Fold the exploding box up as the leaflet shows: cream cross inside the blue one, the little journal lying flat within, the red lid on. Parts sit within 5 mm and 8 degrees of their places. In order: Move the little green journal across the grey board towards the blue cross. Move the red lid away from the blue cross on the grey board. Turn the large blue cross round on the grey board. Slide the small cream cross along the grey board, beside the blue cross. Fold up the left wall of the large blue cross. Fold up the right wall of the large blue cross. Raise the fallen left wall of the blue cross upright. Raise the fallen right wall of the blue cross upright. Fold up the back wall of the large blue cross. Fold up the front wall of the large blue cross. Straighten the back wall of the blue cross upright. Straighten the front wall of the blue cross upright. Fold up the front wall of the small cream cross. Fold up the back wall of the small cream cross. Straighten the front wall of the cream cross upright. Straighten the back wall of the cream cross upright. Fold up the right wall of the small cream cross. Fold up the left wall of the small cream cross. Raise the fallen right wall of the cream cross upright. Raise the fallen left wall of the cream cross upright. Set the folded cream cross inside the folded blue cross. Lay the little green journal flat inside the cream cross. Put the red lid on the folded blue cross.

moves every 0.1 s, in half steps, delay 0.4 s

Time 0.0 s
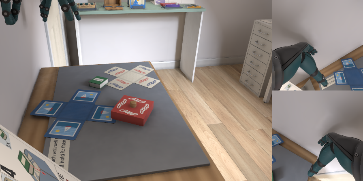C529 R430548474499600500402499482096t515488623i521606624m504606625r487607622e482520564 L447528384500600500598500518096t515512623i521394624m504394625r487393622e561490385

hold
R505508513500504500500 L504518520500504500500
R511522532502510499500 L513548553500512500500
R518532549504516499500 L520568582500518500500
R517534553504516500500 L523570590500518500500
R516534552504516500500 L525566589500518500500
R516534552504516499500 L528566590500520500500
R516534552504518499500 L528562592500520500500
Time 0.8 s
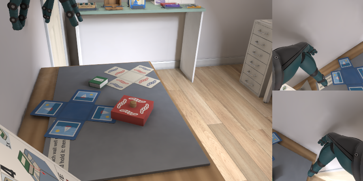C529 R431551478500600501401500486096t515488623i521606624m504606625r487607622e484520566 L449534391500600500599499513096t515512623i521394624m504394625r487393622e562490387

R516534550504518500500 L529558594500520500500
R516534552504516500500e517486532 L532552595500520500500
R516534552504516499500 L534548596500520500500
R516534552504516499500 L538544599502518499500
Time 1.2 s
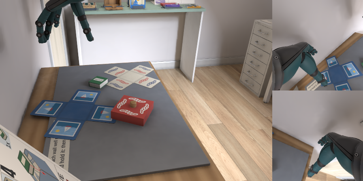C529 R435558489501600503400501498096t515488623i521606624m504606625r487607622e490518573 L454547410500600500600500499096t515512623i521394624m504394625r487393622e567491394

R518534551504516499500 L540542600502518499500
R516534552504516500500 L540540598500520500500
R514532550503518501500 L540538598500520500500
R516532550502518499500 L540536600500520500500
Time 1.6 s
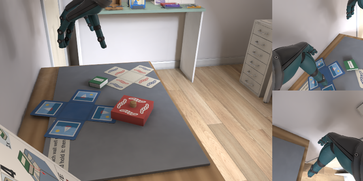C529 R438565500501600506401501510096t515488623i521606624m504606625r487607622e495515580 L461558430500600500599500485096t515512623i521394624m504394625r487393622e570492402

R518534551504516499500 L540536600502520499500
R516534552504516500500 L540536600502520499500
R516534552504516500500e511486522 L540536598500520500500
R516534552504516499500e508486520 L542536599500520500500
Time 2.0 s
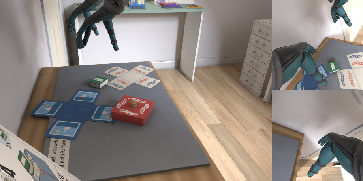C529 R441572510502600508403500522096t515488623i521606624m504606625r487607622e500512585 L469566450500600500596500472096t515512623i521394624m504394625r487393622e573492411

R515534552504516499500e509488518 L540536600500520500500e492512529
R513524538502512499500 L530526574502514499500e487516510
R507512517 L514512535e491510499
R501502502500502500500 Le496504495
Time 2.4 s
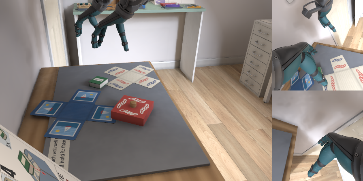C529 R445579521504599510406500533096t515488623i521606624m504606625r487607622e503509589 L477573471500600499591500459096t515512623i521394624m504394625r487393622e573492420

R499500498 L499500498500500500500
hold
hold
B500503500
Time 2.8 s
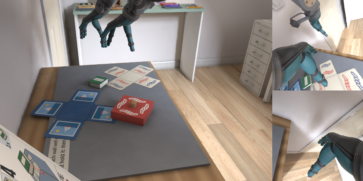C529 R447583527505599511408500540096t515488623i521606624m504606625r487607622e505507592 L482577483500600500587500452096t515512623i521394624m504394625r487393622e572495424

B500512499
B500524498
B500536497
B500547497
B500556496
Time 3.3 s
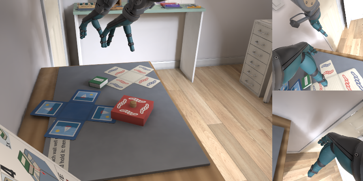C529 R447583527505599511408500540096t515488623i521606624m504606625r487607622e505507591 L482578483500600500587500451096t515512623i521394624m504394625r487393622e572495423

B499562495
B499566495
B499569495
B499569495
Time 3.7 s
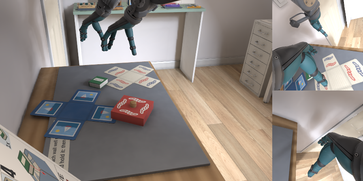C529 R450583515505599511409500541096t515488623i521606624m504606625r487607622e508507578 L485578470500600500587500451096t515512623i521394624m504394625r487393622e574495410

B498567495
B498562496
L501500502 B499555496
B499546496
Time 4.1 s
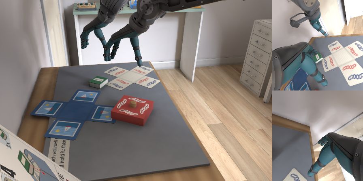C529 R455583489505599511409500542096t515488623i521606624m504606625r487607622e515507552 L490578444500600500586500450096t515512623i521394624m504394625r487393622e578495383

B498535497
B499524498
B500512499
hold
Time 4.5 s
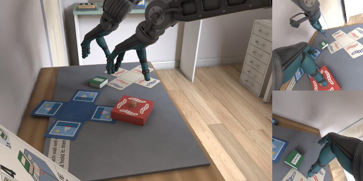C529 R461583464505599510410500543096t515488623i521606624m504606625r487607622e521507526 L495578418500600500586500449096t515512623i521394624m504394625r487393622e582495356

hold
hold
hold
hold
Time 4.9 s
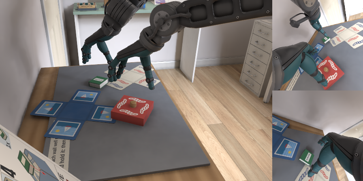C529 R463583453505599510410500544096t515488623i521606624m504606625r487607622e524507515 L497578407500600500585500448096t515512623i521394624m504394625r487393622e584495345

hold
hold
hold
Li501500500r500513502
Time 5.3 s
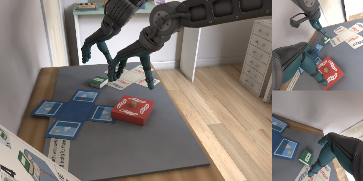C529 R463583454505599511410500544096t515488623i521606624m504606625r487607622e524507516 L497578408500600500585500448096t515512623i521394624m504394625r487393622e584495345

Li502500500m501500500r501546492
Lm502500500r502561468
Li502500500r502550450
Lr502522457
Lr501505478
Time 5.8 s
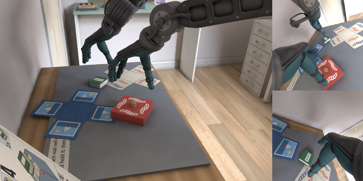C529 R463583454505599511410500544096t515488623i521606624m504606625r487607622e524507516 L497578408500600500585500448096t515512623i522394624m504394625r488401623e584495345

Lr500501493
Lr500500495
Rm500497500
Ri498500500m500480498r500487501 Lr500499497
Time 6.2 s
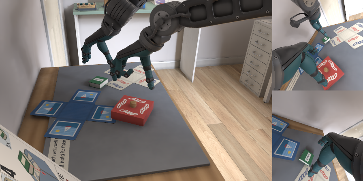C529 R463583454505599511410500544096t515488623i521606624m504606625r487607622e524507516 L497578408500600500585500448096t515512623i524395624m506394625r490460573e584495345

Ri496500500m500453483r500460494
Ri495500500m502444459r502439468
Rm502460454r503449451
Ri498500500m502484467r503475452
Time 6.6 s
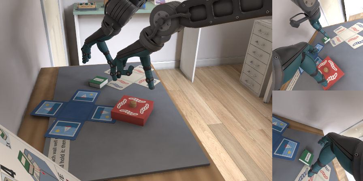C529 R463583454505599511410500544096t515488623i521606624m504604625r487606622e524507516 L497578408500600500585500448096t515512623i524395624m506394625r490460567e584495345

hold
Rm500500496r500500491
Rt500502501i500498501r500500498 Lt500498501i500503501m500502500
R497524493t500512501i500489501m500500499 L500524496t500488501i500515501m500512500
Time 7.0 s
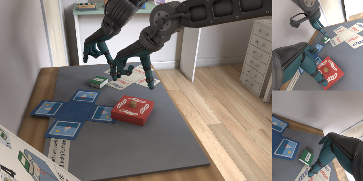C529 R463583454505599511410500544072t515488623i516604624m506545582r490541583e524507516 L497578408500600500585500448096t515512623i524395624m506394625r490460566e584495345

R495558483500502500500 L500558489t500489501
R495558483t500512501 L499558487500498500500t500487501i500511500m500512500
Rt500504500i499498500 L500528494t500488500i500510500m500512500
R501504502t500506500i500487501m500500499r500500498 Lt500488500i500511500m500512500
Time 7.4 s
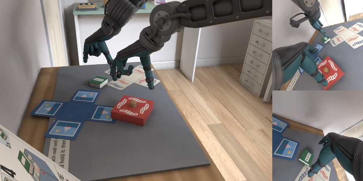C529 R463583454505599511410500544071t515489623i516604624m506544575r490540567e524507516 L497578408500600500585500448096t515511623i524396625m506395625r490460566e584495345

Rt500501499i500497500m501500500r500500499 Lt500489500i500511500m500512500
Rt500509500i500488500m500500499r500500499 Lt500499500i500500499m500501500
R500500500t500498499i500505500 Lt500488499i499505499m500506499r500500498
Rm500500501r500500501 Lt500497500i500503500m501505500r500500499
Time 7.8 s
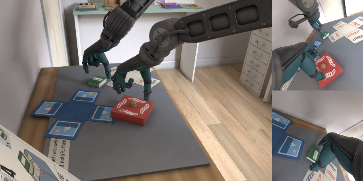C529 R463592451506599511410500545053t515501625i515594625m506544574r490540566e523511510 L497587406500600500586500449066t515494625i524414626m506412625r490460566e582497345

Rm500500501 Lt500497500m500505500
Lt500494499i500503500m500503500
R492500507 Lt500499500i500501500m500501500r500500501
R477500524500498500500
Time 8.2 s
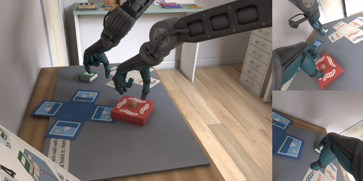C529 R463592451505599511410500544045t515506625i515587626m506544573r490540565e523511510 L497587406500600500586500449049t515484624i523421625m506420625r490460565e582497345

R464500540500496500500 Li500499500
R460502546502496499500
R461502544500496500500e474486532
R459500542500496500500
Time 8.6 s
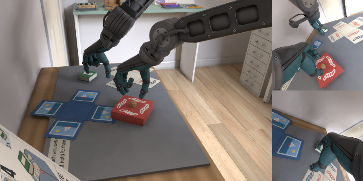C529 R462592452506599510410500544050t515502624i515591626m506544574r490540566e523511511 L497586406500600500586500449041t515481624i524425625m506424625r490460566e582497345

R466500538500496500500
R482500520
hold
hold
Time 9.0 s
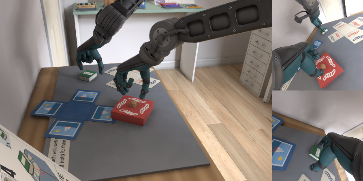C529 R454592461505599511409500542051t515502624i515591626m506544574r490540566e519508516 L497586406500600500586500449043t515482624i524424625m506424625r490460566e582497345

hold
R502518499 L500520500
R502536499 L502536499
R502542499 L500542500
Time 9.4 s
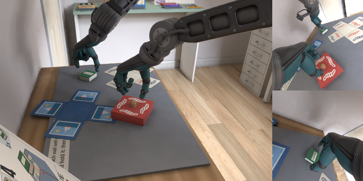C529 R450592465505599511409500540051t515502624i515591626m506544574r490540566e517506520 L497586406500600500586500449043t515482624i524424625m506424625r490460566e582497345

R499536498 L500536500e483516496
R500522500 L500522500
hold
L501500502
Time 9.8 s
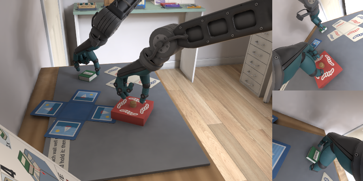C529 R450597465505599511409500540051t515502624i515591626m506544574r490540566e517507518 L497591406500600500586500449043t515482624i524424625m506424625r490460566e581498346

hold
hold
hold
Rt500512500i500490500 Lt500495500i500505500m500505500
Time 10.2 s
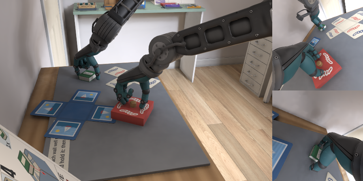C529 R450601465505599511409500540051t515502624i515591626m506544574r490540566e516509516 L497595406500600500586500449043t515482624i524424625m506424625r490460566e578501345

hold
Rt500512500i500490500 Lt500495500m500505500
Rt500510500i500490500 Lt500496500i500504500m500505500
Rt499500500i500498500 Lt500496500i500504500m500505500
Rt500505499i500494499m500500498r500500498 Lt500496500i500504500m500505500
Rt501509498i501491498m500500497r500500497 Lt500495500i500504500m500505500
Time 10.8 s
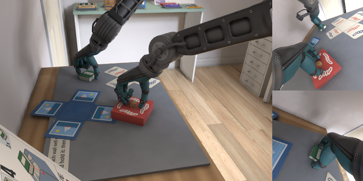C529 R450601465505599511409500540036t515512624i515583626m506544574r490540566e516509516 L497595407500600500586500449035t515478624i524428625m506428625r490460566e578501345

Rt501511499i501490499m500500497 Lt500495500i500504500m500505500
Rt501512499i501488499m500500497r500500497 Lt500495500i500504500m500505500
Rm500500497r500500497 Lt500495500i500505500m500505500
Ri501488498m500500497 Lt500495500i500505500m500505500
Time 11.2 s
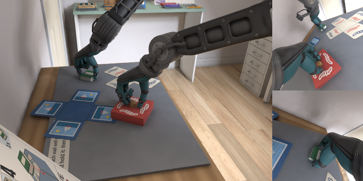C529 R450601465505599511409500540030t515516624i515578626m506544573r490540565e516509516 L497595407500600500586500449026t515474625i524433625m506434625r490460566e578501345

Rt501512498m500500497r500500497 Lt500498500i500505500m500501500
Lt500500499i500505500
Rm500500497r500501497 Lt500494498i500501499m500503498
Lt500489497i499502499m500505498r500500497
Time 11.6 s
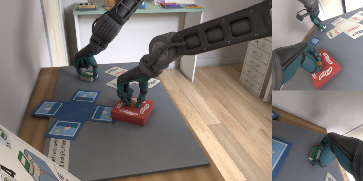C529 R450601465505599511409500540029t515517624i515577626m506544569r490540561e516509516 L497595407500600500586500449015t515469625i524438625m506439626r490460566e578501345

Rm500500497r500501498
Lt501491498i499503499r500500497
Lr500500497
Rm500501499r500501499
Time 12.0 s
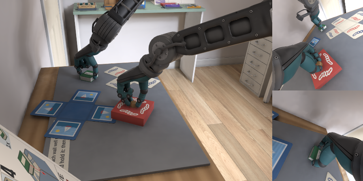C529 R450601465505599511409500540029t515517624i515577625m506544566r490541558e516509516 L497595407500600500586500449013t515469624i524440625m506440625r490460566e578501345

Lr500500497
hold
R505484496500498500500 L498490494r500499497
R516458485500496500500 L494468485500502500500
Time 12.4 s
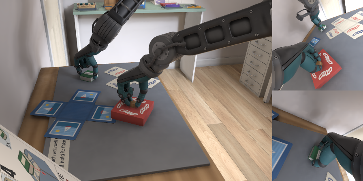C529 R450601465505599511409500540029t515517624i515577625m506544563r490542556e516509516 L497595407500600500586500449012t515467624i524439625m507440625r490460561e578501345

R536452466500490500500 L488460470500506500500
R560470441500484500500e519496499 L481468454500508500500r500499498
R578490426500478500500 L475484437500510500500
R583498421500476500500 L469492428500512500500
R583500421500476500500 L468498425500514500500
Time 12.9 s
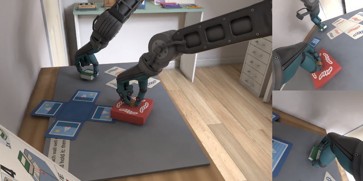C529 R452597463505599511408500539029t515517624i515577625m506545563r490542556e517508517 L497592405500600500586500448012t516467624i524439625m507440625r490459558e579500343

R583500421499478498500 L468498425500514500500
R583500421499478498500e523512467 L469500424500512500500
R583500423500478500500e519512467 L469500422500512500500
R582500424500476500500 L467500423500512500500
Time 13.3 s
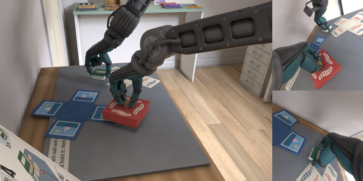C529 R466593450503599512403500526029t515517624i515577625m506545563r490542556e522508515 L492588394500600500582500442012t516467624i524439625m507440625r490458556e573500327

R582500424499476498500 L467498423500512500500
R583498421497478499500 L470504430500512500500
R583498423498478501500 L475510439500512500500
R576506431500480500500 L481518452500508500500
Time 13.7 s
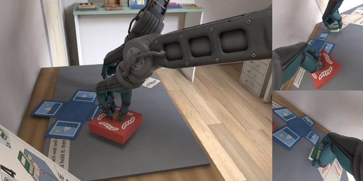C529 R483593434502599513401500510029t515517624i515577625m506545563r490542556e527511508 L486588378500600500576500435012t516467624i524439625m507440625r490458556e562498307

R559522444499482498500 L485524463500506500500
R539532463499488498500 L489528478
R517536484 L494528491
R504528499 L500520500
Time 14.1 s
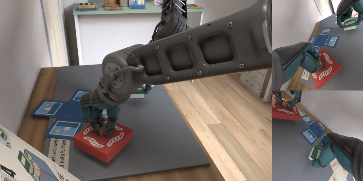C529 R500593418500599512400500494029t515517624i515577625m506545563r490542556e533512499 L480589363500600499570499429012t516467624i524439625m507440625r490458556e550492293

R499514503
hold
hold
R500500500
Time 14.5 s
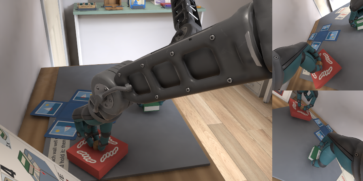C529 R509599409499599513401501485029t515517624i515577625m506545563r490542556e535514492 L478594358500600499568499427012t516467624i524439625m507440625r490458556e544491290

hold
Rt500509499i500491499r500501500 Lt500494499m500504499r500499500
R500500500t500503500i500497500 Lt500498500i500501500m500501500r500499500
Rt500499500i500501500r500499500 Lt500501500i500499500m500499500r500501500
Rt500497500i500503500r500499500 Lt500503500i500496500m500497500r500501500
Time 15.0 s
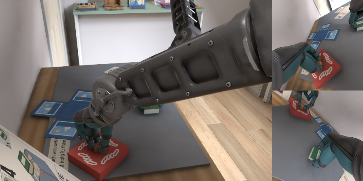C529 R509601410499599512401501485029t515517624i515577625m506545563r490542556e534514491 L478595358500600499568499427012t516467624i524439625m507440625r490458556e544492290

Rt500495500i500505500 Lt500505500i500495500m500495500
Rt500488500i500511500m500499505r500499504 Lt500515499i500485500m500483499r500501504
Rt500491500i500508500m500498507r500499505 Lt500513500i500488500m500486500r500501505
Rm500498508r500500507 L500502500r500501507
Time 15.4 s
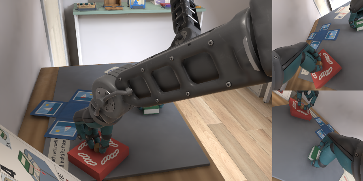C529 R509601410499599512401501485031t515516624i515579626m506545563r490542556e534514491 L478595358500600499568499427015t515469625i524438626m507439626r490458556e544492290

Rm500500506r500499506 Lt500503500m500498500r500501506
Rm500501504
Rr500499503
Lr500500501
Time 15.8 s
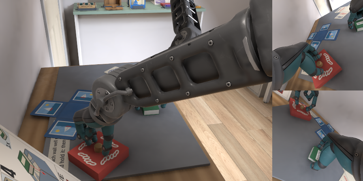C529 R509601410499599512401501485045t515506625i515588626m506543569r490541560e534514491 L478595358500600499568499427042t515481625i524425626m507424626r490459560e544492290

Rm500500501
hold
R500498500 L500498500
R500488500e495500504 L500488500
R501474502e498498512 L500474500
R497448503500504500500e507492519 L499450503
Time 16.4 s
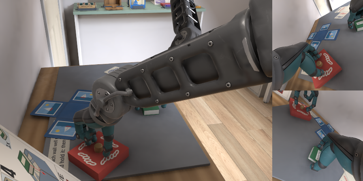C529 R509601410499599512401501485046t515505624i515588626m506544574r490540566e534514491 L478595358500600499568499427044t515483625i524424625m507424625r490460566e544492291

R497432510500510500500e517488521 L496434512500496500500
R495446519501522502500 L485448543500484500500
R491478532501534504500 L472476576502470499500
R492496540500540504500 L465494596503464501500
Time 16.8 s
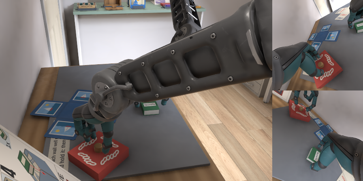C529 R509595410500599512401501486046t515505624i515588626m506544574r490540566e534514493 L478590358500600499568499427044t515483625i524424625m507424625r490460566e545490289

R492500538499540503500 L465498594501462502500
R490502534499540503500 L464502592499462503500
R491502536501540502500 L465504594499462503500
R491500536501540504500 L465510596501462502500
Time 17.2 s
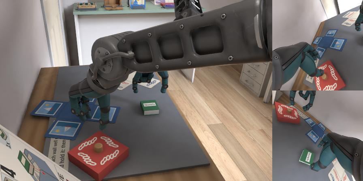C529 R507588414500599512400500503046t515505624i515588626m506544574r490540566e538512495 L474583369501600500578500437044t515483625i524424625m507424625r490460566e551494295

R491500536499540503500 L465518596500462500500e502532650
R491500536499540503500 L463526595501462502500e475526620
R489500537499540503500 L462530588501466502500e459522590
R490500534501540502500 L477520557501480502500e469514551
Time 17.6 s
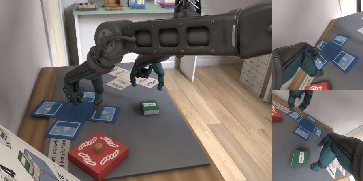C529 R506588422502599511405498531046t515505624i515588626m506544574r490540566e542510494 L466583388499600500592501460044t515483625i524424625m507424625r490460566e560509326

R491502536501540502500 L492508523e488506518
R492502533499540503500 L500502500498498501500e498500501
R493500535500540504500 Le499500498
R491500536501540502500
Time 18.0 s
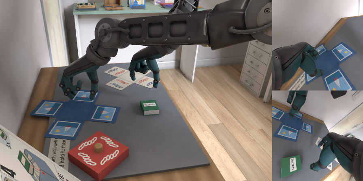C529 R504588430503600509418497557046t515505624i515588626m506544574r490540566e546508493 L459589407499600501599502484044t515483625i524424625m507424625r490460566e557515352

R490500534501540502500
R490500534501540502500e508496493
R492500538501538502500
R491500536499538503500
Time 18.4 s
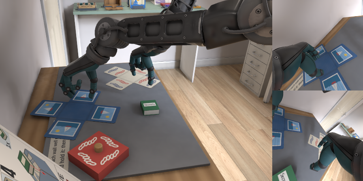C529 R502589437503600508438496578046t515505624i515588626m506544574r490540566e549507491 L458589408498600500599502486044t515483625i524424625m507424625r490460566e555516354

R491500536500540504500
R491500536501540504500
R491500536501540502500
R484500541498542501500
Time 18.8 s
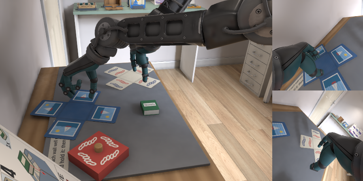C529 R500589444504600507462496592046t515505624i515588626m506544574r490540566e551506489 L458589408498600500599502486044t515483625i524424625m507424625r490460566e555516354

R484500545494546500500 L506504493
R482500546490552497500e507496491
R481500549487558494500
R477498544482560492500
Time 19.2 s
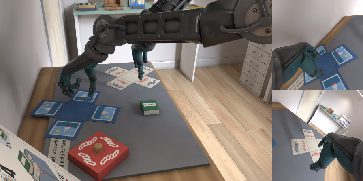C529 R500589451501600508486492599046t515505624i515588626m506544574r490540566e553504486 L457588408501600498599499490044t515483625i524424625m507424625r490460566e554516356

R489498537482556492500
R493500537490548496500 L503500501506508510500
R492502538495544498500
R491502536497542499500 L498500501
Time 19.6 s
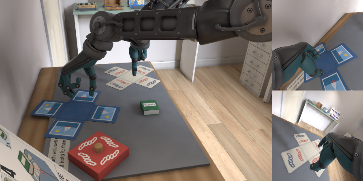C529 R496589460498600509514491599046t515505624i515588626m506544574r490540566e554504485 L458589408504600497599496490044t515483625i524424625m507424625r490460566e553516359

R492500533498538501500e497504482 L498500501
R494500522501524502500e497504493
R499500509501510502500
R500502500500502500500
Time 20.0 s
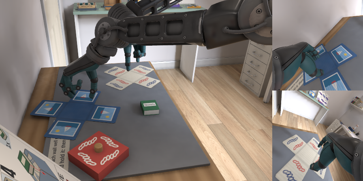C529 R495589467502600502545497589046t515505624i515588626m506544574r490540566e556503480 L459589408498600500599502486044t515483625i524424625m507424625r490460566e555515354

hold
Li500499500
Lt499506501i500491500m500496500r500500501
Lt498523500i500474496m499483499r500500513
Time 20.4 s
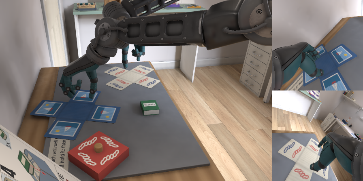C529 R494589470501600502558498581046t515505624i515588626m506544574r490540566e556504477 L458589408498600500599502486044t515483625i524424625m507424625r490460566e555516354

Lt499539492i498462490m499464493r498475542
Lt501545482i497458483m498457486r497438547
Lt500532482m498463484r496411522
Lt499516488i499484490r500431498
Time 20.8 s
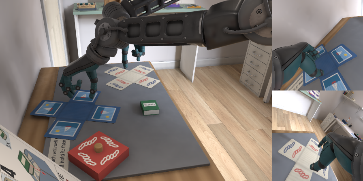C529 R494589470501600502558498581046t515505624i515588626m506544574r490540566e556504477 L458589408498600500599502486051t515486625i524419626m507422625r490460567e555516354

Lt500505494r501466488
Lr501491494
Lt501501499r500497498
Rt500495500i500507498m500501504r500500501
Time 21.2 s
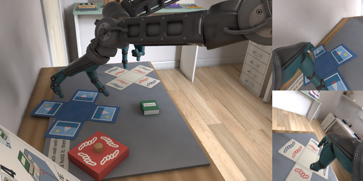C529 R494589470501600502558498581046t515505624i515588626m506544574r490540566e556504477 L458589408498600500599502486096t515534609i521374610m504375611r486389614e555516354

Rt500482498i502521494m499510521r499501513
Rt499470492i504533487m497544540r497525542
Rt500468485i506531485m498577531r496562546
Rt500475484i504520488m499576510r497588522
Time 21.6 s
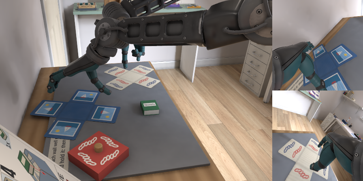C529 R494589470501600502558498581047t515505624i515589626m506544574r490540566e556504477 L458589408498600500599502486096t515536606i521370607m504370608r487369605e555516354

Rt499488490i502510493r500568498
Rt500494494
Rt500498497r501510494
R500504500 L500504500
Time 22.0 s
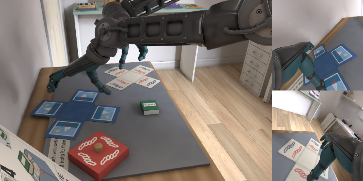C529 R494589470501600502558498581096t515473615i520623612m504600617r487578615e556504477 L458589408498600500599502486096t515536606i521370607m504370608r487369605e555516354

R498528501 L498528501e481508486
R496556501 L496556501e461516473
R493570503 L496572501e448520467
R493570505 L498570501e448516473
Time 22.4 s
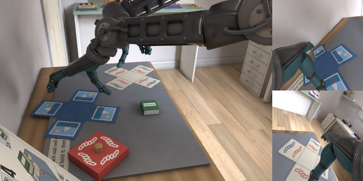C529 R494589470501600502558498581096t515464607i521629607m504630608r487630605e556504477 L458589408498600500599502486096t515536606i521370607m504370608r487369605e555516354

R497556503 L500556500e462510487
R498540501 L498540501e478506500
R500520500 L501522502
hold
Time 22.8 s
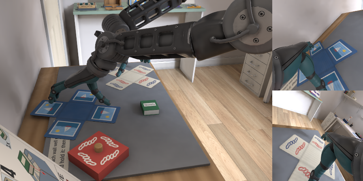C529 R493600471501600502558498581096t515463606i521629607m504630608r487631605e552507476 L458600408498600500599502486096t515536606i521370607m504370608r487369605e548518350

R502502499
Rt501501501
hold
R502504499m500500501 L502506499t501499501
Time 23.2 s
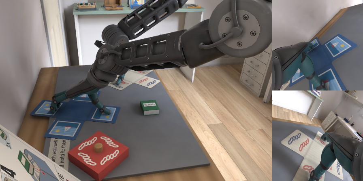C529 R492607471501600501558498581096t514463606i521629607m504630608r487631605e548510476 L458607408498600500599502486096t514537606i521370607m504369608r487369605e543520348

R500506500
R491506499 L507508495500504500500m500502501
R482506499 L514506492500510500500t502499501
R471506497t502501501e471516509 L522506489500516500500
R464506495m500497502e461522520 L528506484501520502500
R448506495t503501501e451524513 L534506482499528503500m501503502
R439506492i501500500 L539506478498534501500t498498502
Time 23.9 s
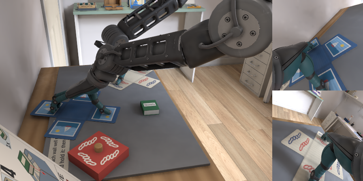C529 R492607471501600501558498581096t514463606i521629607m504632607r487631605e548510475 L458607408498600501599502485096t515537605i521370607m503368607r487369605e543520348

R432506491t504501502m501496503 L542506475498536501500
R433506490m502495503 L542506475501536502500
R433506490502498499500t505501502 L544506476501536502500t497498502
R433508490m502494503 L540506475500534500500
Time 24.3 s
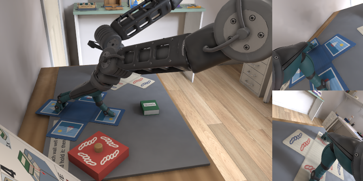C529 R485607471501600501558499581096t513463605i521630607m503633607r487631605e542513478 L462607406498600501596502471096t517537605i521370607m504369608r487369605e543519340

R432508491t506501501m502494503 L527508482500524500500t497498501
R433508490t506501501 Lt497498501
R432508493t507501501e435516489
R437508493m502494504 L505506496m501503502
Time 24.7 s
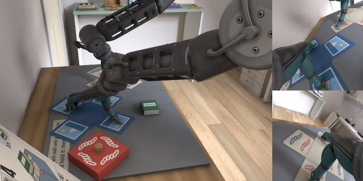C529 R472607469501600501558499582096t513463606i521630607m503632607r487631605e532517475 L470607402498600501586502449096t517537606i521370607m504370608r487369605e541516326

R457508496t506502502 L505506496t499498502
R483504496m502494504 L505500496
R499478498 L505472496
R502448495498500501500t502502502m501494503 L502442495501498497500
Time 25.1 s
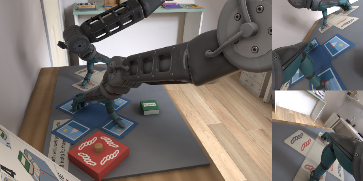C529 R457607468501600501557498582096t515463606i521630607m503631607r487631605e518521472 L473607401499600501581502441096t514537606i521370607m504369608r487369605e538515321

R510428481490500506500t498501501m499500500 L488426492504482488500t501500500m500499500
R523428465482500514500t496499499m499504498e564484509 L478432487504468477500t501501499m499498499
R539438446471502520500t496499499e583476508 L473448481505456470500
R544450433465502525500t497499499m499503498e585470519 L469460478505452465500t501501499e488506507
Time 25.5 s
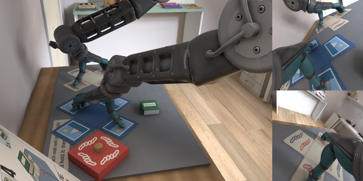C529 R454606467501600501557498582096t519464607i521630607m505627610r487631605e517521472 L474606400499600501581501441096t514535607i521370607m505371609r487369605e539515319

R548456427461502526500e584466531 L469468476507450463500
R548456427462502528500e585458528 L466468475507450463500
R547456425459502527500e585452519 L468470474507448463500
R548458422459502527500e584446516 L468470474506448461500
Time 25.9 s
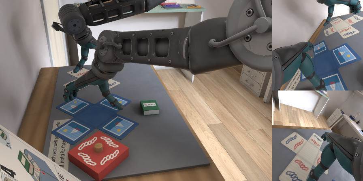C529 R457592460492599489557513581096t517464607i522630607m505629609r487631605e529518474 L471592398512599504590491458096t514536607i521370607m504370609r487369605e539513317

R546458426462502528500e577442521 L469470476504450462500
R546458426462502528500e572438525 L470470473505450464500
R546458426462500528500e553442546 L472470473505450464500
R544462428463500526500e535452559 L472472473507450463500
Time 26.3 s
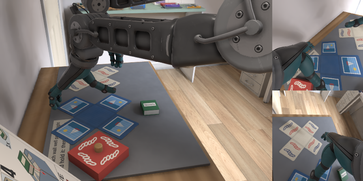C529 R466582443473589463552545572096t515464607i522630607m504630608r487631605e547510479 L465585393534592518594467491096t515536606i521370607m504370609r487369605e536515320

R529476454474500517500e517472543 L471472475507450463500
Re506490519 L472472474505450464500
L472470473504450462500
R498500501500500500500 L475472476505452464500
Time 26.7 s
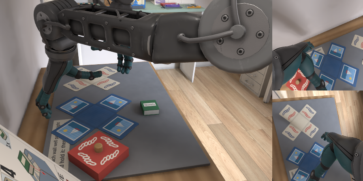C529 R475573427457569442540572556096t515464607i522630607m504630608r487631605e561498484 L459579388548580536579443522096t515536606i521370607m504370609r487369605e532518326

L483484485504470477500
hold
L500500500
hold
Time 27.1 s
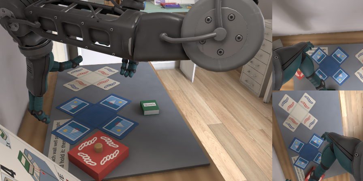C529 R479569421452559435535581547096t515464607i522630607m504630608r487631605e564494490 L453572384550565557549424543096t515536606i521370607m504370609r487369605e527520333

hold
hold
R501502502
hold
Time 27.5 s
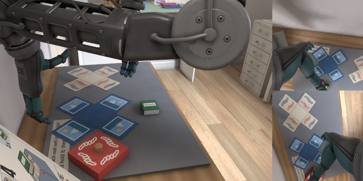C529 R479569421452559435535581547096t515464607i522630607m504630608r487631605e564494489 L451569382548559565535419547096t515536606i521370607m504370609r487369605e524521335

R501502502
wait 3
Lt505495508i502505505m500504506r498504506
Lt507485513r499504506
Lt507480514i501505505m500504506r499504505
Lt510483509i500505505m500505506r500508506
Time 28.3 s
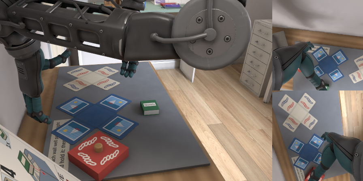C529 R479569421452559435535581547096t515464607i522630607m504630608r487631605e564494490 L451569382549559565535419547096t515536606i521370607m504370609r487369605e524521335

Lt511490504i499505504m500505505r501509506
Lt513496500i499505504m500507505r501509506
Lt514499498i499506504m500509505r501510505
Lt511500498i500506504m500510505r500509505
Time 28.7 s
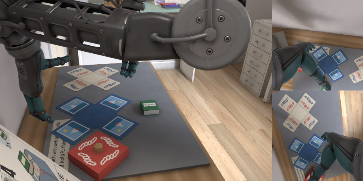C529 R479569421452559435535581547096t515464607i522630607m504630608r487631605e564494490 L451569382549559565535419547096t522520620i523375612m504374615r486373611e524521335

Lt509500499i500506504m500509504
Lt509500498i500506503
Lt512500497i500506503
Lt514499496i500506503
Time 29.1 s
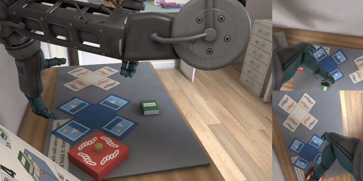C529 R479569421452559435535581547096t515464607i522630607m504630608r487631605e564494490 L451569382549559565535419547096t539514621i522382618m504383622r487385618e524521335

Rt503502504i502495505m500496506r498496506 Lt514499495i500506503
Rt506511511i501495505r499496506 Lt515498494i500503501
Rt507520515i501495505m500496506r499496506 Lt514498493i499500500
Rt506519512i499495505m500495506r500493506 Lt513498493i500498499
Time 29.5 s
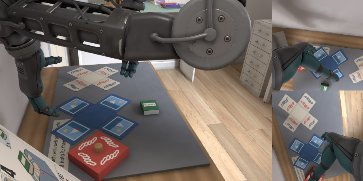C529 R479569421452559435535581547096t515464607i522630607m504630608r487631605e564494490 L451569382549559565535419547096t552514618i522389622m504390625r487390621e524521335

Rt510513506i499495505m500495506r500491506 Lt513498493
Rt515505501i499495504m500493505r501490506 Lt510498494
Rt516502499i500494504m500491505r501490506 Lt510497493
Rt516500497i500494504m500490505r501491505 Lt511497492i500501500
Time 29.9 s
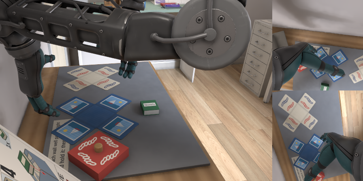C529 R479569421452559435535581547096t521478619i523625612m504626615r486627611e564494490 L451569382549559565535419547096t570512610i521392623m504390625r487390621e524521335

Rt516500496i500494503m500491504 Lt509498493
Rt515500496i500494503 Lt509497493i500501501
Rt512500497i500494503 Lt510496490i500502501
Rt512501496i500494503r500499500 Lt510495490i500501501
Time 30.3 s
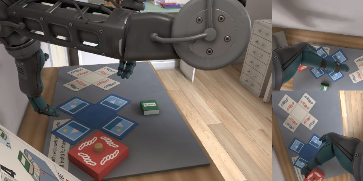C529 R479569421452559435535581547096t538486621i522618618m504617622r487615619e564494490 L451569382549559565535419547096t584509602i522391623m504390625r487390621e524521335

Rt514501494 Lt510496490i500499500
R497504497502500499500t515502493i500499500 L499502498500498500500t508496491
R483522479509494494500t514502493i500501500 L499516496t508496490
R468540459516490491500t512502493i499500500 L498534494500498500500t508494488
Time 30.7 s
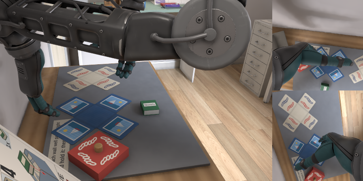C529 R479569421452559435535581547096t556487617i522611622m504610625r487610621e564494490 L451569382549559565535419547096t597505591i521393624m504390625r487390621e524521335

R459548447517486489500t511502493 L495542493500498500500t508494488
R461550447519486488500t512503492i499500500e431562435 L495542493t507494487
R460552449521486487500t510503493i500501500e419560444 L496544495500498500500t506494487
R459552445521486487500t510503493e404560459 L495544493t506494487
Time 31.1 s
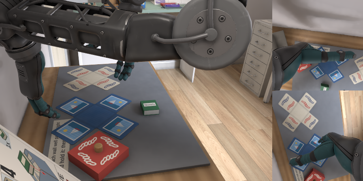C529 R477573419455562436535578551096t574489609i522609623m504610625r487610621e562497487 L451572382548559565535419547093t608499579i522393624m504390625r487390621e524521335

R461552447519486488500t510504491e389556471 L498542494500498500500t504495489
R463550452519488488500t510504491e386546479 L498542494t504495489
R477544470512492493500t509504491e415530491 L499540496498498501500t504494488
R489536489t507503493e455514501 L499534498498498501500t503494489e493498494
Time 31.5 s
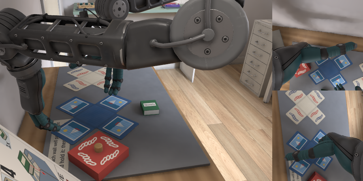C529 R469583408466574442536567565096t588492599i521609623m504610625r487610621e548510474 L450581380547558566534419548085t617491563i522393624m504390625r487390621e524521336

R503522503t508504491 L501520502t502495491e494498490
R503510501t508504490 L502508499
Rt509506488m501505501 L499500498t500499498
Rt508506487m501505500
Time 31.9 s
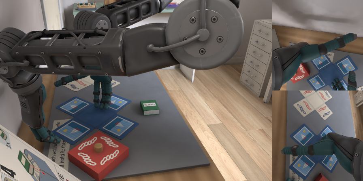C529 R463593400475582448535558574096t600497589i521608623m504610625r487610621e527519469 L449589379546559566534419548079t622485547i522393624m504390625r487390621e522521336

Rt508506487m501506500
Rt507506487m500508499
Rt506506487m500509499 L501502504
Rt505507487m500510499 L506506510
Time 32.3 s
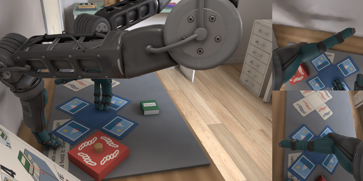C529 R463594400476583449536556575090t610502576i521608623m504606625r487610621e525519470 L450591380546559566533419549074t623481541i522393624m504390625r487390621e522521335

Rt505507486m500510498 L510506515
Rt504507486m500511498 L513504516
Rt503506489 L510504515m500497500r501501500
Rt501503494 L510504513m501495500
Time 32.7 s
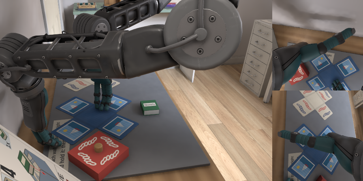C529 R463594400476583449536556575083t619510559i521608623m504607625r487610621e525520469 L450591380546559566533419549074t623481541i522393624m504391625r487390621e522521335

L511498511m501494500
Rm500508499 L512488514m502494500
Rm500507500 L513478516m502496500
Rm500506500 L514468518m502502500
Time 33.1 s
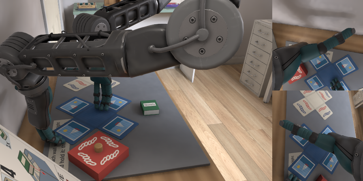C529 R463594400476583449536556575075t623518543i521608623m504608624r487610621e525520469 L451591382546560566534420549074t623481541i522393624m503392625r487390621e523521336

Rm500506500 L515458520m501510502
L519454527m501513503
L525454535
L530458542e515500500
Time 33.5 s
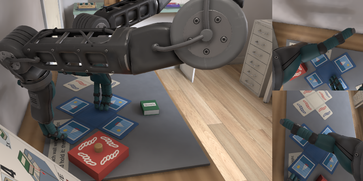C529 R463594400476583449536556575074t623519542i521608623m504608625r487610621e525520469 L453588384546560566534420550080t623481541i522393624m505380623r488391621e524521337

L531462544e507498486
L532466543e508498488
L528476538e510498498
L520488524
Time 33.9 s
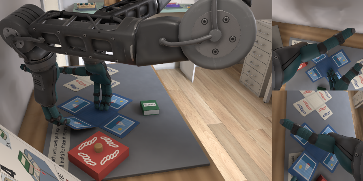C529 R463594400476583450536556575075t623519542i521608623m504608625r487610621e525520469 L456579389545561565534421550078t623481541i522393624m505384623r488391621e528521337

R503500501 L497496493
R503486501m499509499 L471496454
R505480507491500504500m499511498 L457504435
R512484519480500510500m499504499 L466526449
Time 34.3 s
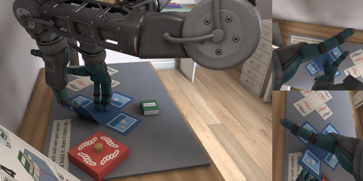C529 R463594400476583449536556575074t623519542i521608623m504607625r487610621e525520469 L461572396545560566534420550073t623481541i522393624m505394625r488391621e529521336

R519492531471500514500m500497501 L476542467
R521494535467500515500m501494501 L480548471
R514496524475500512500m501495501 L481556473
R507504512m500497500 L489570483
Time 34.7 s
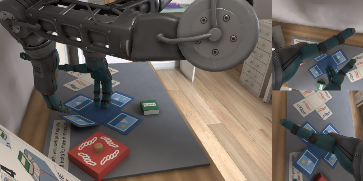C529 R463591401475580446534560572079t623519542i521608623m503616624r487610621e526519471 L455573388546559566534419549073t623481541i522393624m506393626r488391621e527520333

R503514501496500501500 L498564494
R499520498m500499500 L500538500
R500518500e491504504 L501516504
Ri501502499m500504500e491504506
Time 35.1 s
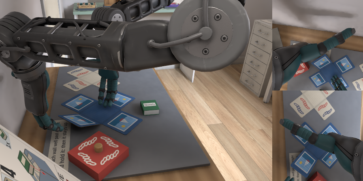C529 R467590406468566432528575560076t623519542i521608623m504611625r487610621e535515484 L451584382546559566533419548073t623481541i522393624m506393626r488391621e523520332

Ri501507498m500509499r500502500
Ri502509497m500512498r500504499
Rm500515496r499506498
Ri502513494m500516496r499507497 L511498517
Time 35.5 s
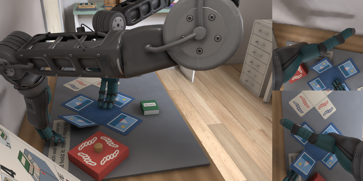C529 R466592406468566432528575560071t623519542i521605625m504605626r487608621e535515485 L451591382546559566533419548073t623481541i522393624m506393626r488391621e522520333

Rm499515496 L533498549
Rm499515495 L540486562500502500500
Ri501509496m499515496r499503499 L531466544
Ri501507497m499514496r499501499 L516452524
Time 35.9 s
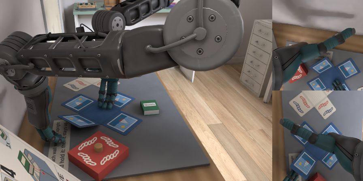C529 R466592405468566432528575560073t623519542i521607624m504607625r487610621e534516485 L451591382546559566533419549073t623481541i522393624m506393626r488391621e522520333

Rm499513497r499499500 L519452525
Ri501505498m500511497r500496501 L522458532
Ri501504498m500511498 L526466539
Rm501510498r501498501 L530476542
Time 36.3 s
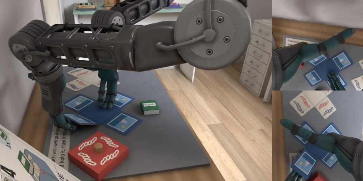C529 R466591405468566432528575560076t623519542i521610623m504609624r487612620e534516485 L457586392546559566534419549073t623481541i522393624m506393626r488391621e526521336

Rm501510498 L531486544e510500504
Ri500501500r501501500 L530496542e501498491
Ri500496502 L529506540e501498491
Ri499494503 L526514537e504500505
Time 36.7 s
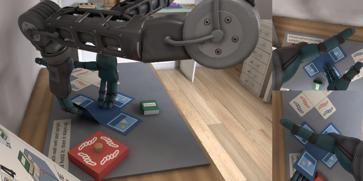C529 R466592406468566432528575560075t623519542i522608623m504608625r486609620e534516485 L462578398546559566534419549074t623481541i522393624m506392626r488391621e530521338

Ri499496501m501512497 L524524533e509502511
Ri499502500r499501500 L520528529
Rm500514497 L519532525e500500506
Ri500505498m499515496r498502500 L513524516e495498498
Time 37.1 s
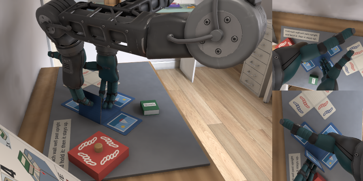C529 R466592406468567433528575560073t623519542i522606624m504607625r487610621e534516485 L468578407546559566534419548074t623481541i522393624m506392626r488391621e531521337

Ri501507497m499515496r498503500 L505514507
Rr498503500
Ri501505498r498504499
Ri501506498r499504498 L496494491
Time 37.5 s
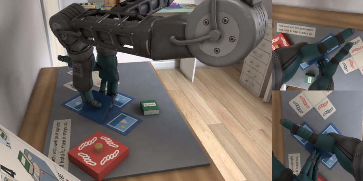C529 R466592406468566432529575560072t623519542i521605625m504606625r488609621e534516485 L472583413547559566534419548073t623481541i522393624m506393626r488391621e532521340

Ri501506497r500505497 L487482477
Ri501506497m500513497r501505497 L476474462
Ri502508497m500512498r503504498 L469470456e479496465
R513502516498504501500i501503499m500510498r503502499 L465474451e475496460
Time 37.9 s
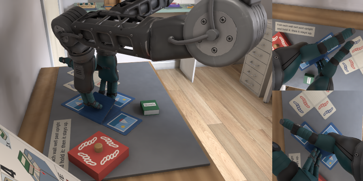C529 R466592406468566432528575560074t623519542i521607624m504607624r486609622e534516485 L472584413547559566534419548073t623481541i522393624m506393626r488391621e531521339

R525480542498510501500i500496502r503500500 L461478447e475494465
R541470565496516501500m500508499r501497502 L469470454
R548476576497518503500i499496502m500501501r499497502e583444535 L479450470
R550490577495516504500i500502499m500494502r498498501e594434520 L493438492
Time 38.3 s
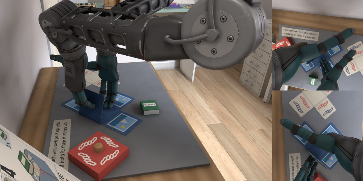C529 R466592406468566432529575560075t623519542i522609623m504609624r488612619e534516485 L467579405546559566534419548073t623481541i522393624m506393626r488391621e529520335

R555498577493512505500m500493502e590430520 L513440516
R550504577491508506500i500503499e575432520 L532458547500500500500
R545512570491506506500e553440524 L551482574497500503500
R532520547493504505500m500499500e524464523 L555518577489500509500
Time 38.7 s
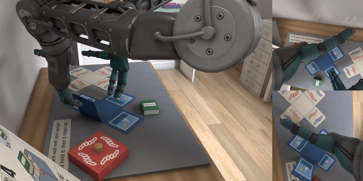C529 R474587419460565435534576555078t623519542i521606624m504617624r489611621e545509493 L461571397546559566534419548073t623481541i522393624m506393626r488391621e526519329

R515524522e503490512 L544558562478500515500
R503520501e496506500 L524580538473500518500
R499510496e496506495 L511578517476500516500r499499500
Re499504498 L505570507480500515500
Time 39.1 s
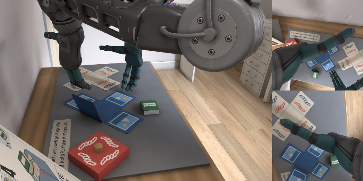C529 R484588433454559434534581549076t623519542i522608624m504611625r488610621e561495497 L469564408545561565535421550073t623481541i522393624m506393626r488391621e528520332

Rm500503500 L503568501482500514500
Ri500501500m500504499 L500564500487500510500
Rm499505499 L495554493493500505500
Rm499507498 L493544488
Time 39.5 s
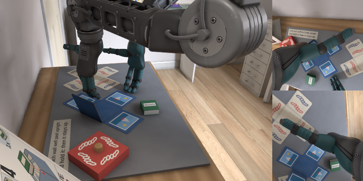C529 R485591435454558433533581548075t623519542i522608623m504608625r488610621e561494498 L473580414538576553544435562073t623481541i522393624m506393626r487390621e530521338

Rm499508498 L494536491
Rm500508498 L499526498
Rm500509498
Rm500508498 L506514504i500496498r501500499
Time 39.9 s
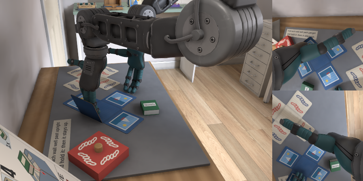C529 R485591435454559434534581548075t623519542i521608624m504609625r488610621e561494498 L473592414533582547547442567073t623481541i522393624m506393626r487390621e529522341

Li500494497r502499499
Lr503498499
Li501493497
R500504500 Lr501497500
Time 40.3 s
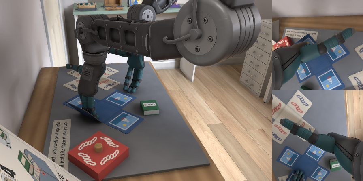C529 R485591434454559434534581548075t623519542i521607624m504610625r488610621e561494498 L472595412532583546548444568070t623481541i521394624m504398626r486391621e528522341

R497502497m500509498 Lr500497500
R493502492 Lr498497500
R489502489 Li501494497r497497500
R488502486m500507499 Li501494497r496498499
R490504485m501504500 Li501494497r496498499
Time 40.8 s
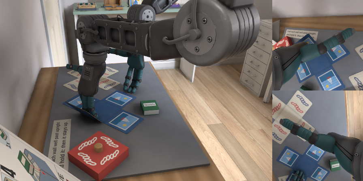C529 R484591434454559434534581548075t623519542i521607624m504609625r488610621e561494498 L472595413532584545548445569070t623481541i521394624m504398626r488390621e528522341

R492500486m501502501 Li500494497r497498498
R493492488m501501502
R490480485m501499502 Li500494497r501498498
R489466483m501493502e502496499 Lr504500500
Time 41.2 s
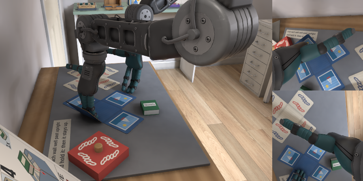C529 R483591433454560434534580549076t623519542i521607624m504612624r488610621e560496496 L471595413532584545548445569071t623481541i522392623m504398626r487390621e528522342

R485456480m500489503e502496499 Li499493497r506501501
R481452473e501500493
R475452465e501506482 Lr500501501
R470454458m500486504e497510477 L507514497i499497498r498501500
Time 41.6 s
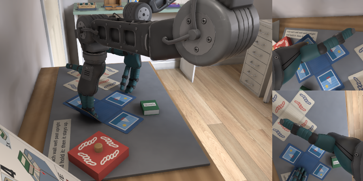C529 R482588431454560434534580549080t623519542i521607624m505619624r488610621e560496495 L471595413531584545548445568071t623481541i522392623m505398626r485389619e528522341

R470458458e494514474 Li501504502r497500500
R469462454e489520472 Li501509504
R472470457497498503500e487520473
R482482471
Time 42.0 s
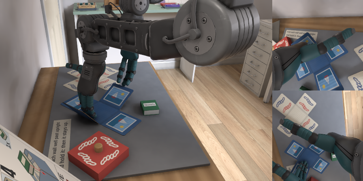C529 R479579427455560434535580550078t623519542i521607624m504616625r488610621e561496493 L471595413531584545549446568076t623481541i520383619m505396626r489390621e528522341

R499492498 L511508500
R528496538 L512494502
R544504562498502501500 L508484499509500490500i499503501
R539522555 L496482489518500486500i500502501
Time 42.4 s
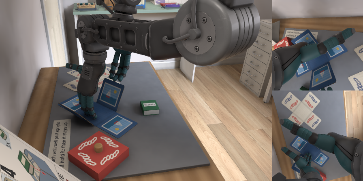C529 R474572419455560434534580550073t623519542i521607624m504605627r488610621e560499488 L471595413530584545549446568073t623481541i522390622m505397626r487390620e528521341

R524538538e505480535 L481486475525500481500e489496468
R520548529e496492527 L477488470529500480500
R520554529e493498520 L481490480526500483500
R514566518e487510505 L492502490515500490500
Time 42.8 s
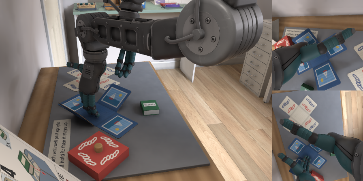C529 R479572427454559434534581549073t623519542i521607624m504606627r488610621e563494493 L472593413534581548546441566074t623481541i521392623m506393626r487390620e529521341

R505568507e483520496 L499512496
R499546498 L500518500
R499520498 L500518500
Lm500498500
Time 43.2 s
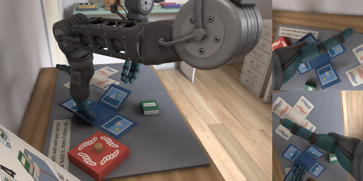C529 R483582433454559433534581548073t623519542i521607624m504606627r488610621e563492498 L469590408543566561538425554073t623481541i522393624m506393626r487390620e527521335

L504512500i501496499m500496500
R502500499 Lr501495499
Li501494498r501493498
Lr501491497
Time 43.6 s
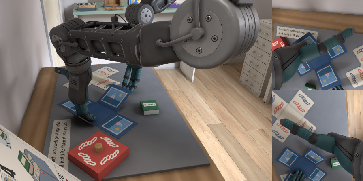C529 R483590433454559433533581548073t623519542i521607624m504606627r488610621e560495497 L468592408543566561538425554070t623481541i521396625m505396626r487392621e526521335

R487498477500504500500 Lr501489496
R466492447500510500500 Lr501487495
R461476440500512500500 Li500497499m500496500r501486494
R472460462e502510467 Lr501485494
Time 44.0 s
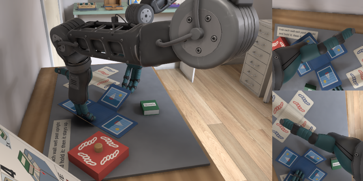C529 R483590433454559434534581548073t623519542i521607624m504606627r488610621e560495497 L468592408543567561538425555070t623481541i522396625m506397626r487393622e526521335

R482452477 Lr500485494
R479454474500498500500
R475462465500494500500
R470470458500490500500 Lr499486494
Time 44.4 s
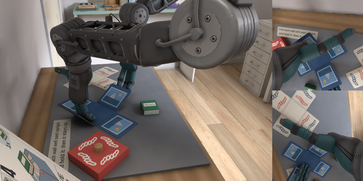C529 R477587424450559436537581546073t623519542i521607624m504606627r488610621e560498488 L468592408543567561538425555070t623481541i522396625m506396626r488392621e526521335

R469480456498486501500
R467488455498484501500e462534485
R469502456500484500500e457534485
R470512458500486500500e458532480 Lr499485494
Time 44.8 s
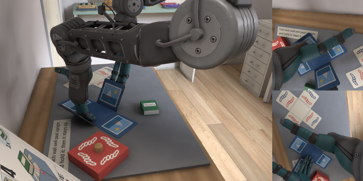C529 R473578418452559435535581547073t623519542i521607624m504606627r488610621e559500484 L468592408543567561538425555071t623481541i522395625m506396626r488392621e526521336

R475522465500490500500e462528481
R479528470500494500500
R483532474500496500500 Lr499486494
R485532478
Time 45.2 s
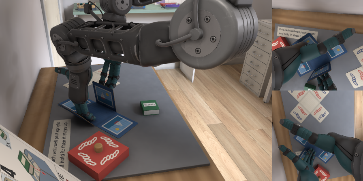C529 R466577409459559431530581551074t623519542i521607624m504606627r488610621e552506480 L468592408543567561538425555071t623481541i521395625m505396626r487392621e526521336

R488524487
hold
R507492508
R520476522 L506510498
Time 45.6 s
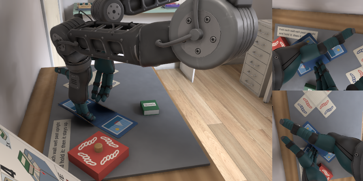C529 R462583403462559429528581552073t623519542i521607624m504606627r488610621e545511476 L468592408543567561538425555071t623481541i521395625m505396626r487391621e526521336

R528468536500504500500 L499492496504504499500r499485494
R531468544500510500500 L491468493504510499500
R534480547500514500500e545466531 L481444486503510501500r499491495
R537496548500516500500e542464530 L481430480r500506502
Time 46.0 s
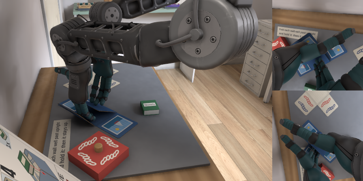C529 R463583403462559429528581552073t623519542i521607624m504606627r488610621e545511476 L468592408543567561538425555071t623481541i521395624m505396627r487391621e526521335

R528518536496514501500e529474525 L481432475r501511505
R514532518495508504500e509488518 L479438474r501510505
R502540506493502505500e494500513 L475444471r501506503
R501542502491500506500 L477446470r500503501
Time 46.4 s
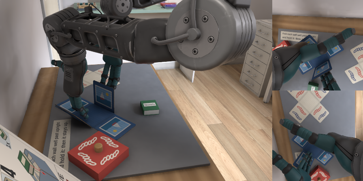C529 R468578412457559432531581550073t623519542i521607624m504606627r488610621e552507480 L466584406546566559541425552073t623481541i522393624m505392626r486378615e524521334

R500536500491498506500 L472462464503502497500
R497522497493496505500 L461480451507502495500
R493514492495496504500 L453494443510500492500
R494514490495496504500 L455498441510500492500
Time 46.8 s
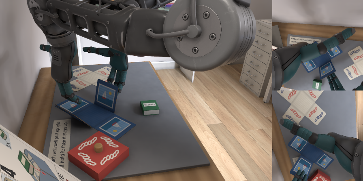C529 R471584416452555432532584545073t623519542i521607624m504606627r488610621e555503484 L462572401546566559541425552073t623481541i522393624m505392626r487389621e523519329

R494512491496496501500 L459520445507500495500
R492508490498496501500 L463548452503500497500
R494504491 L478574472
L495584493
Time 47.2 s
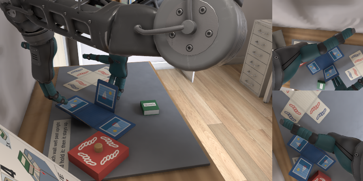C529 R470589414452550428528587542073t623519542i521607624m504606627r488610621e553505486 L454567391549561562538421548073t623481541i522393624m505392626r487390621e519518325

L506564504
L503530503
hold
hold
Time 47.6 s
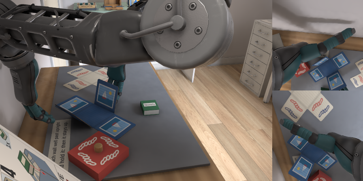C529 R469590412453548426526587541073t623519542i521607624m504606627r488610621e551506486 L448578383551558564536419546073t623481541i522393624m506392626r487390621e514517324

R497500497 L522490528
R493500494 L545478553
R494500496 L551470562
L538470547e521504504
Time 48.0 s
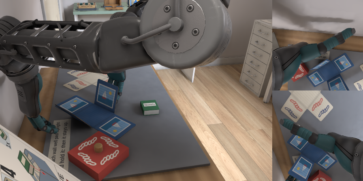C529 R469590412453549426526587541073t623519542i521607624m504606627r488610621e551506486 L448584383550559564536419546073t623481541i522393624m506392626r487390621e514518326

L532474543
L532484543
L536494546
L533502545502500499500
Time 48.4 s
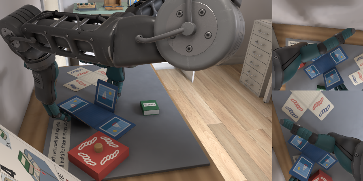C529 R468590412453549426526587541073t623519542i521607624m504606627r488610621e550507485 L456579393550559563536419546073t623481541i522393624m506392626r487390621e519519328

L531508539509500494500
L527514534513500490500
L523524530509500494500
L523532530498500501500
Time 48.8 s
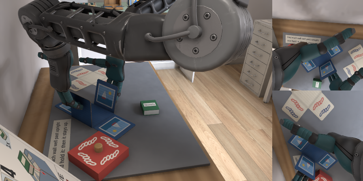C529 R468590412453549426526587541073t623519542i521607624m504606627r488610621e550507485 L463577401550559563536419546073t623481541i522393624m506392626r487390621e522520330

L524538527491500506500
L518540523490500508500
L514540518
L509538511
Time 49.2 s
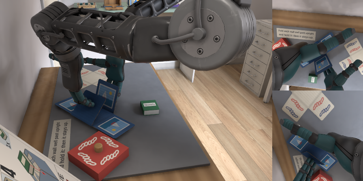C529 R468590412453549426526587541073t623519542i521607624m504606627r488610621e550507485 L468580409552553567533415542074t623481541i522393624m506392626r487390621e525520333

L505524507498498501500
L503512501
L505508502i501497499r501498499
Lr501496499
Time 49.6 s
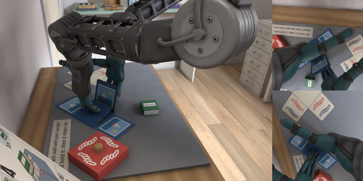C529 R468590412453549426526587541073t623519542i521607624m504606627r488610621e550507485 L472588413550558564536419546074t623481541i522393624m506392626r487390621e526521337

Lm500494499r501494498
L503502501r501493498
L498482494r501491497
L490460485m500496499r501491496
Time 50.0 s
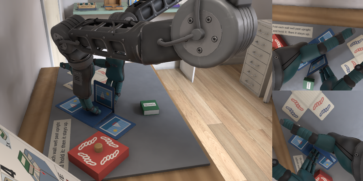C529 R468590412453549426526587541074t623519542i521607624m504606627r488610621e550507485 L471590413549560563537420548070t623481541i521395625m505397627r487392621e527521338

L481448473i500501500r500499499
L477452468i500501500r499505502
L472462462r499506503e482494473
R503500503 L465470456r499505502
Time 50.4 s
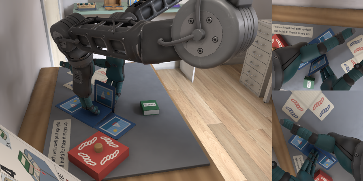C529 R468590412453549426526587541073t623519542i521607624m504606627r488610621e550507485 L471587413549560563536420547074t623481541i522392623m505392626r488385619e527521338

R510492513505506496500 L460486449
R521478526510512494500 L462506453502500499500r500501500
R525452529513514490500e541470490 L472544462507502495500
R518432523513512490500e537470491 L482572477511500491500
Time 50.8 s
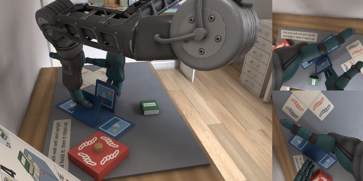C529 R468590412453549426526587541073t623519542i521607624m504606627r488610621e550507485 L466578406549559564536419547073t623481541i522393624m505392626r487389620e525520333

R506448515 L496566495513500488500
R502480506504502499500 L506542509511500491500
L510520513507500495500
L509508511
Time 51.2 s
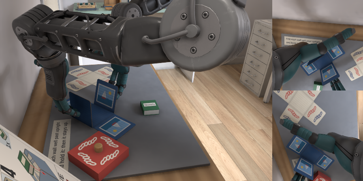C529 R472584417450556434534583545073t623519542i521607624m504606627r488610621e556503484 L459583397551556565535417544073t623481541i522393623m505392626r487390621e521519329

L507504506
L503502503
hold
hold
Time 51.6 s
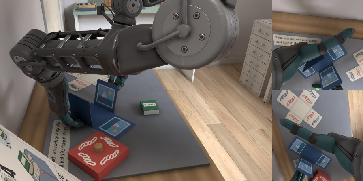C529 R472579418450559436536581547073t623519542i521607624m504606627r488610621e559501483 L460590398554548569530413538073t623481541i522393623m505392626r487390621e519520332

hold
R492492490500496500500
R484486481500490500500 L501500497
R476484467500486500500
R472488457500484500500
R467494451500484500500
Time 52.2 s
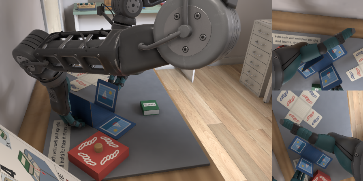C529 R472579418450559436536581546073t623519542i521607624m504606627r488610621e559501483 L461591399554549569530413539073t623481541i522393623m505392626r487390621e519520332

R466502453498484501500
R470508458491488504500e461528494
R473514466486492508500
R477524470491496506500 L501500502
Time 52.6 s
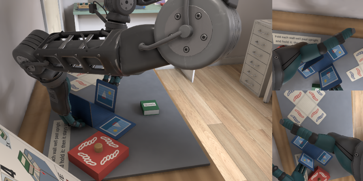C529 R468577412456559432532581549073t623519542i521607624m504606627r488610621e554505480 L461591399554549569530413539073t623481541i522393623m505392626r487390621e519520332

R477530470502498499500
R480536471509500494500
R484540476510500494500e456522477
R489542483e452522500
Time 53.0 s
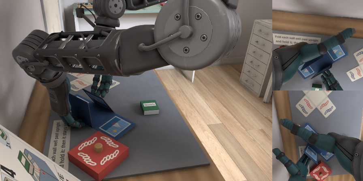C529 R462578403461554426525584548073t623519542i521607624m504606627r488610621e546511478 L461591399554549569530413539073t623481541i522393623m505392626r487390621e519520332

R492538490504500499500e463516504
R497524497
R501510497
Ri500506497
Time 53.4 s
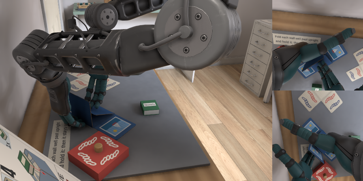C529 R458586397462558428527582551073t623519542i521607624m504606627r488610621e537516473 L461591399554549569530413539074t623481541i522393623m505392626r487390621e519520332

hold
R501508497r499500500
hold
hold
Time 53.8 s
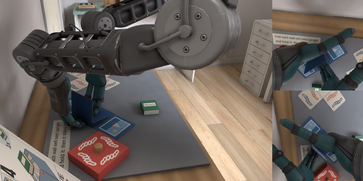C529 R457589396462559429527580553071t623519542i521605624m504603628r488610621e535516472 L461591399554549569530413539074t623481541i522393623m505392626r487390621e519520332

Rr498501500
hold
Rr499502500
Rr500503500
R502504499r500503499
R507482506i499507497r501504499
R514460514r501504498
R520448524i500505498r501500499
R523452530i501502500r500498500e531484535 L497498499
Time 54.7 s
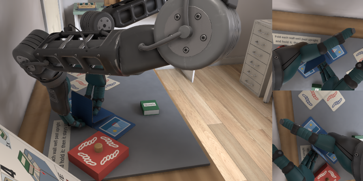C529 R457589396463560429528580553070t623519542i521605625m504603628r487609621e535516472 L461591399554549569530413539074t623481541i522393623m505392626r487390621e519520332

R528462538500502500500i501501500 L488486486497498503500
R533470545500506500500r499498501 L476472473493498505500
R535476549500512500500 L473454466491498506500
R533480549498516501500 L475438471490500508500
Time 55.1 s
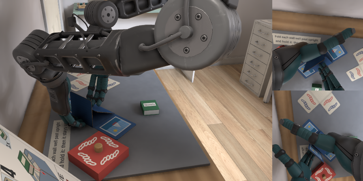C529 R460582400463559428527581552074t623519542i520609623m504606627r488612620e539515475 L461590399554549569530413539073t623481541i522393623m505392626r487390621e519520332

R534484553500518500500 L486432482490500508500
R536486552500518500500e547458531 L496438495491500506500
R525492535500512500500e529472523 L503462501
Re511488511 L501484504
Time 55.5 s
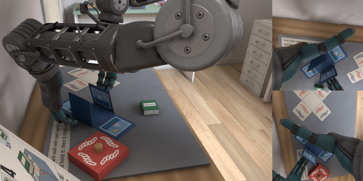C529 R466575409459559431530581551074t623519542i521609623m504606627r487610621e547510482 L456584394551554567532416543073t623481541i522393623m505392626r487390621e519519329

L500498500
R499500498
hold
hold
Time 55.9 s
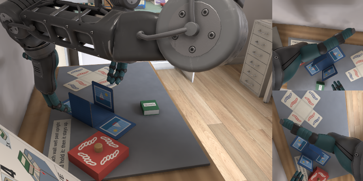C529 R472573418452559435535581547074t623519542i521609623m504606627r487610621e556502488 L456573392549559564535419547073t623481541i522393623m505392626r487390621e519518326

hold
L499500503
hold
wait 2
R492500518500478500500 L514490488500476500500
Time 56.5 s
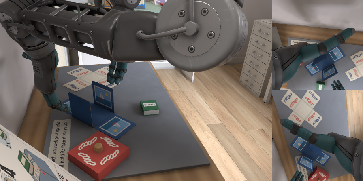C529 R472573417452559435535581547074t623519542i521609623m504606627r487610621e556502488 L455573392549559564535419547073t623481541i522393623m505392626r487390621e519518326

R481500538500454500500 L527478476500450500500
R471500551500440500500e416522603 L540474475500438500500
R463502547500438500500e404518599 L537472479500438500500
R453502543500436500500 L539474484500438500500
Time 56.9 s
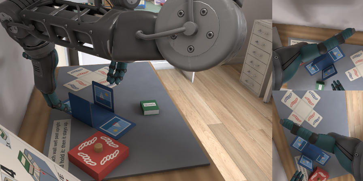C529 R472573417453559434535581547074t623519542i521609623m504606627r487609621e556502488 L455573393549559565535419547073t623481541i522393623m505392626r487390621e519518327

R446502537498436501500 L542478487500438500500
R437500530498436501500 L545488493500438500500
R433500521500438500500 L543496500500438500500e593472534
R430502502500438500500 L538502513500438500500e584472548
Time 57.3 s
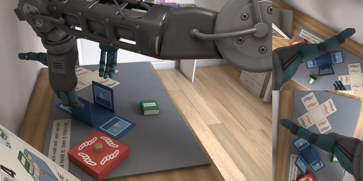C529 R466573426483559421512581558074t623519542i521609623m504606627r487609621e542505505 L461567388517559579512419557073t623481541i522393623m505392626r487390621e537517325

R433506484500436500500 L534506525500438500500e576474564
R435518468500436500500 L525514535500442500500e564476578
R440530459500438500500 L518522538500446500500e541482565
R448536450498438501500 L509526539499448498500e524488553
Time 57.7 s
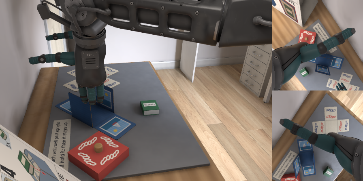C529 R455573432519559421486581557074t623519542i521609623m504606627r487609621e519508516 L469565387481559579486419557073t623481541i522393623m505392626r487390621e557512330

R455536447498442501500 L502530538497454499500e511494558
R473530466501462502500 L488540535491474493500e482512563
R490522487 L477552533485494484500e448534558
R500520500 L468558532481506480500
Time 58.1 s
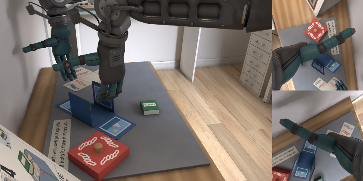C529 R443578426552558438463581545074t623519542i521609623m504606627r487609621e496513509 L472568394451558565465419547073t623481541i522393623m505392626r487390621e570507343

R500518500500500500500 L467560531480508478500
R502524499 L471566529478508477500e406540525
R500530500 L476572525478506477500e399538502
R500532500 L485562510485502484500e426526493
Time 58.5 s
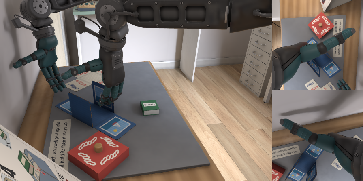C529 R439583420564559451453581536074t623519542i521609623m504606627r487609621e483515499 L469578401446567552452425546073t623481541i522393623m505392626r487390621e567509355

R502528499 L494542502495500493500
R504518500 L503522501
hold
Ri501503499 L503512501
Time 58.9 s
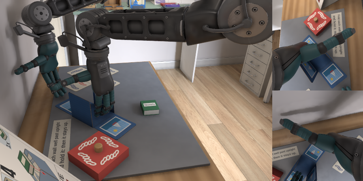C529 R439589420565559451453581536074t623519542i521609623m504606627r487609621e483516497 L464592405460581542444442559073t623481541i522393623m505392626r487390621e548518361

Ri502504499r501502499
Ri502507497m500496501r501501500
Ri502510496m500500501
Ri501506497m500503500r500501500
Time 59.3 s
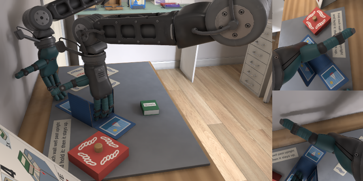C529 R439591420564559451453581536072t623519542i521606624m504605627r487609621e483516496 L463595405462583540443444560070t623481541i522395624m505398626r487390621e544519361

Ri500506497m500505499r499502500
R503504501i500506497m500505498r498501499
Ri499507497m500509497r497502499
Rm500512497
Rm500514496
Rm500514496r500501500
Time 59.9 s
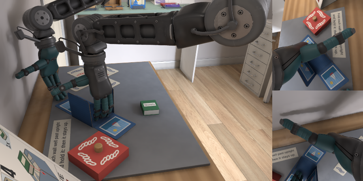C529 R439591420564559451453580536072t623519542i521606624m504604628r488609621e483516496 L463595405462583540443445560070t623481541i522395624m505398626r487390621e543519361

Ri501506497m501514496r502500500
Ri501506497m501513497r504498501
Ri502506497m502512497r504497501
Rm502511498r501499500
R503506503m502510498r499500500
R509504496
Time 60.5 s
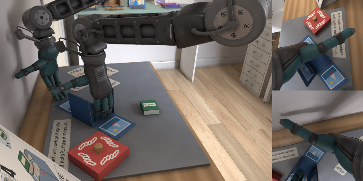C529 R439591420564559451453581536074t623519542i520608623m504607627r485610621e483516496 L463595405462583540443445560070t623481541i522395624m505398626r487390621e543519361

R517500489m501510498
R522500485i500506497m500509499r499500500
R523502487m499506500
R520504490i499502499m498504500
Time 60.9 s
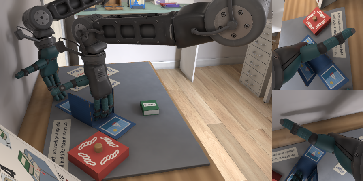C529 R439591420564559451453581536074t623519542i522607624m505606627r488608621e483516496 L463595405462583540443445560070t623481541i522395624m505398626r487390621e543519361

R519504493i500501500m498502501
R517496493m498501501
R520486492i500499500m499498501
R522472489i500499501m499493501
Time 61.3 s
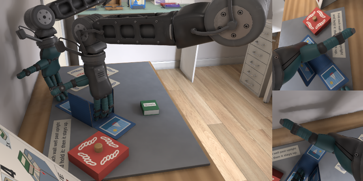C529 R441590418564560451452580536077t623519542i522610623m505610627r487608621e485516496 L463595405462583540443445560070t623481541i522395624m505398626r487390621e543519361

R523462487
R527456482m500486504
R535454475
R542456470 Lm500496500
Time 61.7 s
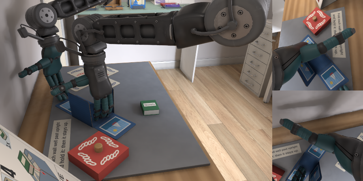C529 R443588416564560452452580536080t623519542i521609623m504617626r487608621e486517496 L463595405462583540443445560070t623481541i522395624m505398626r487390621e543519361

R549460467i500502499
R556466462
R557474460
R549488467m501485504 Lm500497501
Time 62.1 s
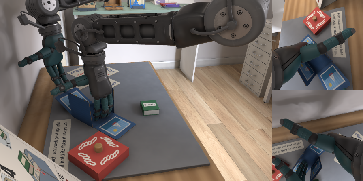C529 R446578414563562452451579537080t623519542i521607624m503620624r487608621e487516498 L463595406462583540443445560071t623481541i522394624m505397626r487390621e543519361

R530500484
R481502518 L503498501m500495500
R447502545 L504484500507500506500
R443518547 L511480491514502514500
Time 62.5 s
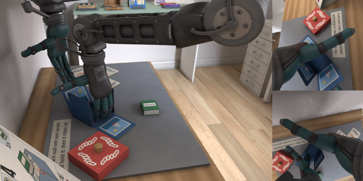C529 R453570408562562453450578538071t623519542i521606624m502603628r487609621e489517497 L463595406462583540442445560071t623481541i522394624m505397626r487390621e543519361

R457534532r500501500 L520484481521502520500
R470548523 L526490472525500524500
R472550522 L523490478524500523500
R481562516 L514498486515500516500
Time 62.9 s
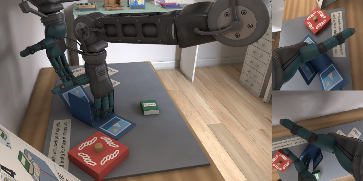C529 R448571413564559451453580536071t623519542i521606624m503603629r487609621e488517498 L464593406460582542444442559073t623481541i522393624m505393626r487390621e545519361

R492570507e495502487 L504508494e509496479
R500554500e497502488 L500518500
R501526497e500500494 L501520502
R501508497 L500514500
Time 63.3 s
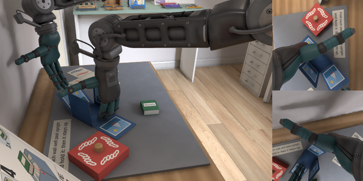C529 R442580418565558451454581536071t623519542i521606624m503603629r487610621e486516498 L468590402450567554454426549073t623481541i522393623m505393626r487390621e557515351

Li500497499m500496500r500498499
Lr500494498
Lr500492498
Lr500491497
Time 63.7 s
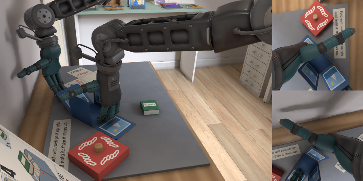C529 R442589418565558451453581535071t623519542i521606624m503604629r487610621e485516496 L468592401448566555455425548070t623481541i522396624m505396626r487393621e557515349

Lr500490497
R510492494 Lr499488495
R529476482500502500500 Lr499487495
R539462474 Lm500496500r499486494
R535454475 Lr499485494
R530454477
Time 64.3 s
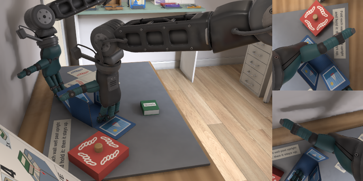C529 R442590418564559451453581536071t623519542i521606624m503604629r487610621e485516496 L468592401449566555454425548070t623481541i522395624m505396626r487392621e557515349

R533460476 Lr499486494
R539470469 Lm500497499
R544478465 Li500499500r499487494
R546490464 Lr499488494
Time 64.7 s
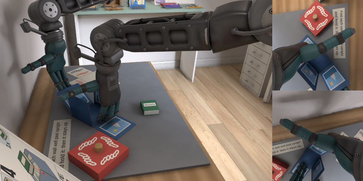C529 R448582413564559450453581536072t623519542i521606624m503604629r487610621e489517497 L467592402449566555454425548072t623481541i522394624m505395627r487391621e557515349

R545502467 Lr499488495
R541512468 Lm500498500r499489496
R538522472 Li500498499r500491497
R533528476i500502499 Lr500492497
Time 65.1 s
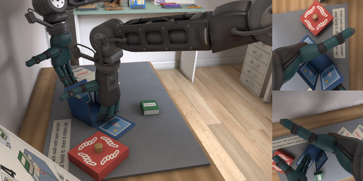C529 R455576408564559451453581536072t623519542i521606624m504604629r487610621e491518496 L467592402449566555454425548072t623481541i522393624m505395626r487390620e557515349

R527532481 Lr500492498
R519526488 Lr500493498
R510514494 Li500497499
R504504499 Lr500492497
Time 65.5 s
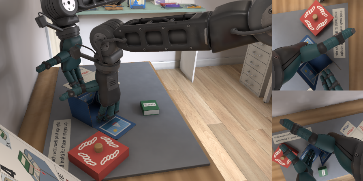C529 R463578401564559451454581536072t623519542i521607624m504604629r487610621e495519492 L467592402449566555454425548071t623481541i522394624m505395626r487390620e557515349

Lr499491496
R492494507 Lr499490496
R479484517 Lr499489496
R464476528 Lr499488495
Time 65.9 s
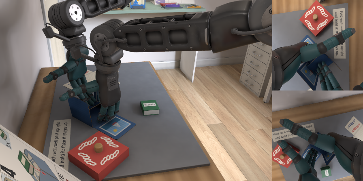C529 R467583398564559451454581536071t623519542i521605624m504604629r487610621e497520490 L468592401449566555454425548071t623481541i522395624m505396627r487391621e557515349

R457472532 L504512500m500498500
R452474537 L507500497501498502500r499487495
R449480540e472490526 L515480490501492502500
R456472535 L531470475501486504500i500500499m500498500r499490496
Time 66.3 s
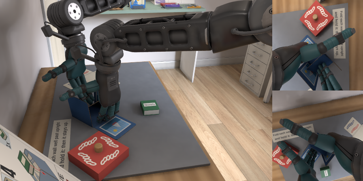C529 R466582400564559451454581536071t623519542i521605624m504604629r487610621e496519491 L468592401449566555454425548071t623481541i522394624m505395626r487391621e557515349

R469450525 L552478458502482506500i500501500r500503501
R493436505 L568492445504484505500r501509504
R517440484 L575498440505488507500r501510504e580440474
R543458463501500502500 L569502442506492509500e577436488
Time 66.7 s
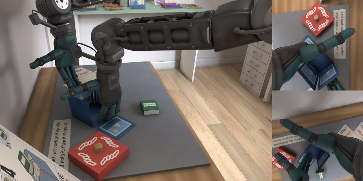C529 R456577407564559450454581536071t623519542i521605624m504604629r487610621e491518496 L469590401448566554453425547073t623481541i522392623m505394626r487381618e559514349

R569482446503500503500 L566512450506494509500e565440500
R576518443509500511500 L548520463e538462498
R561556454515498522500 L521524483r500501500e511488500
R536578472519498525500 L501520497501500502500e496504501
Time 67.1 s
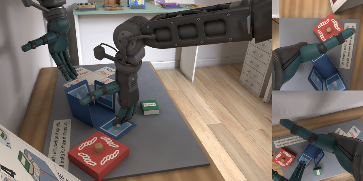C529 R454565409564559450453581536071t623519542i521605624m504604629r487610621e489517498 L480587390440563549451422540073t623481541i522393623m505393627r487387620e573505344

R516578487518500523500
R507572495515500520500
R504568499514500518500
R501562502510500513500 Lr500499500
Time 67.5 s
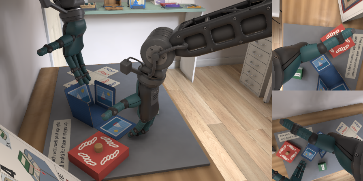C529 R467568399559567455447574541071t623519542i521605624m504604629r487610621e494519492 L490590383436559549453419536073t623481541i522393623m505392627r487390621e582497343

R493554505
R490546508e493500499
R493536505 Lr500498500
R499526503
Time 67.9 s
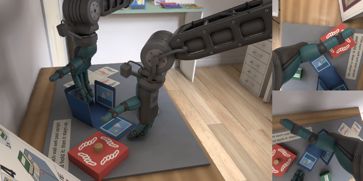C529 R469584397548580463437560548071t623519542i521605624m504604629r487610621e496520487 L490591383436559549454419536072t623481541i522393623m505394627r487391621e582497343

Lr500498499
Lr499498499
R507508497499500498500r501502499 Lr499497498
Ri500504498r502503498
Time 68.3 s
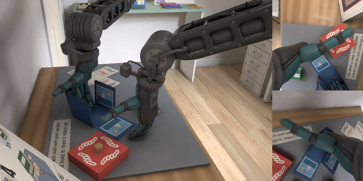C529 R467594398545582465435557550070t623519542i521605624m503601628r487610621e495521486 L490591383436559549453419536073t623481541i522393623m505394627r487391621e582497343

Ri501505498r502503498
R506508500i500504498r501503498 L495502504
Rr499501500 L489500511
Ri501506497r499499501 L483498516r500498500
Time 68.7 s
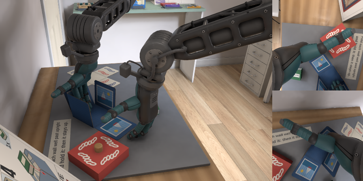C529 R466594398544583466435556551069t623519542i521605624m503598629r487609621e495521485 L490591383436559549453419536073t623481541i522393623m505394627r487391621e582497343

Rr498497502 L483500516r501500501
Ri500505498r497495503 L487500510r501502502
Ri500506497r496494503 L489500509r502503503
Ri500507497 L487496512r501503501
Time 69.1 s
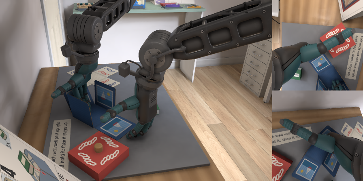C529 R466595398544583466434556551069t623519542i521606624m503598629r488612619e495521485 L489591384436559549453419536073t623481541i522393623m505394627r487389620e581498344

Rr501501499 L486486512m501501500r500501500
Rr502503498 L484474513r499499499
Ri500506497 L482462514r499498499
Ri500506497r501502499 L477454518e499500503
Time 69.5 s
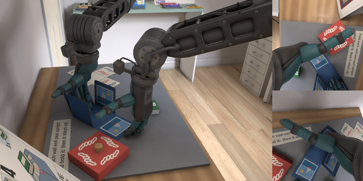C529 R467594398544583466434555551070t623519542i521607624m503599629r486607622e495521485 L487591385437560549453420537074t623481541i522393623m505391626r488390622e580499346

Ri500506497 L470452523
Ri500506497 L466452527
Ri500505497 L464456529503500503500
Ri500504498 L463458530
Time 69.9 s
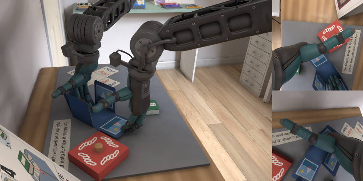C529 R467594398544583466434555551071t623519542i521609623m503600628r487609621e495521485 L485587387437560549452420537078t623481541i522393623m505383623r488391621e580499348

Ri500503499 L457462532503502503500
Ri501501500 L464472529
Ri500497501 L480484519501502504500
R507502501i500491504 L509494494e509494485
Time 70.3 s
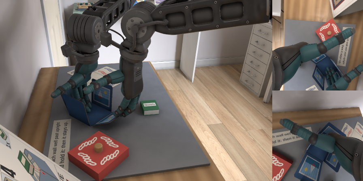C529 R466594398544583466434555551072t623519542i521612621m504599629r487609621e495521485 L480577391437560549452420537076t623481541i522393623m505387624r487390621e579500351

R507488501m500505500 L545496467501498502500e538468461
R500480504494500490500i500495502 L561506454e546456453
R484482515485500480500 L551524460e533466463
R468488523481502475500 L532542472e515482472
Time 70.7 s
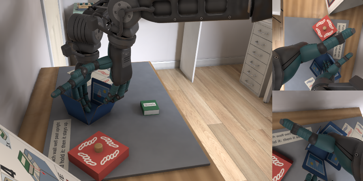C529 R466594398543583466434555551073t623519542i522613621m504599629r487609621e495521485 L473571396437560550453420537073t623481541i522393623m505393626r487390621e575503356

R466492527478502472500 L528548478e508490477
R475498519482500477500 L525556481e500498483
R487506510 L514570488e488512492
R498512501 L505564496e483518500
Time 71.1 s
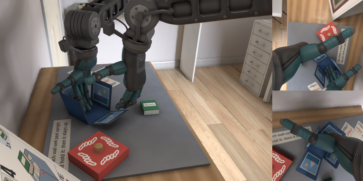C529 R466591399549578462438562548071t623519542i522604625m504604629r487609621e495520488 L483573389436559550454419536073t623481541i522393623m505392626r487390621e582497348

R502518499 L500538500e486514503
R502518499 L499516503e493508503
R503512501
Ri500502499r501505499
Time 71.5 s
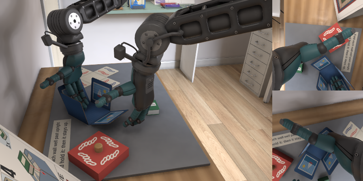C529 R461590403560566454448576540071t623519542i522604625m504604629r487609621e492519492 L487585385436559550454419536073t623481541i522393623m506392626r487390621e582497345

Rm500505499r501508498
Rr502509497
Ri500503499m500504499r502511496
Rr502513495
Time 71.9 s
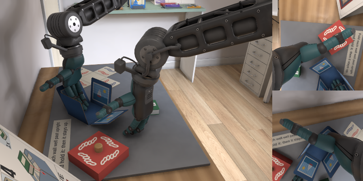C529 R461592403559566454448575541068t623519542i521602625m504600629r487606621e492519491 L487590385436559550454419536073t623481541i522393623m506392626r487390621e580499345

Rr502514495 L502498499
Rr501514494
Rr501515494
Rm499503500
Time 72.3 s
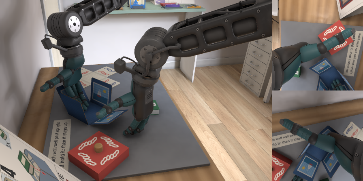C529 R461592403559566455448575541067t623519542i521601626m504600629r488607621e492519491 L487590385436559550454419536073t623481541i522393623m506392626r487390621e580499345

Rr500514494
L495500504
L469498525
Rr500513495 L441490545
Rr500511496 L446472543
Rr500510497 L468456523e490508519
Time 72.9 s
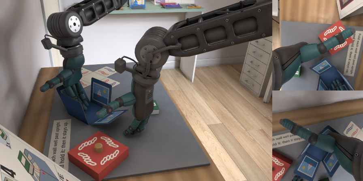C529 R461592403559566455448575541068t623519542i521602625m504601629r488608621e492519491 L487590385436559550454419536073t623481541i522393623m506392626r487390621e580498345

Rr500509497 L479452517e496504512
Rr501508498 L472456522e489508515
Rr501507498 L464464529500506500500
L460472534500512500500
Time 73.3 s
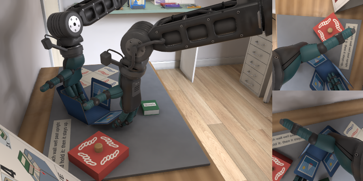C529 R461592403559566454448575541068t623519542i521602625m504601629r487608620e492519491 L478586392436559550454419536074t623481541i522393623m506392626r487390621e576503352

L456482535500514500500
L458492536502514499500
L460504535502514499500
Rr501508498 L463514532501514502500
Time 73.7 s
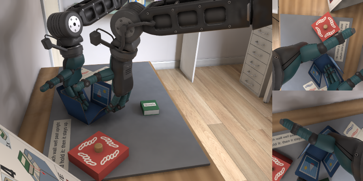C529 R461592403559566455448575541068t623519542i521602625m504600629r487607621e492519491 L473578396437559551454419537074t623481541i522393623m506392626r487390621e573505355

L468524528501510502500e457524505
L473530524500506500500
Rr500510497 L475532519
Rr500512496 L481530516
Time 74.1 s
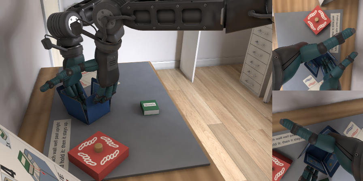C529 R461592403559566455448575541068t623519542i521602625m504600629r487607621e492519491 L465576404443559557458419541074t623481541i522393623m506392626r487390621e565510358

Rr500514495 L489520509
Rr500515494 L498506501
L514488488
R503506501 L530474477
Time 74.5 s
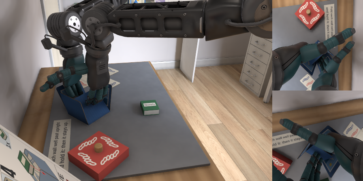C529 R461592403559567455448575541068t623519542i521602625m504600629r488607622e492519491 L458582409446559560460419544074t623481541i522393623m506392626r487390621e557514360

R497486508r500515494 L539468469500494500500
R486460514r500515494 L540470466500490500500
R480438519r499508496 L543484463500484500500e551472482
R476428516r500493503 L545502462500484500500
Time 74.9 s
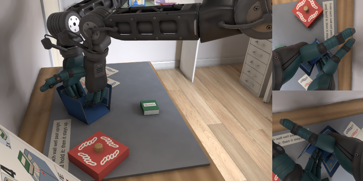C529 R461592403559566455448575541068t623519542i521603625m504601629r487608621e492519491 L458583410446559560460419543074t623481541i522393623m505392626r487390621e556515360

R475434519r500489505 L532522472503490503500
R472440522r500489504 L513536488505496507500
R468446523r500494502 L501542497506498509500
R466450522e478488520 L500540500506500509500
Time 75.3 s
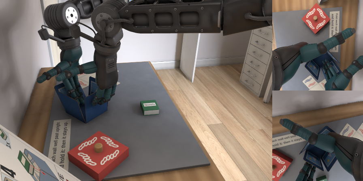C529 R459585405560566454448575541070t623519542i521603625m504604629r487622616e491518494 L466578403442559556457419541074t623481541i522393623m506392626r487390621e566510357

R458468530496500495500e476486520 L498530501507502506500
R447486541494500491500 L493520503504504505500
R441496547492500490500 L492514507504504505500
R443504545492500490500 L492514507504504505500
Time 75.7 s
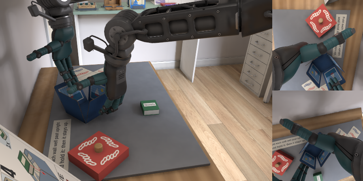C529 R454572409559566454448575540070t623519542i521603625m504604629r487610620e488516499 L470584399437555555459417536074t623481541i522393623m506392626r487390621e570507354

R447528541 L490510508503504503500
R457556532 L490506506
R480578519 L496502506500502500500
R497582503t500502498 L499502503
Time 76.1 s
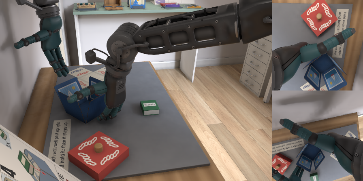C529 R444567417562561452452579537070t623519542i521603625m504604629r487610621e484514503 L469589400436550558463414534074t623481541i522393623m506392626r487390621e568509352

R503554497t501507496
R501520497t500509500
R498502501t499511502
Rt498511502
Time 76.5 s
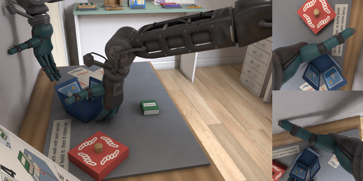C529 R436577423564559450453581535073t623515543i521603625m504604629r487610621e481513503 L468590402437549560465413534074t623481541i522393623m506392626r487390621e566510352

Rt499510501
hold
Rt500504498
Rt500500496 L497500499
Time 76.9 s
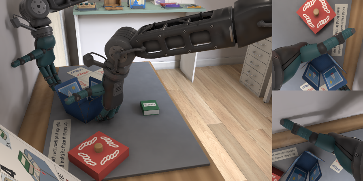C529 R436584423564559450453581535068t623520544i521603625m504604629r487610621e482514501 L467590402437549560465413534074t623481541i522393623m506392626r487390621e566510352

Rt501497495
Rt501497495
R497498499t501499496
Rt501499496
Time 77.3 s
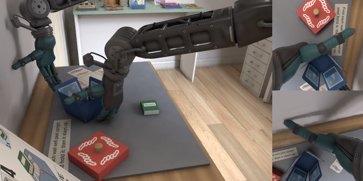C529 R436584423564559450453581535063t622526546i521603625m504604629r487610621e482514501 L467590402437549560465413534074t623481541i522393623m506392626r487390621e566510352

R514490486t500500496 L495500504
R543476463t500501497 L491500510e489506500
R562470451t500499495 L490500513e490506502
R558470457t501496499
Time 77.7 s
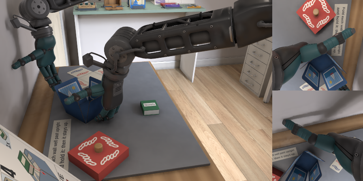C529 R436584423564559451453581536066t622523545i521603625m504604629r487610621e482514500 L467590401437549560465413534074t623481541i522393623m506392626r487390621e566510352

R547474466
R541480468t501497502
R542490466
R543500468
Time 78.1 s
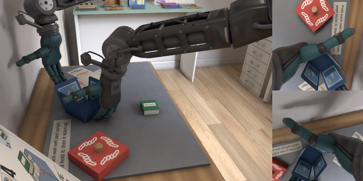C529 R445579416564559450453581536065t623523540i521603625m504604629r487610621e485515500 L466590403437549560465413534074t623481541i522393623m506392626r487390621e565511352

R539506469496502495500
R536512472491502489500
R533518474491500489500
R530528477499500496500
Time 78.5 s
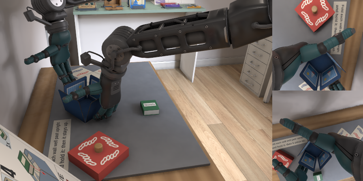C529 R454576409564559450453581536070t623519541i521603625m504604629r487610621e489516498 L466590403437549560465413534074t623481541i522393623m506392626r487390621e564511352

R530534477504500505500
R527538481508500510500e507504486
R522540485506500509500
R513540488504500505500
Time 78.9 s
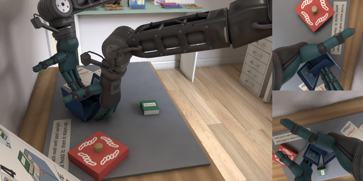C529 R461579404567553447458585532069t623519542i521603625m504604629r487610621e492518495 L466590403437549560465413534074t623481541i522393623m506392626r487390621e564511352

R509532494
R505516496
hold
R506506498r500505499
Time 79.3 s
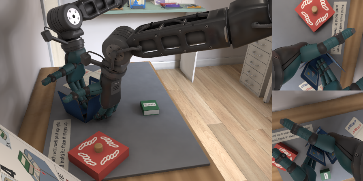C529 R466587400564558450454581536070t623519541i521603625m504604629r487610621e494519492 L466590403437549560465413534074t623481541i522393623m506392626r487390621e564511352

Rr501506499
hold
Rr501508498
Rr501511496
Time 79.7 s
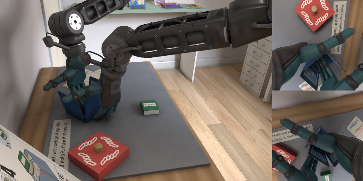C529 R466589399563560451453580537067t623519541i521602625m503600629r487607621e494519490 L466590403437549560465413534074t623481541i522393623m506392626r487390621e564511352

R501494502r501513495
R492470507r501513494
R481452516
R470448523r500498500
R466458527r499492503
R459466532r499491504 L500500500
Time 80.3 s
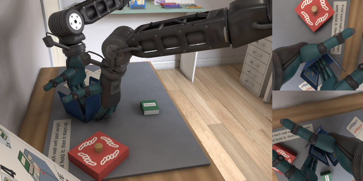C529 R466589399563560451453580538069t623519541i521603625m504602629r488611621e494519490 L466590403437549560465413534074t623481541i522393623m506392626r487390621e564511352

R452480537 L508494493499498498500
R449496540 L521486478495492493500
R456526535497500497500r500499501 L531468470491486489500
R469560525492500490500 L529442475488486487500
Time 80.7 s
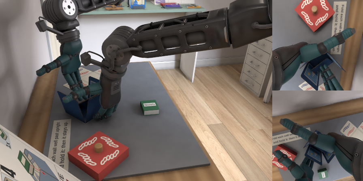C529 R461579404564559450454581537069t623519541i521603625m504604629r488616618e492518495 L466590403437549560465413534074t623481541i522393623m506392626r487390621e564511352

R486572512490500487500 L519440482489490489500
R503554497490500487500 L509466490e513490506
R511530491493500492500
R513514490 L500500500
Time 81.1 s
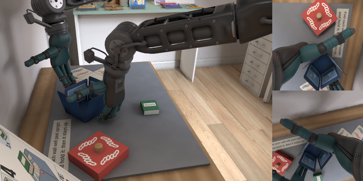C529 R451579411564558450454581536069t623519541i521603625m504604629r487610621e488516498 L469587400436553555459415534074t623481541i522393623m506392626r487390621e569508354

R510506494
R505502496
Rr500500499
hold
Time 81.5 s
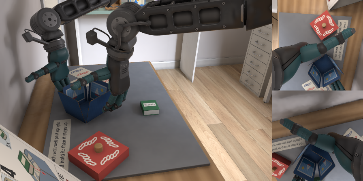C529 R451590411569548446462588530069t623519541i521603625m504604629r487610621e488517494 L472579397436559550454419537074t623481541i522393623m506392626r487390621e572505356

Rr500501498
Rr500501500 L497496503
R502500499 L492488507500504500500
Rr500500501 L481482518500508500500
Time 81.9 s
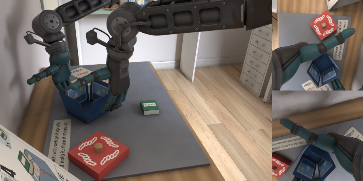C529 R452590411569549446461587530069t623519541i521603625m504604629r487609621e488517494 L472579397436559550454419536074t623481541i522393623m506392626r487390621e572505356

Rr500500501 L466484529500514500500
L457490539500516500500
R500500500 L455498538500516500500
Rr499502499 L458504536505514502500e454528503
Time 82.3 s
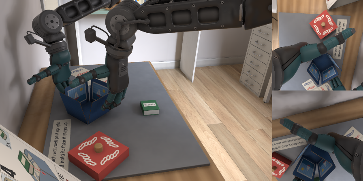C529 R452590411569549446461587530069t623519541i521603625m504604629r487610621e488518494 L471578398437559551455419537074t623481541i522393623m506392626r487390621e572506356

Rr499503498 L463510530510512509500
Rr499503497 L467518524510506509500
L470528523503502503500
Rr500503498 L471534525497500497500e456518513
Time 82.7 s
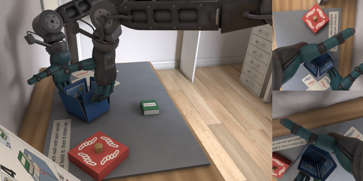C529 R452590411569549446461587530069t623519541i521603625m504604629r487609622e488518494 L463576406443559557459419542074t623481541i522393623m506392626r487390621e564510359

Rr501502500 L475538523493500492500e447520502
Rr501500502 L480540515491500493500e448518495
Rr501496503 L487540510
Rr502495503 L494532507
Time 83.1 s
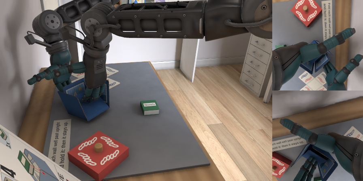C529 R452590410569549446461587530070t623519541i521603625m504604629r487611619e488518494 L456581411443554562464416540074t623481541i522393623m506392626r487390621e557514359

Rr501497502 L499518503
Rr500501500 Lr500500499
Rr499503498 Li500497499m500496500r500498498
Lr500497498
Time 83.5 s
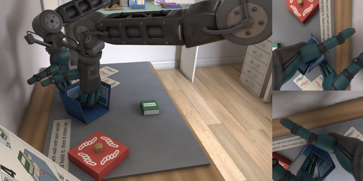C529 R452590411569549446461587530070t623519541i521603625m504604629r488609622e488517494 L452589414445559560461419544073t623481541i522393623m506394626r487390621e548518360

Lr500499500
hold
L499506503r500500501
L504494499r500500502
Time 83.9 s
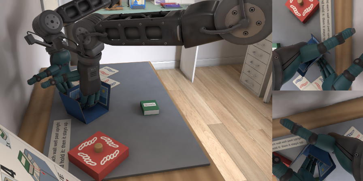C529 R452590410569549446461587530070t623519541i521603625m503604629r488608622e488517494 L452589414446560559460420544070t623481541i522395624m505396626r487391620e547518361

L510470494r500501502
L520452485i500499500m500498499r500501501
L528448478i500501501r500500499e539490478
R495494504 L534458473e541486473
R483482511503500503500 L541466468500496500500e548482474
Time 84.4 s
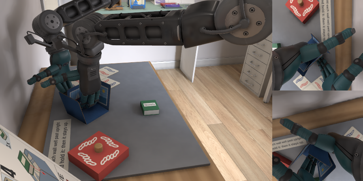C529 R452590411569549446461587530070t623519541i521603625m503604629r488609621e488518494 L452588414446560559460420544073t623481541i522392623m505393626r487390621e547518361

R473462519507500508500 L544474465500490500500e554476478
R468444523509498511500e482486531 L545480462500486500500
R475434519506498510500 L539478467500486500500
R487434510505500507500 L525470477500490500500
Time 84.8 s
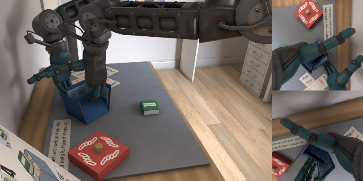C529 R452589411569549446461587530070t623519541i521603625m503604629r488609621e488518494 L459578409445559559460419544073t623481541i522393624m505393626r487390621e554516357

R498438501503500503500 L516464485500494500500
R501438497503500503500 L513462488500496500500
R500432500 L516454487500494500500
R502424499 L521434483501492502500e532476494
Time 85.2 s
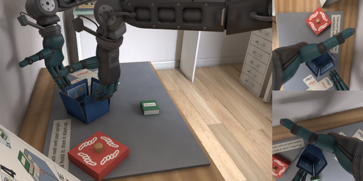C529 R446578415565556449455583534070t623519541i521603625m503604629r488609621e485515500 L467573402440559554456419540073t623481541i522393624m505393626r487390621e565510353

R502436499 L521440483500492500500e529478491
R499466498 L511466489500496500500
hold
hold
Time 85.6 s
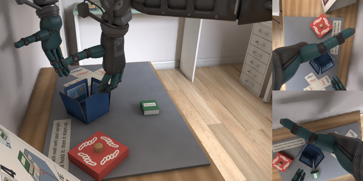C529 R446564415564559450454581536070t623519541i521603625m503604629r488609621e485514502 L470564399438559552455419538073t623481541i522393624m505393626r487390621e571507353

hold
B500496500
B500487498
B501474496
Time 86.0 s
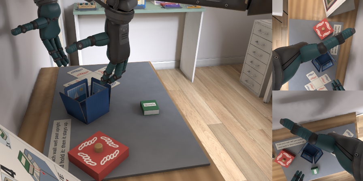C529 R446558415564559450454581536070t623519541i521603625m503604629r488609621e483513503 L472558397437559550454419537073t623481541i522393624m505393626r487390621e574504352

B502461494
B503449493
B503441492
B503436491
B504434490
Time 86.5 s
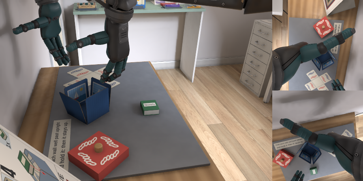C529 R446558420564558450454581536070t623519541i521603625m503604629r488609621e483513508 L471558402437559551454419537073t623481541i522393624m505393626r487390621e573504356

B505436491
B505441492
B504450493
B503461494
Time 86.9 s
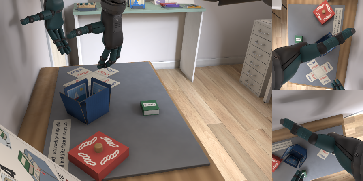C529 R441558444563559449455581537070t623519541i521603625m503604629r488609621e481513531 L466558426438559552455419538073t623481541i522393624m505393626r487390621e567504378

B502474496
B502488498
hold
R500500496
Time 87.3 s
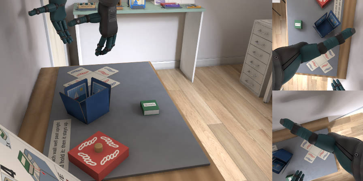C529 R436558471561559447456581538070t623519541i521603625m503604629r488609621e478513556 L461558452439559554456419539073t623481541i522393624m505393626r487390621e561504401

hold
hold
hold
hold
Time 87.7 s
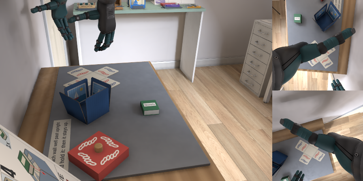C529 R435558478561558446456581539070t623519541i521603625m503604629r488609621e477513564 L459558459440559554456419539073t623481541i522393624m505393626r487390621e559504407

R499528503 L492532512493502494500
R496556506500498500500 L482564525488506487500
R495572509500496500500 L475578534484508483500e437542542
R494570507 L476578531483508483500e434538540
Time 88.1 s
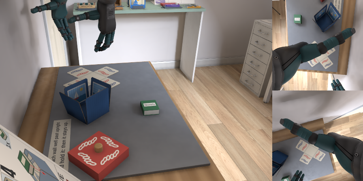C529 R435558478561558447456581539070t623519541i521603625m503604629r488609621e477513563 L460558459440559554456419539073t623481541i522393624m505393626r487390621e559504407

R496572506501498502500 L478578531483508483500e434534540
R495572509501498502500 L479578532484508483500e424534526
R495570509500496500500 L477578535484508483500e410536506
R494566507 L477576529485506484500e405534495
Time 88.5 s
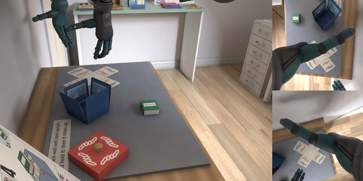C529 R434569479562558448456581538070t623519541i521603625m503604629r488609621e478514562 L456571463448568551451427548073t623481541i522393624m505393626r487390621e548511415

R497554503 L485562517490504491500e434520496
R499540503501500502500 L496542506e469508497
R500522500 L503520501
hold
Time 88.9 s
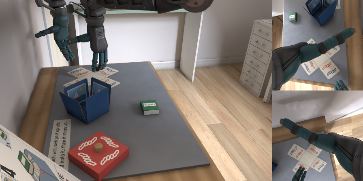C529 R433582481563558449455581537070t623519541i521603625m503604629r488609621e478515560 L453585469457578546447438557073t623481541i522393624m505393626r487390621e536517418

Lm500495500
L502506499
Lr500500499
hold
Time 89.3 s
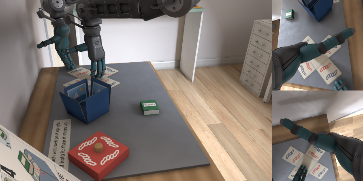C529 R433591481563559449454581537070t623519541i521603625m503604629r488609621e478515558 L451594471462582542445443561071t623481541i522393624m505397626r487390621e527519418

R502498499
Li500499499
Lr500500501
L500506500503500501500m500495500
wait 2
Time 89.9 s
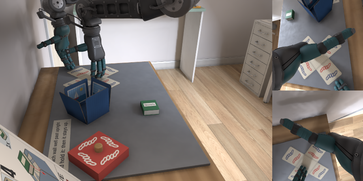C529 R433591481563559449454581537070t623519541i521603625m503604629r488609621e478516558 L451595471462582542445443562071t623481541i522394624m505397626r487391620e526519418

Ri500504499m500504497
Ri500506498m500505496
Lr500500499
Rm501503499
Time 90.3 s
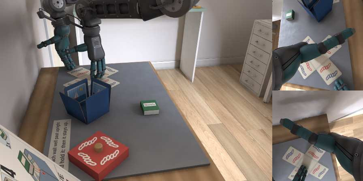C529 R433591481563559449454581537070t623519541i521603625m503604629r488609621e478516558 L451595471463583542445444561069t623481541i521397625m505398626r487390621e526519418

hold
hold
R500500500m500503500 Lr500500501
Rm500504499
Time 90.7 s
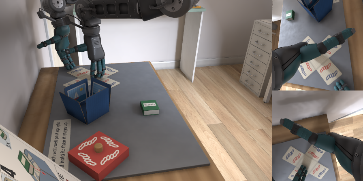C529 R433591481563559449454581537074t623519541i521608623m503608625r488609621e478516558 L451595471463583542445444561069t623481541i521397625m505398626r487390621e526519418

Rm500505498
Rm500506498
Rm500506497
hold
R500500500m501506498
R505500496m501505500 Lr500500499
R511500491m501503501
R517500489m501500502
R519502488m500498503
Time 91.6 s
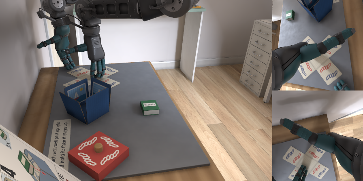C529 R433590481563559449454581537076t623519541i521608623m504611624r488609621e478516558 L451595471463583542445444561069t623481541i521397625m505398626r487390621e526519418

R515502490m499497502 Lr500500501
R511500491m498497501
R515494490m499496500
R517484489m499497499
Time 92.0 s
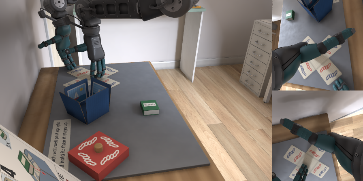C529 R435590479563559449454581537076t623519541i521608623m505611625r488609621e479516557 L451595471463583542445444561069t623481541i521397625m505398626r487390620e526519418

R519474488m500496500
R522466485m500492501
R527462481m500486503
R532460477
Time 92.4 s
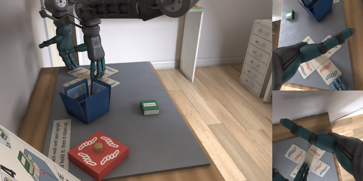C529 R436589478562560450453580538078t623519541i521608623m504614625r488609621e479516557 L451595471463583542445444561069t623481541i521397625m505397626r487390621e526519418

R533462476
R535466475m501490502 L502506499
R538468472
R534470473 Lr500500499
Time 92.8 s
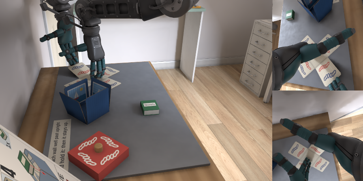C529 R439582476562560450453580538077t623519541i521608623m504613624r488609621e481516559 L451595471463583542445444561069t623481541i521397625m505397626r487390621e526519418

R521480483 Lr500499499
R505492496 L502502499r500498499
R474496521 L500490500r500499500
R448500542 L504478499501500504500
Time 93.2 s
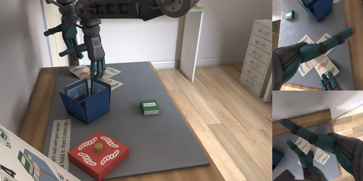C529 R446575470563559450454581537071t623519541i521608623m504601626r488609621e483517558 L451595471463582542445443561069t623481541i521397625m505398626r487391621e526519418

R446516543 L511478489511500511500r500501501
R463532530 L521486478520500518500
R476542520 L528494467524502523500
R478544520 L526494472524502523500
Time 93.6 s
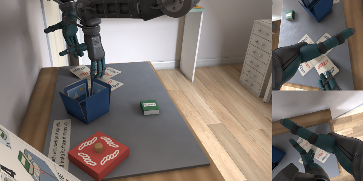C529 R445573472563559449454581537071t623519541i521608623m505600626r488609621e484517558 L451593471462582543445443561071t623481541i521397625m505394626r487389620e527519418

R482552514 L513500484517502515500
R491558506 L507510495507500506500
R499544503 L500518500
R502522499 L501520502e492504497
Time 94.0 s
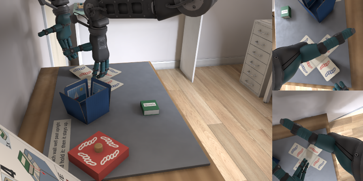C529 R437579478563559449454581537071t623519541i521608623m505600626r488609621e480515560 L455590467453571553453429553072t623481541i521396625m505393626r487390621e536517410

hold
L499510498r500496498
Lr500492497
Lr500489495
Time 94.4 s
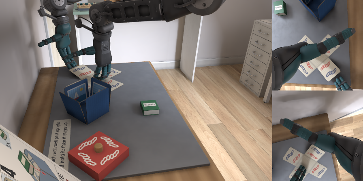C529 R435589479563559449454581537071t623519541i521608623m505600626r488609621e479516557 L456592466450565557457424549070t623481541i521396625m505395626r487391621e541515405

R505502496 Lr500487494
R526504479e505502496 L502508499r500485494
R547504462500498500500 Lr500488495
R542488466 Lr500491497
R524470480 Lr499493498
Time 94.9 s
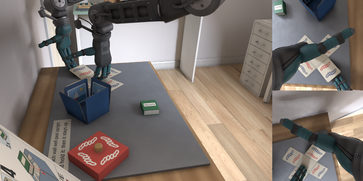C529 R435589479563559449454581537071t623519541i521608623m505600626r488609621e480516557 L456592466451566557456425549069t623481541i521397625m505397626r487393621e539516404

R514458488 Lr499496500
R520458485 Lr499498500
R527464481 Lr499498501
R532472477
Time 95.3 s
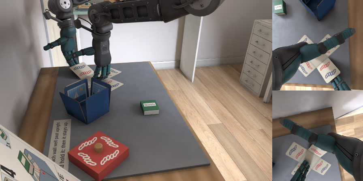C529 R442589474563559450454581537071t623519541i521609623m505600626r488609621e482517556 L456592466451566557456425549070t623481541i521396625m505396626r488391620e539516404

R534480473 Lr499496500
R536488472 Lr499492498
R534496473 Lr499489496
R533504474 Lr499488495
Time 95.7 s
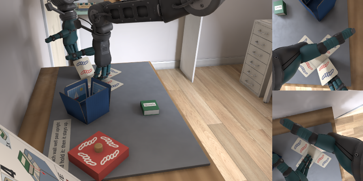C529 R446581471563559450454581537071t623519541i521609623m505601626r488609621e484517557 L456592466451566557456425549069t623481541i521397625m505397626r487393621e539516404

R531512475 Lr500489495
R528518478
R527522481 Lr500489495
R522524485 Lr500488495
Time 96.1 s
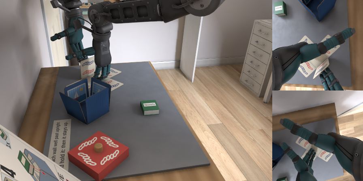C529 R453578465563559450454581537071t623519541i521609623m505601626r488609621e487518555 L456592466451566557456425550070t623481541i521396625m505396626r487393622e539516404

R513516490 Lr500487494
Lr500487495
Lr500488495
R499498503 Lr499491497
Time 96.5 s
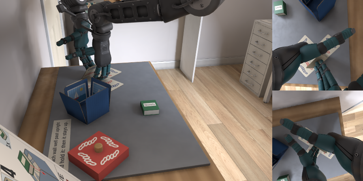C529 R459582460563559450454581537071t623519541i521609623m505600626r488609621e489519552 L456592466451566557456425549070t623481541i521396625m505396626r487392621e539516404

R487490512 Lr499492498
R476482520 Lr499494499
R464482528 Lr499495499
R461486531 L507506495501498502500
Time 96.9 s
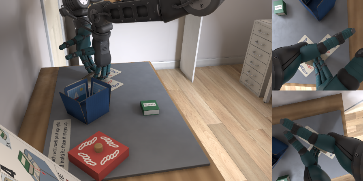C529 R460584459563559450454581537071t623519541i521609623m505600626r488609621e490519551 L456592466451566557456425549070t623481541i521396625m505395626r488391620e539516404

R458486534 L528486478501490502500r499493498
R458480534e475490523 L557468455500480504500r499492498
R466462529 L579468438502478506500r500498499e598442471
R473444519 L585486431506482509500r500503501e610424488
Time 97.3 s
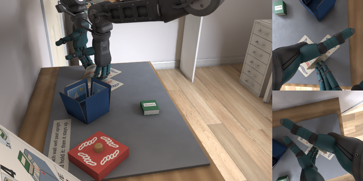C529 R456581462563559450454581537071t623519541i521609623m505600626r488609621e488519553 L456592466451566557456425549070t623481541i521396625m505396626r487392621e539516404

R499438498 L583504432508486510500r501505501e601420498
R528446478 L575516440508490510500e579426505
R557470453503498501500 L543522461e540460508
R574496442505498507500 L514524488e508492510
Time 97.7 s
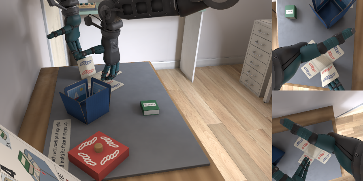C529 R448576469563559450454581537071t623519541i521609623m505600626r488609621e484517558 L465587458444565551452424544072t623481541i521396625m505393626r486385619e552509400

R569538446513500516500 L496516501e497506508
R549570461519500525500 Le497504503
R528576478519500525500 Lr500500501
R511562491515500522500 Lr499501501
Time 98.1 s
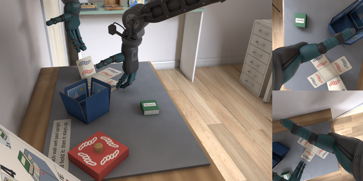C529 R452565466563560450453580537071t623519541i521609623m505600626r488609621e484517557 L479589447437559550454419536072t623481541i521396625m505393626r487390620e568495400

R504554499514500518500
R502552499513500516500 Lr499500500
R497550503508500510500
R492546507 Lr500499499
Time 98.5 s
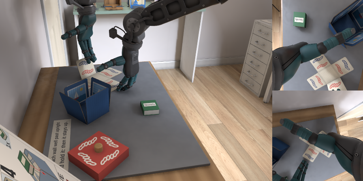C529 R462577457554573458443568545071t623519541i521609623m505600626r488609621e489520550 L479591447437559550454419536072t623481541i521396625m505394626r487390621e567496401

R491540510
R495532504 Lr501499499
R500520500
hold
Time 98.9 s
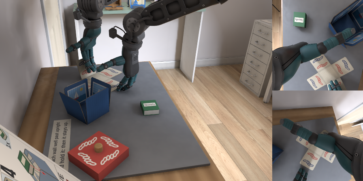C529 R462588457546582465436558550071t623519541i521609623m505600626r488609621e490520546 L479591447437559550454419537072t623481541i521395625m505394626r487391621e567496401

Ri502503499
Ri503505498
R504506500499500498500i505506498 Lr500500501
Ri506508497 L492500507r499500501
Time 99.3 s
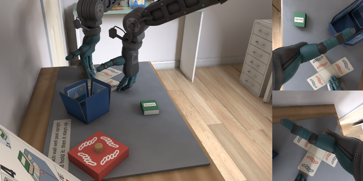C529 R461594458545582465435557551070t623519541i520607624m505600626r488609621e490520546 L479591447437559550454419537072t623481541i521395625m505394626r487390620e567496401

L486498512r499500501
R500506500i505509496 L481500516
L484500513r500499500
Ri503508496 L489500509r500499499
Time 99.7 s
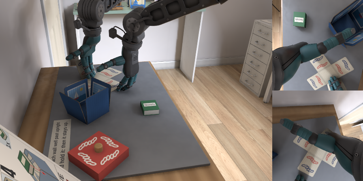C529 R461594458544583465435556551070t623519541i521607624m505600626r488609621e490521545 L479591447437559550453419536072t623481541i521395624m505394626r487390621e567496401

Ri500505498 L490498506r501499498
Ri496501499 L492492507r501498498
Ri493495502 L489482509r501500499
Ri492494502 L487472512r500501501e501500502
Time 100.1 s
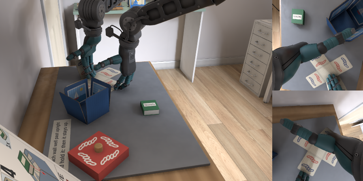C529 R461594458544583465435556551072t623519541i524611622m505600626r488609621e490521545 L476591449437559550453419537072t623481541i521395624m505393626r487390622e565498404

Ri492494502 L484464513m500506501e501500502
Ri497493502 L480460515m501507501e501500508
Ri502494503 L475460519m501508501e499502513
Ri507496502 L472460522m501507501e494506517
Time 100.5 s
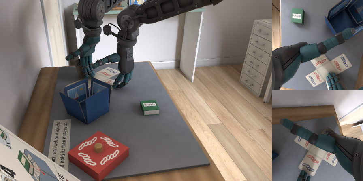C529 R461594458543583465434556551072t623519541i522612622m505600626r488609621e490521545 L474590450437560550453420537075t623481541i521395624m505388625r488389620e565498405

Ri508498501r499501500 L468462523m500506501e490510519
Ri509505498r499502500 L467466526501502502500
Ri508512495r499504499 L468472528501504502500
Ri504513495r499505499 L478482520501504502500
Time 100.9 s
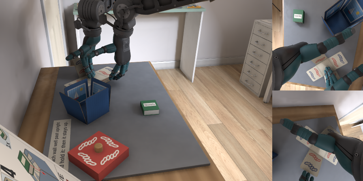C529 R461595458544583465435556551068t623519541i516604624m504600626r488609621e490521545 L471582453437560550453420537073t623481541i521395624m505392625r487390621e565499407

R503502501i498509497r499505498 L495492504
R501492502i492505498r500504498e492498507 L527498476500498500500
R500480504498500494500i491502499r501500499 L554500457500496500500
R489478509490500487500i493499500r501497501 L555514459500496500500
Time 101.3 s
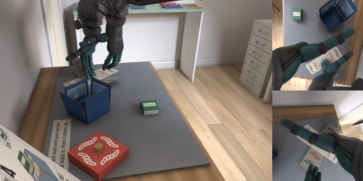C529 R461595458544583465435556551068t623519541i526604625m505600626r487609621e490521545 L464575458437559551454419537070t623481541i521394624m506397626r487391621e562501411

R475486519483500479500i500498501 L537530470e518480469
R467492526479500474500i503497501 L524540480e505492474
R468494523479500474500i503498501r500499501 L524544480e501496480
R482502514487500484500 L518554486e494504491
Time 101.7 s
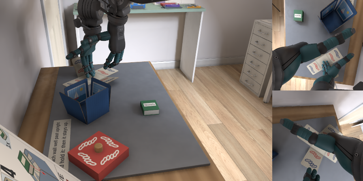C529 R461592459546581464436558550072t623519541i519612622m505600626r487613619e488520547 L470574454437559551454419537070t623481541i521394624m505397626r487391621e568496407

R491510506r500499500 L509558494e486516497
R502516499 L500542500
R502518499 L498522501
R501514502 L498508501
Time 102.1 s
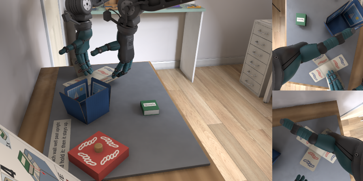C529 R456590462558568455446573542071t623519541i521609623m505600626r487611621e486519552 L475581450436559550454419536070t623481541i521394624m505397626r487391621e568495403

Ri501502500
Ri501503499r500504499
Ri502506498r500507498
Ri502512495r500508498
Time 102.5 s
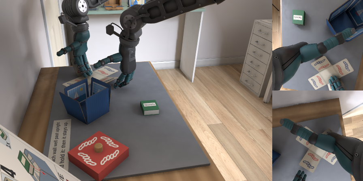C529 R455592463559566453448575540069t623519541i521606624m505600626r487609621e486519552 L476590449436559550454419536070t623481541i521394624m505397626r487391621e566497403

Rr499509497
Ri502513495r499510497 L502500499
Ri501512495r498511496 L502500499
Ri501513494r498511496
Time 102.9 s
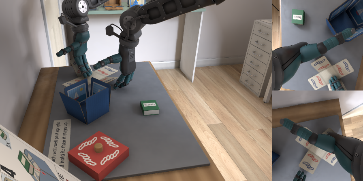C529 R455592463559567454447575541068t623519541i521603625m505600626r488607621e486519552 L476590449436559550454419536070t623481541i521394624m505397626r487391621e566498403

R503512503r498511495
Rr499510495
R506514504499500496500r501508496 L502500499
Ri500508496r502506497
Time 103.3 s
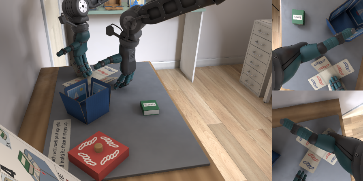C529 R455592463559567454448575541070t623519541i521607624m505600626r487609621e486519552 L476590449437559550454419536070t623481541i521394624m505397626r487391621e566497403

Ri500507497r503503499 L485500510500502500500
Ri500506498r503500501 L453504534500504500500
Ri499506497r503498502 L438498544500506500500
Ri499506497r503497503 L457480532e473524519
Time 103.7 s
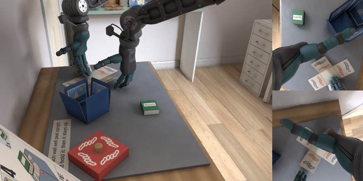C529 R455591462558567454447574541071t623519541i522610623m505600626r486613619e486519551 L476590449437559550454419536070t623481541i521394624m505397626r487391621e566497403

Ri498507497r501497502 L482464514e494504507
Ri498509496r499499501 L486458514e499500507
Ri498510495r498501498 L479460522500504500500
Ri499511495r498502498 L472466526500508500500
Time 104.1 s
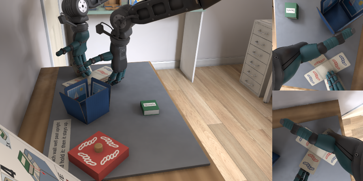C529 R454592463558567454447574541070t623519541i522607624m505600626r489609621e485519552 L467590455438559552455419538070t623481541i522394624m505397626r487391621e561502407

R510512504i500512495 L467476531500512500500
Ri502510496 L466484533500514500500
Ri503509496 L466494533500514500500
Ri503504499 L468504532502512499500
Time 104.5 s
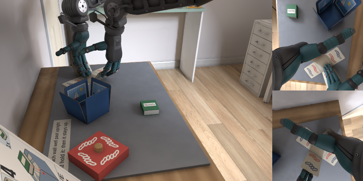C529 R454592462558567454447574541070t623519541i520608623m505600626r488608622e485519552 L463582459439559553456419539071t623481541i522394624m505397626r487391621e560504409

Ri504504498 L469512530502510499500
Ri503503499 L473518524500510500500
Ri502501500 L478522520500508500500e465520505
Ri500496502r500501500 L480526519e468516506
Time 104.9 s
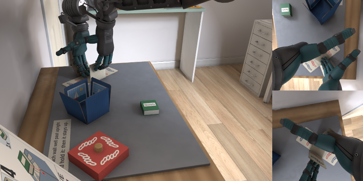C529 R454592463558567453447574541071t623519541i521609623m505600626r487609621e486519552 L457579465444559558460419543071t623481541i522394624m505397626r487391621e553508412

Ri499499501r501502500 L484522515
Ri498502499r501503499 L494512507
Ri497507497r500507498 L505498496
Ri497512495r499510496 L517486484
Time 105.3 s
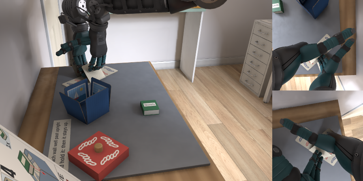C529 R454592463558567454447574541069t623519541i523606624m505600626r487609621e486519552 L451583471448559562462419545070t623481541i522394624m505397626r487391621e546513414

R502496506499502496500r498513495 L529478475500496500500
R493474514499504496500i500510496r498515494 L537480468500490500500
R481452523499506498500i502511495r498511495 L537488470500488500500
R476432520i503501500r500498501 L537498468500486500500
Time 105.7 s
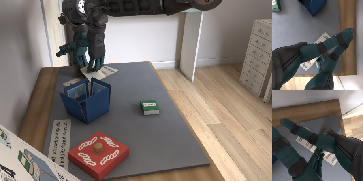C529 R455592463559567454448575541068t623519541i520604625m505600626r488607622e486519552 L451584471448559562462419545070t623481541i522394624m505398626r487391621e544513415

R470426523i502496502r501491504 L532514468501488504500e534478478
R457422532i501493504r501490504 L523536478507492508500e520486470
R440434548498500494500r501493503 L509546490512498513500e505498470
R422462564491500489500i500497501 L494540502512502513500e490506476
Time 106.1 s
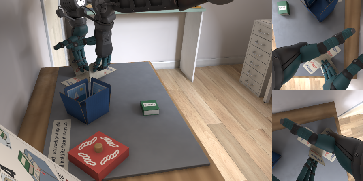C529 R452583466558566452449575542075t623519541i521617619m505600626r486621616e485518556 L458581464444559558459419542070t623481541i522394624m505398626r487391621e553508412

R422500568490500487500 L487526510508506510500e483512483
R436538554493500492500 L486514512504506505500
R463562532i500503499 L492508507
R489568511 L497502503500502500500
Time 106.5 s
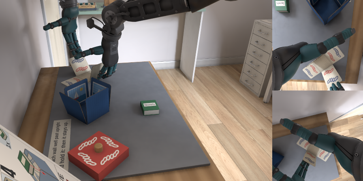C529 R443571473559564451451577541070t623519541i522608623m505600626r487611621e482516560 L461588462438552559462415536070t623481541i522394624m505398626r487391621e556507408

R500552500
R503528497 L500500500
hold
hold
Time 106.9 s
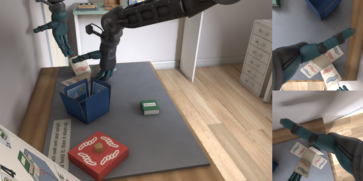C529 R432578483562558448455581538069t623519541i522606624m505600626r487610621e477513563 L458590464439548562466413535070t623481541i522394624m505398626r487391621e553509406

hold
R527496482 L499500507
R551492466 L495500515
R558484462
R541478468
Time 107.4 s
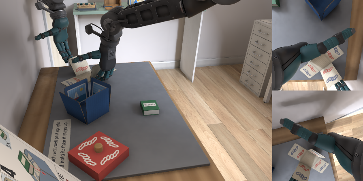C529 R432583483562559448455581538071t623519541i522609623m505600626r487610621e477514561 L458590464439548563466412535070t623481541i522394624m505398626r487391621e552509406

R533480469e507502497
R536488471 L500500500
R534496471
R534500471499500498500
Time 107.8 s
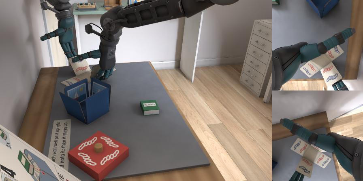C529 R440582478562559448455581538071t623519541i522609623m505600626r487610621e481515561 L458590466439548563466413535070t623481541i522394624m505398626r487391621e552509407

R529506475494500491500
R526510479488500487500
R525518481493500492500
R524524480501500502500
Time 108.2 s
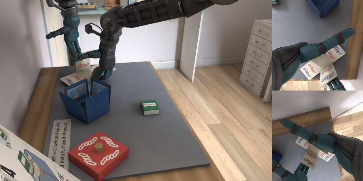C529 R447579472562559448455581538071t623519541i522609623m505600626r487610621e483516560 L458590466439548563466413535070t623481541i522394624m505397626r487391621e552509407

R522530480507500508500
R519532484508500510500
R516532487505500507500
R512530493
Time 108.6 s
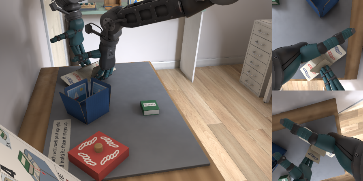C529 R452581467565553445460585534071t623519541i522609623m505600626r487610621e486517557 L458590466439548563466413535071t623481541i522394624m505397626r487391621e552509407

R505520496
Ri499500500
Ri500503499r500501499
Ri500506498r500503498
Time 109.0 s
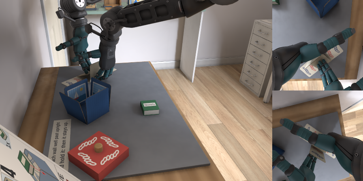C529 R456587463562558448455581538071t623519541i522609623m505600626r487610621e488519554 L458590466439548563466413535071t623481541i522394624m505397626r487391621e552509408

Ri501508497r501504498
R504500500i502509496r501504498
R498484505i503509496
R488468513i504510496r500502500
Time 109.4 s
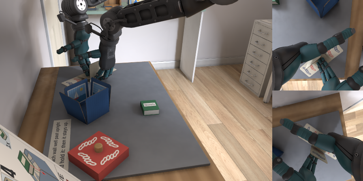C529 R456589463561559448454580538069t623519541i521606624m505600626r487609621e488519553 L458590466439548563466413535071t623481541i522394624m505397626r487391621e552509408

R477460518i502502499r500498501
R474462521i499497502r499497502
R471470525i498494503
R466478529 L504498499
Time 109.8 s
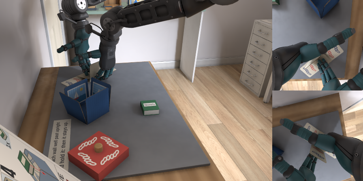C529 R457587463562559448455581538073t623519541i523614621m505600626r488613619e488519554 L458590466439548563466413535070t623481541i522394624m505397626r487391621e552509407

R460492534i499497501 L513492488496494495500
R461508531 L523482478492486490500
R466534529495500493500 L524464480488486487500
R478552520491500489500 L516452487488490487500e523482521
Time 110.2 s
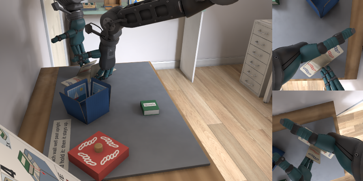C529 R451580468562559448455581538072t623519541i522611622m505600626r487610621e486517557 L458590466439548563466412535070t623481541i522394624m505397626r487391621e552509407

R492548507488500487500 L506464493
R506534493491500489500 L501484497497498497500
R514520488495500493500i500499501
R511510489
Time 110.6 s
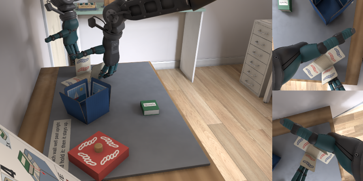C529 R444584474564556447458583536071t623519541i522609623m505600626r487610621e483516559 L462585462438556555458417537070t623481541i522394624m505397626r487391621e557506411

R507504495i499500500
R504500499
Ri499502499
Ri500501500
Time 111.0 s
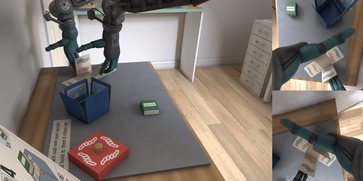C529 R445590473567548444463588531070t623519541i522608623m505600626r487610621e482517556 L462582461439559553456419539070t623481541i522394624m505397626r487391621e558505412

Ri500499501
Ri500495502
Ri501496502 L499498503
Ri501501500 L498492505500504500500
Ri500504499 L489486511500506500500
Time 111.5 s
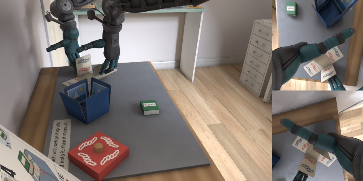C529 R445590473567549444463587531070t623519541i521608623m505600626r487610621e483517556 L462582461439559553456419539070t623481541i522394624m505397626r487391621e558505412

L481486516500508500500
Ri500502499 L474490521500508500500
L475496523500510500500
L477498522500510500500
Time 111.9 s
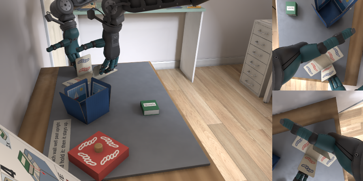C529 R445590473567549444463587531069t623519541i522605625m505600626r487610621e483517556 L462581462439559553456419539070t623481541i522394624m505397626r487391621e558505412

L477502522502510499500
L474506521505508502500
L473508519510508509500
L475512519511508511500e479514485
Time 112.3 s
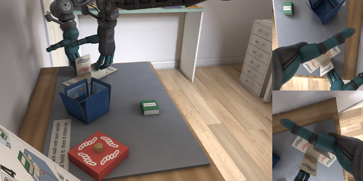C529 R445590473567549444463587531070t623519541i522608623m505600626r487610621e483517556 L458579466442559557458419542070t623481541i522394624m505397626r487391621e554508414

L478520520503504503500e471516499
Ri499498501 L478528520496502495500
Ri499496502 L479530522491500493500e460518523
Ri499500500 L484532515491500493500e462516513
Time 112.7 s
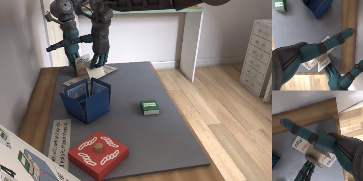C529 R445590473567549444463587531071t623519541i522608623m505600626r487610621e483517556 L452580471445554563464416541070t623481541i522394624m505397626r487391621e548511414

Ri500502499 L487532512e471512507
L493526505
hold
L500504500
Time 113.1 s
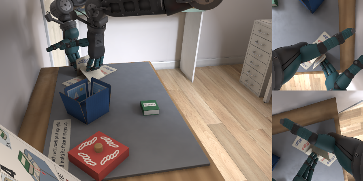C529 R445590473567549444463587531070t623519541i521607624m505600626r487610621e483517556 L448585474446556563463417543070t623481541i522394624m505398626r487391621e542514416

Lr500498499
Ri501496502 Lr499498499
Ri501494503 Lr499497499
Ri501496502 L506494498r499497499
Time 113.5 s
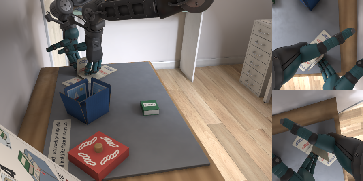C529 R445590473567549444463587531071t623519541i521608623m505600626r487610621e483517556 L446590476447559561462419545070t623481541i521396625m505398626r487391621e538516417

Ri500502499 L511474491r499496499
Ri500505498 L518460486
Ri500505498 L522460480r501501501
R495494504501500502500 L528468478500498500500r501503501
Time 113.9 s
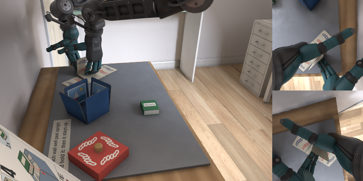C529 R445590473567549444463587531068t623519541i522603625m505600626r487610621e483517556 L446589476447559561462419545070t623481541i521395624m505398626r487390620e538516417

R485482510504498505500 L532474472500494500500e538482476
R475462519506498509500 L535478469500490500500
R470444521508498510500e481486529 L534482467500488500500
R478442520508500510500 L542484464500484500500
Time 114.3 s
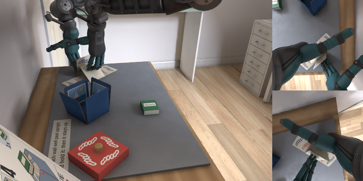C529 R445590473567549444463587531070t623519541i522608623m505600626r487610621e483517556 L450582473447559561462419545070t623481541i521394624m505398626r487388620e543514416

R489450509507500508500 L547486457501482502500
R500466500504500505500 L543488463500484500500
L524494480
L503498497
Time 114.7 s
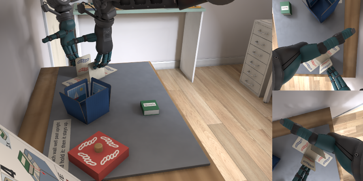C529 R441581477565555447457583535071t623519541i522609623m505600626r487610621e481516560 L457578466443559557458419542070t623481541i521394624m505398626r487390621e551510412

hold
R501500497
hold
hold
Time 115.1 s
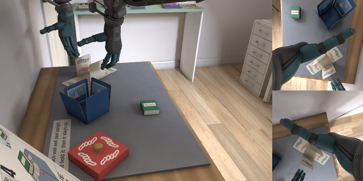C529 R440576477563559449455581537071t623519541i522609623m505600626r487610621e480514562 L464576460438559552455419538070t623481541i521394624m505398626r487390621e560503409

L498500501
hold
R499500498
hold
hold
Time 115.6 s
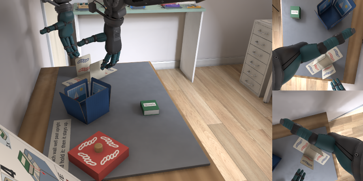C529 R440576477563558448455581537071t623519541i522609623m505600626r487610621e480514562 L464576460438559552455419538070t623481541i521394624m505398626r487390621e560503409

R510490513500526500500 L493488483500524500500e484512450
R521478526500552500500 L486474465500548500500e465520406
R529472529502564499500 L477466453500562500500e446524388
R528470526502562499500 L472466457500564500500e437522398
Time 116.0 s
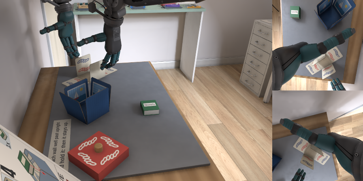C529 R440576477563558448455581537071t623519541i522609623m505600626r487610621e480514562 L463576460438559552455419538070t623481541i521394624m505398626r487390621e560503410

R529474523500562500500 L462468459501564502500e424520408
R533478519500562500500 L458472461500562500500e416518420
R538486513500564500500 L452482466500562500500e405518435
R535494507500562500500 L444494473500562500500e398518450
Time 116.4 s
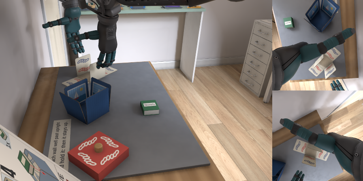C529 R443572480545559433467581549071t623519541i522609623m505600626r487610621e490513568 L462572455455559567467419549070t623481541i521394624m505398626r487390621e554506395

R537500496500562500500 L439500488502564499500
R533504485500560500500 L439506503502564499500
R527512472500558500500 L440520518500562500500
R521520466500554500500e594502406 L442534528500562500500
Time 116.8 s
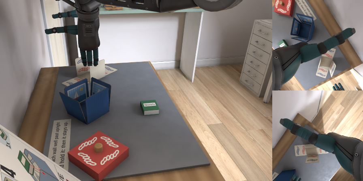C529 R448568484512559420491581558071t623519541i522609623m505600626r487610621e507510573 L455567448488559580491419559070t623481541i521394624m505398626r487390621e537510379

R516526465502552499500e594496387 L444542533500562500500
R510528466503548497500e570496394 L453544534501558502500
R495534465510528494500 L471544525501538502500
R481540464520506490500 L490544513
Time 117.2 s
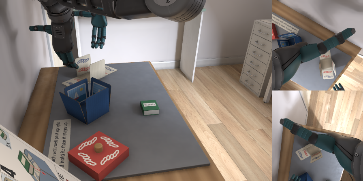C529 R453569481477558422516581556071t623519541i522609623m505600626r487610621e525509566 L444569447524559577517419556070t623481541i521394624m505398626r487390621e514514375

R474544463524492486500 L500542500
R474548463526490483500 L502540499
R476560467527492482500e429532436 L501538502
R484568470526494483500e422528450 L501536502
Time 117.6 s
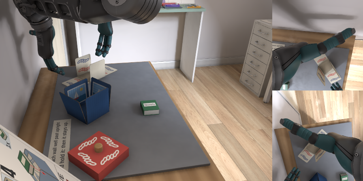C529 R454575475456561434535579551071t623519541i522609623m505600626r487610621e538509545 L436577453552558563537419545070t623481541i522394624m505398626r487390621e495516382

R491560482517498489500e442518474 L500532500
R496544495 L500528500
R501524502 L503518501
Ri499500500
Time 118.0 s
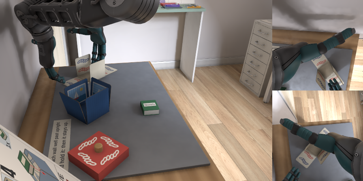C529 R449586468467576445540565565071t623519541i522609623m505600626r487610621e526517531 L436586453552558562537419545070t623481541i522394624m505398626r487390621e495517384

Ri500498501
Ri500496502
Ri500497501
Ri501501500r500500499
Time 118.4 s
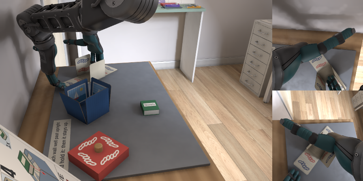C529 R448594466471582451542557571070t623519541i521607624m505600626r487610621e518519527 L436591453552558563538419545070t623481541i522394624m505398626r487390621e494517386

R501508497i501504499r501501498 L500500496
Ri501505498r501501499
Ri501508497r500501500
Ri501511495
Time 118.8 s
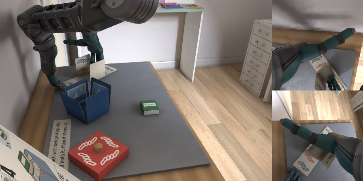C529 R448595466472583452543555572069t623519541i521605625m505600626r487609621e517519527 L436592453552559562538419545070t623481541i522394624m505398626r487390621e494518386

Ri501510496
Ri501509496
Ri500509496 Li500497499m499494499
Ri500509496 Lm499493499
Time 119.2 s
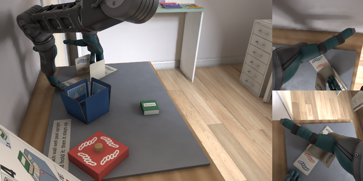C529 R448595466471583452542556571069t623519541i521606624m505600626r488610620e517519527 L436592453552559562538419545070t623481541i522394624m505398626r487390621e494517386

Ri500510496 Lm499494499
Ri500508496
Ri500507497 Lm499497500
Ri500506497 Lm499495499
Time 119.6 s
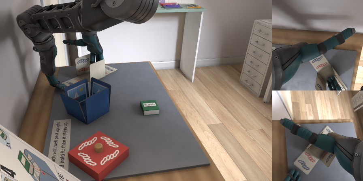C529 R448594465471583452542556571071t623519541i521608623m505600626r487610620e517519527 L436592453552559562538419545072t623481541i522393624m505395626r487390621e494517386

Ri501507497 Lm498494499
Lm499493498
Lm499492498
Ri502508497
Ri502508496 Lm500491497
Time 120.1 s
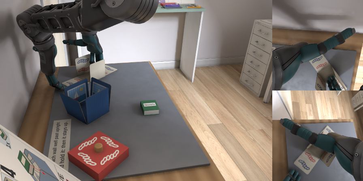C529 R448595465471583452542556571071t623519541i521608623m505600626r487610620e517519527 L436591453552559562538419545075t623481541i522391623m504391625r487390621e494517386

hold
Ri501509496 L502502499m501491497
Ri501508496 L505502502m501491497
Ri500507497 L511502506m501491498
Ri500507497 L516502513m501492499
Ri500504498 L517504517m500496500
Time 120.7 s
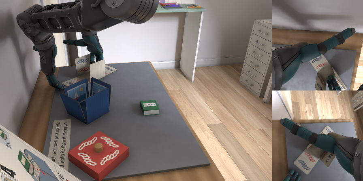C529 R448595465471583452542556571070t623519541i522608623m505600626r487610620e517519527 L436591453552559562538419545075t623481541i522391623m504390625r487390621e494517386

Ri500503499 L518506519m499499502
Ri500500501 L517506515m499502502
Ri500494503 L513500510m498503502
Ri500496502 L513492510m498503501
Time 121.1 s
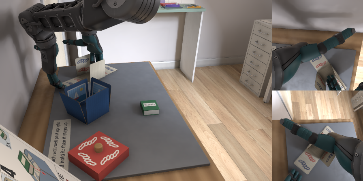C529 R448594465471583452542556571071t623519541i521609623m505600626r487610620e517519527 L437591454551560562538420546077t623481541i522391623m505387624r487390621e495518386

Ri501498501 L516480513m498505500
Ri501502499 L517470517m499507500
Ri502507497r500499501 L519464520m500509501
Ri502509496 L521462526m501513502
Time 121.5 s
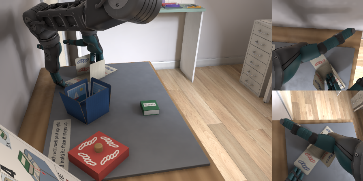C529 R448595466471583452543555572069t623519541i521606624m505600626r487610620e517519527 L439591456551560562538420546077t623481541i522391623m504388625r487390621e496518386

Ri501508497r500499501 L523460530m502516503
Ri499507497 L525462531m503514503
Ri497507497 L531466533m503508502
Ri496505497r500501499 L528470532m501494500
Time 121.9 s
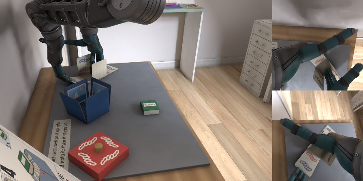C529 R448595466472583452543556571069t623519541i522606624m505600626r487609621e517519527 L441584458551560562538420546077t623481541i522391623m503387624r487390621e498518386

Ri495504498 L522476528m499490499
Ri495501499 L513486516m498490498
R506502500i495497501 L494494490
R506488500i496495502 L468498459
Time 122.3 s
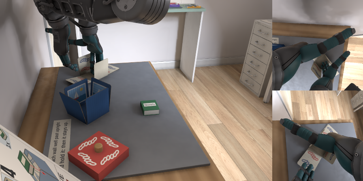C529 R448594466471583452542556572072t623519541i522611622m505600626r487609621e517519527 L446577464552559562538419545070t623481541i522391623m506402627r487390621e500518386

R507480506489500504500i500494503 L456508444
R510480520478500511500i503497501 L462522455
R522490532472500516500i504501500 L475536471
R525492535471500518500i503505498 L482542477e484496493
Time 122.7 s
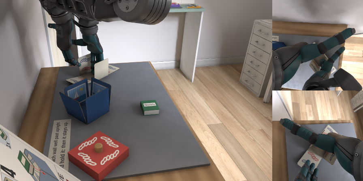C529 R449594466471583452542556571071t623519541i517608623m504600626r487610620e518519527 L446574464552559562537419545075t623481541i522391623m504391625r487390621e500519386

R517494526476500514500 L480548478
R507502512 L488558486
R501514504 L499554496
R500520500 L503532501
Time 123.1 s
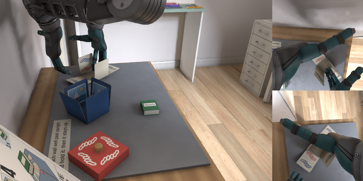C529 R451591470465573441537569563068t623519541i521604625m505600626r487610620e525517535 L440579457552558563537419545075t623481541i522391623m504390625r487390621e498518384

R500518500 L501514502
Re493502505
R499508498499500503500i500507498r500503500
Rr500504500
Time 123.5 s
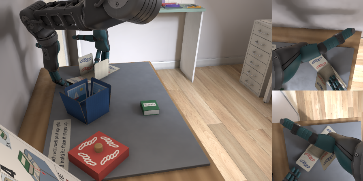C529 R452592472462566435534575557069t623519541i521604625m505600626r487610620e530514542 L438589455552558563537419545075t623481541i522391623m504390625r487390621e496518385

hold
Ri500512495r501507498
R499500498i500513495r501508497 L505502496500498500500
R499488498i500511495r501509496 L511508491500494500500
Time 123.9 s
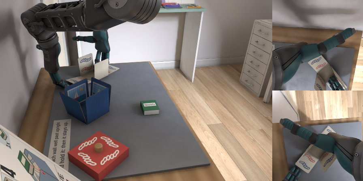C529 R452592472462566435534575557068t623519541i521604625m505600626r487608621e529515543 L438590455552558562538419545075t623481541i522391623m504390625r487390621e496518386

R500486496506498498500i501510496r501507496 L515508490500492500500
R497494488516496491500i501503499r500499500
R492504480524494486500i501497501r499494502 Lm500497500
R490510476528494484500i500494503 Lm500496500
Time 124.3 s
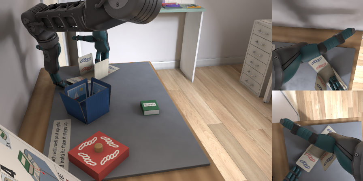C529 R452591472462566435534575557072t623519541i521611622m505600626r488613620e529515543 L439591454551559563537419545075t623481541i522391623m504390625r487390621e496518386

R493516481523496488500i500494503r499496502 L500502500i499499499m500494499
R498524490513498495500r500498501 Lm500493498
R502524499 Li500499500m499491497
R501514502 Lm499489497
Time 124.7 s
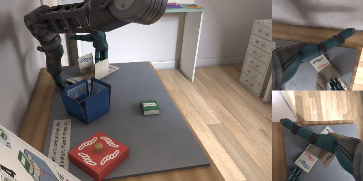C529 R452591470469576443537565567073t623519541i522613621m505600626r487613619e526517537 L440591453549559564536419546074t623481541i522392623m504392625r487390621e499518384

Lm500489497
Ri500502499 Lm501489497
Ri501504499 Lm501488497
Ri501505498 L503504503m502487496
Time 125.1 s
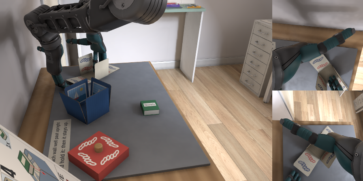C529 R451594468473582450538557573070t623519541i521608623m505600626r487610621e521518530 L440591454549559564536419546074t623481541i521393624m504391625r487390621e499518385

Ri501506497 L510502509
Ri502507497 L515502516500500500500
Ri502507497 L516504517m502489497
Ri502506497 L516506519m502494499
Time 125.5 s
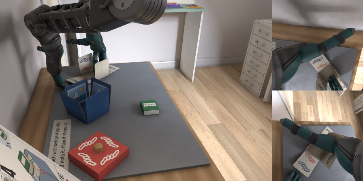C529 R451595468473583451539556573070t623519541i521607624m505600626r487610621e520519530 L440591454549559564536419546075t623481541i521391623m504391625r487390621e499518385

Ri502506497 L516508517m501499502
Ri502504498 L516502519m500503503
Ri502501500 L516492519m499505504
Ri501494503 L516480519m498506503
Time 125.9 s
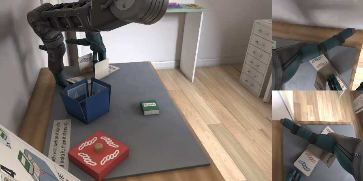C529 R451594468473583451539556573071t623519541i521610622m505600626r487610621e520519530 L441591456548560563537420548078t623481541i521391623m505386623r487390621e500518385

Ri501494503 L513468516m498503500
Ri500493502 L514462518i500501500m499499498
Ri500497501 L518460523i500503501m500497498
Ri500504499r500501500 L519460527i500506502
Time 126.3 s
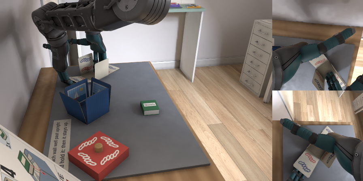C529 R451595468473583451539556573070t623519541i522608623m505600626r487610621e520519530 L444590459549559564536420547076t623481541i521391623m505390627r487390621e501519386

Ri500509497 L522464528i500506502m501499499
Ri500509497r500502500 L523466532i500506502
Ri499513495 L527470534i500506502
Ri499514494r500501501 L519476525i500507502
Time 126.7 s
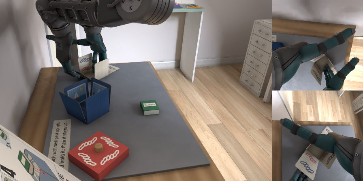C529 R451595468474583451539556573066t623519541i522600626m505600626r487609621e520519530 L447582463549559564536419547075t623481541i521392623m503391626r487390621e503519386

Ri499513494r500499501 L507488506i500498500
R503502501i499512494r500498501 L485494480i500493498
R503488501i500511494r501496501e503498512 L463498452i500491497
R506480509491500504500i502507497r501498500 L455506443i500488495
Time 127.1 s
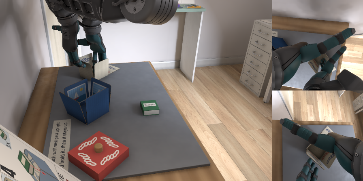C529 R451595468474583450539556573069t623519541i521606624m505600626r487611620e520519530 L452575469549559564536419547071t623481541i521399626m504391625r487390621e505519388

R510482520478500511500i502499501r500500499 L463524452i500495498
R522490532471500514500i501494503 L477538468i500497499
R525492535470500516500i500492504 L484542476
R516494524476500514500r500501500 L483546479i500501500e488498496
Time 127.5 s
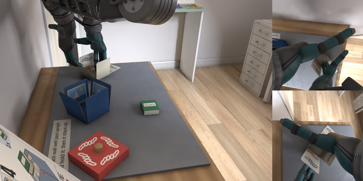C529 R451592468473581449538558572074t623519541i521616619m505600626r488608622e521518532 L447574462549559564536419547074t623481541i521393624m504390625r487390621e503518385

R507504512 L490558485
R501512502 L498554494
R499518498 L501534502i500501500
R502516499 L501514504i500502501
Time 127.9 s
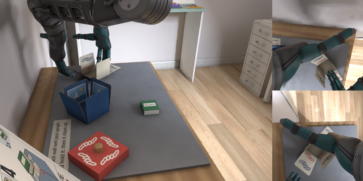C529 R455590473466569436532573561071t623519541i522610622m505600626r487609621e529515542 L443581457549559564536419546076t623481541i521390623m504390625r487390621e501518384

R502512499 Li500502501
Ri500503499 Li500502501
Ri500506498r500502499 Li500499500
Ri500509496
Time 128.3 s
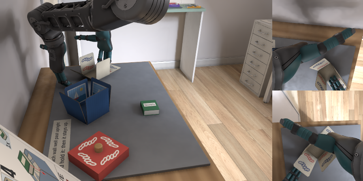C529 R455592474465566434531575559070t623519541i521607624m505600626r487610621e531513546 L442590456549559564536419546075t623481541i521392623m504390625r487390621e500518385

Ri500510496r500503499 L510492513
Ri500508497r500503499 L528478536500498500500
R502510499i501508497 L537468548
Ri501509496 L529464536
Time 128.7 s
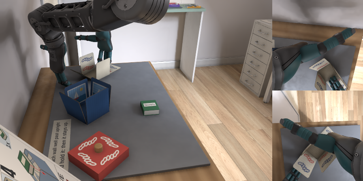C529 R455592474465567435531574559069t623519541i521606624m505600626r487609621e531513545 L442591456549559564536419547075t623481541i521392623m504390625r487390621e500518385

Ri502510495r500501500 L521464526
Ri502511495 L522468528
Ri503510495r500499500 L527478534
Ri503511495r500498501 L526486537
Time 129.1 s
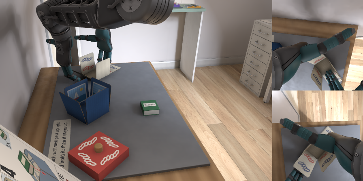C529 R455592474465567435531574559070t623519541i521608623m505600626r487610620e530514545 L448585464548559565536419547075t623481541i521392623m504390625r487390621e503519387

Ri503512494r500498501 L525492535
Ri502511495r500499500 L525500535
L526508533
Ri501510495r500501500 L525516531
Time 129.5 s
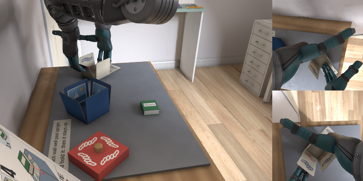C529 R455592474465567434531574559070t623519541i522608623m505600626r487610621e530514545 L452580470548559565535419547075t623481541i521392623m504390625r487390621e506520389

Rr500501500 L521520526m500500501
Ri500507497 L515524522m499500501
Ri500501500 L511520517
Ri500495502 L507512508
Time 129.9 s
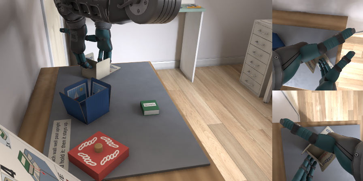C529 R455592474465567435531574559071t623519541i522609623m505600626r487609621e531514545 L457581476548559565536419547075t623481541i521392623m504390625r487390621e507520392

L503504501
Ri501499501 Lm501500499
Ri501500500r499504498 L494494491m501500499
R501506502496500501500i500504499r499508497 L485484480e489498483
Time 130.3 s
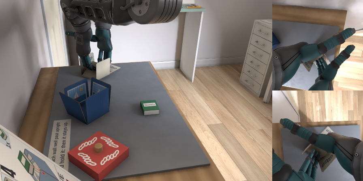C529 R455592474465567435531574560070t623519541i521607624m505600626r487609621e531514545 L460585480549559565535419547075t623481541i521392623m503390626r487390621e508521395

R500506500i500511496r499511496 L476480467
L472484462
R510496513500504500500i500511496r499511496 L470486458
R524476538500512500500i500510496e532478530 L468486457
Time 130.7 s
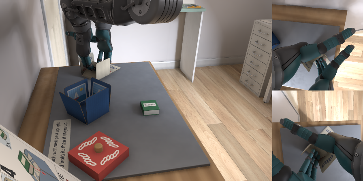C529 R455593474465567434531575559067t623519541i522601626m505600626r488606621e530514545 L460584479548559565535419547075t623481541i521392623m504390625r487390621e508521395

R541466563496516501500i500510495r499506498e566456536 L469470461
R554476580493516505500i500501500r500497502e589434533 L476450467
R563496587491516506500i500496502r501493503e594424525 L490438487
R562510585490512508500i500495503r501493503e573428535 L512442513
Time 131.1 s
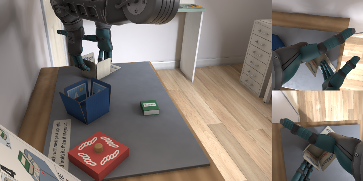C529 R456591475464566434532575558072t623519541i521611622m505600626r487615619e531513546 L453581471548559565536419547075t623481541i521392623m504390625r487390621e506520390

R543518565492508507500r501495501 L534458547498500501500
R519524531i500498501 L553482573494500502500
R501520504r500499500 L554518575488500507500
L544558560478500515500
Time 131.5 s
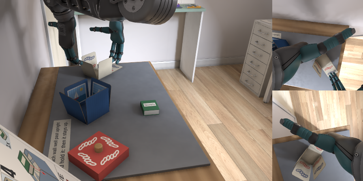C529 R467587491455562436536579550072t623519541i521612621m505600626r487613620e547502552 L450571466548559565536419547075t623481541i521392623m504390625r487390621e504519386

L528576538475500519500
Ri500499500 L516570517477500518500
L504558505481500516500
L501552502482500514500e491500515
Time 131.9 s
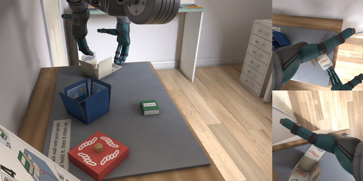C529 R470591497452559435535581547071t623519541i521609623m505600626r487610620e551496556 L459570479546565561538424552075t623481541i521392623m504390625r487390621e506521393

L500550500487500510500
R500502500i500499501 L493548492
L494544490
Ri500500501 L495538493
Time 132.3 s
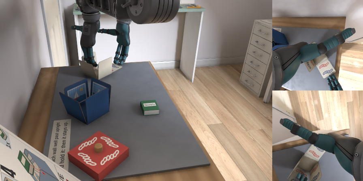C529 R470591497452559435535581547070t623519541i521608623m505600626r487610620e551496556 L462584483537578550547438563075t623481541i521392623m504390625r487390621e507522399

R500500500i500502499 L499526498
L503516501500500500500m500497501
Ri500502499 Li500498499m502495500
Li501497499m503494500
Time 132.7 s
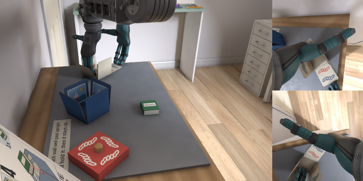C529 R470591497452559435535581547070t623519541i521607624m505600626r487610620e551496556 L461594481535582546549442565075t623481541i521392623m504391625r487390621e506522401

Li501495498m504492500
Li502493497m505491499
Li501493497m506490499
R501498504 Li501493497m506490498
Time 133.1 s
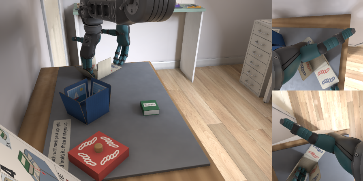C529 R470591497452559435535581547069t623519541i521606624m505600626r487610620e551496556 L460595481533583544550445567072t623481541i521393624m503396625r487390621e505522401

Li499494497m505490498
R500500504 Li499496498m502490498
Li498500500m498491499
Li498501500m495492499
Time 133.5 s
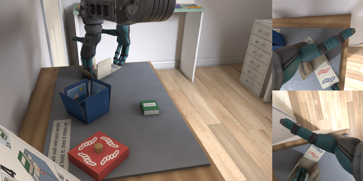C529 R470591497452559435535581547069t623519541i521606624m505600626r487610620e551496556 L460595481533583544550445567074t623481541i522390623m505394624r487390621e506522402

Rm500502500 Li499502501m493493500
Rm499507499 Li501506502m493493499
Rm499508499 Li503508504m494494500
Rm500507499 Li505509504m497493500
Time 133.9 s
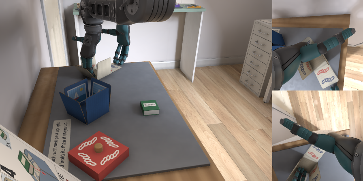C529 R470591498452559435535581547069t623519541i521606624m505600626r487610620e551496557 L460595481533583545550445567075t623481541i521388622m506394624r487390621e506522402

Li502504502m500493500
Rm500503499 Li500497499m503493500
Rm500505499 Li498495498m505492499
Rm500506498 Li498495498m506491499
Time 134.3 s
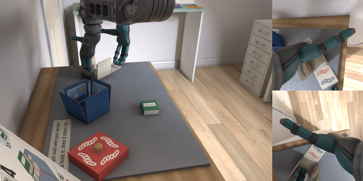C529 R470591498452559435535581547073t623519541i521606624m504607625r487610620e551496557 L459595481533583545551445566072t623481541i522394624m501394624r487390621e505522402

Rm500507498 Li499497499m506491499
Rm499508498
Rm499509498 Li500497499m503490499
Rm498509498 Li500496498m501490499
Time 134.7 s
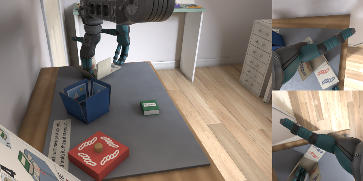C529 R470591498452559435535581547073t623519541i521606624m504608625r487610620e551496557 L460595481533583544550445566072t623481541i522394624m504395624r487390621e505522401

R503502501 Li500494498m499490499
R503502501 Li500493497m497491499
R499500498m499508499 Lm496491499
R495500493500502500500
R493500488m500507499 Li502496498
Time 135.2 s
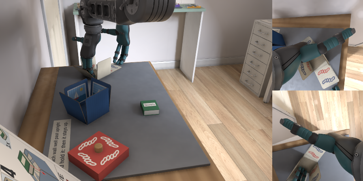C529 R470591497452559435535581547074t623519541i521606624m504610625r487610620e551496556 L460595481533583544550445567073t623481541i521393624m506394624r487390621e505522402

R491502484m501504499 Li502499500m499494500
R490504485m502502499 Li503503501m500495500
R493502488m503499499 Li502505502m502495501
R494494490m502497500 Li501508503m503495500
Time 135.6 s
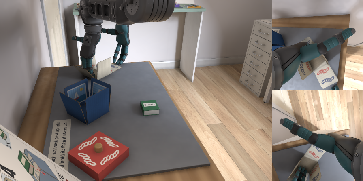C529 R470591497452559436536581547075t623519541i521606624m503612625r487610620e551496556 L460595482533583545550445567075t623481541i521389622m503393624r487390621e505522402

R491484489m501495501 Li500506503m503494500
R488472487m499490502 Li499506502m503491499
R484464483m498486503e500500500 Li497506502m502490498
R480458476m497486503 Li498498499m501489498
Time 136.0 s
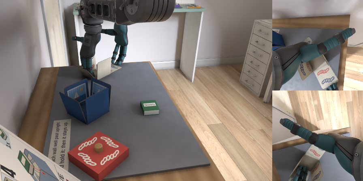C529 R468591495452560436536580547076t623519541i521606624m505612624r487610620e551498553 L460595481532583545550445567074t623481541i522389622m503395625r487390621e505522401

R475458469 Li500494498m500490498
R475460465m499487503 Li501493497m498493499
R476464467m500490503 Lm497495500
R474468463496498501500m502497503 Lm496498502
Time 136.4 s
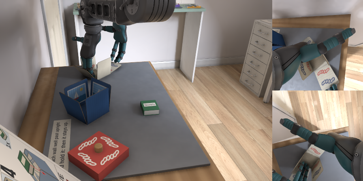C529 R467586494452561437537580548077t623519541i521607624m505616623r487610620e551498553 L460595481533584544550445567070t623481541i522398626m505394624r487390621e505522402

R474472463496494501500m503504501 Lm497500502
R483480474m502510499 Lm499500502
R498490494m500508498 L508508499m501496501r500498499
R522498528500502500500m499505498e515480526 L508496499m503492500
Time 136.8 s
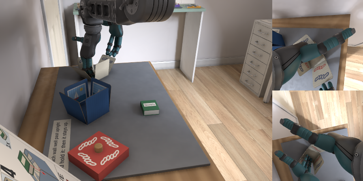C529 R463578488452560436536580548070t623519541i521607624m502601626r487610620e551499549 L460595481533583544550445567072t623481541i521395624m504393623r487390621e505522402

R539502555500506500500e529460546 L506484498505500496500m505488498r499496499
R542516556e526460543 L494480491513500490500m505485496r499499500
R528530538e514476529 L483484479523500482500m502492497r500501500
R519540527e504488520 L475488469529500480500m498501500
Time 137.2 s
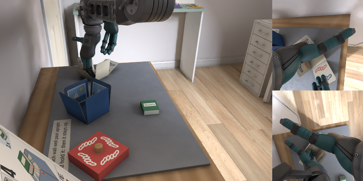C529 R459573483453559434534581548074t623519541i521607624m505608626r487610620e549502546 L460595481533583545550444566069t623481541i521396625m502398625r488392621e505522402

R520544524e500494517 L478492472527502481500m497506502
R516552517e492504507 L486498486519502488500m497506502
R506558509e487514499 L494508496507500495500
R501544502e487514494 L500516500
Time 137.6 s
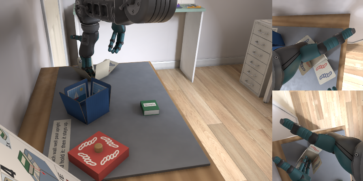C529 R466576492451559435535581547075t623519541i521607624m504610625r487610620e553495554 L459592480539577551546436561077t623481541i521396625m508383623r487389620e506521398

R501524497e491510495 L502520499
R499508498 L502516499
Lm500493499r500499500
Li500493497m500489498r500497500
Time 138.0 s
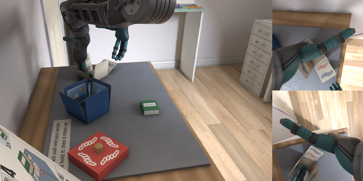C529 R469587496451558435535581546075t623519541i521607624m504610625r487610620e552496556 L456591476546565560540424552074t623481541i521396625m504389625r487390620e504521394

Lm500487497
Lm500484496r500496500
R499500496 Lr500494499
R478504472500496500500 Li501493497m500485496r500493498
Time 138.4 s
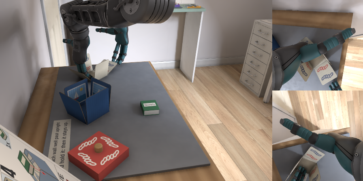C529 R469590496451558435535581547075t623519541i521607624m504610625r487610620e551497555 L456593476545566560540425553070t623481541i521396625m504396626r487393621e504521394

R457504446500492500500 Lm501485496r500491497
R458490450 Lm501485496r500491496
R481472473 Li501493497r500491495
R492460486500498500500e500500496 Lr499493496
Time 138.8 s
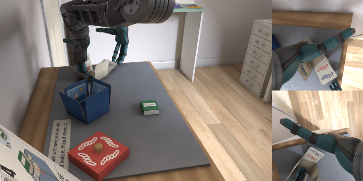C529 R469590496451559435535581547075t623519541i521607624m504610625r487610620e551497555 L456592476545567559540425553072t623481541i521394624m504394625r487392622e504521394

R487456477500498500500e496504495 Li500494497r499493496
R479462470500494500500 Li500494497m500488497r499496498
R477472464500490500500 Lm500489498r499498499
R474480461500486500500 Lm500490498r499500501
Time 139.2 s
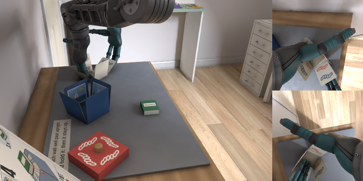C529 R462587487454559434534581548075t623519541i521607624m504610625r487610620e547502549 L456592477545567559540426553074t623481541i522392623m504392624r487389620e504521395

R475488458500486500500i501502499 Lm500491499r500504503
R475498460500486500500i501503499 Lm500492499r500506504
R478508461500488500500i501506498 L506512498m501492499r501506504
R478516466500490500500 Li501494497r501503502
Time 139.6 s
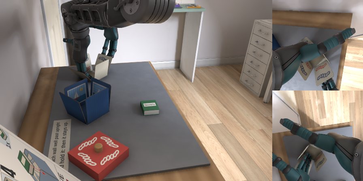C529 R459580482456559432532581549075t623519541i521608623m504610625r487610620e545504548 L456592477545567559540426553074t623481541i521392623m504392624r487388619e504521394

R481520469498492501500 Lr500498499
R483524474i500499500 Lm501491499r500496497
R487526479500498500500i499498501e476514488 Lm501490498
R493518488 Lm501489498
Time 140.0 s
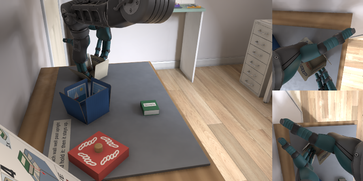C529 R454579473463559428527581553076t623519541i522610623m504610625r487610620e538510543 L456592476545567559541426553073t623481541i521393624m504393625r487394623e504521394

Lm501488497
R509490511m501499499 Lm500487497r500499500
R519478525500502500500 L506508500i500493497
R526476537500506500500m500500499 L503488492503496497500m500487497r499498500
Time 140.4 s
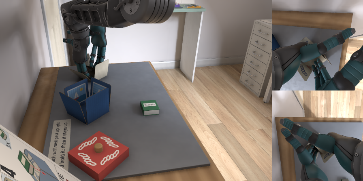C529 R450584468466559427525581553075t623519541i522608623m504610625r487610620e533513539 L456592476545567559541426553072t623481541i522394624m504394625r487392621e504521394

R525482542500510500500m500501500 L498464484503494497500i499493497m500487497r499498499
R525494542500514500500m499501501 L490440476502494499500i500498499m499490497r500499500
R525506542500514500500 L483428474i500501500m499503501r500501500e496492469
R522526532494510502500 L474422463i500503502m500508503
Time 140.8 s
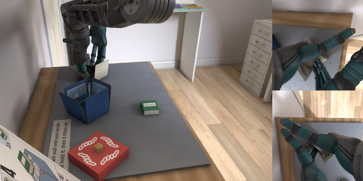C529 R451583469466559427525581553075t623519541i521609623m505609624r487610620e534512541 L456592476545567559540426553073t623481541i522393624m504393625r487391621e504521394

R512542519488506507500e506488530 L462424448502500499500m500509503r500501500
R501544502485500510500 L449446428509500494500i500502501
R494534491486496508500 L440478414515502490500m500503501
R490520485491494506500 L444520421511502491500
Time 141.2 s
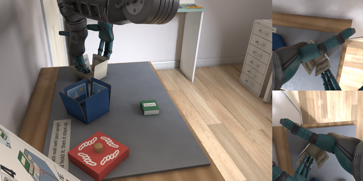C529 R457581478460559430530581551076t623519541i521609623m504610625r487610620e542507545 L455582472543566562538425554081t623481541i521389622m504381622r487389621e505520390

R490510487496494501500 L460552443505500496500
L483568474
L498562494
R500500500 L504540505
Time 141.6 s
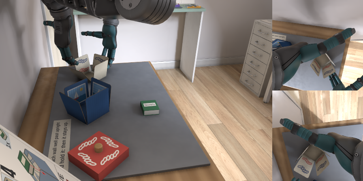C529 R457589479456550425526587543076t623519541i521609623m504610625r487610620e541506550 L445571459545561565535421550075t623481541i521392623m504390625r487390621e502517381

hold
hold
hold
hold
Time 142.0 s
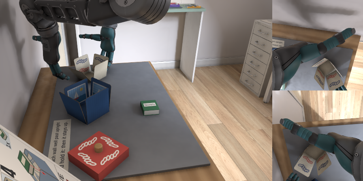C529 R456590478458548423524588542076t623519541i521609623m504610625r487610620e539508550 L440583452547559566534419548075t623481541i521392623m504390625r487390621e500516381

hold
R499502498 L498502501
hold
hold
hold
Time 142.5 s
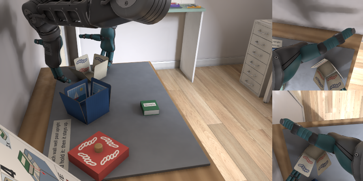C529 R456590478458548423524588542076t623519541i521609623m504610625r487610620e539508550 L440584452546559566534419548075t623481541i521392623m504390625r487390621e500516381

R498500494 L524496527500498500500
R494500490 L544492551500496500500
R496500491 L548486556
L532480543
L524480538
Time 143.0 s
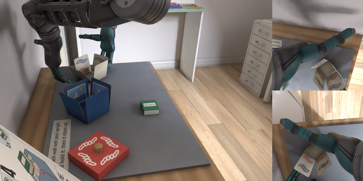C529 R456590477458548423524588542076t623519541i521609623m504610625r487610620e539508550 L440584452546559566534419548075t623481541i521392623m504390625r487390621e500517381

L526488539
L526496539
L523502536502500499500
L522506532509500494500e504504509
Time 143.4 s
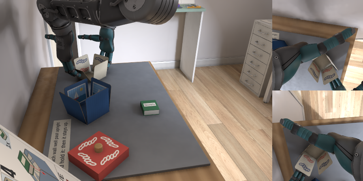C529 R455590476458548423524588542076t623519541i521609623m504610625r487610620e538509549 L448581462545559567533419549075t623481541i521392623m504390625r487390621e504518384

L520510529513500490500
L516518524
L517524526500500500500
L517530526491500506500
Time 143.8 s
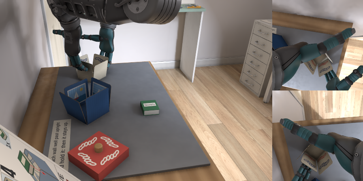C529 R455590476458548423524588542076t623519541i521609623m504610625r487610620e538509549 L453580469545559567533419549075t623481541i521392623m504390625r487390621e507519388

L515532522490500506500
L510532515493500505500m500500499
L506530510
L504520505498498501500
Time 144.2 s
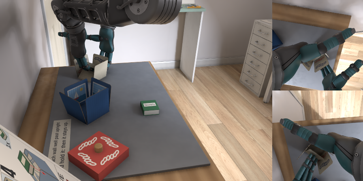C529 R455590476458548423524588542076t623519541i521609623m504610625r487610620e538509549 L457583475547554570530416544075t623481541i521392623m504390625r487390621e507520390

Lm500497500
Rm501500500 L504506500500500500500i501496498m501494500
Li502494498r501499500
Rm501499499 L503506501i502493497m501492499r501498500
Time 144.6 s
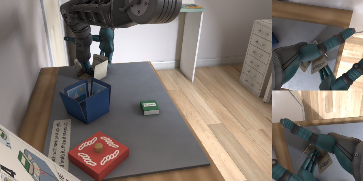C529 R455590476458548423524588542076t623519541i521609623m504610625r487610620e538509549 L459589478546558567533419548074t623481541i521392623m504392625r487390621e508521394

L503502501m501490498
L498486494m501488498r500497499
L492468486i500494497m500487497
Rm499501501 L484460476i499498499m499490497r500500499
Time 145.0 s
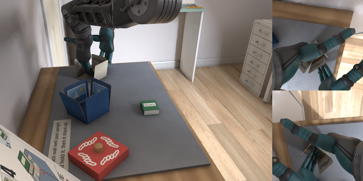C529 R455590476458548423524588542076t623519541i521609623m504610625r487610620e538509549 L459590478544560567533420550072t623481541i522393624m504394625r487391621e508521394

L482462473i499501500m499503500r500502500
L478470468m499507502
R503498503502500499500 L474478463m500508502
R511492517506504498500 L470492458i500498499
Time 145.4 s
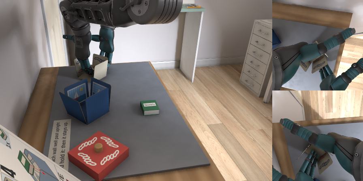C529 R455590476458548423524588542075t623519541i521609623m505609624r487610620e538509549 L458586477545559567533419549080t623481541i522390622m505382623r488388620e508521393

R519480531511510496500 L472506457502500499500m500503501
R521462530514510492500 L477532464507500495500
R512452519513508490500e524486490 L484552472511500491500
R503464507510504494500e510494494 L494550491513500490500
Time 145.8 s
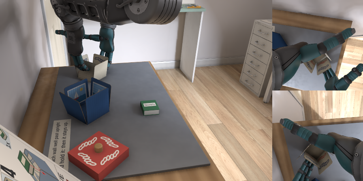C529 R456590476458549424524587543076t623519541i521609623m504610625r487610620e539509549 L453580470545559567533419549075t623481541i521394624m504388624r488390620e507519389

L504534509512500493500
L509518516
L509510511504500499500
R498500501
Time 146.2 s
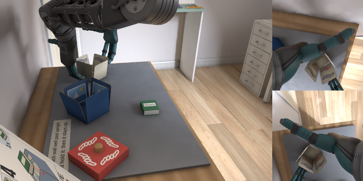C529 R459582482456558431532581549076t623519541i521609623m504610625r487610620e545505548 L449587463547553570529415544073t623481541i521395624m504390625r488390620e505519386

Lm500499500
L501500502m500498499
Lm500496499
hold
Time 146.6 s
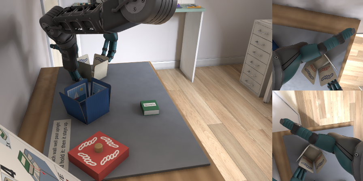C529 R459582482456559432532581550076t623519541i521609623m504610625r487610620e545505547 L451590466549548573527412540073t623481541i521395624m504391625r488390620e504519388

Lm500495499
R499496496
R497490488500498500500 L498502501m501495499
R492488480500496500500 Lm501494499
R485488474500492500500
R482490471500492500500
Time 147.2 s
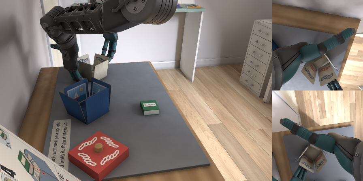C529 R459582482456559432532581550076t623519541i521609623m504610625r487610620e545505547 L451590466549548573527412540073t623481541i521395624m504391625r488390620e505519388

R482494471500490500500 Lm502493498
R482498473500490500500
R482502473500490500500
R484506472494492502500 Lm503492498
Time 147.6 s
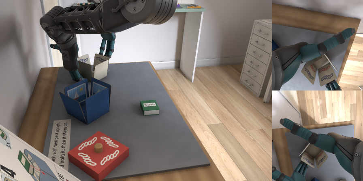C529 R457579478459559431530581551076t623519541i521609623m504610625r487610620e543506545 L451590466549548573527413540073t623481541i521395624m504391625r488390620e504519388

R482508473485492506500e477512512
R482514477487492505500
R480520478496496501500 Lm501492498
R483526474506498498500 Lm500492498
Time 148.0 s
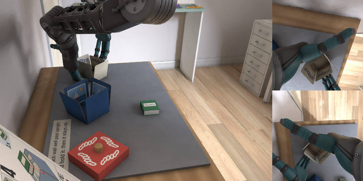C529 R453579471463559428526581553076t623519541i521609623m504610625r487610620e539510542 L451590466549548573527413540073t623481541i521395624m504390625r488390620e504519388

R488530475511500496500 Lm499492498
R488532481511500496500 Lm498492498
R492534486m501499500 L500502500500500500500
R494526491m501499499
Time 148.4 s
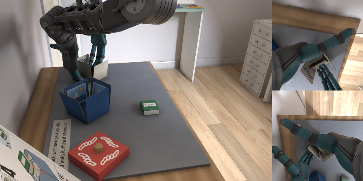C529 R450582466465554423523584549076t623519541i521609623m504610625r487610620e534513542 L451590466549549573527413540074t623481541i521395624m505390625r488390620e504519388

hold
Ri501501500m500503500 Li500496499m500493498
Ri501502499m500505500 Lm501494498
Ri502504499m499506500 Li500497499m501495498
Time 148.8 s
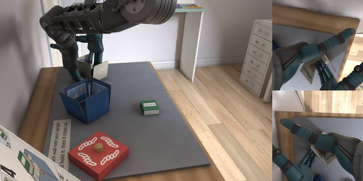C529 R448589463467559426525581554075t623519541i521609623m504608625r487610620e529515535 L450590466549549573527413540074t623481541i521395624m503390625r488390620e504519389

Ri502506498 Lm502496498
Ri501505498m498508499 Lm502496499
Ri501505498m497510498 Lm502496500
R502506499i500504499m497511498 Lm502496500
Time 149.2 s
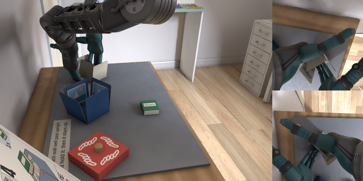C529 R447589463467560427525580554073t623519541i521607624m505607625r487610620e528516534 L450590467549549573527413540076t623481541i521391623m503390625r488390620e504519389

Ri499503499m497512497 Lm501497501
Ri499501500m497512497
Ri499497502m498513496
Ri499494502m499514496 Lm500496499
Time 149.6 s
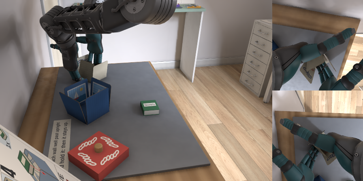C529 R447589462467560427525580554076t623519541i522610623m504609625r487610620e528516534 L450590466549549572527413540076t623481541i521391623m504390625r488390620e504519389

Ri500496501m500514495 Lm500495498
Ri501501500m501514495 Lm500495497
Ri501501500m502514495 Lm500494496
Ri500501500m501513497
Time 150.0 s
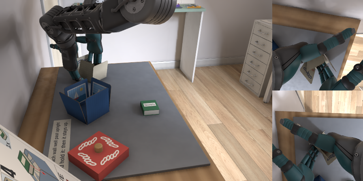C529 R447589462467560427524580554075t623519541i521609623m503609625r487610620e528516534 L450590466549549572527413541075t623481541i521391623m504391626r488390620e504519389

Ri500501500m501510498
Rm500508499 Lm499495500
Rm499507499 Lm499498501
Rm498506500 Lm500502503
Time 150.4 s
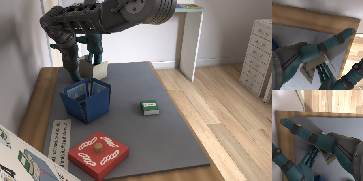C529 R447589462467559427525581554075t623519541i521607624m505610624r487610620e528516534 L450590466549549572527413540076t623481541i521391623m504390624r488390620e504519389

Rm497506500 Lm500503503
Rm497506500
Rm497507499 Lm501501501
Rm498509498 Lm501499500
Rm499511498 Lm501498498
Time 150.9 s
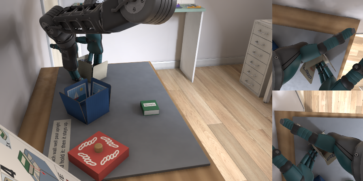C529 R447589463467560427525580554074t623519541i521607624m504608625r487610620e528516534 L450590466549549572527413540075t623481541i521391623m504391625r488390620e504519389

Rm500512497 Lm501497497
Rm501514496 Lm501495496
R505496502m501515496 Lm501495496
R509478511m501515495 Lm500496498
R515464520 Lm499496500
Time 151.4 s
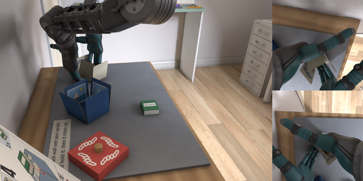C529 R447589463467560427525580554074t623519541i521607624m503608625r487610620e528516534 L450590466549549572527413541075t623481541i521391623m504391626r488390620e504519388

R517460526m500499500e523486530 Lm498501503
R520466529498502501500m499490503e526484533 L496494491498500501500m498506504
R523474536500506500500m499489504e532480530 L487484479495502504500m498506504
R526480539500510500500m500492503 L480464467493502505500m499503502e488492470
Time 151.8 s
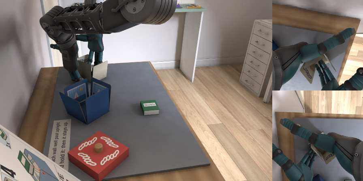C529 R448586464467559427525581554080t623519541i521607624m505621622r487610620e530515535 L450590466549549573527413540076t623481541i521391623m505389622r488390620e504519389

R525482542500512500500m500496501 L475444465490502506500m501498499
R525470540500514500500 L481426473490502506500m501496498
R521448537500512500500 L492412490490500506500
R519430531500510500500e541466520 L500408500493500505500
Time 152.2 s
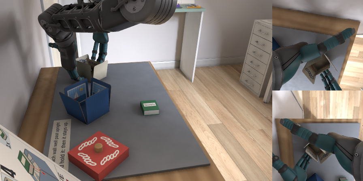C529 R453580470465559428526581553076t623519541i521607624m504613624r487610620e535512541 L449588464548551571529414542073t623481541i521391623m503394627r488390620e504519387

R517420532500510500500e539464521 L503412503
R514434524500510500500e531472513 L501432502
R507466512 L500466500
L500492500
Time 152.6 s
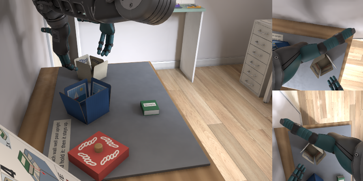C529 R457571478459559431530581550075t623519541i521607624m504610625r487610620e544506545 L446573459546558567533419548075t623481541i521391623m503391625r488390620e503517381

hold
hold
hold
B499501500
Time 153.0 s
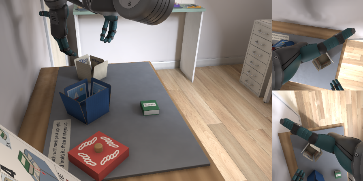C529 R460561482455559433533581549075t623519541i521607624m504610625r487610620e550500548 L446561459546559566534419549075t623481541i521391623m503391625r488390620e502517380

B499508501
B498522503
B496537506
B495550508
B495558509
B495561509
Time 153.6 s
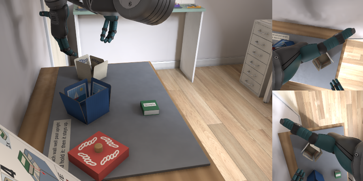C529 R460561482455559433533581549075t623519541i521607624m504610625r487610620e550500547 L447561459546559567533419548075t623481541i521391623m503391625r488390620e502517379

B495559509
B496553508
B497542506
B498528504
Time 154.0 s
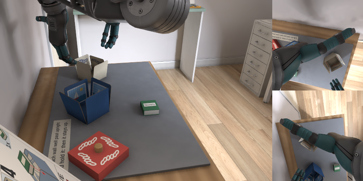C529 R463561462456559432532581550075t623519541i521607624m504610625r487610620e552500530 L450561439545559567532419549075t623481541i521391623m503391625r488390620e507517360

B499513502
hold
hold
hold
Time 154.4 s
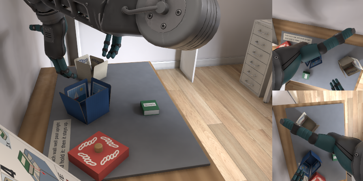C529 R467561438458559431531581550075t623519541i521607624m504610625r487610620e555500509 L455561415543559568531419550075t623481541i521391623m503391625r488390620e514517338

hold
hold
hold
Rt491485526i500510494m500508494r500508494
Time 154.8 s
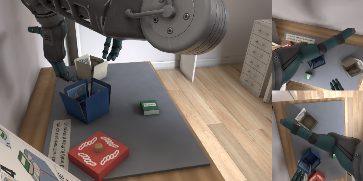C529 R468561436458559431531581550075t623519541i521607624m504610625r487610620e555500505 L455561412543559569531419550075t623481541i521391623m503391625r488390620e515517335

Rt474470546i500521485m500518486r500518487
Rt451460555i500521484
Rt429462543m500509492
Rt418473522m500506495r500506494
Rt442487507
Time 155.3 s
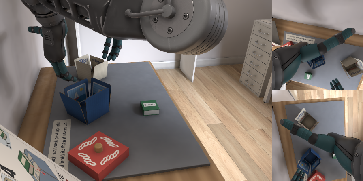C529 R468561436458559431531581550079t622516547i521609623m504611624r487611619e555500506 L455561412543559569531419550075t623481541i521391623m503391625r488390620e515517335

Rt469495498
Rt489499497m500501499
hold
Rt497500499 Lt500501503
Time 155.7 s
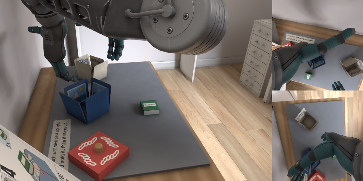C529 R468561436458559431531581550096t549468609i521629608m504627611r487628607e555500505 L455561412543559569531419550075t623481541i521391623m503391625r488390620e515517335

Rt499500499 Lt492513526i499501500m500514500r500507502
Lt471524552i496502500m501542491r500536499
Lt444528565i495502501m502558467r501564476
Lt417520555i495502500m502549455r502559449
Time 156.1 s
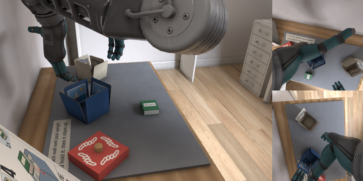C529 R468561436458559431531581550096t516464607i521629607m504630608r487631604e555500505 L455561412543559569531419550075t623481541i521391623m503391625r488390620e515517335

Lt421508532m502524464r500532449
Li499501500r500506471
Lm500502493r502501492
Lt491499500m500500494r501500497
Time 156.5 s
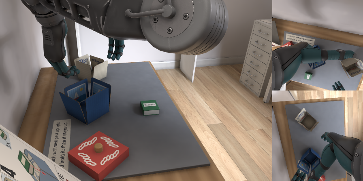C529 R468561436458559431531581550096t515464606i521629607m504630608r487631604e555500505 L455561412543559569531419550077t597505592i518393623m504433615r490428618e515517335

Rt500503503i500497503m500496503r500497504 L503500501t496494501i500503500m500500496
R493502514512482504500t500510509i500489510m500489510r500489510 L531502503490514513500t498490501i500510500
R483506533528460506500t500509508i500498502m500499501r500494505 L566506504476530527500t499491501
R477508544538448508500t500500499i500497502m500498502 L591510506469540534500t500493501
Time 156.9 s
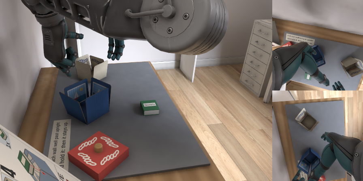C529 R468561436458559431531581550096t515464606i521629607m504630608r487631604e555500505 L455561412543559569531419550070t519512623i515398625m506457579r489460569e515517335

R474510543540446508500t500501500i500495503m500495503r500496503e432530545 L595510507467542537500t500494500
R476510542540446508500m500494504e429526544 L597512506467542537500t500493501i500504501m500500499r500500499
R476510542540446508500t500502502m500495504e433520542 L597512506467542537500t500498500i499500500
R478510541540446508500t500501501e437514541 L598512508467542537500
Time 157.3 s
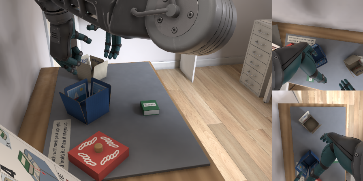C529 R467562439466564432522576561096t515471613i521623614m504624615r487623611e551503508 L462562412544567560543426552056t515504624i515408626m506456575r490460567e518516333

R478510541540446508500t500502501m500499501 L600512507469542536500t500501500i500498500
R477510539540446508500t500503502 L600514507469542536500m500500501
R481510538540444508500t500505503i500496502m500497501 L599518505467542537500e522502511
R481512538540444508500t500501501i500501500m500499500 L587532506472536533500e517506515
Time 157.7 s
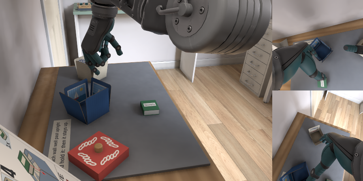C529 R462564448486581443490556582096t515472613i521618616m504620617r487619614e537508517 L481565412536589529575454548048t515497625i515411626m506456574r490460566e524513328

R480512541538446508500i500501500m500501500 L567552505478530526500e514508518
R481520538538448508500i500502499 L541570501486518514500e509508518
R483532537536450509500m500501500 L517578500494508507500e500506517
R488554524526464507500 L502582499e496508517
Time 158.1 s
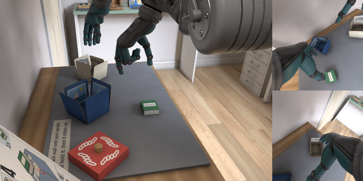C529 R458567457499594467454529584096t515475615i521617617m504618618r487619614e525509525 L501569412516599500595485529050t515498625i515408626m506457574r490460566e529513329

R494570513512482502500 L500580500e494508517
R501556502 L500554500
R500524500500500500500
L498502501
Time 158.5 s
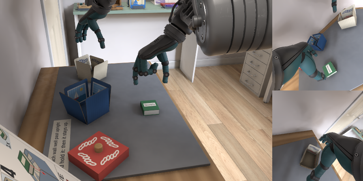C529 R455571466501600494424505565096t515475616i521618617m504619618r487619614e516507533 L511582412501599487599501516050t515498625i515409626m506456575r490460566e531515332

hold
hold
hold
hold
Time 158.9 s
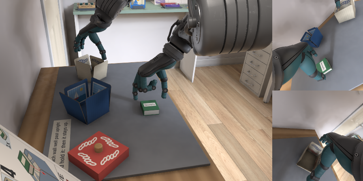C529 R454581468500600500419500559096t515475616i521618617m504619618r487619614e514508532 L511593412501599488599501516050t515498625i515409626m506456575r490460566e530516335

R498498501 L499500503
hold
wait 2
R500520500 L502518499
R501536502500498500500 L504536499502498499500
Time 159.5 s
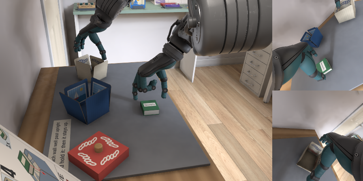C529 R454581468500600500419500559096t515475616i521618617m504619618r487619614e514508532 L510593412502599488599500516050t515498625i515409626m506456575r490460566e530516335

R500542500 L503542497
R500536500 L501536497
R500524500 L500522500
hold
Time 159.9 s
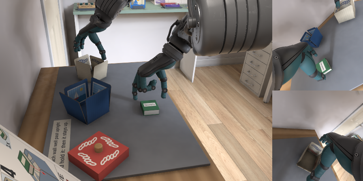C529 R453582468500600500419500559096t515475616i521618617m504619618r487619614e514508532 L510594412502599488599500516050t515498625i515409626m506456575r490460566e530516336

hold
hold
Rt500502501i500493504m500493504r500493504 Lt500496500i500504500
Rt500512507i500487507m500487507r500487507 Lt500490500i500510500
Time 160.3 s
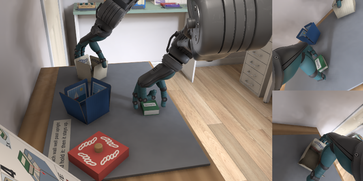C529 R453590468500600500419500558096t515475616i521618617m504619618r487619614e514509530 L511601412502599488599500516050t515498625i515409626m506456575r490460566e531517338

Ri500488507m500487506 Li500510500
Ri500489505m500488503r500489504 Lt500491500i500510500
Rt500510503i500489502m500489501r500490501 Lt500491500i500511500
Rt500512502i500490501m500487500r500487500 Lt500491500i500505500
Ri500488500m500488500r500488500 Lt500498500
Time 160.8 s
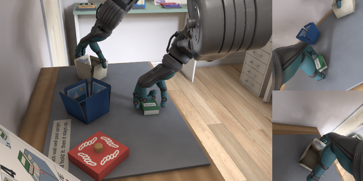C529 R453590468500600500419500558096t515478618i521612620m504613622r487613618e514509530 L511601412502599489599500517045t515494625i515413626m506456575r490460566e531517338

Rt500504500i500495500m500494500r500495500 Lt500499499i500505499m500500499
Rt500505500i500495500m500496500r500496500 Lt500496499i501511498m500500497r500499498
Rt500506500 Lt500491499i501513498r500500497
Rt500502500i500499500m500499500r500497500 Lt501489499m500500497r500500497
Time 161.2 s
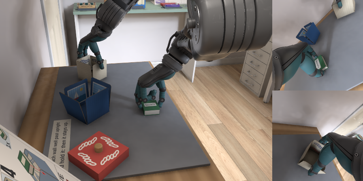C529 R453590468500600500419500558090t515493624i521597625m504597625r487598621e514509530 L511601412502599489599500516030t515485625i515423626m506456575r490460566e531517338

Rt500505501i500497500m500498500r500494500 Lt501486498i501511498m500500497r500500497
Rt499510501i500494500m500497500r500498500 Lm500500497r500500497
Rt500514501i500493500m500496500 Li501512498m500500497r500500497
Rt499514501i500494501r500499500 Lt501488498m500500497r500500497
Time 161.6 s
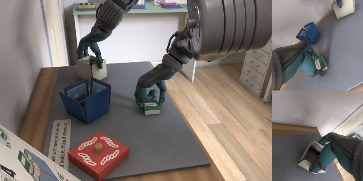C529 R453590468500600500419500558078t515498624i521591625m504591625r487591621e514509530 L511601412502599489599500516030t515486625i515426625m506456572r490459564e531517338

Rt500514501i500493501m500495500
Lm500500497r500499498
Ri500492500
Lm500500497r500499498
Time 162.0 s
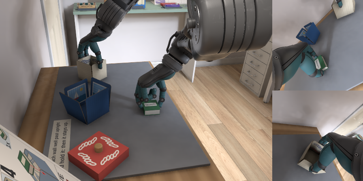C529 R453590468500600500419500558076t515499624i521590625m504590625r487590621e514509530 L511601412502599489599500516029t515485624i515425625m506456569r490460560e531517338

R500492500 L500494500
R500456500500494500500e494488522 L499466498
R499414498500486500500e488476539 L499434496500498500500t500488499m500499499r500498499
R499392496500480500500 L497420486500490500500
R501396491500476500500 L496424474500480500500e508486473
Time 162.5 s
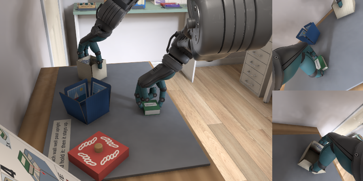C529 R453590468500600500419500559076t515499624i521590625m504590625r487590621e514509530 L511601412502599489599500516029t516485624i515425625m506456565r490459557e531517338

R503420475500470500500 L494444459498472501500
R503448460500464500500 L489464452498468501500
R505474448500462500500 L490476448500464500500
R507490443500462500500 L489480446500464500500
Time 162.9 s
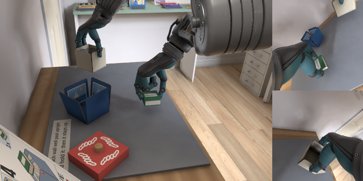C529 R453575468500600500414500552076t515499624i521589625m504590625r487590621e512505536 L510590411502599489598500519030t515485624i515425625m506456563r490457556e532515334

R506498439500462500500 L490480448500464500500
R508502439500462500500e475514486 L490480448500464500500
R508502439498462501500 L491480450500464500500
R506502439498462501500 L490480448498464501500
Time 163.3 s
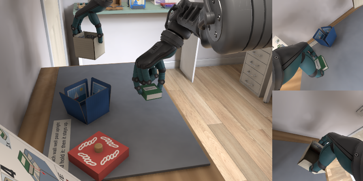C529 R454563461500600500405500530076t515499624i521589625m504590625r487590621e509503539 L509581402505599489592500540030t515485624i515425625m506455563r490456555e534512328

R507502441500462500500 L490480448500464500500
R508500441500460500500 L491480452500468500500e526482483
R508500439499460498500 L494486468498480501500e523488493
R507502441499462498500
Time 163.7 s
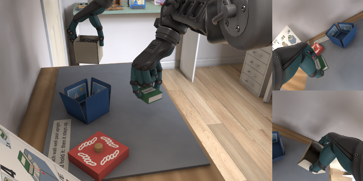C529 R456563448500600500400500503076t515499624i521589625m504590625r487590621e505506536 L507577391508599491578499562030t515485624i515425625m506455563r490456555e538509324

R507502441498462501500 L497500499500498500500
R508500441498462501500 L500500500500500500500
R508500441500462500500
R506500439499462498500e458510471
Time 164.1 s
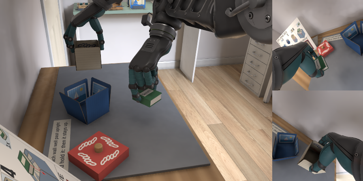C529 R457563436500600501403500475076t515499624i521589625m504590625r487590621e500509532 L505573382510599493563499578030t515485624i515425625m506455563r490456555e542505320

R506502439497462499500t499514501r501498500e456508470
R507502441498462501500
R508502441500460500500
R507500443500464500500
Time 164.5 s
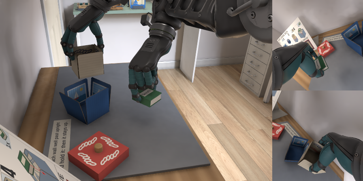C529 R459564423500600501414500450076t515499624i521589625m504590625r487590621e494512526 L505573382509599493563500578030t515485624i515425625m506455563r490456555e542505320

R503500464499478498500
R504500488499492498500
hold
hold
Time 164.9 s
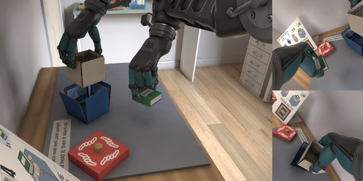C529 R460564411500600501431500428076t515499624i521589625m504590625r488590621e486514520 L505573382509599493563500578030t515485624i515425625m506455563r490456555e542505321

R497504499493502492500
R495508498485502484500
R492516501484502481500
R490520506484502483500
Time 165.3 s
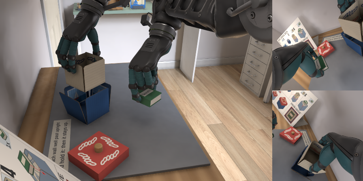C529 R461564406500600500438500421076t515499624i521589625m504590625r488590621e483514517 L505573382509599493563500578030t515485624i515425625m506455563r490456555e542505321

R490520508491502489500
R492514507496500495500
R490506506
R487502510501500502500
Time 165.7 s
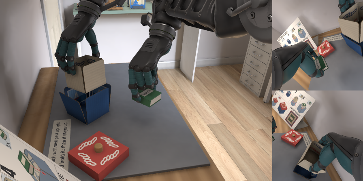C529 R460566406509599493438500422076t515499624i521589625m504590625r488590621e482513519 L505573382509599493563500578030t515485624i515425625m506455563r490456555e542505321

R493504505506500509500
R507510495512500514500t501514501r500498500
R516518487516500517500
R516524487514500518500
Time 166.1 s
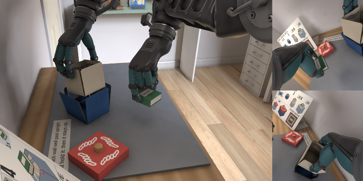C529 R459569407514598488438499422076t515499624i521589625m504590625r488590621e481511522 L505573382509599493563500578030t515485624i515425625m506455563r490456555e542505320

R511534491509500511500e511512478
R509542494504500505500e505506485
R502548499
R503550501
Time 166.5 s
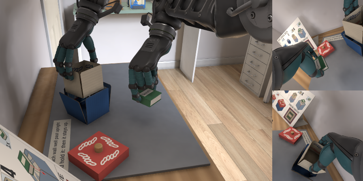C529 R459571407505600495437500422076t515499624i521589625m504590625r488590621e483513519 L505573382509599493563500578030t515485624i515425625m506455563r490456555e542505321

R503550503
R501546502
R501536502
R500526500
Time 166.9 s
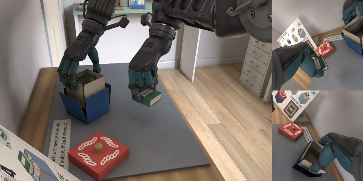C529 R460579406500600499437500422076t516499624i521589625m504590625r488590621e485515515 L505573382509599493563500578030t515485624i515425625m506455563r490456555e542505321

hold
R500504500
hold
hold
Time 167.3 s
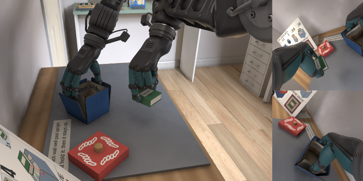C529 R460588406500600499437500422076t516499624i521589625m504590625r488590621e487516513 L505573382509599493563500578030t515485624i515425625m506455563r490456555e542505321

Rt500507501i500497500m500498500r500499500 Lt501479497i502520496m500500501r500501501
Rt499500500i500499500m500499500r500500501 Lt502469492i504530491
Rt500498500i500502500m500502500r500502500 Lt502467491i504531490
Rt500496500i500504500m500504500r500504500
Rt500494500i500508500m500510500r500510500 Lt502471493i505530491m500500499
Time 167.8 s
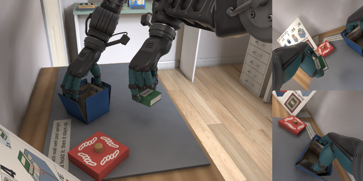C529 R460590406500600499437500422076t516499624i521590625m504590625r488590621e487516513 L505573382509599493563500578030t515485624i515426625m506455563r490457556e542505321

Ri500508500r500508500 Lt501473494i505528492
Rt500499500m500505500 Lt501476495i504525494r500499499
Lt501478496i504522495
Rt500502500 Lt501480496i503521495
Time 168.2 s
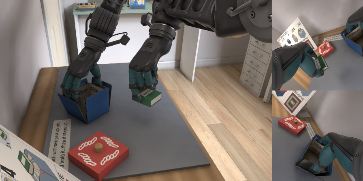C529 R460590406500600499437500422083t515495624i521593625m504593625r488593622e487516513 L505573382509599493563500578029t515484624i514426625m506455564r490457556e542505321

Lt500481497i502520496
R500494500t500501500
R500484500 Lt501478496i502523495
R500462500
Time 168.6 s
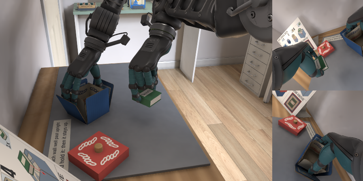C529 R460590406500600499437499422092t515493624i521600625m504600625r488600622e487516513 L505573382509599493563500578029t515485624i516425626m506455563r490456555e542505321

R499436498 Lt502478496i503521495
R497420510500502500500e487490522 Lt502480496i503520495
R494422528500508500500e491484536 Lt502481497i503519496
R492444555500516500500
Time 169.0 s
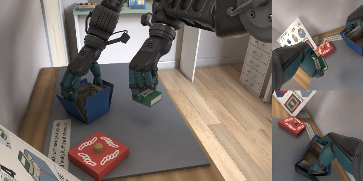C529 R460588406500600499437500422091t515494624i521600625m504600625r488600622e487516513 L505573382509599493563500578029t514485624i514426626m506455563r490456555e542505321

R488472582502524499500 Lt501478496i502520495
R485494603502530499500 L483502511t501477496i502521495e507508517
R482500611500532500500 L450502531e517524547
R483500613500532500500 L426502547t502478496e524536576
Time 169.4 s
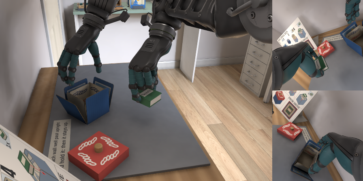C529 R460572410500600499434499424091t515494624i521600625m504600625r488600622e486514518 L505573382509599493563500578030t515485624i515426626m506455563r490456555e542505320

R483498613502532499500 L417502551e524536592
R484498610503532501500 L418504548e520532598
R483500608503532501500 L418504548500500500500e501532594
R489500584500524500500 L419502550
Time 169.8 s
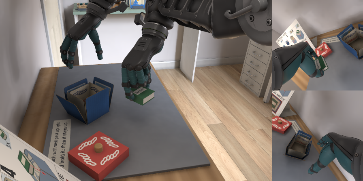C529 R457570431500600499420499440091t515494624i521600625m504600625r488600622e491507533 L499574386509599493563500578029t515485624i515426626m506455563r490456555e544507325

R494498543500512500500 L417502551
R497500510 L416502549
L416502549
L434500540
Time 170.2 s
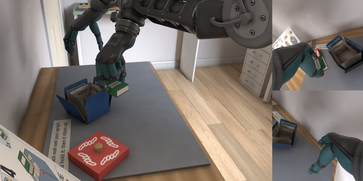C529 R453570455500600500408500460091t515494624i521600625m504600625r488600622e497493550 L480574398510599493563499578029t515485624i515426626m506455563r490456555e545516348

L467500520
L495500504
hold
hold
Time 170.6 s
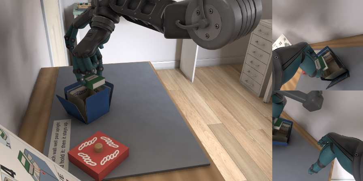C529 R453570456500600500408500462091t515494624i521600625m504600625r488600622e497492550 L465575407509599493563500578029t515485624i515426626m506455563r490456555e536520358

L498510494499500498500
L496522491497498497500
L495534493
L497542499
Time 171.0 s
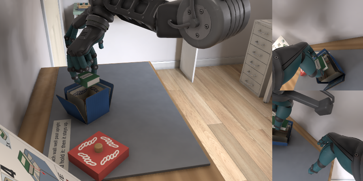C529 R453570456500600500408500462091t515494624i521600625m504600625r488600622e497492550 L462575408509599493563500578029t515485624i515426626m506455563r490456555e532521361

L500550500e491500499
L500552500
L498552501
L499552503
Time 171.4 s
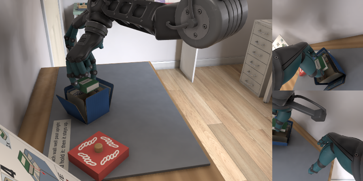C529 R453570456500600500408500462091t515494624i521600625m504600625r488600622e497492550 L462580407511599491562500578029t515485624i515426626m506455563r490456555e532521362

L497550503
L496546501
L497536503
L498526501
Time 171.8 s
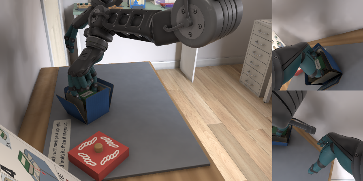C529 R453570456500600500408500462091t515494624i521600625m504600625r488600622e497492550 L462591407511599491562500578029t515485624i515426626m506455563r490456555e530521363

L500512500
hold
hold
Lt501489499i501511498
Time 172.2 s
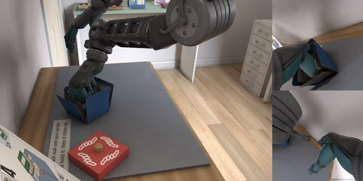C529 R453570456500600500408500462091t515494624i521600625m504600625r488600622e497492550 L461600407510599491562500579029t515485624i515426626m506455563r490456555e528522366

Lt500501500i500501500
Lt500502500i500498500
L500500500t500504500i500496500
Lt500506500i500490500m500501503r500501502
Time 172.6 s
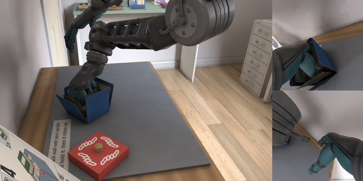C529 R453570456500600500408500462091t515494624i521600625m504600625r488600622e497492550 L461601407510599491562500578030t515485624i515426626m506455563r490456555e527522366

Lt500505500m500501506r500501505
Lt500502500i500495500m500500507r500501505
Lm500500506r500501505
Lt500499500i500498500m500500506r500502507
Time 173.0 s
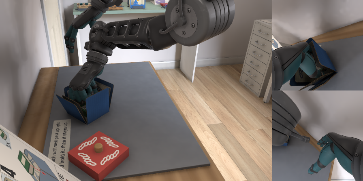C529 R453570456500600500408500462091t515494624i521600625m504600625r488600622e497492550 L461601407510599491562500578035t515489625i515423626m506455563r490456555e528522366

Lt500496500i500501500m500500503r500502504
L500494500m501500500r500501501
L500484500m500500498r500500498
L500464500t500498500i500502500m500500498
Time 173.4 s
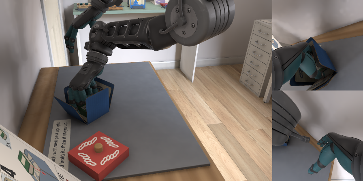C529 R453570456500600500408500462091t515494624i521600625m504600625r488600622e497492550 L461601407510599491562500578040t515492625i515417626m506456571r490458562e528522366

L500440500t500501500i500500499m500500502r500500502e509500484
L500422500m500500503e510500481
L499414498e509498485
L501416493499504498500i500499500e511496480
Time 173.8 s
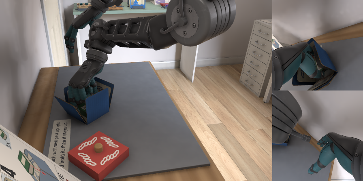C529 R453570456500600500408500462091t515494624i521600625m504600625r488600622e497492550 L461598407510599491562500579036t515488625i515418626m506456572r490460564e528522366

L505424481502512499500e514496464
L512446465503520501500e520492438
L518476448503530501500
L520494438503534503500
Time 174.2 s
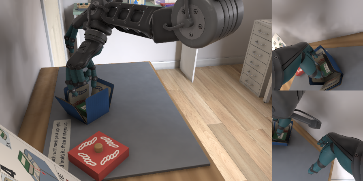C529 R453570456500600500408500462091t515494624i521600625m504600625r488600622e497492550 L461582407510599492562500578037t515489625i515418625m506456574r490460566e530521362

L521500433505536502500
L522500437505536502500
L520500436505538502500
L521500435505538502500e509440389
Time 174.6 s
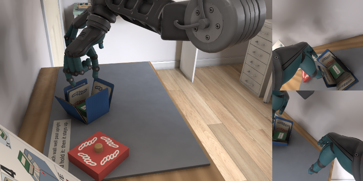C529 R453570456500600500408500462091t515494624i521600625m504600625r488600622e497492550 L464573399509599492574499567037t515489625i515417625m506456574r490460566e534520351

L521500435505536502500e503430391
L520500436505536502500
L520500436505536502500
L521500435505536502500
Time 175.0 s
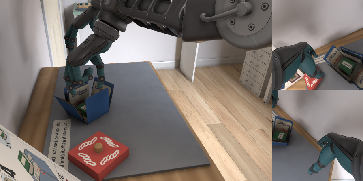C529 R453570456500600500408500462091t515494624i521600625m504600625r488600622e497492550 L468573386505600494589498545037t515489625i515417625m506456574r490460566e539511329

L521500435505536502500
L520500436505536502500
L520500436505538502500
L517500450504530500500
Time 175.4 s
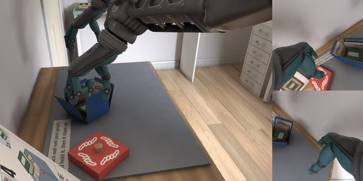C529 R453570456500600500408500462091t515494624i521600625m504600625r488600622e497492550 L472573373502600496598498521037t515489625i515417625m506456574r490460566e540496308

L508500473
hold
L501502502500500500500
hold
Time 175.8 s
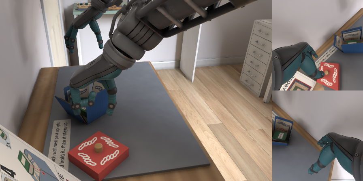C529 R453570456500600500408500462091t515494624i521600625m504600625r488600622e497492550 L476573360500600499600500494037t515489625i515417625m506456574r490460566e537476293

Lt500501500i500499501m500500501
Lt500506500i502493501m499499509
Lt500510501i505488501m499491531
Lt500517500i506482499m499463547
Lt500516498i506484498m501441539
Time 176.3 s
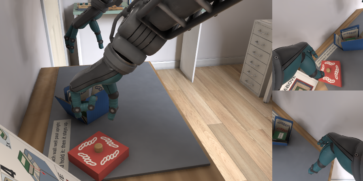C529 R453570456500600500408500462091t515494624i521600625m504600625r488600622e497492550 L477573358501600500600499491037t515489625i515417625m506456574r490460566e536471290

Lt500511498i504492499m501448519
Lt500507498i503497499
Li501499499m500490499
Lm500496500
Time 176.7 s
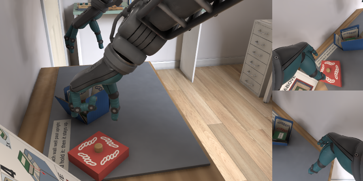C529 R453570456500600500408500462091t515494624i521600625m504600625r488600622e497492550 L477573358501600500600499491059t515500625i519404626m505447606r490460566e536471290

hold
Rt503502501i500502499
Rt527517501i501509497m500508500r500503500
Rt553546490i503528486m500520497r499512497
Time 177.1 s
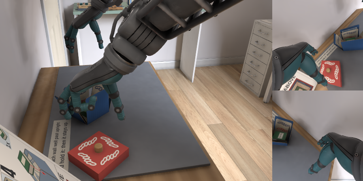C529 R453570456500600500408500462091t515494624i521600625m504600625r488600622e497492550 L477573358501600500600499491096t515512623i523398626m506395625r490460566e536471290

Rt555572471i505537477m500538489r497523493
Rt524584455m500542480r496533484
Rt492567459m501527485r496527484
Rt481539476i501507493m501512490r498516489
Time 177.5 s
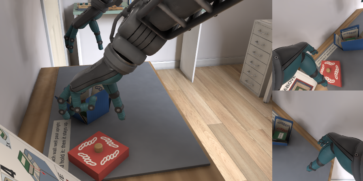C529 R453570456500600500408500462088t531502626i522605623m504604625r487601622e497492550 L477573358501600500600499491096t515512623i523399626m506393625r490460566e536471290

Rt486516489i501503497m500505496r499509492
Rt493501503i501495504m500482513r500498501
Rt491491512i502485513m500431519r502454519
Rt485483517i502479516m501396486r506407500
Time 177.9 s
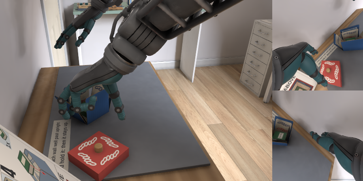C529 R453570456500600500408500462036t568593581i526639602m504647608r483636606e497492550 L477573358501600500600499491096t515512623i523399626m506393625r490460566e536471290

Rt477481513i502477515m501415444r507407460
Rt480487507m501459441r505446438
Rt490493503i500490505r502487455
Rt497497500i499495502m500500491
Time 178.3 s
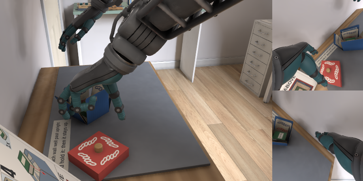C529 R453570456500600500408500462007t554596584i528632608m504604627r484614617e497492550 L477573358501600500600499491096t515512623i523399626m506393625r490460566e536471290

Rt500498500
R500500496t500498500 L500502500t500492502i501501500m500505500
R503504458501500497500 L500516500t500483502i501509500m500512500
R504508414502500495500t500499500e494570431 L500532500501500502500t500484501m500512500
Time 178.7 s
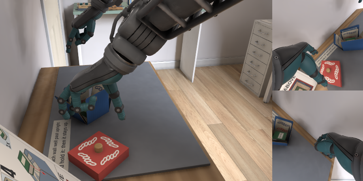C529 R453570456500600500408500462000t533580595i529612620m505540566r490538560e497492550 L477573358501600500600499491096t515512623i523399626m506393625r490460566e536471290

R508510385503500492500e490586405 L502542499t500489500m500512500
R507508383505500491500e490580396 L502546499t500491500i500507499m500512500
R508508385505500491500e493572391 L501546502t500487500i500510500m500512500
R509510384503500492500e489560388 L501542502498498501500i500510500m500512500
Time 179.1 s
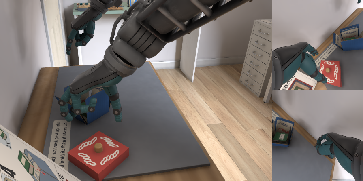C529 R453570451501600500408501462000t533578594i528610621m505540564r490538559e497495548 L477575358501600500600499491083t515501625i524405627m506401625r490460566e536472291

R508510385503500492500 L501528502t500497500i500510500m500505500
R508510387503500492500 Lt500498500i500504500m500505500
R508510385503500492500 Lt500503500i500501500m500501500
R509512389501500493500 Lt500494499i500502499m500505499r500500499
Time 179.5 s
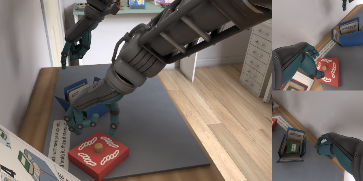C529 R455573424508600504408509462000t533578594i528610621m505540564r490538559e495514521 L477586358500600500600500491053t515485625i524417626m506418625r490460566e538480296

R506532429500500496500e491510428 Lt500498500i500503500m500502500r500500501
R506556476 L500500500t500493499i499505499m500504499r500500499
R511548517 Lt500501500i500501500m501500500r500500501
R521520526
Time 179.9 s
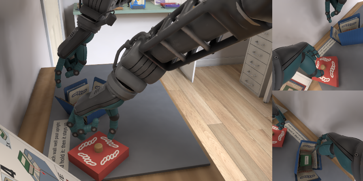C529 R457575404513599506408514462000t533578594i528610621m505540564r490538559e494520503 L477587358500600500600500492049t515485625i524421626m506422625r490460566e539481296

R523502530
R523500530
R523500530
R522496528
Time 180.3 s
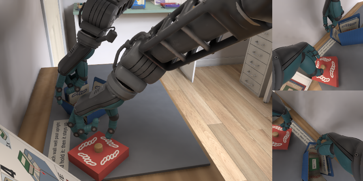C529 R459583399514599506409516463000t533578594i528610621m505540564r490538559e493521494 L477587358500600500600500492041t515481624i524425625m506425625r490460566e539481296

R513474516
R502450506
R516456519
R539480549e515488552
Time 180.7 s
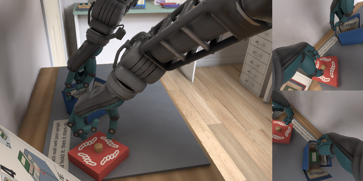C529 R464583405514599506409515462000t533578594i528610621m505540564r490538559e497521501 L477587358500600500600500492043t515483624i524424625m507424625r490460566e539481296

R556498570
R555500573
R558500569
R558500569
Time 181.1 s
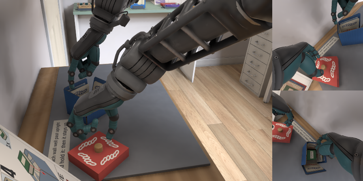C529 R467575409514599506409515463000t533578594i528610621m505540564r490538559e498520505 L477587358499600500600501492044t515483624i524424625m507424625r490460566e539481296

R556498570
R553502567
R534528542
R512554513e496500501
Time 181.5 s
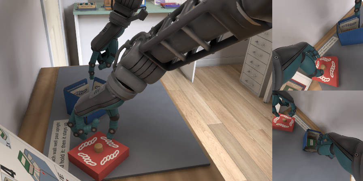C529 R479575424514599506409515462000t533578594i528610621m505540564r490538559e504516519 L477587358500600500600500492044t515483624i524424625m507424625r490460566e539481296

R491546489e488512481
R483520479
R481502475
R479500474
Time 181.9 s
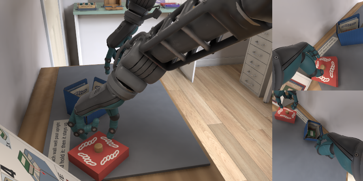C529 R488579435514599506409515462000t533578594i528610621m505540564r490538559e509509531 L477587359500600500600500492044t515483624i524424625m507424625r490460566e539481296

R479498474
R480496478
R488474487
R497450499
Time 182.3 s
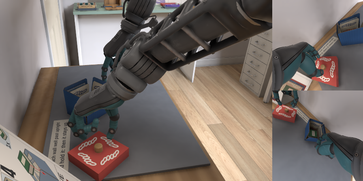C529 R484583430514599506409515462000t533578594i528610621m505540564r490538559e507512527 L477587358500600500600500492044t515483624i524424625m507424625r490460566e539481296

R504458505
R503482503
hold
hold
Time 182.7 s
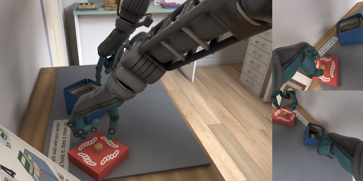C529 R481579427514599506409515463000t533578594i528610621m505540564r490538559e506514523 L477587358500600500600500492044t515483624i524424625m507424625r490460566e539481296

L502518499
L502536499502502499500
L503544501
L500536500e496522512
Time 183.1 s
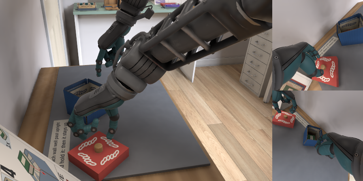C529 R482576427514599506409515463000t533578594i528610621m505540564r490538559e506513525 L477587358500600500600500492044t515483624i524424625m507424625r490460566e539481296

L500522500
hold
hold
hold
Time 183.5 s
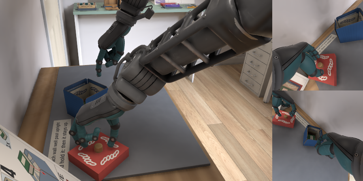C529 R482576427514599506409515463000t533578594i528610621m505540564r490538559e506513525 L478594358500600501600500491044t515483624i524424625m507424625r490460566e539484298

Lt500495500i500505500m499504500
hold
Lm500504500
Lt500496500i500505500m500504500
Lt500496500m500504500
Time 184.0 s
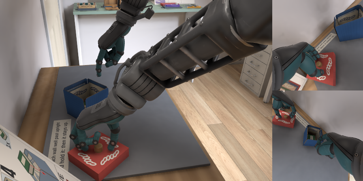C529 R482576427514599506409515463000t533578594i528610621m505540564r490538559e506513525 L478596358500600501600500491043t515483624i524424625m507424625r490460566e539486299

Lt500496500i500505500m500504500
Lt500496500i500505500m500504500
Lt500496500i500505500m500504500
Lt500496500i500505500m500504500
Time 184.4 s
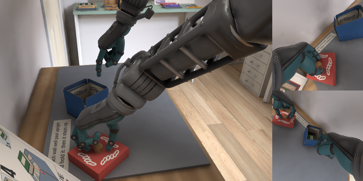C529 R482576427514599506409515462000t533578594i528610621m505540564r490538559e506513525 L478596358500600501600500491032t515477624i524431625m506430625r490460566e539486299

Lt500496500i500505500m500504500
Lt500496500i500505500m500504500
Lt500496500i500505500m500504500
Lt499500500m500504500
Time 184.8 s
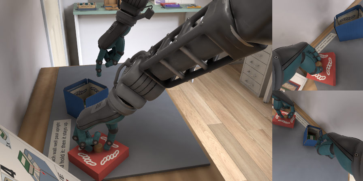C529 R482576427514599506409515463000t533578594i528610621m505540564r490538559e506513525 L478596358500600501600500491022t515472624i524437625m506435625r490460566e539486299

Li499500500m500505500
Lt500495499i499502499m500501500r500500499
Lt501488497i499504499m500501499r500500498
Lt501486496i499506498m500502498r500500497
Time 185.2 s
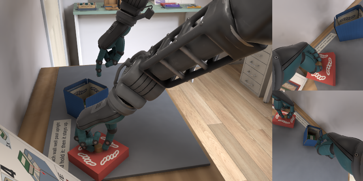C529 R482576427514599506409515463000t533578594i528610621m505540564r490538559e506513525 L478596358500600501600500491014t515469625i524441626m506439625r490460566e539486299

Lt501489497r500500497
Li499507498m500505498r500500497
Lt501489497r500500497
Lr500500497
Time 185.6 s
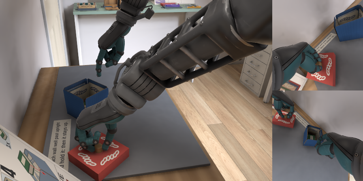C529 R482576427514599506409515462000t533578594i528610621m505540564r490538559e506513525 L478596358500600501600500491012t515468624i524442626m506440625r490460565e539486299

R500496504 L500492500t502488497m499505498r500500497
R503474523 L500456500m499506498r500499497
R504454548499500503500e496468553 L500414500
R510458578497500508500e497444583 L499392503i498507497r500499498
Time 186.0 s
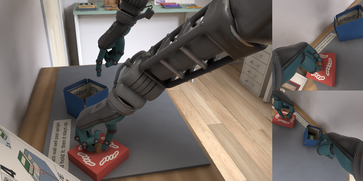C529 R482576427514599506409515462000t533578594i528610621m505540564r490538559e506513525 L478596358500600501600500491012t515468624i524443626m506440625r490460561e539486299

R511474601496500510500e497424600 L496394510t502486496i498508497m500506497r500499498
R513484613496500510500e497408605 L491418532t502485495m500507497
R511486614496500510500e492396598 L484444552r500499499
R511486614496500512500e488390587 L480472564m500506497
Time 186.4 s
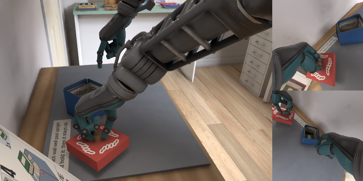C529 R482569433513599505408514462000t533578594i528610621m505540564r490538559e506510530 L478584358500600500600500491011t515467624i524442626m506440625r490459558e538480296

R512486605496500510500 L479490567
R508492568 L479500567500502500500
R502498525499500503500 L480502568
L479502565
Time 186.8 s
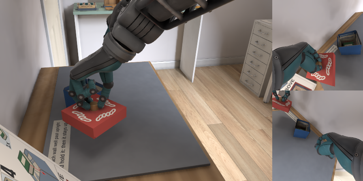C529 R485566456505600502408505462000t533578594i528610621m505540564r490538559e505492550 L476569365500600501600500491011t515467624i524443626m506440625r490457556e536474292

L479502567
R501500502 L480502568e485558549
L480502568
R500500500 L479502567500502500500
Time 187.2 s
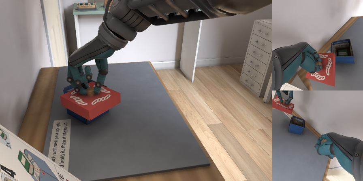C529 R486564467500600500408500462000t533578594i528610621m505540564r490538559e503477560 L472568379500600501600500490011t515467624i524443626m506440625r490457556e537487299

L479502567
L479502567
L480502564
L489500541
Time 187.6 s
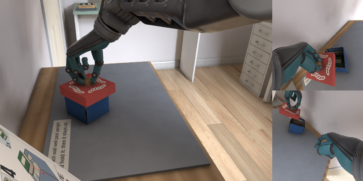C529 R486564468500600500408500462000t533578594i528610621m505540564r490538559e503477560 L467569393500600500599500490011t515467624i524443626m506440625r490457556e534499310

hold
hold
hold
hold
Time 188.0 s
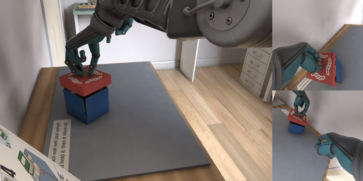C529 R486564468500600500408501462000t533578594i528610621m505540564r490538559e503477560 L463569407500600501599500489011t515467624i524443626m506440625r490457556e531509322

hold
L493506494513500490500
L488510487523498482500
L486516486520496485500
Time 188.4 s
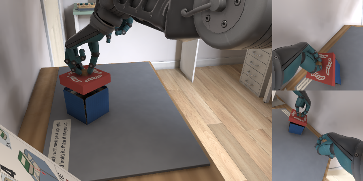C529 R486564468500600500408500462000t533578594i528610621m505540564r490538559e503477560 L463569407500600500599500489011t515467624i524443626m506440625r490457556e531510324

L496520495511498491500
L501516504
L501506504500500500500
L504506505493500505500
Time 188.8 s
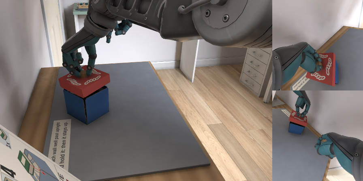C529 R486564467500600500408500462000t533578594i528610621m505540564r490538559e503477560 L462571406508599510599494490011t515467624i524443626m506440625r490457556e530509321

L507510508489500509500
L508512510486500512500
L507516508486500512500e505512522
L504524505490500508500
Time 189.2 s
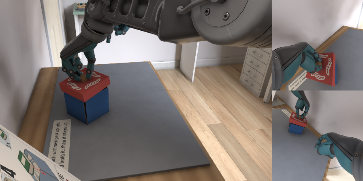C529 R486564468500600500408500462000t533578594i528610621m505540564r490538559e503477560 L462573406509599513599492490011t515467624i524443626m506440625r490457556e529508320

L500528500
L500520500
hold
hold
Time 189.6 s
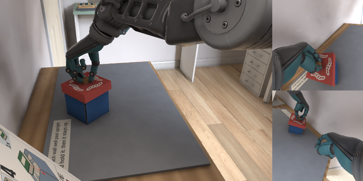C529 R486564468501600500408501462000t533578594i528610621m505540564r490538559e503477560 L463577408502600503600499490011t515467624i524443626m506440625r490457556e531511324

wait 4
Lt502488497m500506498
Lt501495499i499503499m500502499
Lt500501500i500499500m500499500
Lt500502500i500497500m500497500
Lt500504500i500495500m500495500
Lt500513499i501487499m500486500r500501504
L500500500t500511499i500485499m500488500r500501505
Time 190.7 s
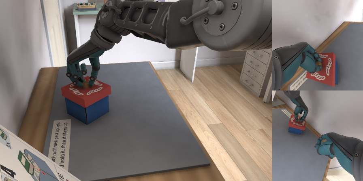C529 R486564468500600500408500462000t533578594i528610621m505540564r490538559e503477560 L463580408501600503600499490012t515468625i524442626m506440625r490457556e531511326

Lt500507500i500490500m500493500r500501505
Lr500501505
Lr500501505
hold
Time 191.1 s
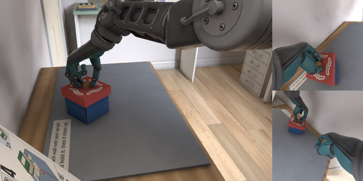C529 R486564468500600500408500462000t533578594i528610621m505540564r490538559e503477560 L463580407501600503600499490029t515476624i524433625m506430625r490458558e531511326

hold
hold
L500490500
L500478500
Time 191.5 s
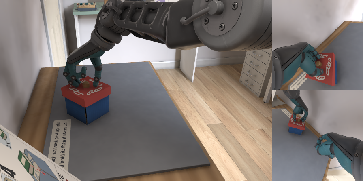C529 R486564468500600500408500462000t533578594i528610621m505540564r490538559e503477560 L463580407501600503600499490039t515480624i524426625m506426625r490459565e531511326

L500452500
L500424500
L500408500e495494487
L500408500e491496489
L500436500
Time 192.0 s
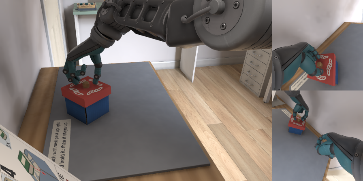C529 R486564468500600500408500462000t533578594i528610621m505540564r490538559e503477560 L463577407501600503600499491039t515480624i524426625m506426625r490459566e531511325

L500472500
hold
hold
hold
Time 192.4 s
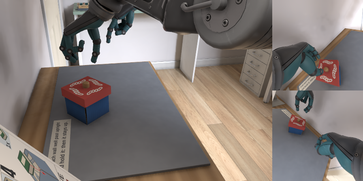C529 R486564468500600500408500462000t533578594i528610621m505540564r490538559e503477560 L463559408501600503600500490039t515480624i524426625m506427625r490459566e531510323

hold
hold
hold
hold
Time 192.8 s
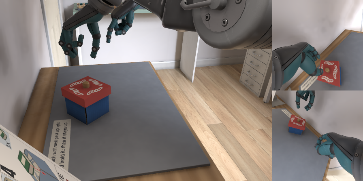C529 R486564468500600500408500462000t533578594i528610621m505540564r490538559e503477560 L463557407501600503600499490039t515480624i524426625m506427625r490459566e530510323

hold
hold
hold
hold
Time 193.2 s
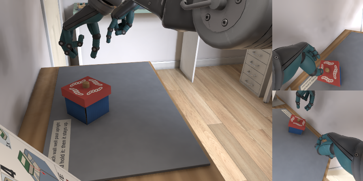C529 R486564468500600500408500462000t533578594i528610621m505540564r490538559e503477560 L463557407501600503600499490039t515480624i524426625m506427625r490459566e530510323

done
